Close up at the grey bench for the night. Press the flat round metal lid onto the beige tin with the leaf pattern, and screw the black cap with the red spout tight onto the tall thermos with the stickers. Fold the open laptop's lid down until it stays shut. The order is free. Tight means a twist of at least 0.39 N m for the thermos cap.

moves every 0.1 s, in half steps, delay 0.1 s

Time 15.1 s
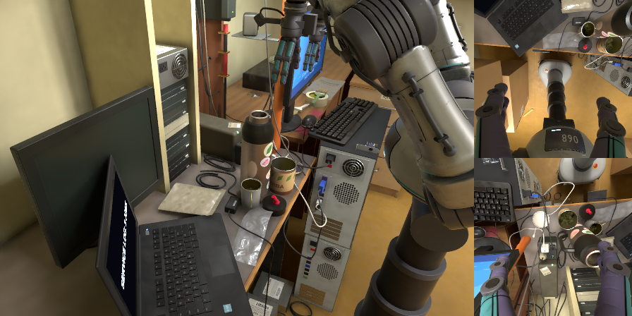C532 R555565476500600500456500410083t500450596i508549597m492549597e601516446 L525546397500600500545500590083t500550596i508451597m492451597e541519346

hold
Lt500502499i500498499m500498499
Lt500509496i500491496m500491496
Lt500517489i500483489m500483489
Lt500520485i500480485m500480485
Lt500516486i500484486m500484486
Lt500509491
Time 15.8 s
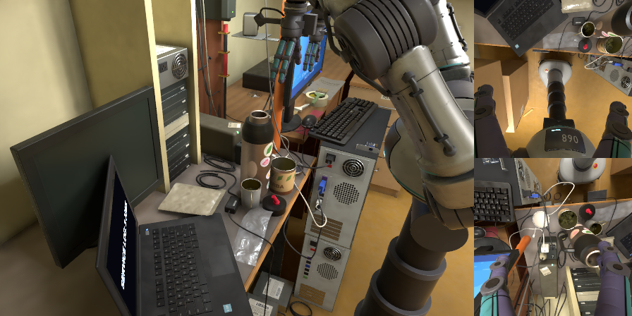C532 R555565476500600500456500410083t500450596i508549597m492549597e601516446 L525546397500600500545500590083t500567585i508434587m492434587e541519346

hold
hold
hold
R500506500 L500506500
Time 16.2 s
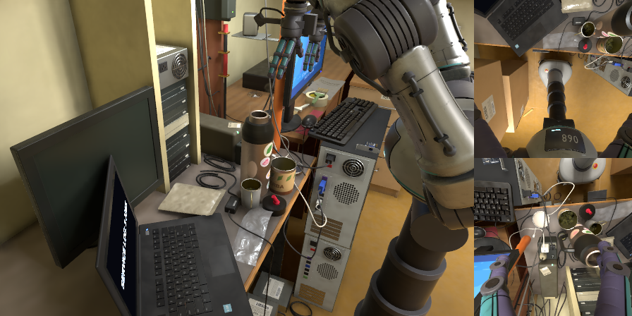C532 R555565476500600500456500410083t500450596i508549597m492549597e601516446 L525546397500600500545500590083t500573578i508427580m492427580e541519346

R500518500e500518500 L500518500e500518500
R500532500e500536500 L500532500e501536501
R501534499e501540499 L501534499e501540501
R501524499e501528499 L501524499e500528500
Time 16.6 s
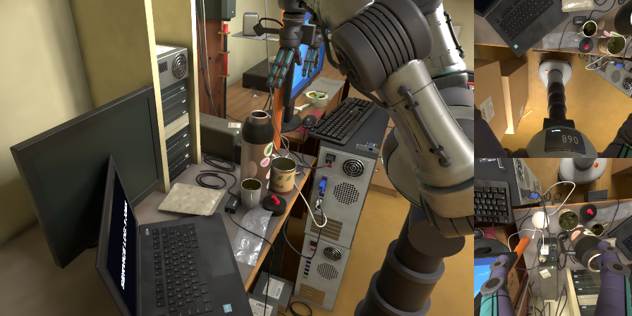C532 R555571476500600500455500410083t500450596i508549597m492549597e601522446 L525552397500600500545500589083t500573578i508427580m492427580e541525346

hold
R500502500 L500502500
hold
hold
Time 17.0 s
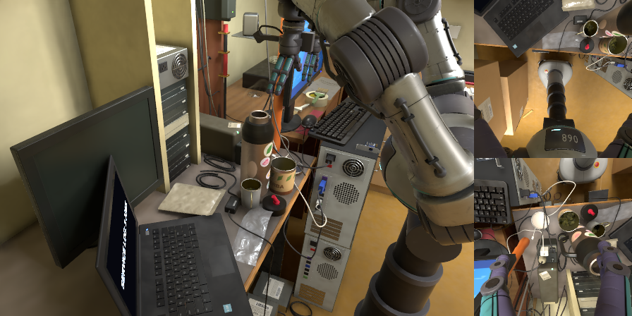C532 R555572476500600500456500410083t500450596i508549597m492549597e601523446 L525554397500600500545500589083t500573578i508427580m492427580e541526346

hold
R503518503500542500500t500502500i500498500m500498500
R505538506500584500500t500506500i500494500m500494500
R505546506500600500500t500509500i500491500m500491500
R505546506500602500500t500511500i500490500m500490500
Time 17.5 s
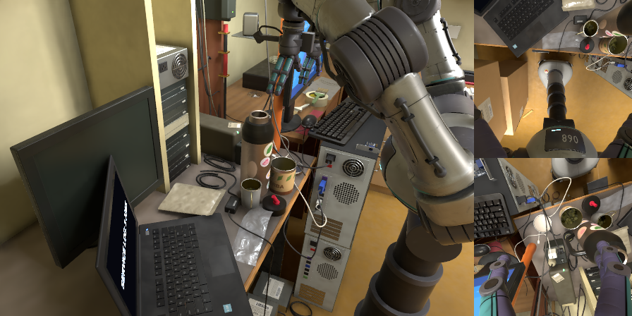C532 R555577477500600500425500434080t500454596i508545597m492545597e599523445 L525554397500600500545500590083t500573578i508427580m492427580e541526346

R507546507500602500500t500510500i500489500m500489500
R507548507501602501500t500508500i500496500m500496500
R507548507500602500500i500496500m500496500
R505548506500602500500t500499501i500497500m500497500
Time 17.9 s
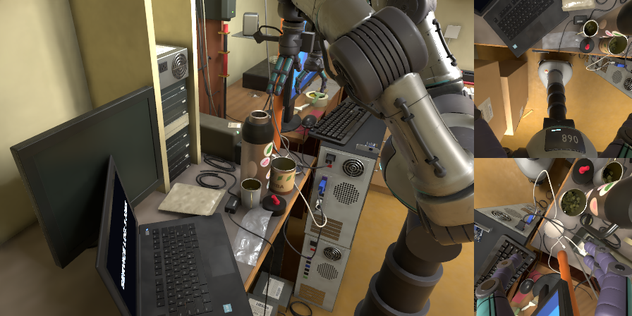C532 R557587479500600500400500503059t500465596i508535597m492535597e593525442 L525554397500600500545500590083t500573578i508427580m492427580e541526346

R505550509500602500500t500511500i500486499m500486499
R504550510500602500500t500497500i500499500m500499500
R504550510500602500500t500500499
R504552510500602500500
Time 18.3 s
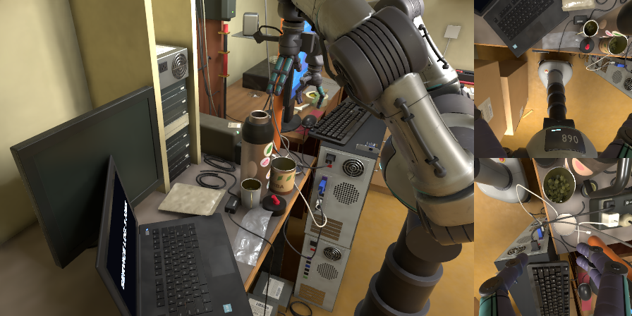C532 R557598481500600500430500571049t500468597i508529597m492529597e585529441 L525554397500600500545500589083t500573578i508427580m492427580e541526346

R504552510500602500500
R502552511500602500500
R504552513501602501500e460542501
R502554514501602501500
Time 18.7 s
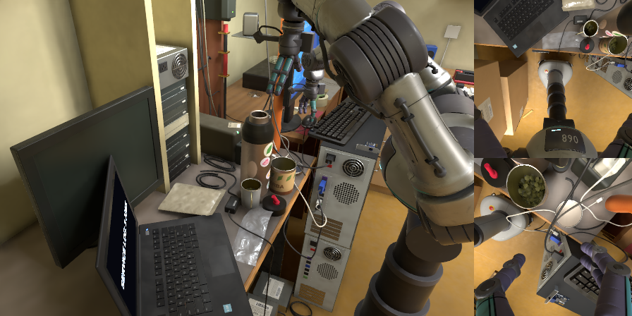C532 R558609483500600500498500600055t500466596i508533597m492533597e577537441 L525554397500600500545500589083t500573578i508427580m492427580e541526346

R501554516500602500500
R501554518500600500500
R500554521500600500500
R497554524500602500500
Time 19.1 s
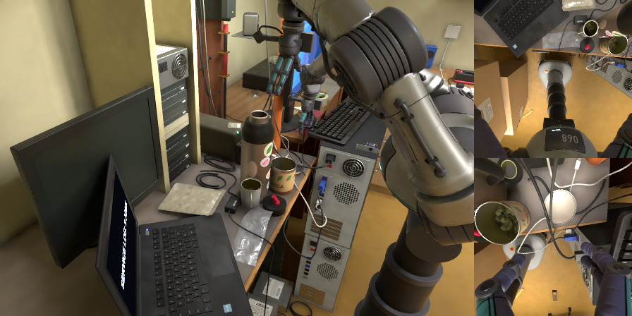C532 R558621487500600500566500575055t500466596i508533597m492533597e571547444 L525554397500600500545500590083t500573578i508427580m492427580e541526346

R493554528500602500500
R489552532500600500500
R487546533500592500500
R486538532500578500500
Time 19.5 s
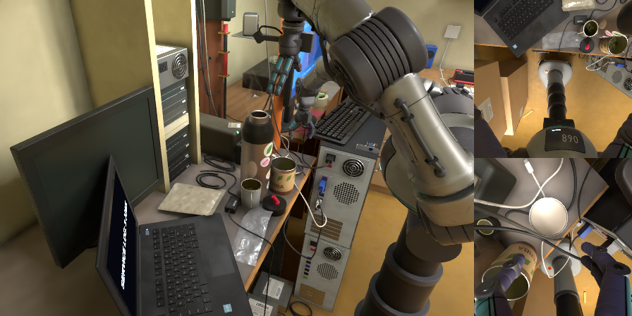C532 R556633493500600500599500511055t500466596i508533597m492533597e569561449 L525554397500600500545500589083t500573578i508427580m492427580e541526346

R491524519501548501500
hold
hold
hold
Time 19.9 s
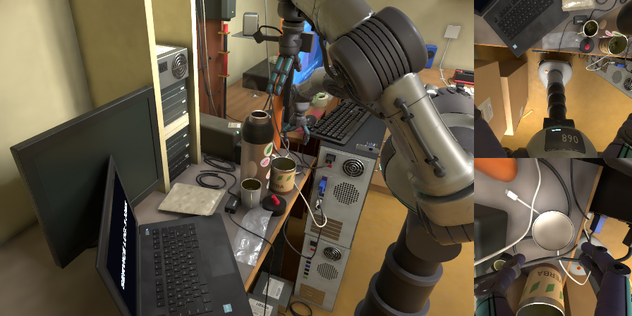C532 R555637497500600500598500482055t500466596i508533597m492533597e569566450 L525554397500600500545500590083t500573578i508427580m492427580e541526346

R503526500
R506552500
R507564499
R504566496
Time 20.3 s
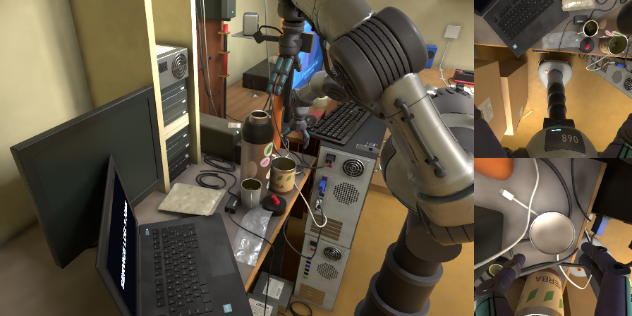C532 R555644497500600500598500482055t500466596i508533597m492533597e570572452 L525554397500600500545500589083t500573578i508427580m492427580e541526346

R499560493500502500500
R492552488
R491542490500500500500
R492530491
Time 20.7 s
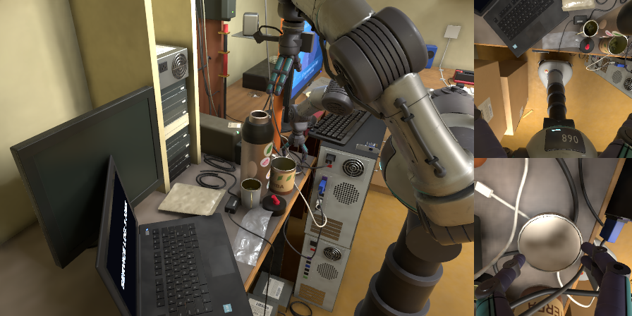C532 R555656495500600500598500481055t500466596i508533597m492533597e572582453 L525554397500600500545500590083t500573578i508427580m492427580e541526346

R496516496
hold
hold
hold
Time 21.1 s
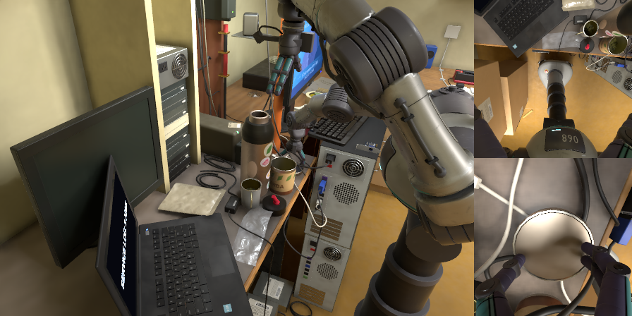C532 R554659494500600500598500482055t500466596i508533597m492533597e572584453 L525554397500600500545500589083t500573578i508427580m492427580e541526346

hold
hold
hold
hold
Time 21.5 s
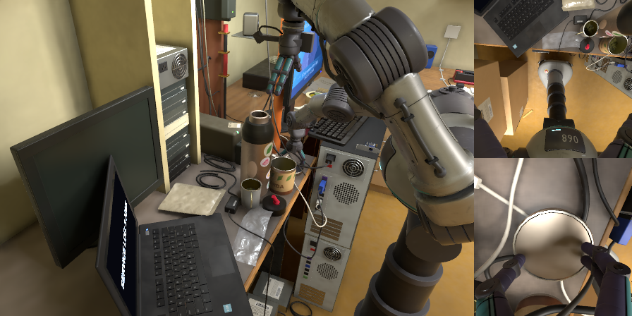C532 R554659494500600500598500482055t500466596i508533597m492533597e572584453 L525554397500600500545500589083t500573578i508427580m492427580e541526346

Rt500499500i500502500m500502500
R501500499t500493501i500509500m500509500
Rt500491500i500512499m500512499
Rt500491500i500511499m500511499
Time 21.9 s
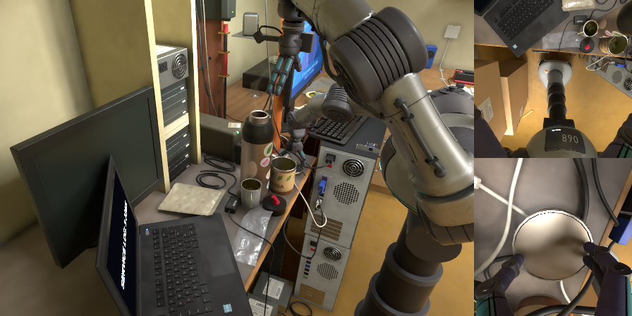C532 R554659494500600500598500482067t500461597i508540597m492540597e572584453 L525554397500600500545500590083t500573578i508427580m492427580e541526346

Rt500491499i500510498m500510498
Rt500492499i500509499m500509499
Rt500491498i500508498m500508498
Rt500491497i500507498m500507498
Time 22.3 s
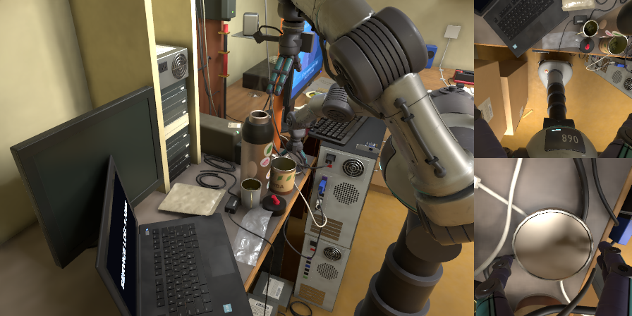C532 R554659494500600500598500482083t500451596i508552595m492552595e572584453 L525554397500600500545500590083t500573578i508427580m492427580e541526346

Rt500493497
hold
hold
R501508501
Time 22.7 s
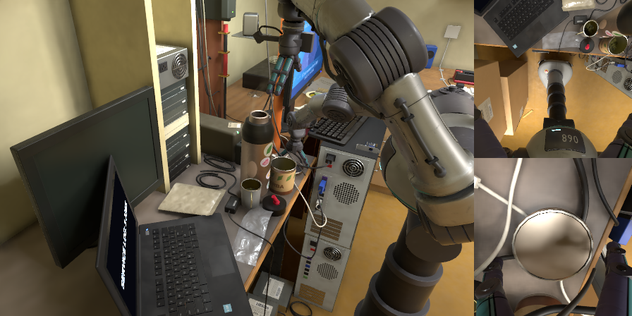C532 R554659494500600500598500482083t500444593i508556594m492556594e572584453 L525554397500600500545500589083t500573578i508427580m492427580e541526346

R501516501
R501518501
R500514500
hold
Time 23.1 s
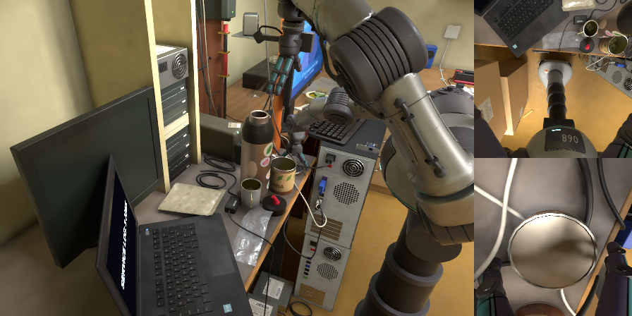C532 R554663494500600500598500482083t500444593i508556594m492556594e574587453 L525554397500600500545500589083t500573578i508427580m492427580e541526346

hold
R500500500
hold
hold
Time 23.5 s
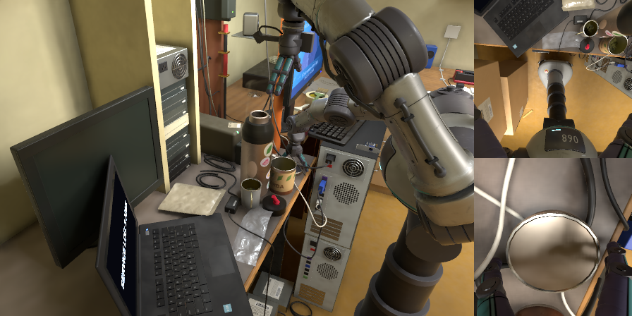C532 R554663494500600500598500482083t500444593i508556594m492556594e574588453 L525554397500600500545500590083t500573578i508427580m492427580e541526346

hold
hold
hold
Rt500508503i500492503m500492503
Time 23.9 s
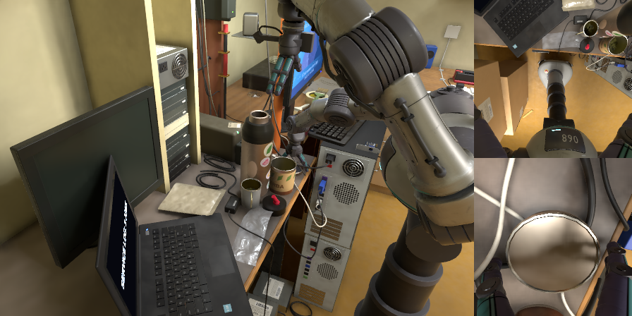C532 R554663494500600500598500482083t500444593i508556594m492556594e574588453 L525554397500600500545500589083t500573578i508427580m492427580e541526346

Rt500512504i500488503m500488503
Rt500514503i500486502m500486502
Rt500510502i500493502m500493502
Rt500517504i500489504m500489504
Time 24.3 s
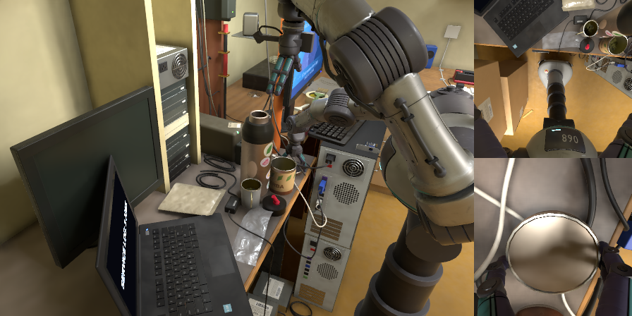C532 R554663494500600500598500482083t500452595i508546596m492547596e574588453 L525554397500600500545500589083t500573578i508427580m492427580e541526346

Rt500533503i500476505m500476505
Rt500544499i500464503m500464503
Ri500465502
Rt500544496i500465501m500465501
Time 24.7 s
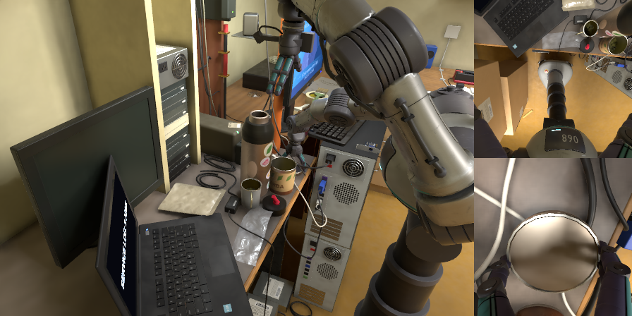C532 R554663494500600500598500482081t500453596i508546598m492546598e574588453 L525554397500600500545500589083t500573578i508427580m492427580e541526346

Ri500466501m500466501
hold
R500498500
R501486504
R502470509
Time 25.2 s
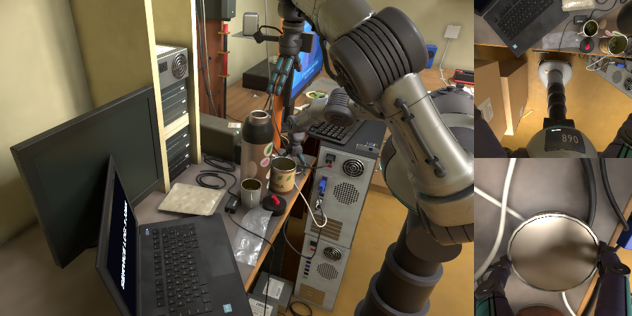C532 R554662495500600500598500482081t500454596i508546597m492546597e573587454 L525554397500600500545500590083t500573578i508427580m492427580e541526346

R507446510
R509426510t500545494i500464499m500464499e482438492
R514414506500494500500
R515412502500484500500
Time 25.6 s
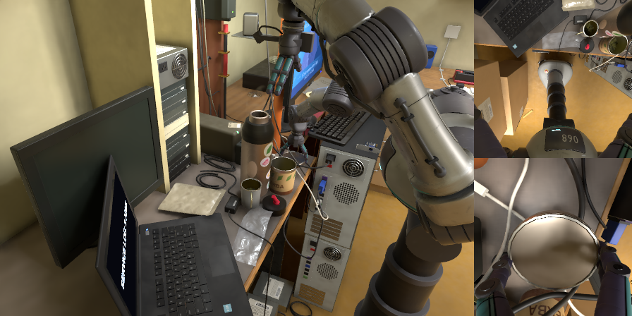C532 R556650497500600500598500482080t500453596i508545597m492545597e570574452 L525554397500600500545500589083t500573578i508427580m492427580e541526346

R516418491500452500500
R515430484499418499500t500546494i500464499m500464499
R511450482499398499500
R508468485500392500500
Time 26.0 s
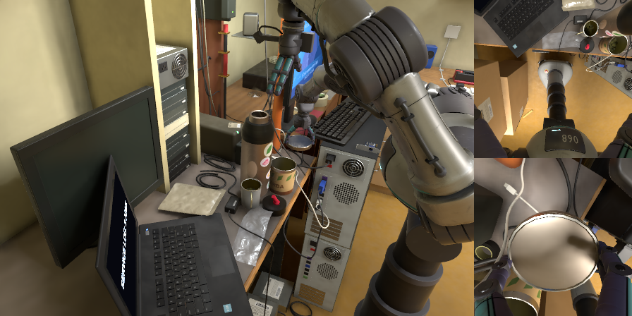C532 R559634495500600500597500525080t500453596i508545597m492545597e570559450 L525554397500600500545500589083t500573578i508427580m492427580e541526346

R505480487500388500500
R502486487500388500500
R499490490500388500500e510480502
R498492491500388500500
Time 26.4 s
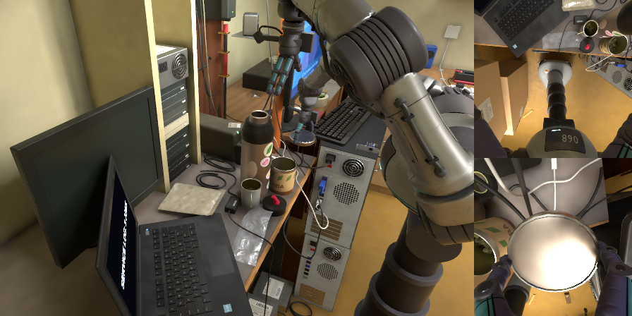C532 R559630492500600500548500588080t500453596i508545597m492545597e573552450 L525554397500600500545500589083t500573578i508427580m492427580e541526346

R498492491500388500500
R498494491500390500500
R498496491500390500500
R498496491500388500500
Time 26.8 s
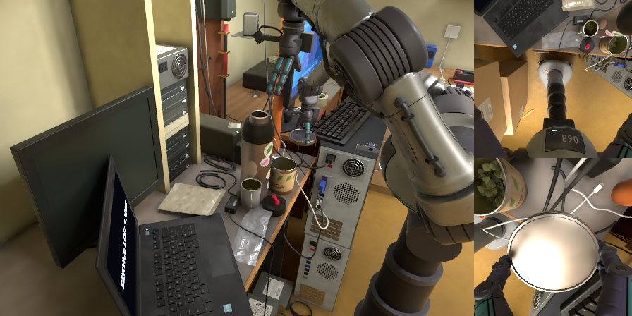C532 R559629490500600500469500595080t500453596i508545597m492545597e577549453 L525554397500600500545500589083t500573578i508427580m492427580e541526346

R496496493500388500500
R495498491500390500500
R495500491500390500500
R493500493500388500500
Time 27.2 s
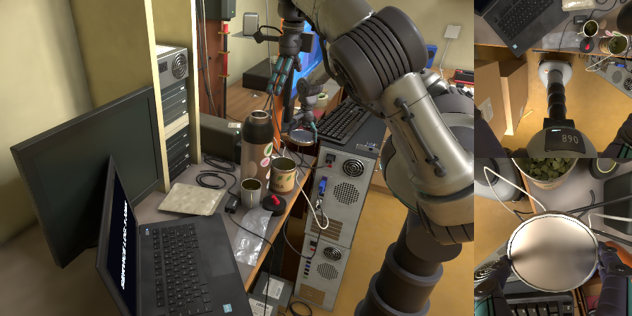C532 R558628488500600500409500542080t500453596i508545597m492545597e581547456 L525554397500600500545500590083t500573578i508427580m492427580e541526346

R493502493500388500500
R493502493500390500500
R493504493500390500500
R490504492500390500500
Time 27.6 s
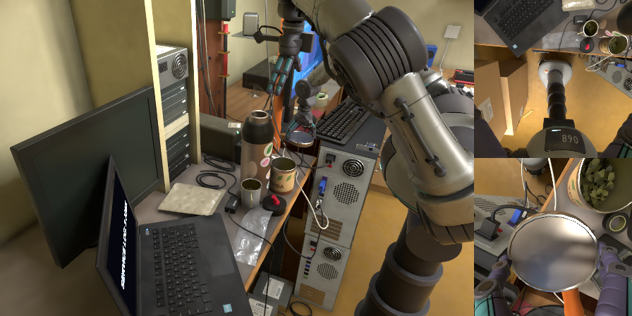C532 R556629487500600500407500462080t500453596i508545597m492545597e585547459 L525554397500600500545500590083t500573578i508427580m492427580e541526346

R490504492500390500500
R493504493500396500500
R496502496500434500500
R499500499500476500500
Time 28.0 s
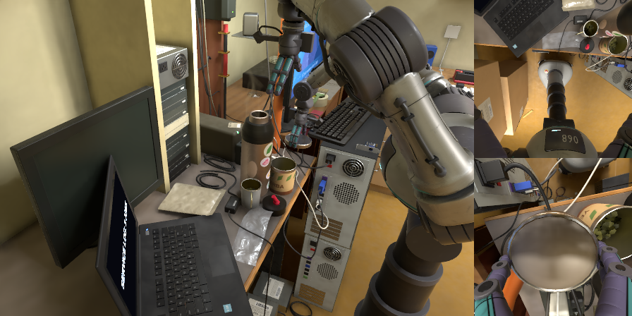C532 R555630485500600500459500409080t500453596i508545597m492545597e588549462 L525554397500600500545500589083t500573578i508427580m492427580e541526346

hold
hold
hold
hold
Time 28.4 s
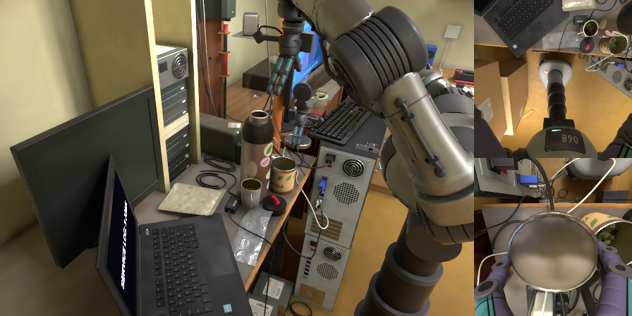C532 R554630485500600500463500407080t500453596i508545597m492545597e588549462 L525554397500600500545500589083t500573578i508427580m492427580e541526346

R484504477501500499500
R468508453
R460510441
R459512440
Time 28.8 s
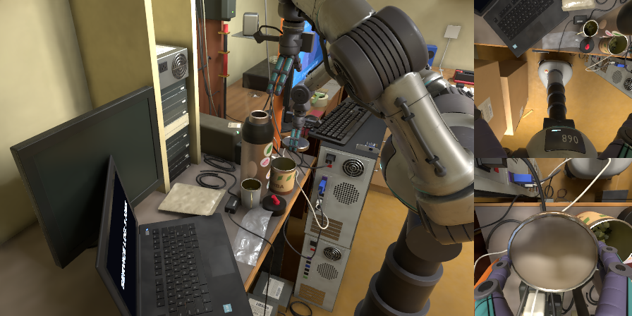C532 R550631479500600501463501407080t500453596i508545597m492545597e583549458 L525554397500600500545500590083t500573578i508427580m492427580e541526346

R460514441501500499500
R464516446
R475518463
R488522481
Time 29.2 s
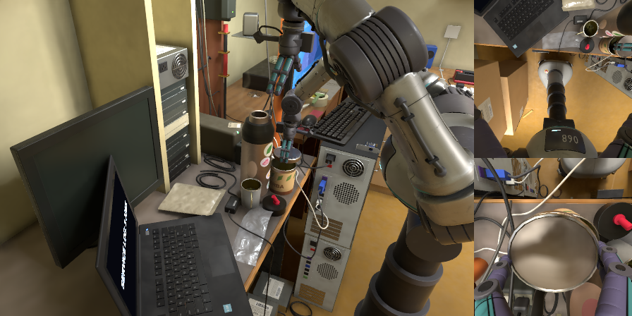C532 R542634467501600501463502407080t500453596i508545597m492545597e575550452 L525554397500600500545500589083t500573578i508427580m492427580e541526346

R496522493
R499520499
R500518500
R500516500
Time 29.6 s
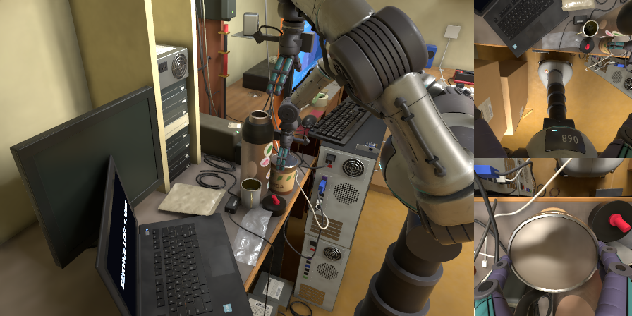C532 R541639466501600501463502407080t500453596i508545597m492545597e574554452 L525554397500600500545500589083t500573578i508427580m492427580e541526346

R500512500
hold
hold
hold
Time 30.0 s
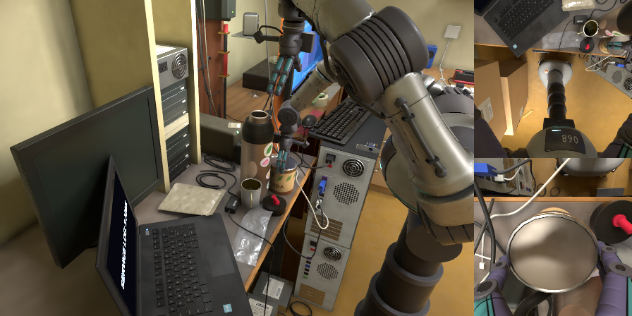C532 R541640466501600502463502407080t500453595i508544597m492545597e573555452 L525554397500600500545500590083t500573578i508427580m492427580e541526346

hold
hold
R500508500
R500512500
R503516500
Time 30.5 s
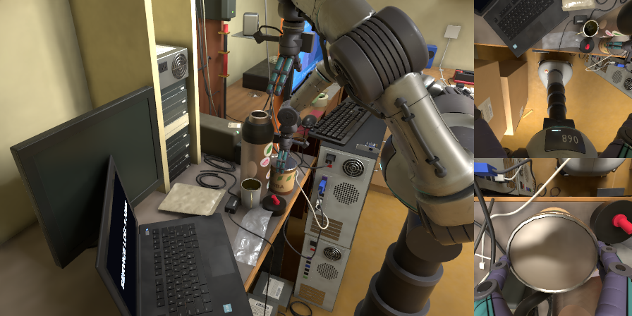C532 R541641466501600502463502407080t500452595i508544597m492544597e573555452 L525554397500600500545500590083t500573578i508427580m492427580e541526346

R503518500
R503518500t500547494
R501514499
R501504499
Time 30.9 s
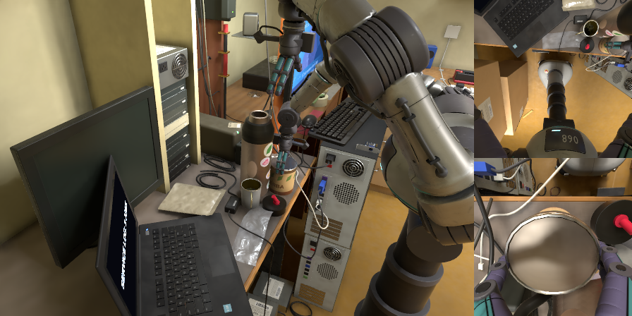C532 R541641466501600502463502407081t500453595i508545597m492545597e573556452 L525554397500600500545500589083t500573578i508427580m492427580e541526346

R503494500
R501490501
R500488500
R500490500
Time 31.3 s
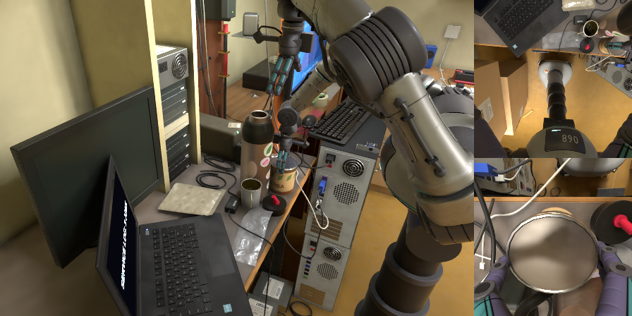C532 R541640466501600502463502407080t500453595i508544597m492544597e573554452 L525554397500600500545500590083t500573578i508427580m492427580e541526346

hold
hold
hold
hold
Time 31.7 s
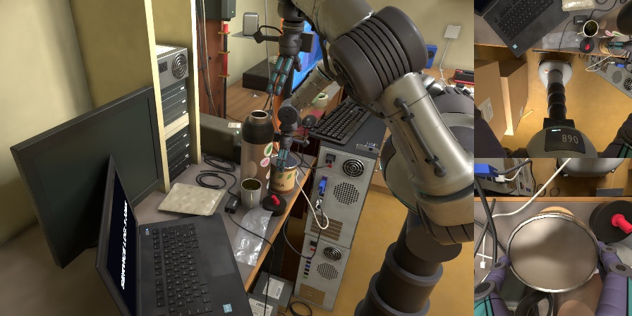C532 R541639466501600501463502407080t500453595i508544597m492544597e574554452 L525554397500600500545500589083t500573578i508427580m492427580e541526346

R501506499t500537500i500473501m500472501 L503524506508506515500t500499502i500502502m500502502
R501512499t500512503i500491502m500491502 L504552513516514529500t500495505i500505505m500505505
Rt500499500i500501500m500501500 L506568516522518539500
R500504500 L506576519526520541500i500505504m500505504
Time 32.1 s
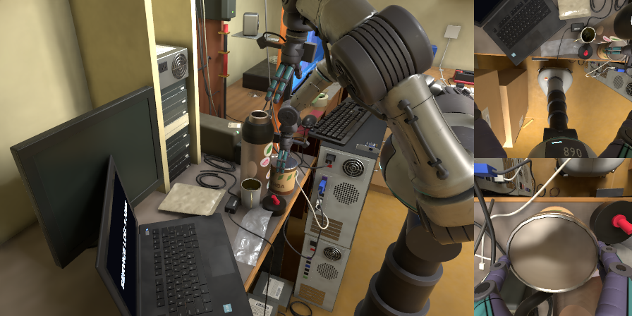C532 R541641466501600501463502407082t500452595i508545597m492545597e573555452 L525561399486599508550500586083t500570582i508430583m492430583e541525340

Rm500501500 L508580520529522541500t500498502i500504503m500504503
Rt500500501i500500501 L508582520531522543500t500498501i500503502m500503502
Rt500498500i500502501m500502501 L508578520532522541500t500498502
Rt500496500 L508576517531522537500
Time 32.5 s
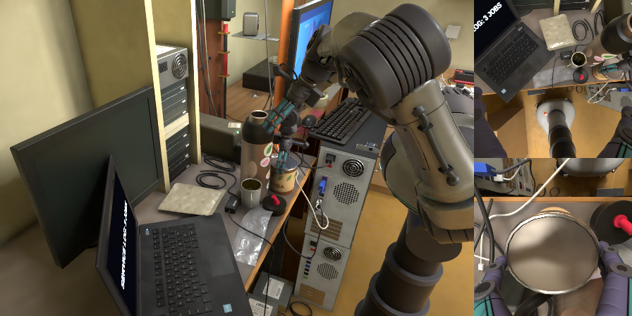C532 R541641466501600501463502407083t500450594i508548597m492547596e573555452 L525578404460586532563501578083t500567584i508434586m492434586e543523338

R500490500t500498500i500501500 L508572515528522531500t500499501i500503502m500503502e499506528
R500478500t500501501 L506568513528520528500t500501498i500501500m500501500e459538529
R500466497 L503566516531520528500t500501498e431566531
R502450487 L503570521538522530500t500499500i500499499m500499499
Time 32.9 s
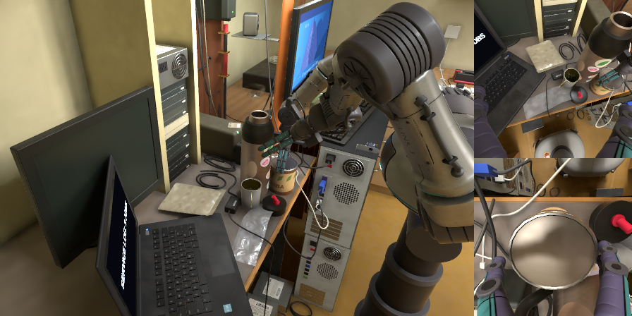C532 R541638466501600501463502407083t500448595i508549597m492549597e574552452 L526593407448566554574502568083t500566584i508436587m492436587e536530344

R504442472t500502501m500500499e507446472 L505576523541522530500i500498499m500498499
R507460439e498450456 L506580524545522529500t500499502
R504484412500498500500 L506580522545524529500
R489506407500494500500m500501500 L505578520544522528500
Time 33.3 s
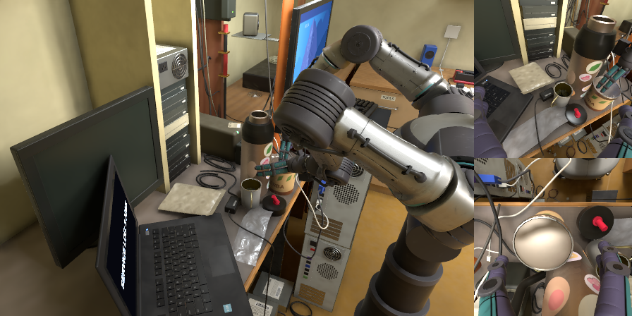C532 R542629457501600501464502407083t500450596i508549597m492548597e574542443 L527609412448535578583500556083t500566585i508435587m492435587e523556353

R474518418499490501500 L506572519541520525500
R468520438497488503500 L506560516535518517500
R472516458499490501500 L505544512525514513500
R485508478 L503522506512508508500
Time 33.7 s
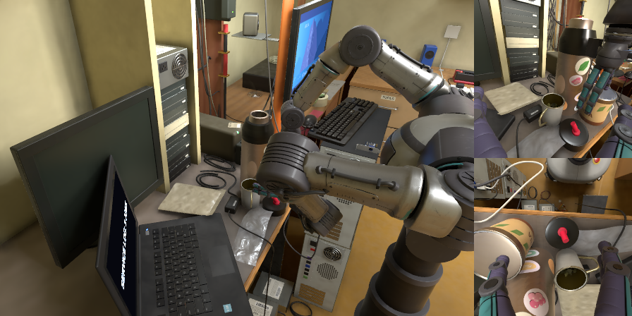C532 R537632441500600500470500405083t500450596i508549597m492550597e569545435 L528623416456504590590500544083t500566586i508435587m492435587e522577358

R496504493
hold
hold
R494524503
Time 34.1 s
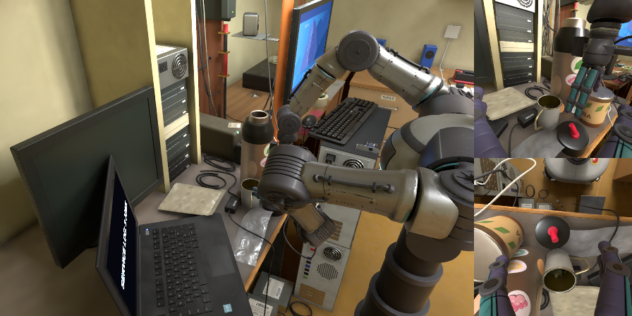C532 R536633439500600501471501404083t500450596i508549597m492549597e568545435 L528625416458500591591500542083t500566586i508435587m492435587e523578358

R491548505
R491560505 L500500500
R491562505
R491564502
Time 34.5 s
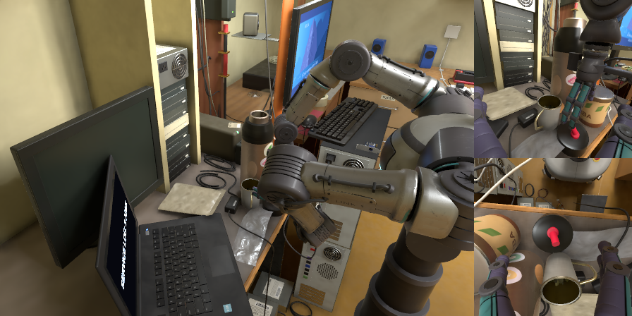C532 R534643440500600501471501404083t500450596i508549597m492549597e564556436 L528625416458500591591500542083t500566586i508435587m492435587e523578358

R496562501
R499554501
R500544500
R500536500
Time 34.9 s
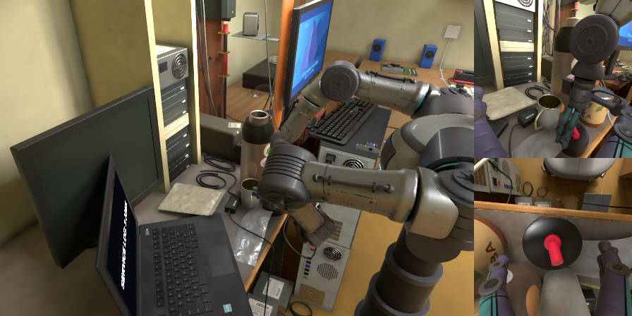C532 R533656441500600501471501404083t500450596i508549597m492549597e562567436 L528625416458500591591500542083t500566586i508435587m492435587e523578358

R500528500
R500516500
hold
hold
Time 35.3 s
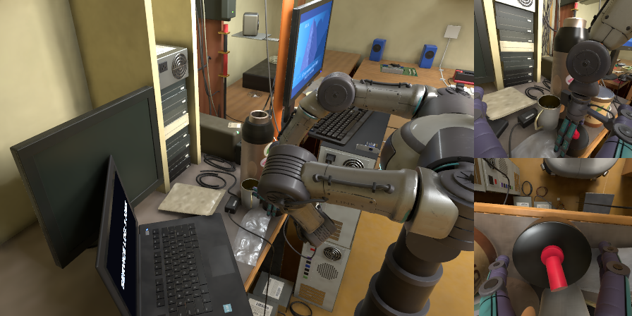C532 R533661441500600501471501404083t500450596i508549597m492549597e562570436 L528625416458500591591500542083t500566586i508435587m492435587e523578358

hold
hold
Rt500504500i500497500m500496500
Rt500508500i500493500m500493500
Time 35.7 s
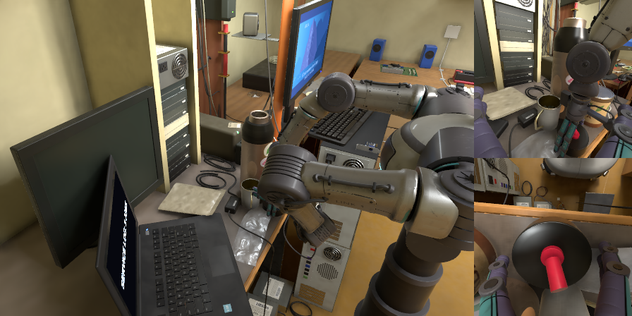C532 R533661441500600501471501404083t500451596i508548597m492549597e562570436 L528625416458500591591500542083t500566586i508435587m492435587e523578358

Rt500510500i500490500m500490500
Rt500511500i500489500m500490500
Rt500506501i500498500m500499500
Rt500517501i500488501m500488501
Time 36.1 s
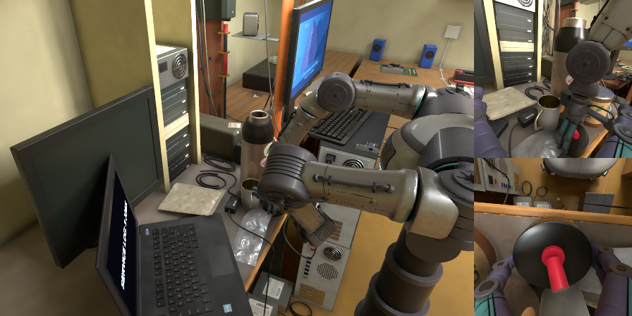C532 R533661441500600501471501404069t500459596i508540597m492540597e562570436 L528625416458500591591500542083t500566586i508435587m492435587e523578358

Rt500532497i500475500m500475500
Rt500540491i500467497m500467497
Rt500540489i500467496m500467496
Rt500540489i500467496m500467496
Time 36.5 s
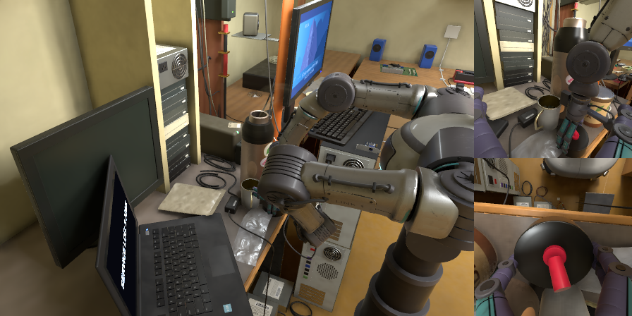C532 R533661441500600501471501404065t500462597i508539597m492539597e562570436 L528625416458500591591500542083t500566586i508435587m492435587e523578358

R501496499i500466495m500466495
R500490500t500540488i500465495
R500482500
R500478500
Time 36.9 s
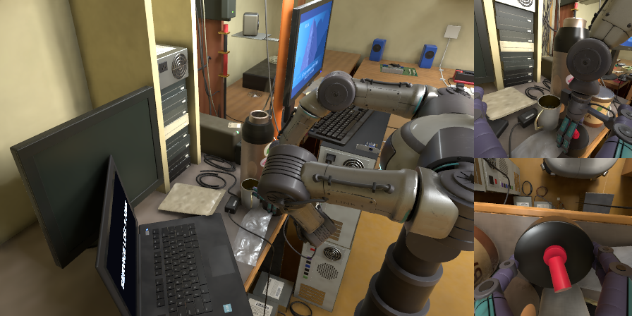C532 R533659441500600501471501404065t500463596i508539597m492539597e562568436 L528625416458500591591500542083t500566586i508435587m492435587e523578358

R500474500
R501470499
R501470499t500538490i500467496m500467496
R500470500
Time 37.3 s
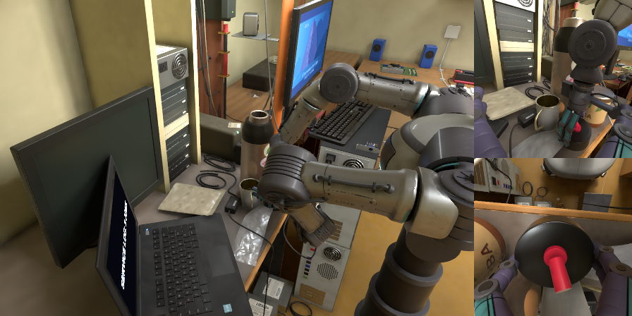C532 R533653440500600501471501404065t500463596i508540597m492540597e562563436 L528625416458500591591500542083t500566586i508435587m492435587e523578358

R501470501t500537491i500468496m500468496
R501470501
R500476500
Rt500536491
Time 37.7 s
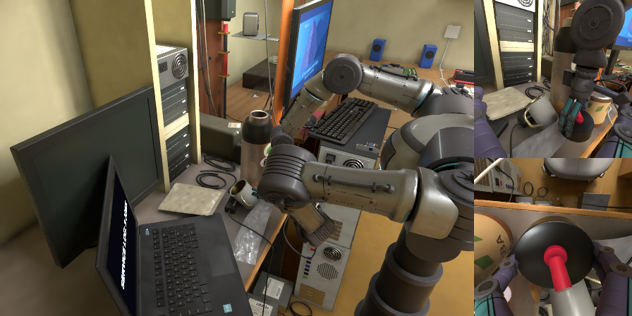C532 R533647441500600501471501404065t500463596i508540597m492540597e564558436 L528625416458500591591500542083t500566586i508435587m492435587e523578358

hold
Rt500535492i500469497m500470497
hold
Rt500534493i500471497m500471497
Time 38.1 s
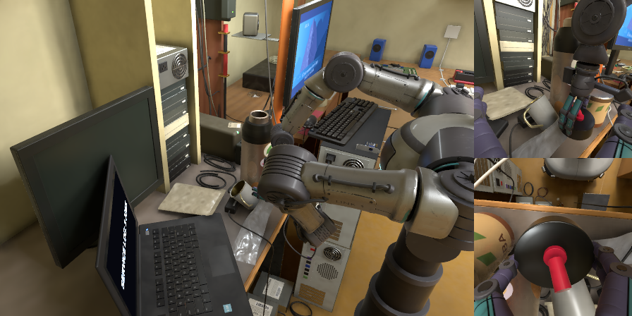C532 R533647441500600501471501404066t500462596i508539597m492539597e564558436 L528625416458500591591500542083t500566586i508435587m492435587e523578358

hold
hold
Ri500472498m500472498
Rt500533494
R501502499
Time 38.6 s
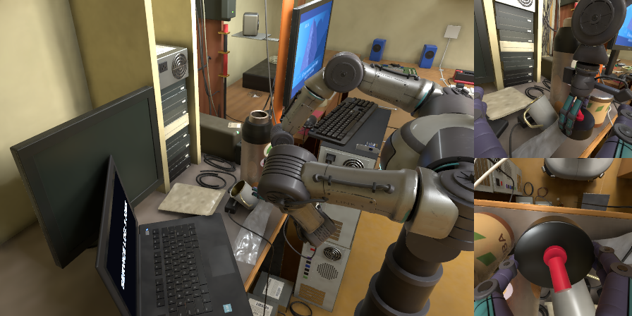C532 R533647440500600501471501404066t500462596i508540597m492540597e564558436 L528625416458500591591500542083t500566586i508435587m492435587e523578358

R503506500
R503510500
R503512500
R503512500
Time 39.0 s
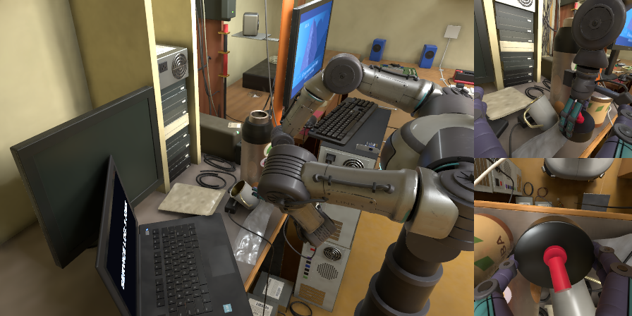C532 R533649440500600501471501404066t500462596i508540597m492540597e563560436 L528625416458500591591500542083t500566586i508435587m492435587e523578358

R503510500
R501508499
R501506499
hold
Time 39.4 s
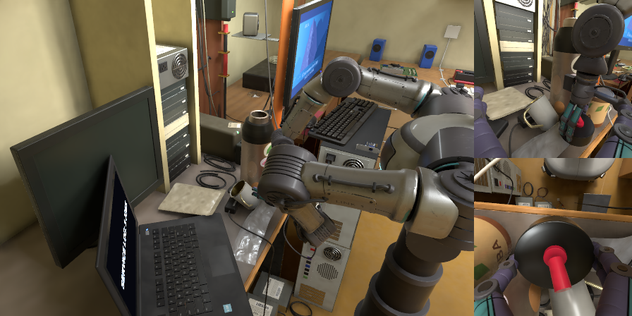C532 R534651440500600501471501404066t500462596i508540597m492540597e563561436 L528625416458500591591500542083t500566586i508435587m492435587e523578358

hold
L480522505480502502500
L457546509460504504500
L446558512449504506500
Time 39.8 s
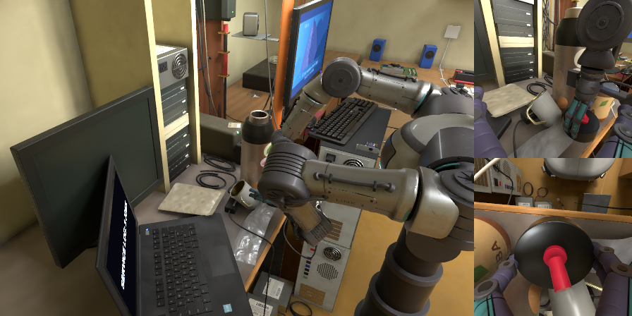C532 R534651440500600501471501404066t500462596i508540597m492540597e563561436 L524630417460512591592507540083t500566586i508435587m492435587e523576358

L443562511444502507500
L440564511443498509500
L443566511446496509500
R500500500 L455568513459496508500
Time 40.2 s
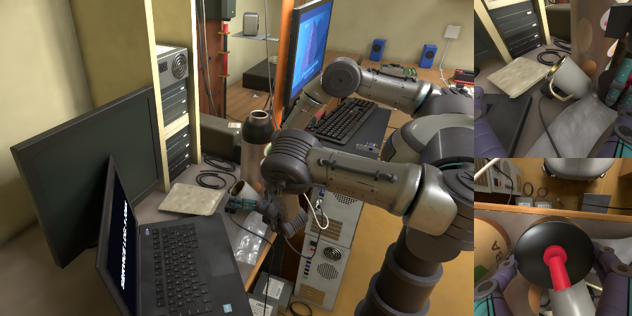C532 R534651440500600501471501404066t500462596i508540597m492540597e563561436 L511644420458545579590527533083t500566586i508435587m492435587e526574364

L468570513471498507500
L484560509484498503500
L495544507
L500532506
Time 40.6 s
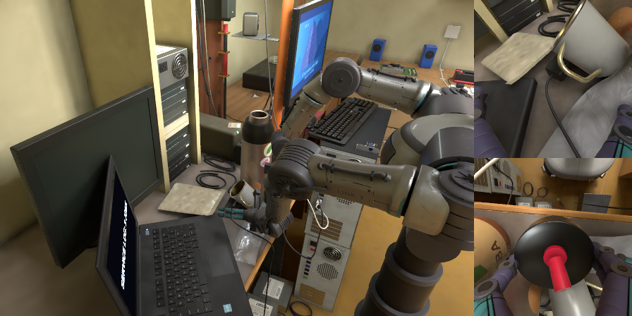C532 R534651440500600501471501404066t500462596i508540597m492540597e563561436 L507657422455554571589534530083t500566586i508435587m492435587e529583368

L500522503
L499512499
R500498500 L499504496
R500494500 L496500493
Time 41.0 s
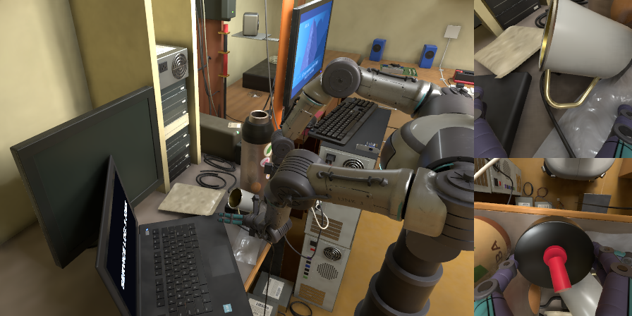C532 R534651440500600501471501404066t500462596i508540597m492540597e563561436 L507660422455554571589534530083t500566586i508435587m492435587e530586368

R500490500 L495500488
R500488500 L494500487
R501486499 L495500491t500499500
R501486499 L497500494
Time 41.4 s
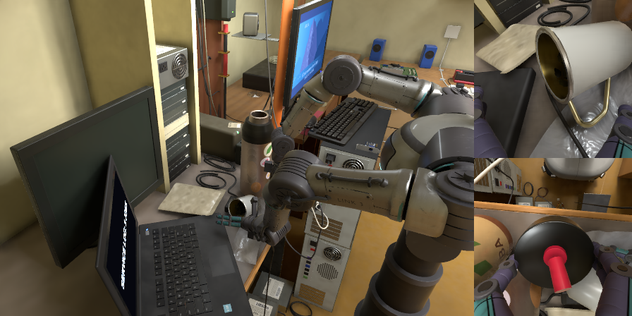C532 R534649440500600501471501404066t500462596i508540597m492540597e563559436 L506660420455554571589534530083t500566585i508435587m492435587e529586367

R500488500
hold
hold
hold
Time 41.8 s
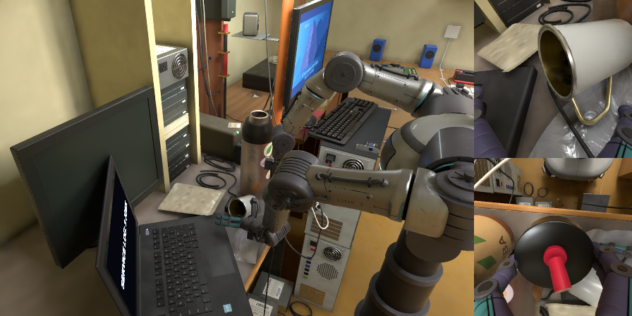C532 R534648440500600501471501404066t500462596i508540597m492540597e564558436 L505660419455554571589534530083t500566585i508435587m492435587e529586366

R506470497
R510438496500498500500
R511414498500490500500
R508404500500482500500
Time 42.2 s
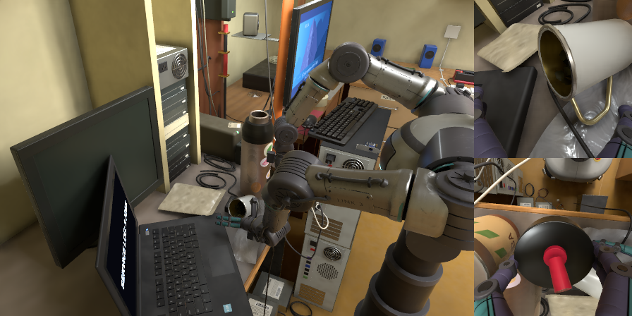C532 R535637440500600501474501403066t500462596i508540597m492540597e567548436 L505660419455554571589534530083t500566585i508435587m492435587e529586366

R504400504499466499500
R498400510499452499500
R498400513500444500500
R496400514500440500500e546458515
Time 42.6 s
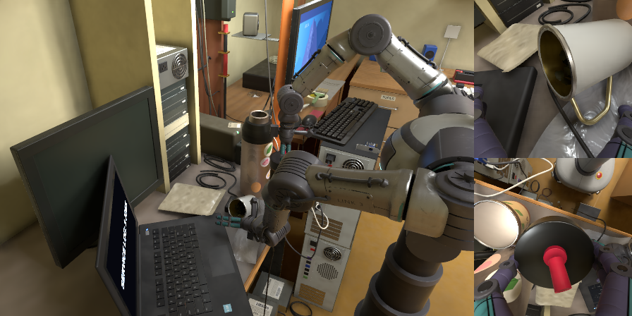C532 R535615442500600500506500400066t500462596i508540597m492540597e577536439 L506660419455554571589534530083t500566585i508435587m492435587e529586366

R498402515500436500500e545466516
R502406520499430501500e544474522
R507420529499424501500e544486533
R511438536498418504500e542498540
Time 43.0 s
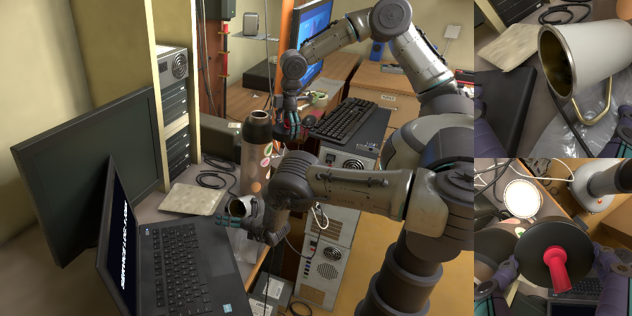C532 R536596446499600499554500416066t500462596i508540597m492540597e586530444 L506660419455554571589534530083t500566585i508435587m492435587e529586366

R514452539497418503500 Lt500500501
R515464538497424503500
R510480523497452503500
R505494509
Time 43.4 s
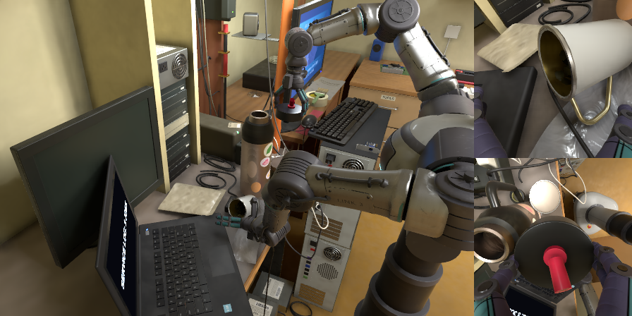C532 R538588453498600496588500453066t500462596i508540597m492540597e593531452 L506660419455554571589534530083t500566586i508435587m492435587e529586366

L500500500
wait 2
Lt500499500
hold
Lt500499499
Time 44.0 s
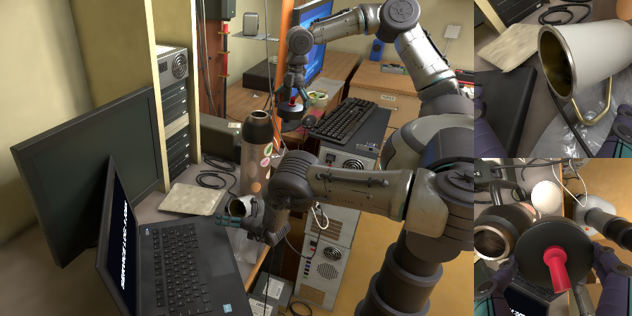C532 R538588454498600496589500454066t500462596i508540597m492540597e593532452 L506660419455554571589534530083t500566586i508435587m492435587e529586366

hold
L500498500
L500494497
L502488496t500501500
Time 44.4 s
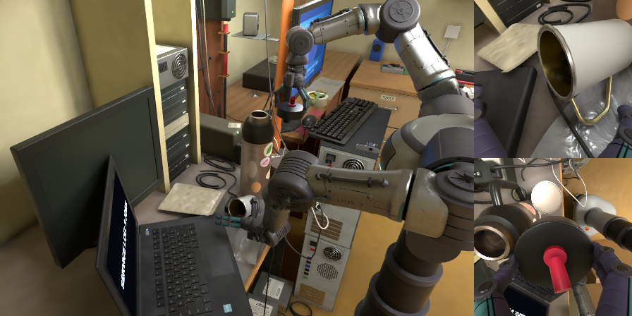C532 R538588454498600496589500453066t500462596i508540597m492540597e593532452 L506660419455554571589534530083t500565585i508435587m492435587e529585366

L500484494
L500478492
L502472490
L500478494
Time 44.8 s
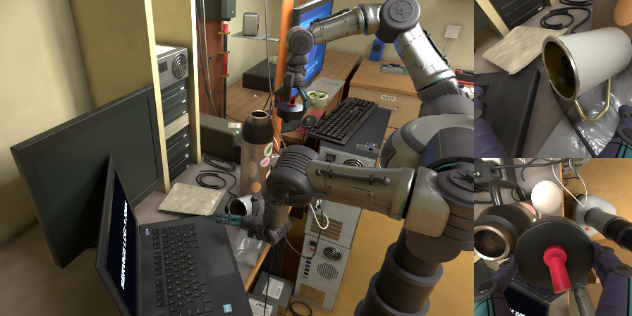C532 R538588454498600496589500453066t500462596i508540597m492540597e593532452 L506656418455554571589534530083t500566585i508435587m492435587e527581366

hold
hold
hold
hold
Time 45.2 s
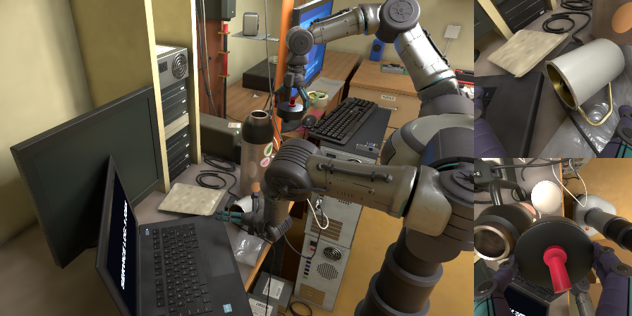C532 R538588454498600496588500453066t500462596i508540597m492540597e593532452 L506654417455554571589534530083t500566585i508435587m492435587e527580366

hold
hold
hold
hold
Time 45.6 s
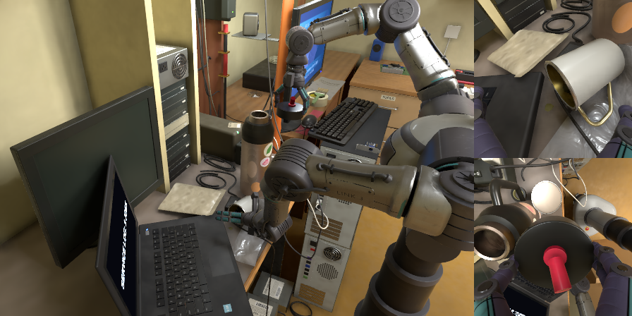C532 R538588454498600496588500453066t500462596i508540597m492540597e593532452 L506654417455554571589534530083t500566585i508435587m492435587e527580366

hold
hold
hold
L487484480506504495500
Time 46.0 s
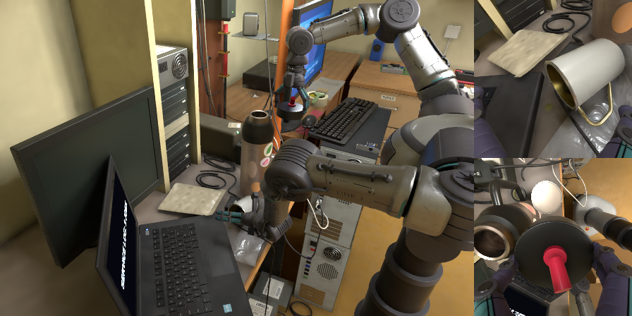C532 R538588454498600496588500453066t500462596i508540597m492540597e593532452 L506654417455554571589534530083t500566585i508435587m492435587e527580366

L472470463510508491500e471476453
L457470461515512487500e469484439
L446480470516516485500
L440494490513512488500
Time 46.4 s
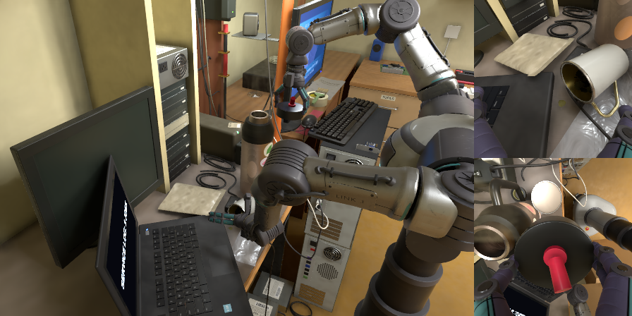C532 R538588454498600496589500453066t500462596i508540597m492540597e593531452 L499649411464550579593525527083t500566585i508435587m492435587e521577354

L440504511509508492500
L449508527
L459510532
L476506522
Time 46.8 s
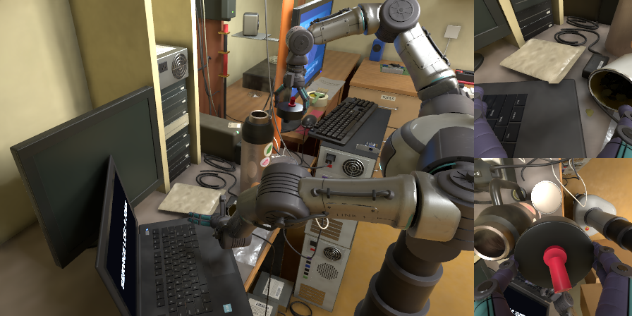C532 R538588454498600496588500453066t500462596i508540597m492540597e593531452 L487650414471548583595519523083t500566585i508435587m492435587e522586354

hold
hold
hold
hold
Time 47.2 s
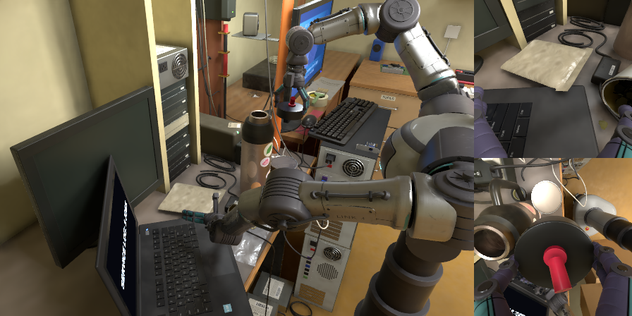C532 R538588454498600496589500453066t500462596i508540597m492540597e593531452 L485650416471548583595519523083t500566585i508435587m492435587e523587355

L512506516
L523512531
L527514535
L524512532
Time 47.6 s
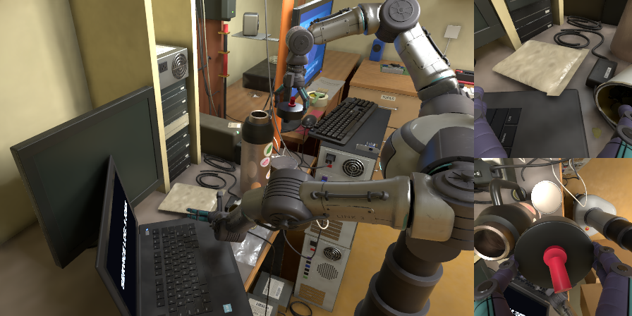C532 R538588454498600496588500453066t500462596i508540597m492540597e593531452 L489653421471548583595519523083t500566585i508435587m492435587e525590358

L519508524
L512500516
L509488513498500504500
L509478510495500507500
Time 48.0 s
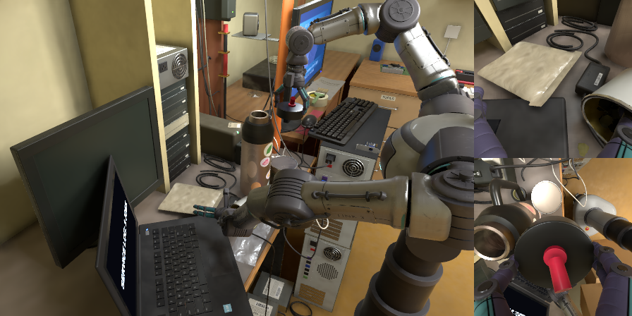C532 R538588454498600496588500453066t500462596i508540597m492540597e593531452 L492653425470548583595520523083t500566585i508435587m492435587e526590360

L509474510492500510500
L512474513492502512500
L515474519491502514500
L517472522489500515500
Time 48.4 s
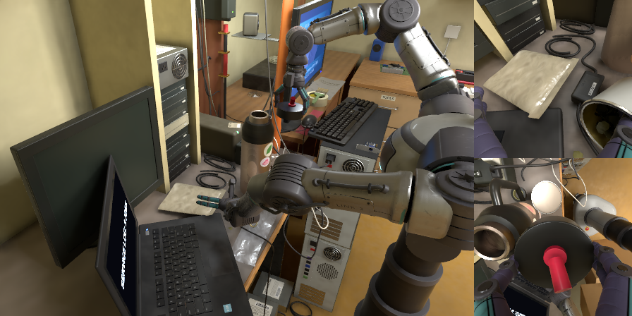C532 R538588454498600496588500453066t500462596i508540597m492540597e593531452 L494647428467550580593529521083t500566585i508435587m492435587e526583363

L520472522489500518500
L522474524489500518500
L521478527491500517500
L521482527491500517500
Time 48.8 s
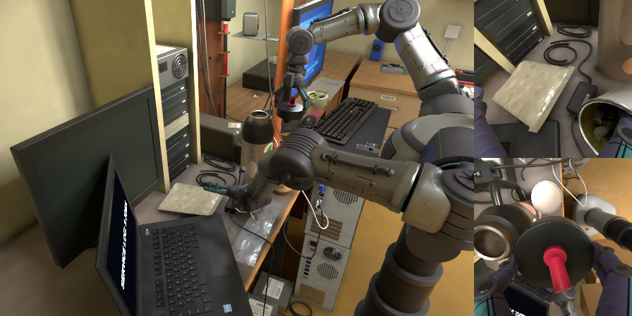C532 R538588454498600496588500453066t500462596i508540597m492540597e593531452 L498642433460551576589542518083t500566585i508435587m492435587e531575372

L521486527491500517500e526486528
L523488525491498517500e523492525
L522494524492498515500e524498524
L520498522494500514500e526504525
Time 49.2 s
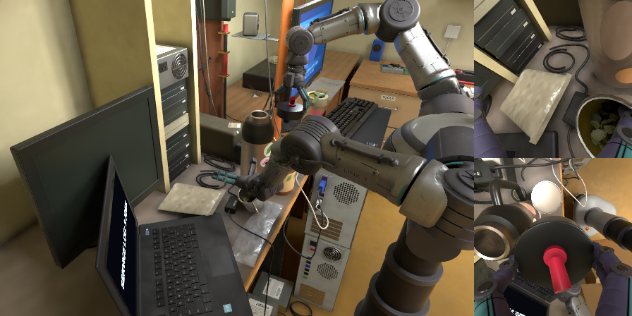C532 R538588454498600496588500453066t500462596i508540597m492540597e593531452 L503640439454551572583554515083t500566585i508435587m492435587e536573378

L517498519494500511500e523502520
L515500516495498510500e514508512
Le508506506
hold
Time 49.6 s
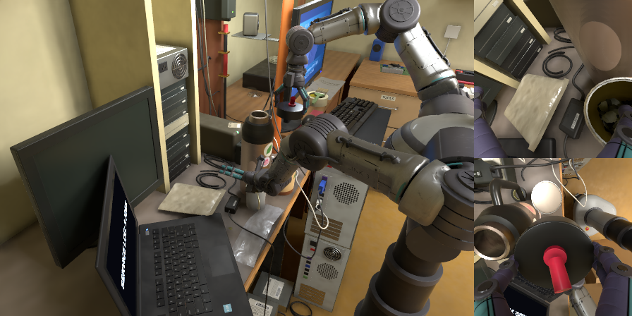C532 R538588454498600496589500453066t500462596i508540597m492540597e593531452 L506640442450550570579560514083t500566585i508435587m492435587e540574381

hold
hold
hold
hold
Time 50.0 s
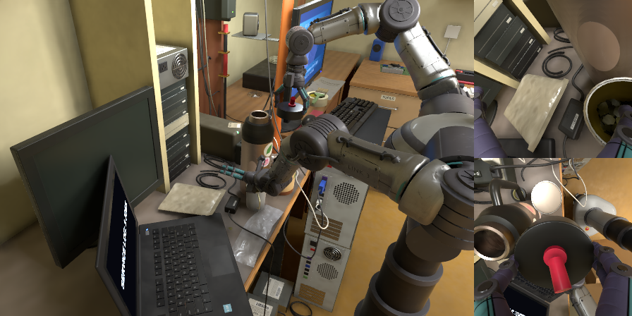C532 R538588454498600496588500453066t500462596i508540597m492540597e593531452 L506640442450550570579560514083t500566585i508435587m492435587e540574381

R483500508500494500500 L499486496499500501500e489486494
R465500518501486499500e483514499 L500474492500500500500e481474485
R455500522503484500500e459528497 L505462487506502495500e473464476
R454500523501484501500 L513456488515504489500e465466464
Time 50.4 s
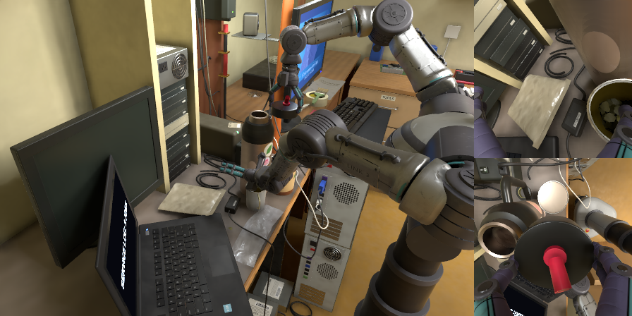C532 R532588457498600497592500460066t500462596i508540597m492540597e587535452 L506635440451550571580559514083t500566585i508435587m492435587e536569378

R456500523500484500500 L533462495529504479500
R458500522500484500500 L548472502544504471500
R462502518503486500500e461542495 L548482505544502471500
R467502511503486500500e469552504 L538488506536500478500
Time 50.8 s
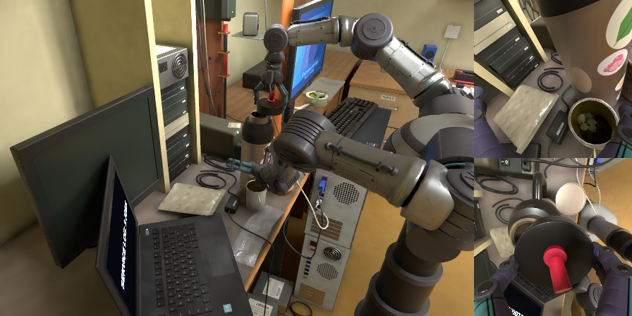C532 R523589461499600497596501471066t500462596i508540597m492540597e578544450 L514629441460537584589538525083t500566585i508435587m492435587e529570369

R473502511501488501500e471564510 L535490506533500483500
R482512513e478560512 L541490506541496482500
R491522511e488544511 L548490508549494477500
R496520504500500500500e495526507 L541490522549492480500
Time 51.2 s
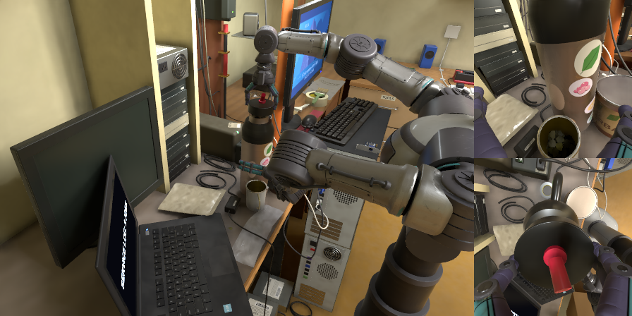C532 R519591464498600498597501476066t500462596i508540597m492540597e574555452 L523626442462516591592516536083t500566585i508435587m492435587e528579367

R499516501 L524490541542490484500
R500516500 L503492557527494489500
R500516500 L483496564
R501514499 L476498557
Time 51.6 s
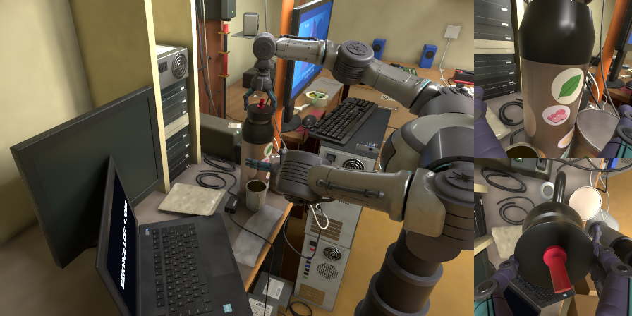C532 R519595464499600498597501476066t500462596i508540597m492540597e574558453 L524625453459500591591500541083t500566585i508435587m492435587e534588373

R501514499 L482500543
R501510499 L486500532
L487500528
L491500519
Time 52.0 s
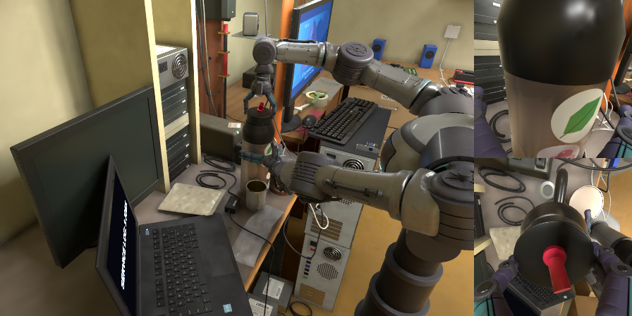C532 R519597464499600498597501476066t500462596i508539597m492539597e574558454 L520625461459500591591500541083t500566585i508435587m492435587e541592377

L497498508
R499502499
hold
Rt500532494i500473498m500474498
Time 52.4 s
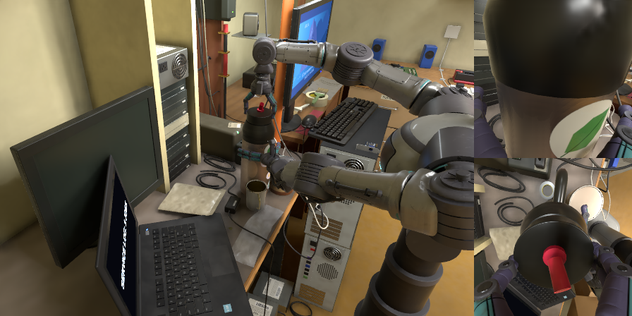C532 R519597464499600498597501476066t500462596i508539597m492539597e574558454 L520625462459500591591500541083t500566585i508435587m492435587e542592378

Lt500499501
R500502500500518500500 Lt500495504i500504503m500504503
R500502500501544501500t500532495i500474499 Lt500492506i500508505m500508505
R500502500501570501500t500531496i500475499m500476499 Lt500490507i500511507m500511507
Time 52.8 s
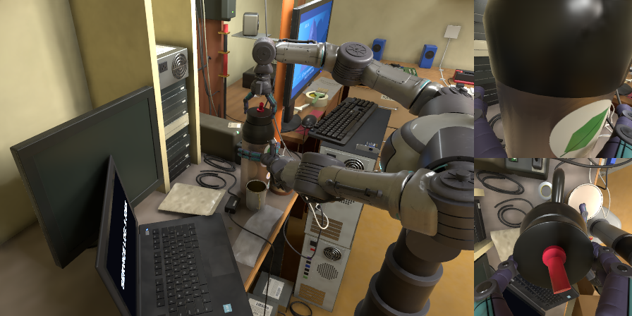C532 R519597464499600498593501462066t500462596i508539597m492539597e574558454 L520625462459500591591500541083t500562588i508438589m492438589e542592378

R500502500499592501500i500476499 L500500500t500489507i500511507m500511507
R500502500499602501500t500530496 Lt500489506i500511506m500511506
R500502500501606501500 Lt500489504i500511504m500511504
R501502499501606501500e503498506 Lt500499500i500511502m500511502
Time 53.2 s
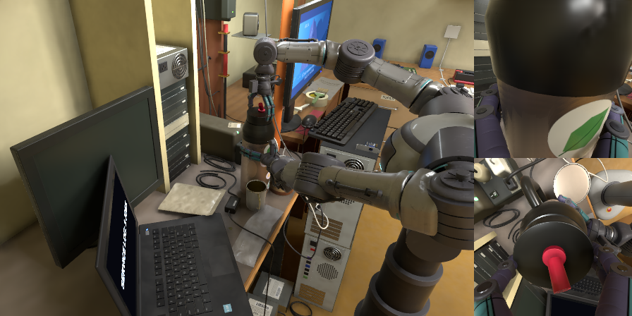C532 R519597464497600499546501411066t500462596i508539597m492539597e575556454 L520625462459500591591500541083t500551595i508450596m492450596e542592378

R501502499500606500500 Lt500498501i500502501m500502501
R501502499500606500500 Lt500494503i500502502m500502502
R500502497500608500500 Lt500486506i500505503m500505503
R500502497500608500500 Lt500485505i500508503m500510503
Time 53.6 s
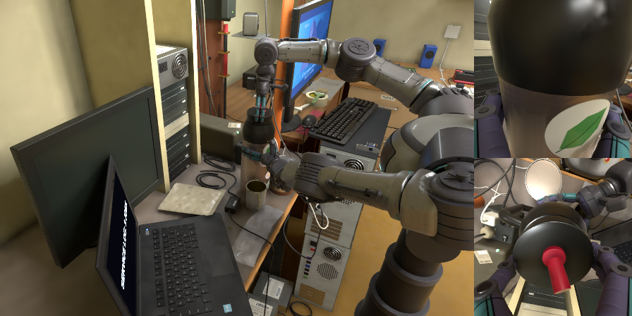C532 R519597464497600502472501404066t500461596i508539597m492539597e575555454 L520625462459500591591500541083t500551595i508451597m492452597e542592378

R500504497500606500500 Lt500484505i500511503m500513503
R501504499500606500500 L497500500500498500500t500484505i500512503m500514503
R501504499500606500500e496502498 Lt500482505i500513503m500514503
R500504497500606500500 L500500500t500480505i500513503m500514503
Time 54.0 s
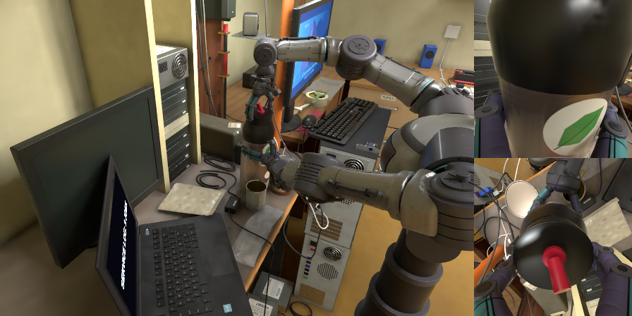C532 R519597464499600503413500451066t500462596i508539596m492539596e574554453 L520625462458500591591500542083t500550596i508453597m492453597e542592378

R500504497499606499500 Lt500479505i500514503m500515503
R502504496499606499500t500531495i500475499m500475499 Lt500478505i500515503m500517503
R502504496499606499500 Lt500477504i500516503m500518503
R500504497499606499500 Lt500476504i500517503m500519503
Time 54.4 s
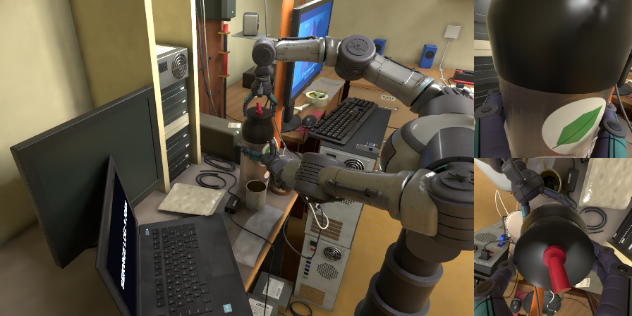C532 R519597464501600502403500525066t500462596i508540596m492540596e573554452 L520625462458500591591500542083t500549596i508453597m492453597e542592378

R500504497500608497500 Lt500475504i500519503m500521503
R502504496500608497500e494506497 Lt500474504i500520503m500522503
R502504496499606499500 Lt500473503i500521503m500524503
R502504496499606499500t500529496i500473499m500473499 Lt500471503i500522503
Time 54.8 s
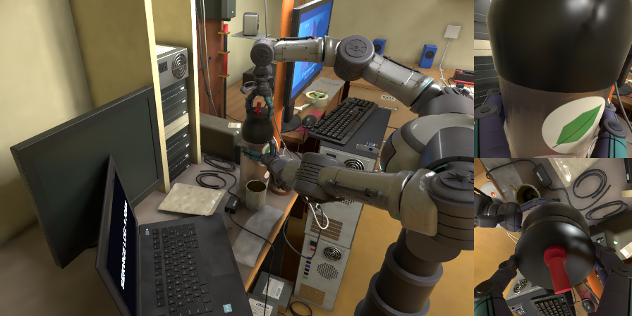C532 R519598464502600501448500585066t500463596i508540596m492540596e573554451 L520625462458500591591500542083t500549596i508453597m492453597e542592378

R500504494499606499500 Lt500470503i500523503m500525503
R499504496497606500500 Lt500468503i500524503m500526503
R500504497497606500500 Lt500467503i500525503m500527503
R500504497497606500500 Lt500466503i500526503m500528503
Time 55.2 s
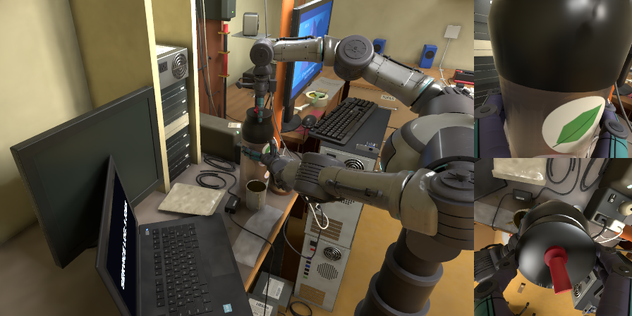C532 R519598464502600500522500598066t500463596i508540596m492540596e572553449 L520625462458500591591500542083t500549596i508453597m492453597e542592378

R499502496497606500500 Lt500465502i500527503m500530502
R500502497497606500500 Lt500463502i500528503m500531502
R500504497497606500500e504500504
R499504499499594501500 Lt500461501i500530502m500533501
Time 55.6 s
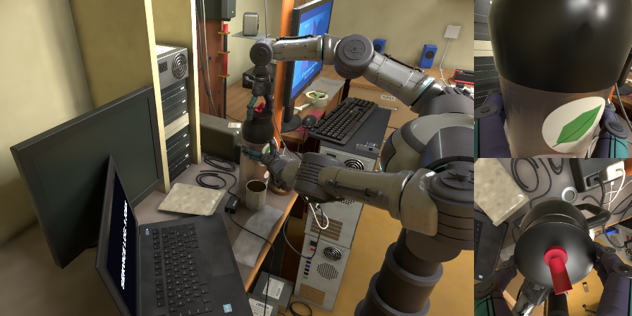C532 R519598464501600498584500555066t500463596i508540596m492540596e572553449 L520625462458500591591500542083t500549596i508453597m492453597e542592378

R500504500499578501500 Lt500460500i500531502m500534501
R500502497499550501500 Lt500459500i500532502m500535501
R500502497 Lt500458500i500533502m500536501
R499504499500506500500 Lt500457499i500534501m500537500
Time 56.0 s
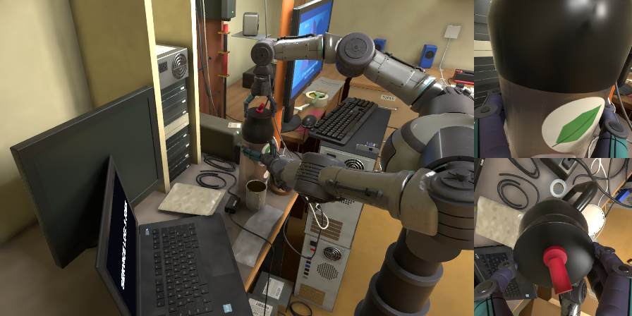C532 R519598464499600497598501521066t500462596i508540596m492539596e572552449 L520625462458500591591500542083t500548596i508453597m492453597e542592378

hold
R501502499
R501502499499514499500t500528496i500475499m500475499
R501502499500532500500
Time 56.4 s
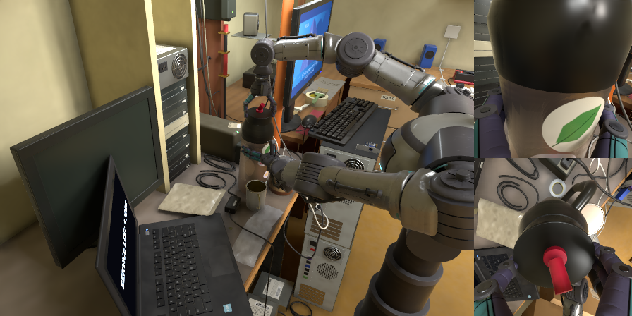C532 R519598464500600497599501516066t500462596i508540596m492539596e572552449 L520625462458500591591500542083t500548596i508453597m492453597e542592378

R500502497500542500500 Lt500456499i500535501m500538500
R500504497499544499500m500476499
R500504497499544499500i500477500m500477500
R501504499499546499500t500528497
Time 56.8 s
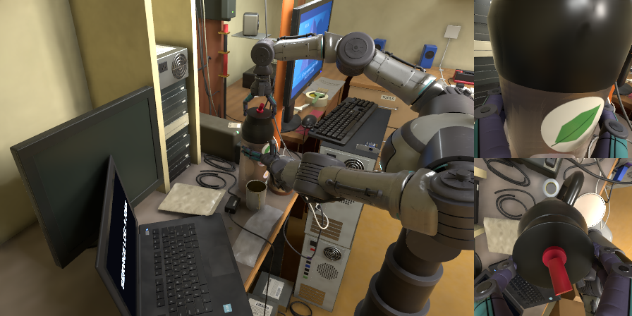C532 R519598464499600498599501487066t500462596i508539596m492538596e572550447 L520625462459500591591500541083t500548596i508453597m492454597e542592378

R500502500500542500500t500527497i500478500m500479500
Ri500479500m500481500
R500500497500510500500
Rt500526498
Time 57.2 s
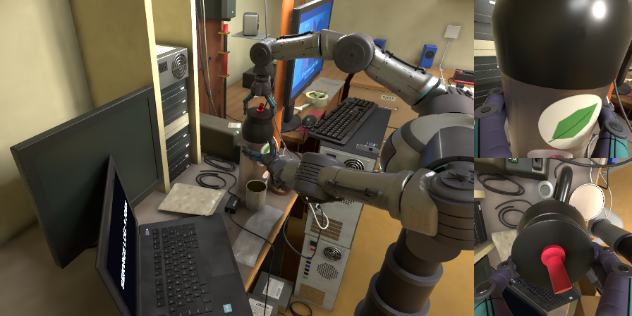C532 R519598464499600498595501470065t500461595i508539596m492538597e569548441 L520625462459500591591500541083t500548596i508454597m492454597e542592378

hold
hold
R500502497499514501500
R500502497499522501500
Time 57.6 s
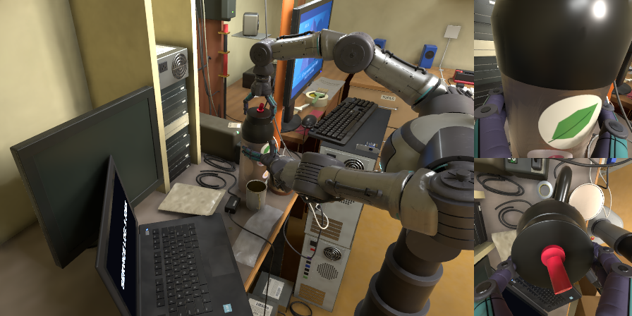C532 R519598464498600498594501467065t500461595i508539596m492538597e569548440 L520625462459500591591500541083t500548596i508454597m492454597e542592378

R500502497500526500500
R501502499500526500500
R501502499500518500500t500528497
hold
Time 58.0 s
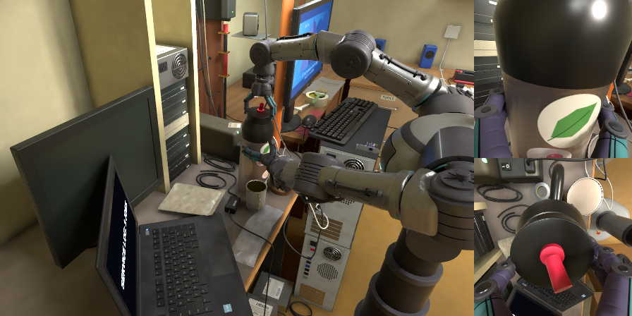C532 R519598464498600499589502455065t500461595i508539596m492537597e567548436 L520625462459500591591500541082t500548596i508455597m492455597e542592378

hold
Rt500522499i500483500m500486500 Lt500467502i500524502m500529502
R500502497t500507501i500494501m500495501 Lt500489503i500508502m500510502
Rt500499500i500501500m500501500 Lt500501500i500499500m500499500
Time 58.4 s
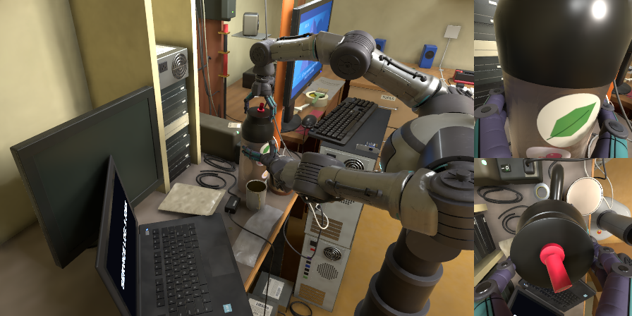C532 R519598464498600499589502455066t500460595i508539596m492537597e567548435 L520625462459500591591500541083t500548596i508454597m492454597e542592378

hold
Ri500501500m500501500 Lt500501500i500499500m500499500
Rt500501500i500501500m500502500
Rt500499500i500503500m500504500 Lt500503499i500498500m500498500
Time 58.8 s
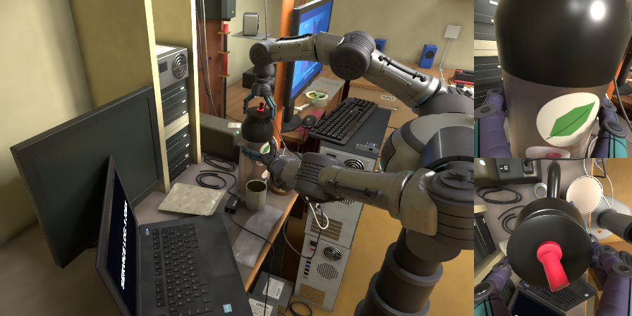C532 R519599464498600499588501453070t500457595i508540596m492538597e567548435 L520625462458500591591500542083t500550596i508452597m492452597e542592378

Rt500495501i500506500m500507500 Lt500506497i500493497m500494497
Rt500492501i500509500m500510500 Lt500509495i500490495m500490495
Rt500493501 Lt500511493i500488493m500488493
Lt500511492i500488492m500488492
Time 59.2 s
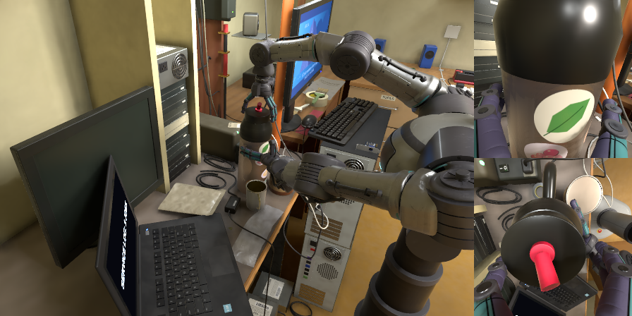C532 R519599464498600499588501453083t500446594i508549596m492548597e567548435 L520625462458500591591500542083t500559592i508443593m492443593e542592378

Rt500503502 Lt500507494
Rt500506503i500499501 Lm500495496
Rt500507503
Rt500507503
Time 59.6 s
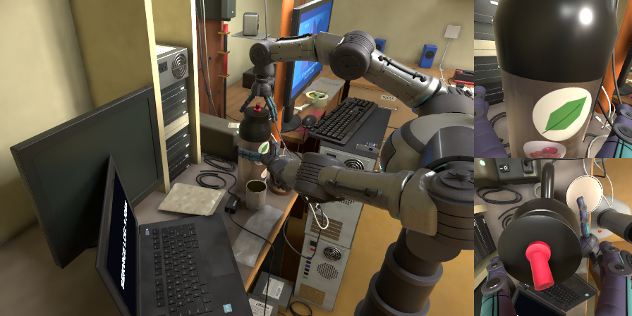C532 R519599464498600499588501453083t500447595i508550597m492549597e567548435 L520625462458500591591500542083t500565586i508435587m492436587e542592378

Rt500507503
R501498499 L500498497
R501484499t500506502 L505498487
R504468499 L513500475
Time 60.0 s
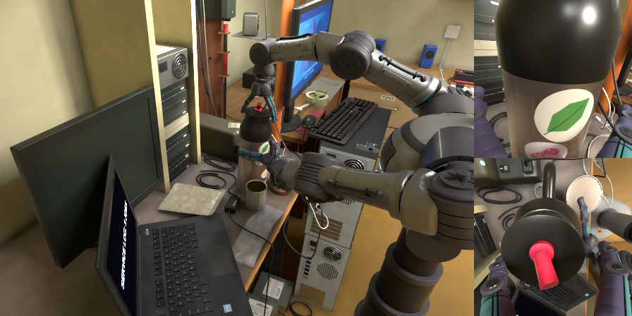C532 R519597464498600498588501453083t500451596i508549597m492549597e567548435 L520625461458500591591500542083t500565586i508435587m492435587e541591377

R506448497 L520500457
R506436492500494500500e503486492 L524498440
R497450476501470499500t500498500e499492484 L521492419496500501500
R488474460503446497500t500496499 L510480404490502501500
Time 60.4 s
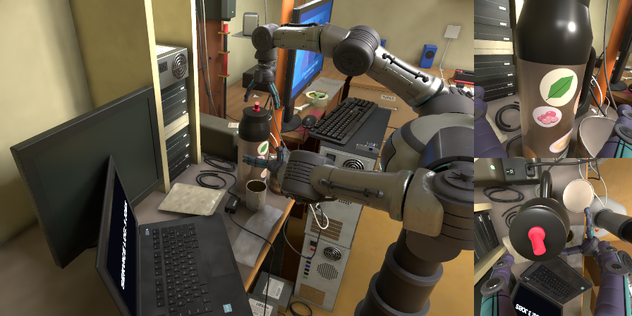C532 R519586462498600499592501461083t500454597i508549597m492549597e568545433 L525624449458501591591501542083t500566586i508435587m492435587e532586370

R484502452506432497500 L481462404480504499500
R483522451506428500500 L450448413472504499500
R481532452506428500500 L435440416466504498500
R481534452506430500500 L432438416465502500500
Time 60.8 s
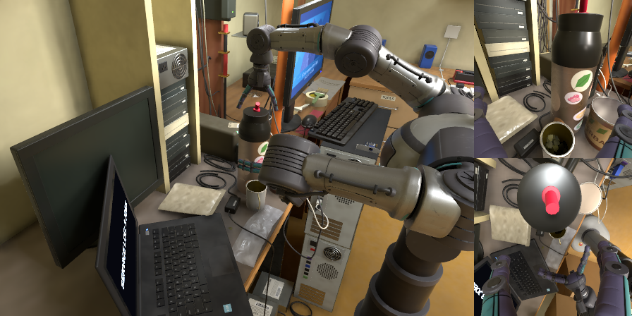C532 R515590452499600502599501511083t500450596i508549597m492549597e566544427 L516614430460519590592508539083t500566586i508435587m492435587e521567354

R483534451506428500500e498498483 L432438416466500501500
R483532451504428502500e502496493 L433438417466500501500
R481532452506428503500e501498501 L433438417466500501500
R481532452506428503500e499502499 L430436417466500501500
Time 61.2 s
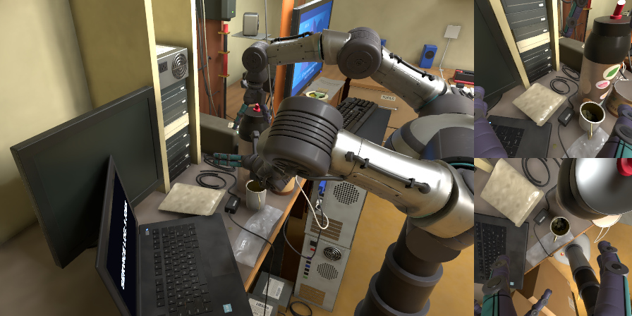C532 R511597441496600505580500560083t500450596i508549597m492549597e566544424 L501602411460540582592518535083t500566586i508435587m492435587e523546336

R481532452504428504500e496506496 L430438417466498501500
R481532452503430506500e494510497 L430438417464496503500
R482532454503430506500e493512498 L432438419466496504500
R484532452501428504500 L432438419467496503500
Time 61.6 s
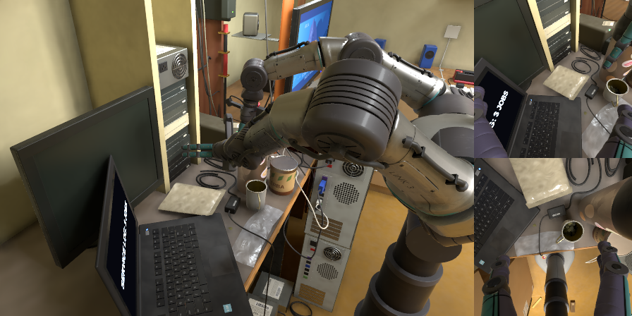C532 R507604431490599504538500592083t500450596i508549597m492549597e565546424 L486589394458559569591528532083t500566586i508435587m492435587e532533326

R483532451501428504500 L430440417467496503500
R481532452500430506500 L432440419466494504500
R484530458500436506500 L432438419466494504500
R485524465500444506500 L433440420469492504500
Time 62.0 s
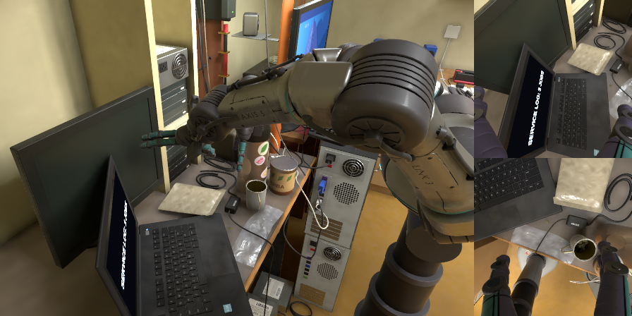C532 R503611421486599498488500599083t500450596i508549597m492549597e562551422 L471576376454572551589538527083t500566586i508435587m492435587e536530324

R491514478500466503500 L437444422470492506500
L443448428471492504500
L452458444479494503500
L465468459484496503500
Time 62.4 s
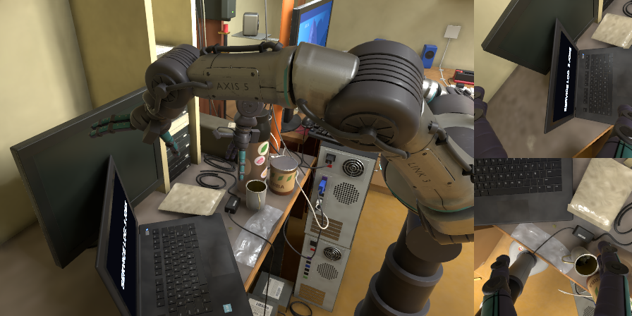C532 R502613418485599496473500596083t500450596i508549597m492549597e562553422 L459565360449579534586545524083t500566586i508435587m492435587e533532327

L481482476491498502500
L493494493496498501500
hold
hold
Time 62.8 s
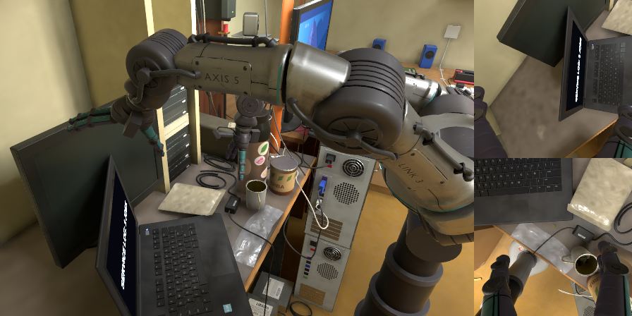C532 R502612418485599496473500596083t500450596i508549597m492549597e562553422 L456563357448580530585547523083t500566586i508435587m492435587e532533329

hold
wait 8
R500500500
R500508500e500508503 L501506499e499510496
R500520500e500520503 L501518499e499522496
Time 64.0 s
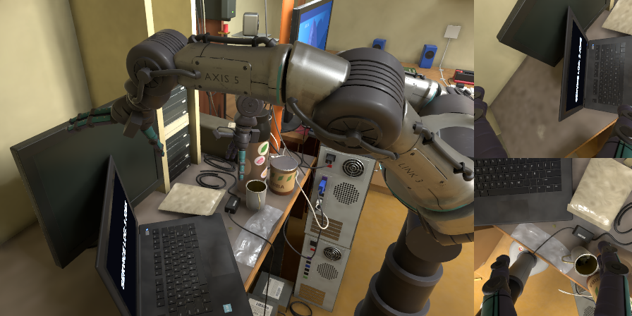C532 R502613418485599496473500596083t500450596i508549597m492549597e562554422 L456564357448580530585547523083t500566586i508435587m492435587e532534328

R501532499e501532501 L500532500e499534499
R501544499e500540500 L501544501e500540500
R501550501e500546500 L501550501e500542497
R501546501e500544500 L501546499e500542497
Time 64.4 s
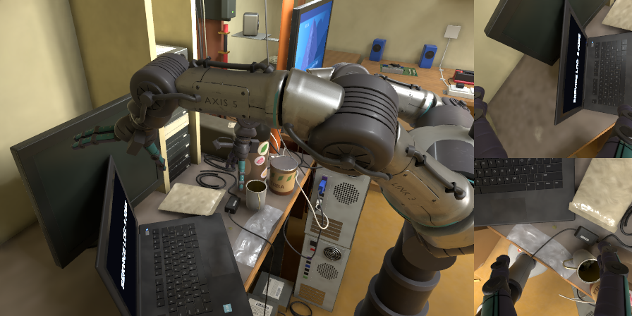C532 R502622418485599496473500596083t500450596i508549597m492549597e561562422 L457573357448580530585547523083t500566586i508435587m492435587e532542328

R500544500e500542500 L501544499e500542500
R500542500e500542500 L500542500e500542500
R500540500e500542500 L501540501e500540500
R500540500e500540500 L500540500e500540500
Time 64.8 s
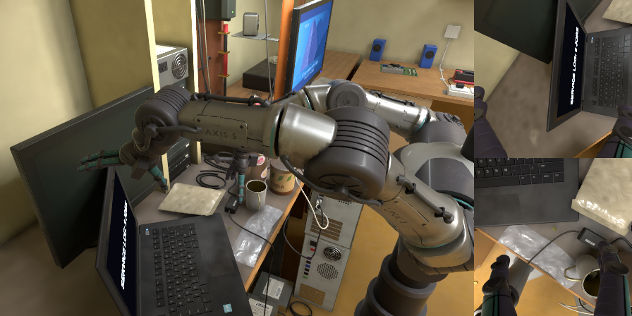C532 R502632418485599496473500596083t500450596i508549597m492549597e561571422 L456582357448580530585547523083t500566586i508435587m492435587e532551328

R501536499e500538500 L500536500e500540500
R501538499e500538500 L500538500e500540500
R500536500e500538500 L501538499e501540501
R500540500e500542500 L501540499e501540501
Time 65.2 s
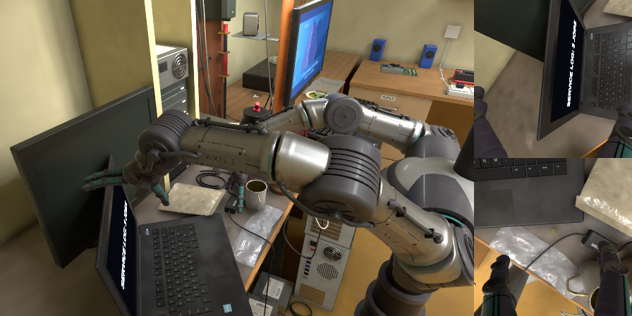C532 R502640418485599496473500596083t500450596i508549597m492549597e561580422 L456591357448580530585547523083t500566586i508435587m492435587e532559328

R500540500e500542500 L501538501e500542500
R500534500e501538499 L501532501e500542500
R500520500e503528500 L500522500e500534503
Le500516503
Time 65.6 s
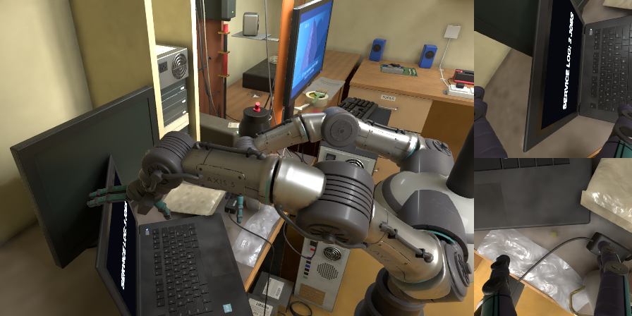C532 R502647418485599496473500596083t500450596i508549597m492549597e562588422 L456598357448580530585547523083t500566586i508435587m492435587e532568328

hold
hold
hold
R500506500m500499500
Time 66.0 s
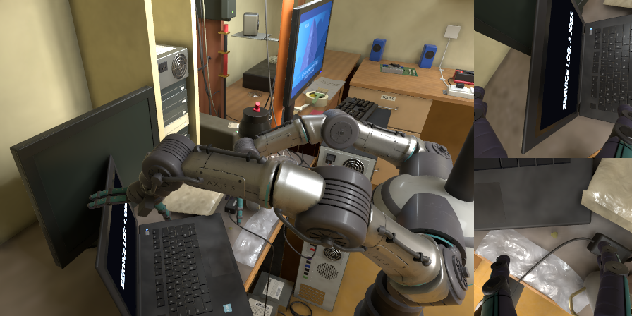C532 R502647418485599496473500596083t500450596i508549597m492549597e562588422 L456598357448580530585547523083t500566586i508435587m492435587e532568328

R500510500500498500500t500504500i500496500m500496500
R499512501t500507500i500493500m500492500
R499512501500498500500t500510496i500490496m500490496
R500514500t500510493i500490493m500489493
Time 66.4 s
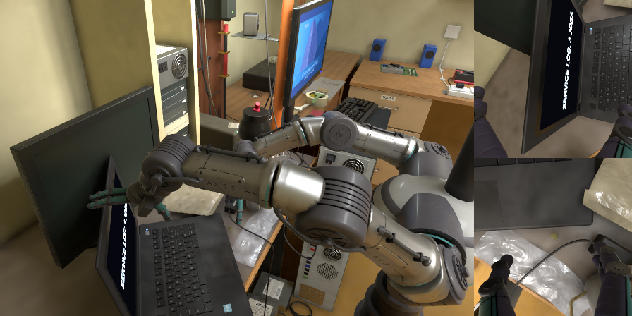C532 R502649418485599496472500596073t500457596i508542597m492541597e561590423 L456598357448580530585547523083t500566586i508435587m492435587e532568328

R500516500501498499500t500509492i500490491m500489491
R497516500t500509491i500490490m500490490
R497514500500498500500t500509493i500490493m500490493
R500514500500498500500t500510495i500490496m500490496
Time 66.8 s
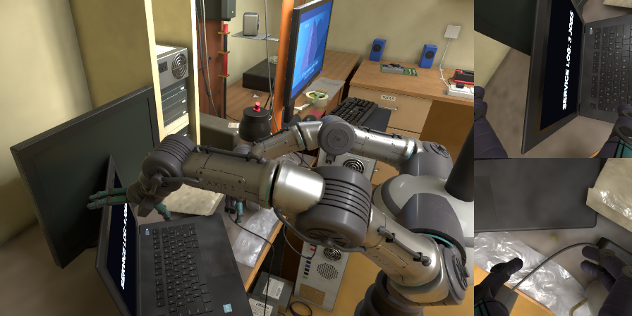C532 R501653418486599496471500596047t500469586i508528586m492527586e560593422 L456598357448580530585547523083t500566586i508435587m492435587e532568328

R499514501500498500500t500508498i500490499m500490499
R497514500500498500500t500508499i500495499m500495499
R499512499500498500500t500507500i500495500m500496500
R500510500500498500500t500506498i500497498m500497498
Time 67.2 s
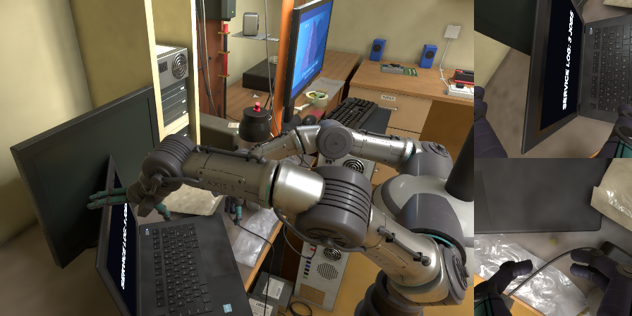C532 R501656418486599496470500595030t500479584i508520585m492519585e560595422 L456598357448580530585547523083t500566586i508435587m492435587e532568328

R499510501t500497500i500499500m500499500
R499510501500498500500t500499500i500499500m500499500
R500508500t500499500i500498500m500499500
R500508500t500509496i500492497m500492497
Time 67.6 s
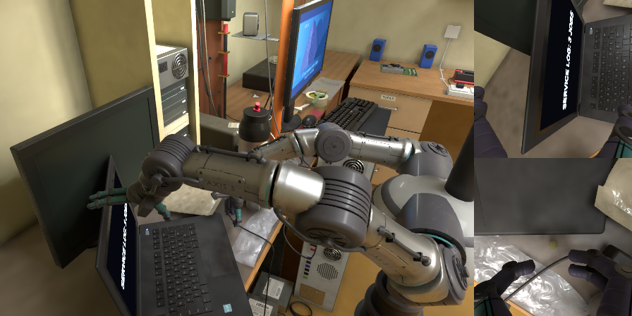C532 R501658419486599496468500595028t500479584i508518585m492518584e559597422 L456598357448580530585547523083t500566586i508435587m492435587e532568328

R500506500501500499500t500502500i500499500m500500501
Rt500501501i500501501m500501501
R500500500
R500500500
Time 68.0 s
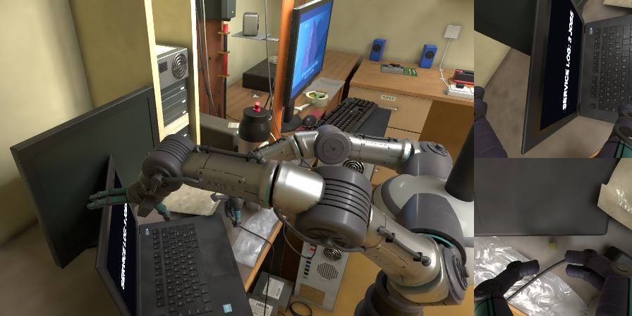C532 R501659419487599496468499595023t500482584i508517585m492517585e559598422 L456598357448580530585547523083t500566586i508435587m492435587e532568328

Ri500501500m500501500
R500500500500494500500t500502500i500499500m500499500
R500498500503474500500t500502499i500498499m500498499
R500498500507448502500t500501500i500499500m500499500
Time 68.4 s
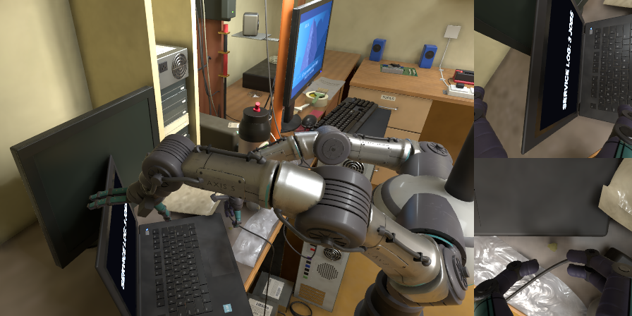C532 R501659419487599496461499592022t500483584i508517585m492517585e559599422 L456598357448580530585547523083t500566586i508435587m492435587e532568328

R500498500510422505500t500502499i500498499m500498499
R501498499513404505500t500500501i500500501m500500501
R503496500514396504500
R501496501514394504500
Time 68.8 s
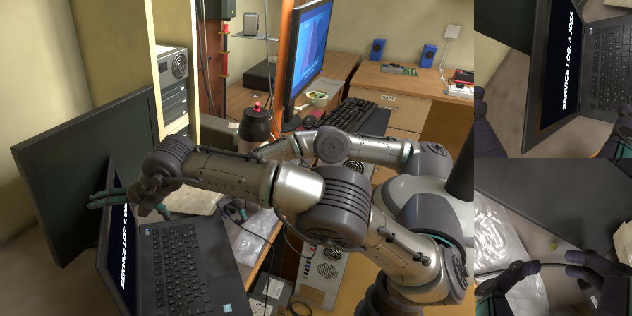C532 R501658419487599496413491549021t500484584i508516585m492516585e559598423 L456598357448580530585547523083t500566586i508435587m492435587e532568328

R500498500514392506500
R500498500514392506500
R500498500515394505500
R500500500514394504500
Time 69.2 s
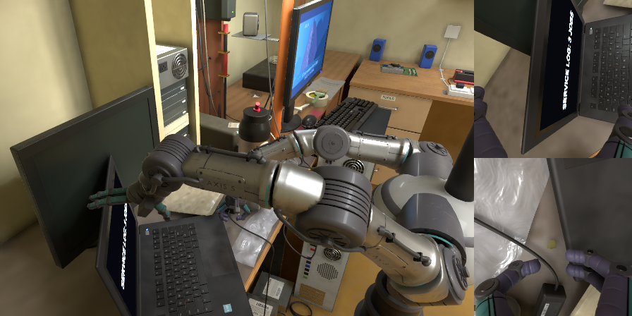C532 R501658419486599496405486472021t500483584i508516585m492516585e559599425 L456598357448580530585547523083t500566586i508435587m492435587e532568328

R500502500514394504500
R501502501515394505500
R503502500515394505500
R501502499514394504500
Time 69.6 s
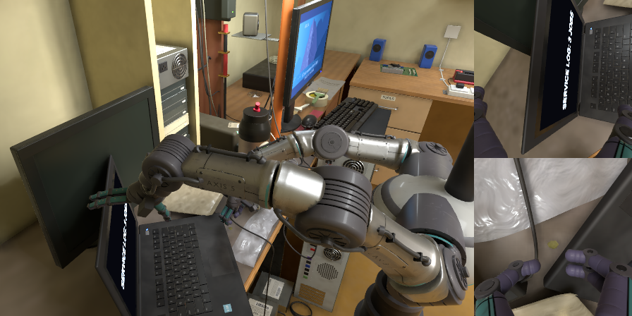C532 R501658419486599496453490412021t500483584i508516585m492516585e560600426 L456598357448580530585547523083t500566586i508435587m492435587e532568328

R500502500514394504500
R500502500514396504500
R501502501513410505500
R501502501510430505500
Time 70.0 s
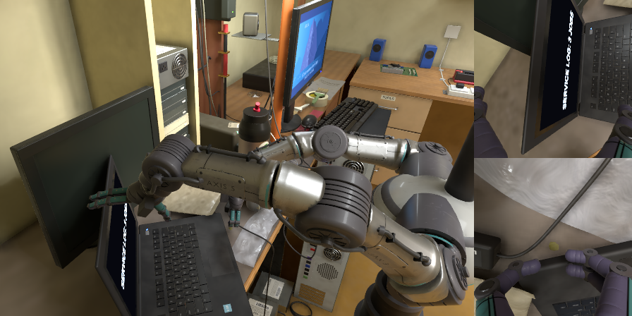C532 R501659419487599496524499403021t500483584i508516585m492516585e560601427 L456598357448580530585547523083t500566586i508435587m492435587e532568328

R500500500504460502500
hold
hold
hold
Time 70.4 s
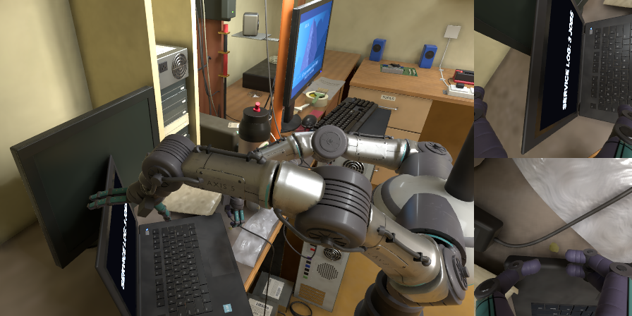C532 R501659419487599495541501409021t500483584i508516585m492516585e560602427 L456598357448580530585547523083t500566586i508435587m492435587e532568328

R499514499
R497528497
R496532496
R496526498
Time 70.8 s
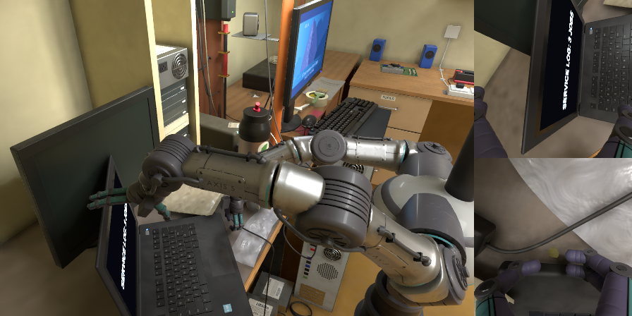C532 R500664418487599495541501409021t500483584i508516585m492516585e559606426 L456598357448580530585547523083t500566586i508435587m492435587e532568328

R497522497
R499518499
R499510499
Ri500500501 L500500500
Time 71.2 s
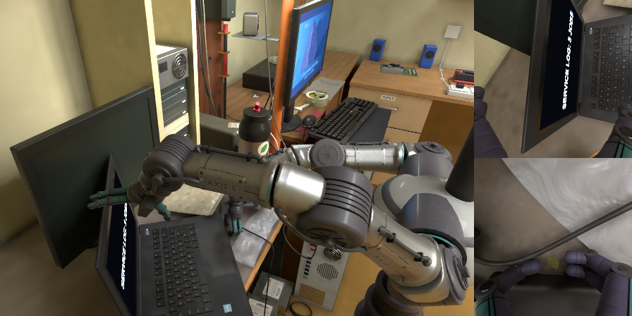C532 R500667418487599495541501409021t500484584i508516583m492516585e559610424 L457598357448580530585547523083t500566586i508435587m492435587e532568328

Ri500500502
Ri500501502
Rt500501501i500500502m500498500
R500504500t500504501i500497502m500495500
R500502500
Ri500496502m500495500
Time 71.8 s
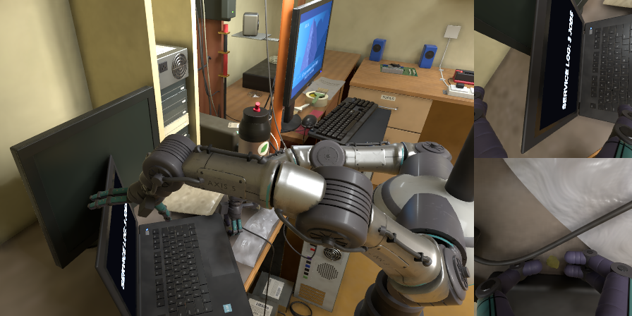C532 R499667418487599495541501409015t500486584i508514584m492513585e559610424 L457598357448580530585547523083t500566586i508435587m492435587e532568328

Rt500503500i500496501m500495500
Rt500503500i500496501m500495500
Ri500496501m500495500
Rt500503500i500496501m500495500
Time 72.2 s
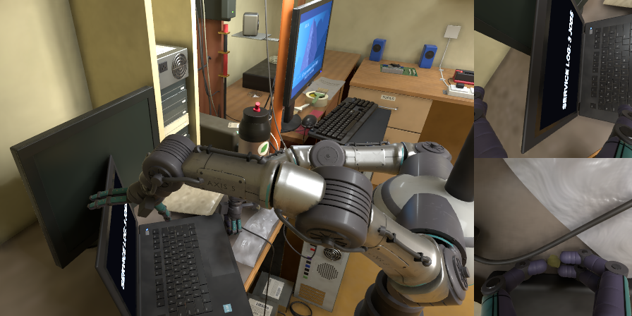C532 R499667418487599495541501409008t500490584i508510584m492507585e559610423 L457598357448580530585547523083t500566586i508435587m492435587e532568328

Rt500503500i500496501m500495500
Rt500504500i500496501m500495500
Ri500496501m500495499
Rt500504500m500494499
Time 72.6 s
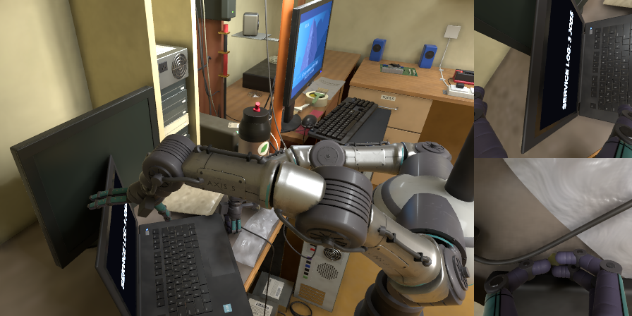C532 R499667418487599495541501409000t500493584i508507584m492502585e559610423 L457598357448580530585547523083t500566586i508435587m492435587e532568328

Rt500504500i500496501
Rt500504500i500496501m500498501
Rt500504500i500496501
Rt500504500i500496501
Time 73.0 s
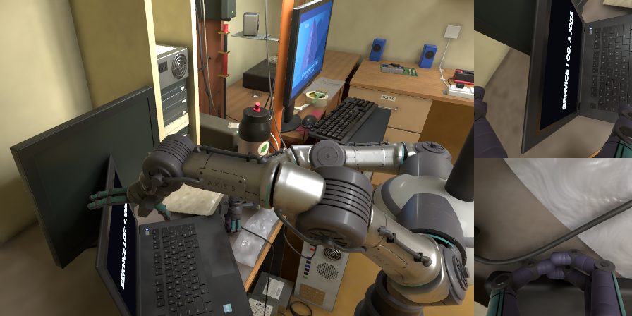C532 R499667418487599495541501409000t500497584i508503584m492498584e559610424 L457598357448580530585547523083t500566586i508435587m492435587e532568328

Rt500504500
Rt500504500i500496501
hold
Ri500495500
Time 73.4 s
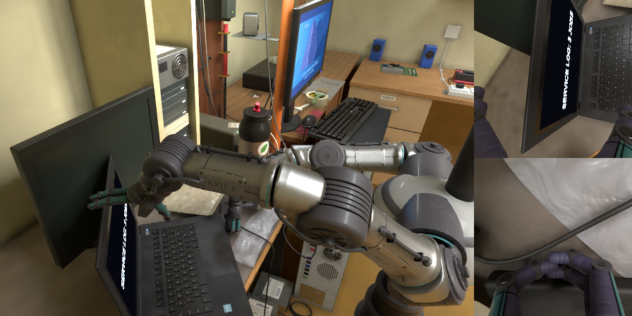C532 R499666418487599495541501409000t500499585i508502585m492498585e559610424 L457598357448580530585547523083t500566586i508435587m492435587e532568328

Rt500501498i500499499m500499499
Rt500504497i500497499m500497498
Rm500496498
Rt500504497i500497499
hold
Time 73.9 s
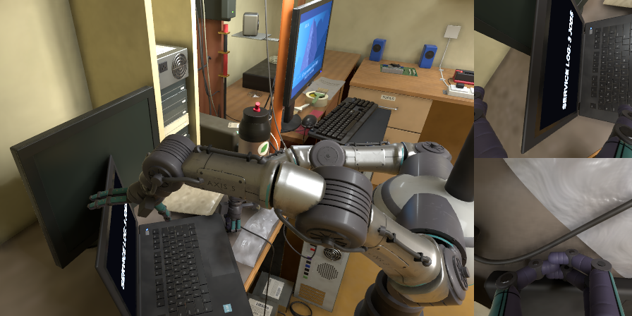C532 R499667418487599495541501409000t500500584i508502584m492497584e559610423 L457598357448580530585547523083t500566586i508435587m492435587e532568328

hold
Rm500499499
hold
hold
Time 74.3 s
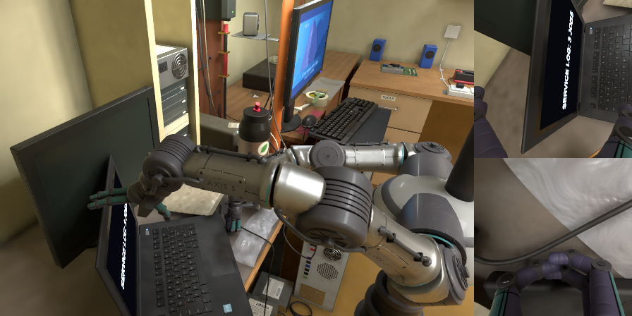C532 R499667418487599495541501409000t500500583i508501583m492495583e559610423 L457598357448580530585547523083t500566586i508435587m492435587e532568328

hold
hold
hold
hold
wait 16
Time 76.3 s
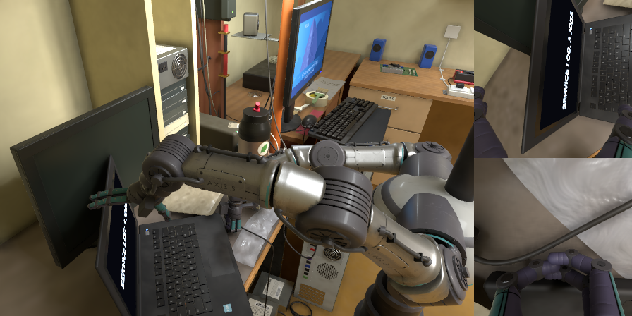C532 R499667418487599495541501409000t500500583i508501583m492496583e559610423 L457598357448580530585547523083t500566586i508435587m492435587e532568328

hold
hold
hold
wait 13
R501496501
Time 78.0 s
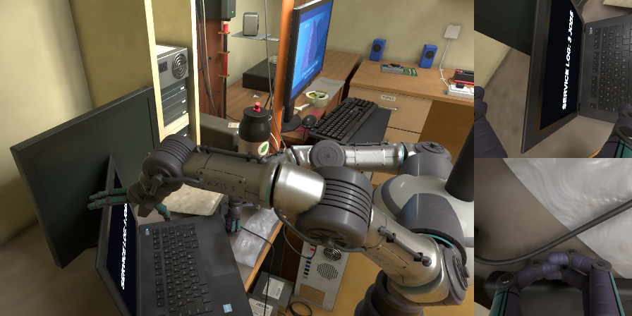C532 R499667418487599495541501409000t500500583i508501583m492496583e559610423 L457598357448580530585547523083t500566586i508435587m492435587e532568328

R501490501
R503484500
R503480500
R504480502
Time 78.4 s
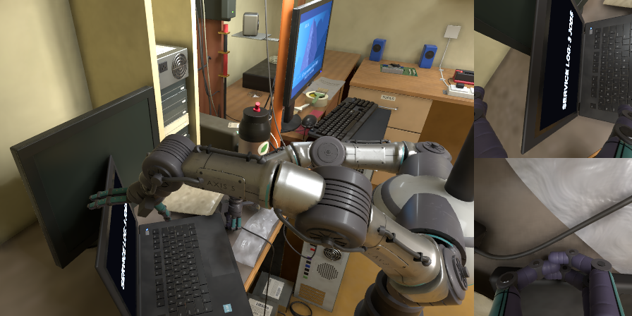C532 R500664418487599495541501409000t500500583i508502584m492496583e559606425 L457598357448580530585547523083t500566586i508435587m492435587e532568328

R504480502e501486516
R503478500t500498501i500500501m500504502e505486514
R503480500m500506502e503482506
R503486500e501488504
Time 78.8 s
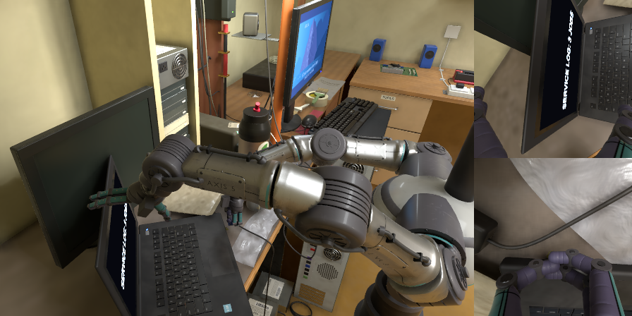C532 R500660418487599495541501409000t500499584i508502585m492497584e559603427 L456598357448580530585547523083t500566586i508435587m492435587e532568328

Rt500499500m500504501e500494500
hold
Ri500499499
Rt500499500
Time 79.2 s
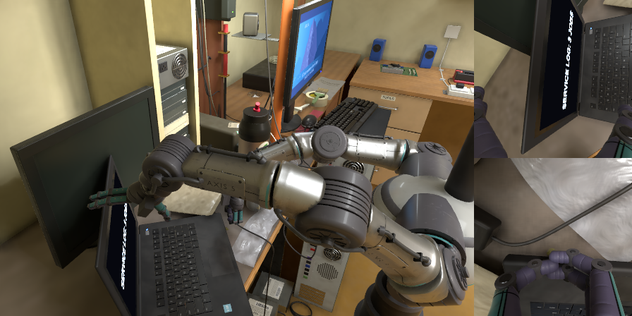C532 R501659418487599495541501409000t500498582i508502584m492498582e559602427 L456598357448580530585547523083t500566586i508435587m492435587e532568328

hold
hold
Rt500499500
hold
Rm500504501
Rt500499500
hold
Ri500498499
Rt500499500
hold
hold
Rt500499500
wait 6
Rt500498500
Rm500504502
hold
hold
Rt500496500i500501500m500507502
Rt500489502i500507501m500514503
Rt500483502i500513501m500519503
Rt500485501i500514501m500516501
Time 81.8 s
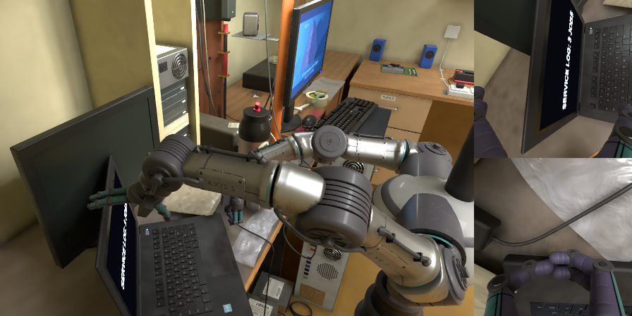C532 R501659418487599495541501409007t500489584i508507584m492509585e559602427 L456598357448580530585547523083t500566586i508435587m492435587e532568328

Rt500491500m500510500
Rt500497500i500505500m500504500
hold
Rt500501500
Rm500499500
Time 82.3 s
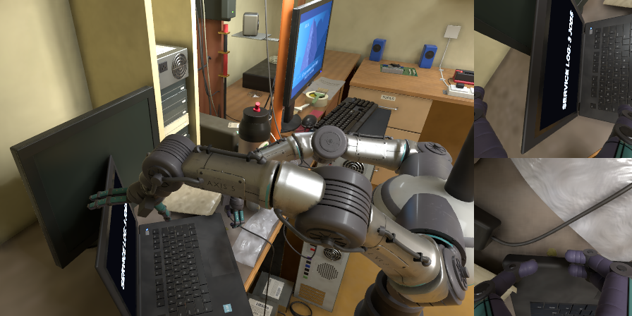C532 R501659418487599495541501409024t500482584i508516585m492518585e559602427 L456598357448580530585547523083t500566586i508435587m492435587e532568328

Rt500501500
hold
Rt500501500m500499500
Rt500499500i500502500m500501500 Lm500501500
R502488496497524500500t500496500i500505500m500504500 Lt500496503i500503502m500504503
R501470489494558497500t500492501i500508500m500508500 Lt500493505i500507504m500507505
R502464482489580494500t500490500i500510500m500510500 Lt500490507i500510507m500510507
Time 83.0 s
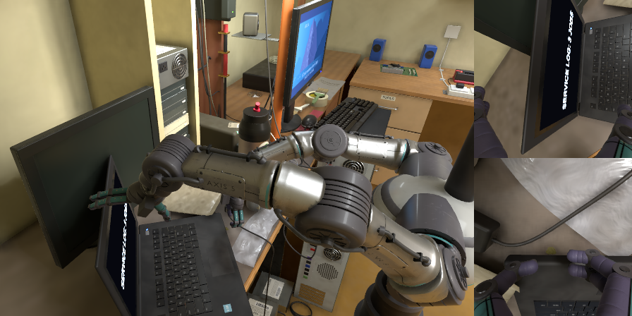C532 R501656417487599496522499403030t500479584i508520585m492520585e560600427 L456598357448580530585547523083t500563588i508438588m492438589e532568328

R505468476486584494500t500489503i500512503m500511503 Lt500489507i500511507m500512507
R510476472483584494500t500488506i500512506m500512506 Lt500496502i500505503m500504502
R513480469482584492500t500488509i500511508m500510508 Lt500488505i500509504m500509504
R513482467479582495500t500489509i500512509m500512509e507472505 Lt500499501i500502501m500500501
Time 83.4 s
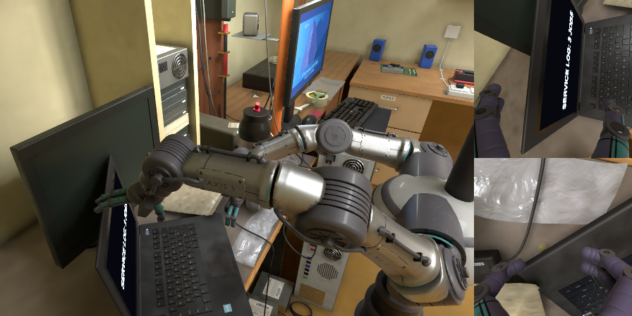C532 R502651411489599492461488409058t500465590i508534590m492534591e560594425 L456598357448580530585547523083t500553594i508447594m492447594e532568328

R514484465479582498500t500490506i500509506m500509506 Lt500498502i500503502m500502502
R516486464477584502500t500489503i500510504m500511504 Lt500500501i500503502m500502502
R516488461479584503500i500508501m500508501 Lt500488504i500514505m500514505
R518490460476582503500 Lt500499501i500501501m500502501
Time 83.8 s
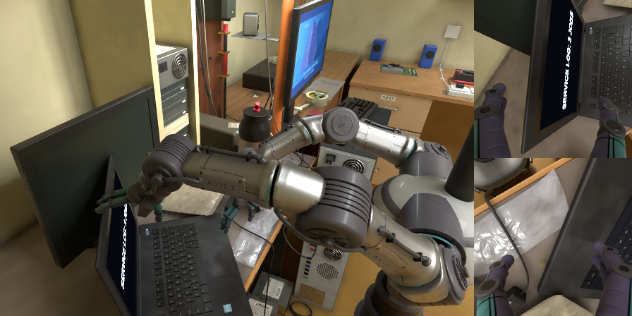C532 R505648403481597485417476450083t500451596i508547597m492548597e563585425 L457598357448580530585547523083t500549596i508452597m492452597e532568328

R519492458474582504500i500502500
R520496457473582503500 L497500503500500503500m500495498
R522500453469580501500 L494502505500500506500
R524504452462576502500 L491504508498500507500
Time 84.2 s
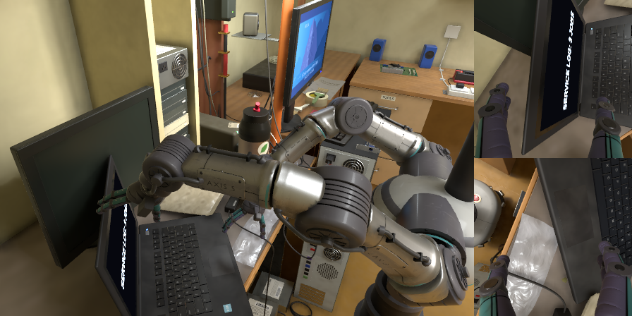C532 R510647394469593481405470511083t500450596i508549596m492549596e567576418 L456598358446579530584549523083t500550596i508451597m492451597e532568328

R524508452457574504500 L490504509497502508500
R525512450453570508500 L490504509498502510500
R525514450451568515500 L490504509500500508500
R524514452455562519500e504500475 L493502507498500507500
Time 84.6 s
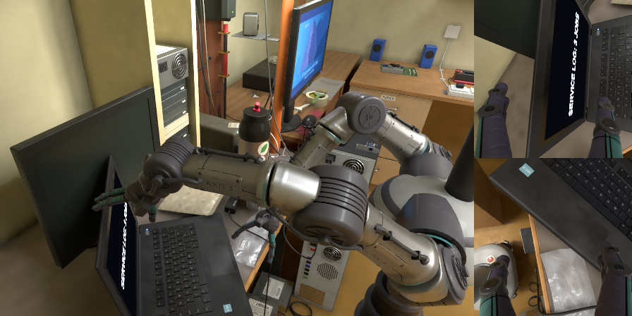C532 R515649383451582472427479565083t500450596i508549597m492549596e569573412 L453599360442576529581554521083t500551596i508451597m492451597e531569330

R520512460464554522500e495512488 L494502505497500506500
R519512464469550523500e484524501 L493502504498500504500
R517512463472552526500e471544507 L493502504500500506500
R519512461475554529500e463568512 L494502505
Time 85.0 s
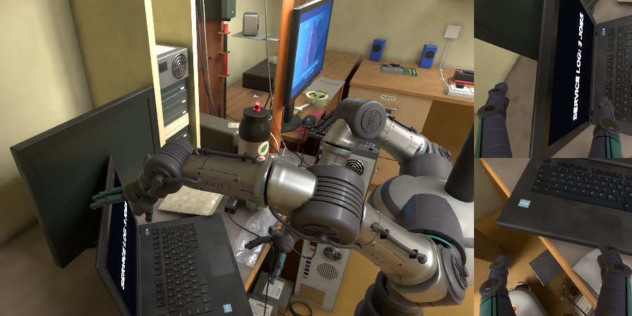C532 R518652374428565477461489591083t500450596i508549597m492549596e566578411 L452600361439574528579557521083t500551596i508451597m492451597e531569331

R514508477483538520500e473554511 L497500503500500503500
Re488526505
hold
hold
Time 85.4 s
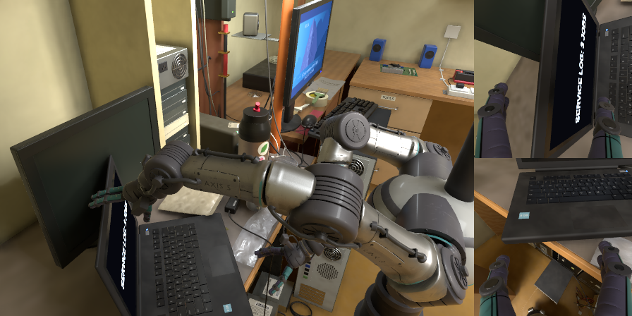C532 R520653372419557485477493597083t500450596i508549597m492549596e563585412 L451600361438573528578558521083t500551596i508451597m492451597e531569331

hold
hold
R489518497e490526504 L483518496
R480536493e483550508 L469538493
R475542493e483560508 L472554493
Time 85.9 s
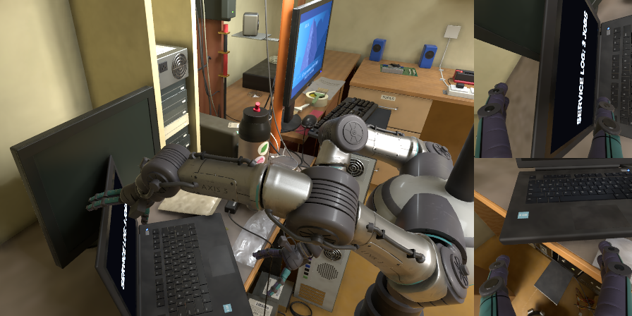C532 R518657371419557485477494597083t500450596i508549597m492549596e561590413 L448604360438573528579558520083t500551596i508451597m492451597e528573332

R473538494e487556506 L485558495
R473526494e491544505 L500554500
R476514495e496526501 L511546503
R487504495e499512501 L535522509502500496500
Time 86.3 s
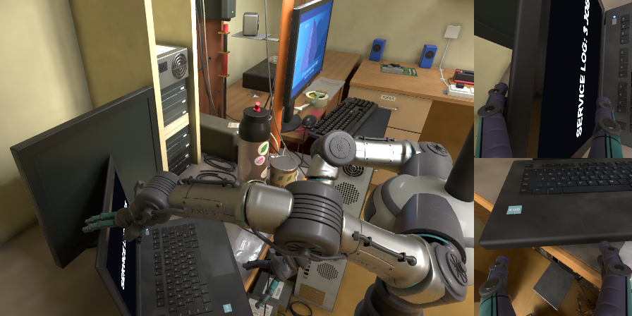C532 R512663370419557485477493597083t500450596i508549597m492549596e559599414 L447614360437573528578559521083t500550596i508448596m492445594e526575331

R496500498 L559508514501500489500i500503501m500507503
L571502516502500485500i500508504m500513507
R500500500 L574500516504500483500i500511505m500516509
L576502518505500482500i500511505m500518509
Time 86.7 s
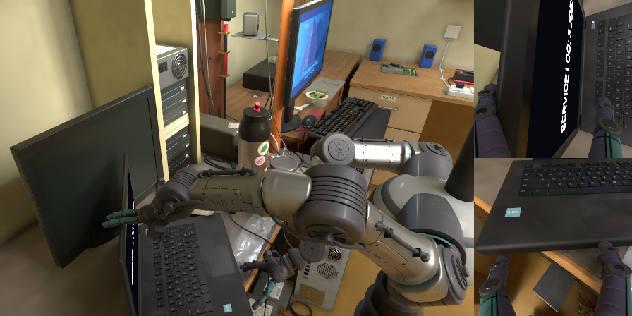C532 R512663370419557485477493597083t500450596i508549597m492549596e559600414 L460613363444577529583552521083t500551596i508445594m492441592e533566329

L576504518505498482500i500512505m500519509
L574510519507498480500i500510504m500519508
L573512518505500479500m500517506
L573516518505500479500m500515505
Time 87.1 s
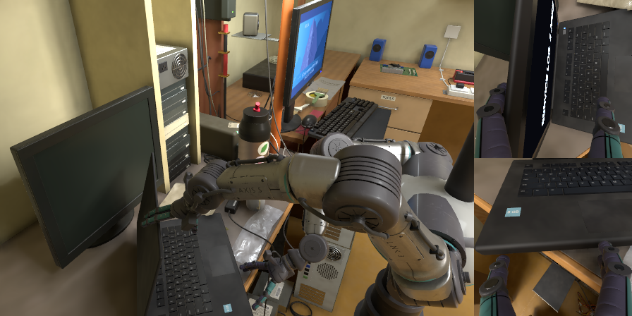C532 R512663370419557485477493597083t500450596i508549597m492549596e559600414 L475614367454583532589541523083t500550596i508454598m492452597e541560328

L571520519505500479500i500503501
L571524519505500479500i500501500
R506496503 L570528518504500480500i500498499m500507502
R528488513e500496527 L567534517501498480500i500496499m500507502
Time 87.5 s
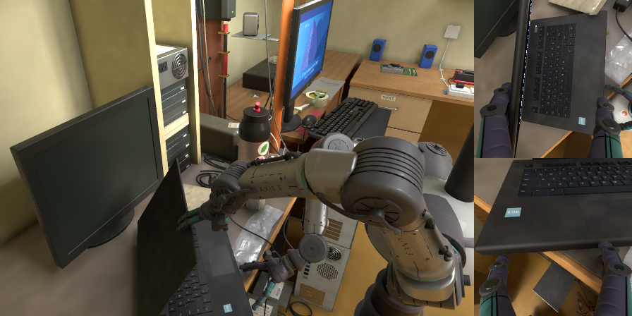C532 R512663370419557485477493597083t500450596i508549597m492549596e559599414 L489619371466587535593527524083t500550596i508455598m492453598e545557327

R549476531e503498562 L566538519497498479500i500496499m500508502
R544466566e511486590 L561544517491498476500
R526460598e525462599 L557550516487498474500
R523450609e539438591 L552554515483496472500
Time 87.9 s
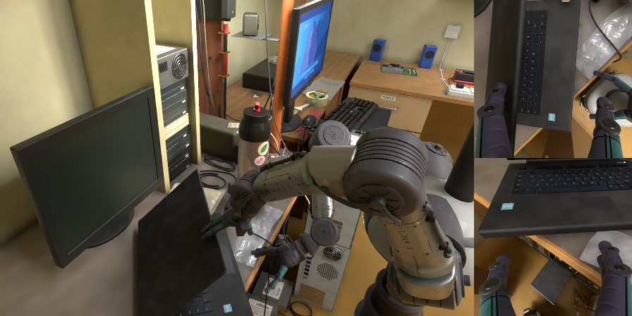C532 R520656383419557485477493597083t500450596i508549597m492549596e561596431 L502628374480593530596513524083t500550596i508450597m492447595e545556332

R529442606 L547558514480498472500i500501500m500514505
R537434594 L540564512480498478500m500515505
R540434580 L533568510480498483500i500502500m500516505
R535444560 L529572508478500488500m500516505
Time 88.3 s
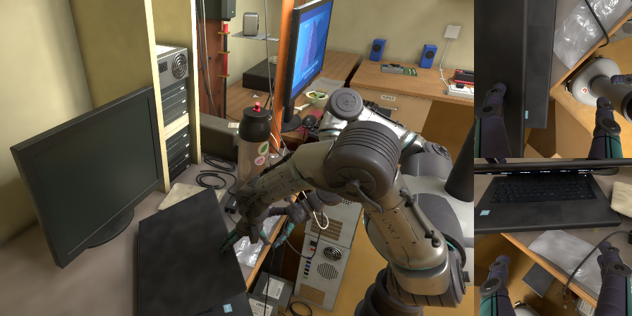C532 R527643403419557485477493597083t500450596i508549597m492549596e575581448 L510641377494599516597502525083t500550596i508450596m492448596e542560343

R528458542 L524572508478500490500m500516505
R516478523 L515562505483500494500m500516505
L511550503487500495500m500515504
L507540502492500497500
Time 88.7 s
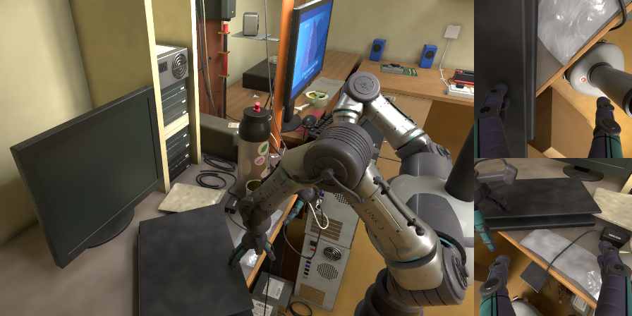C532 R531637409419557485477494597083t500450596i508549597m492549596e583576453 L513654378499600503597501525083t500550596i508451596m492452597e539566354

L504532502494500497500
L503518500m500511503
L501506499
L500492500i500500501m500511503
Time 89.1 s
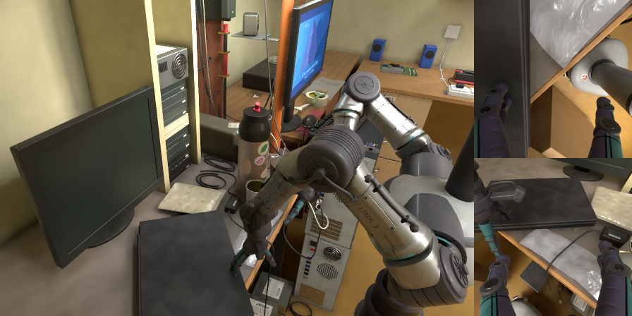C532 R531637409419557485477493597083t500450596i508549597m492549596e582576453 L514657378499600500597501524083t500550596i508451596m492453597e538568357

L500474497m500510503
L502450493m500506502
L503432489m500493498
R500498500 L505424479m500490497e531458453
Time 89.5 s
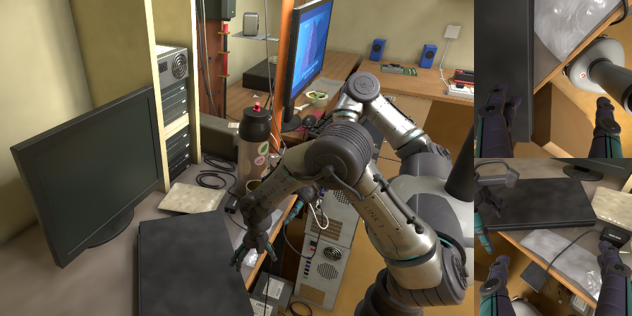C532 R531637409419557485477493597083t500450596i508549597m492549596e582576453 L514648377500600501597500525083t500550596i508451597m492461600e542563353

L508424471m500490497
L508434471
L507452478
L502474487
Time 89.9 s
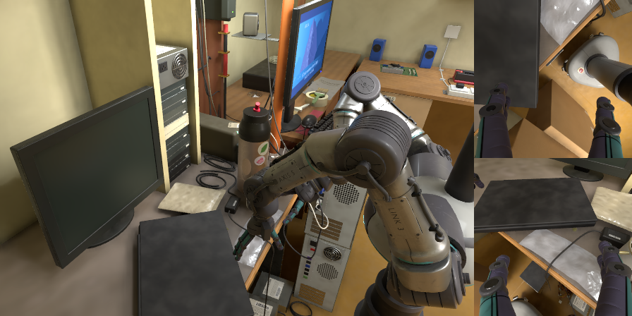C532 R531637409419557485477493597083t500450596i508549597m492549596e583576453 L515634371500600501597500524083t500550596i508451597m492452597e548555344

hold
hold
hold
hold
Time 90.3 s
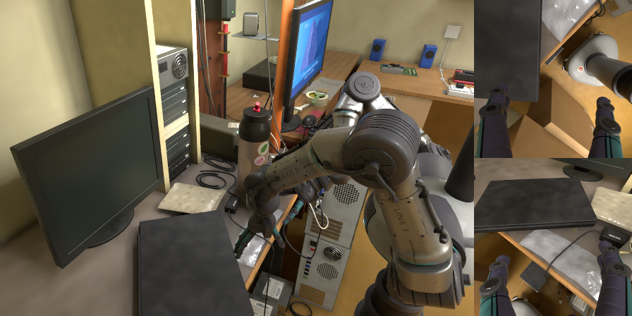C532 R531637409419557485477493597083t500450596i508549597m492549596e583576453 L515633370500600501597500525083t500550596i508451597m492451597e549555343

hold
hold
hold
hold
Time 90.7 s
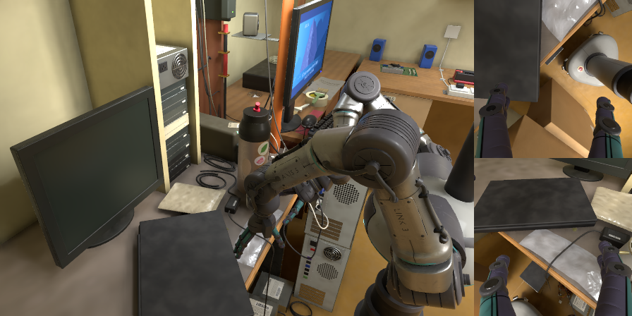C532 R531637409419557485477493597083t500450596i508549597m492549596e583576453 L515633370500600501597500525083t500550596i508451597m492451597e549555343

hold
hold
hold
hold
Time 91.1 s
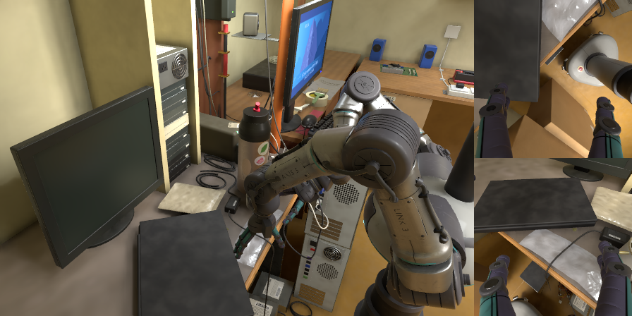C532 R531637409419557485477493597083t500450596i508549597m492549596e583576453 L515633370500600501597500525083t500550596i508451597m492451597e549555343

done
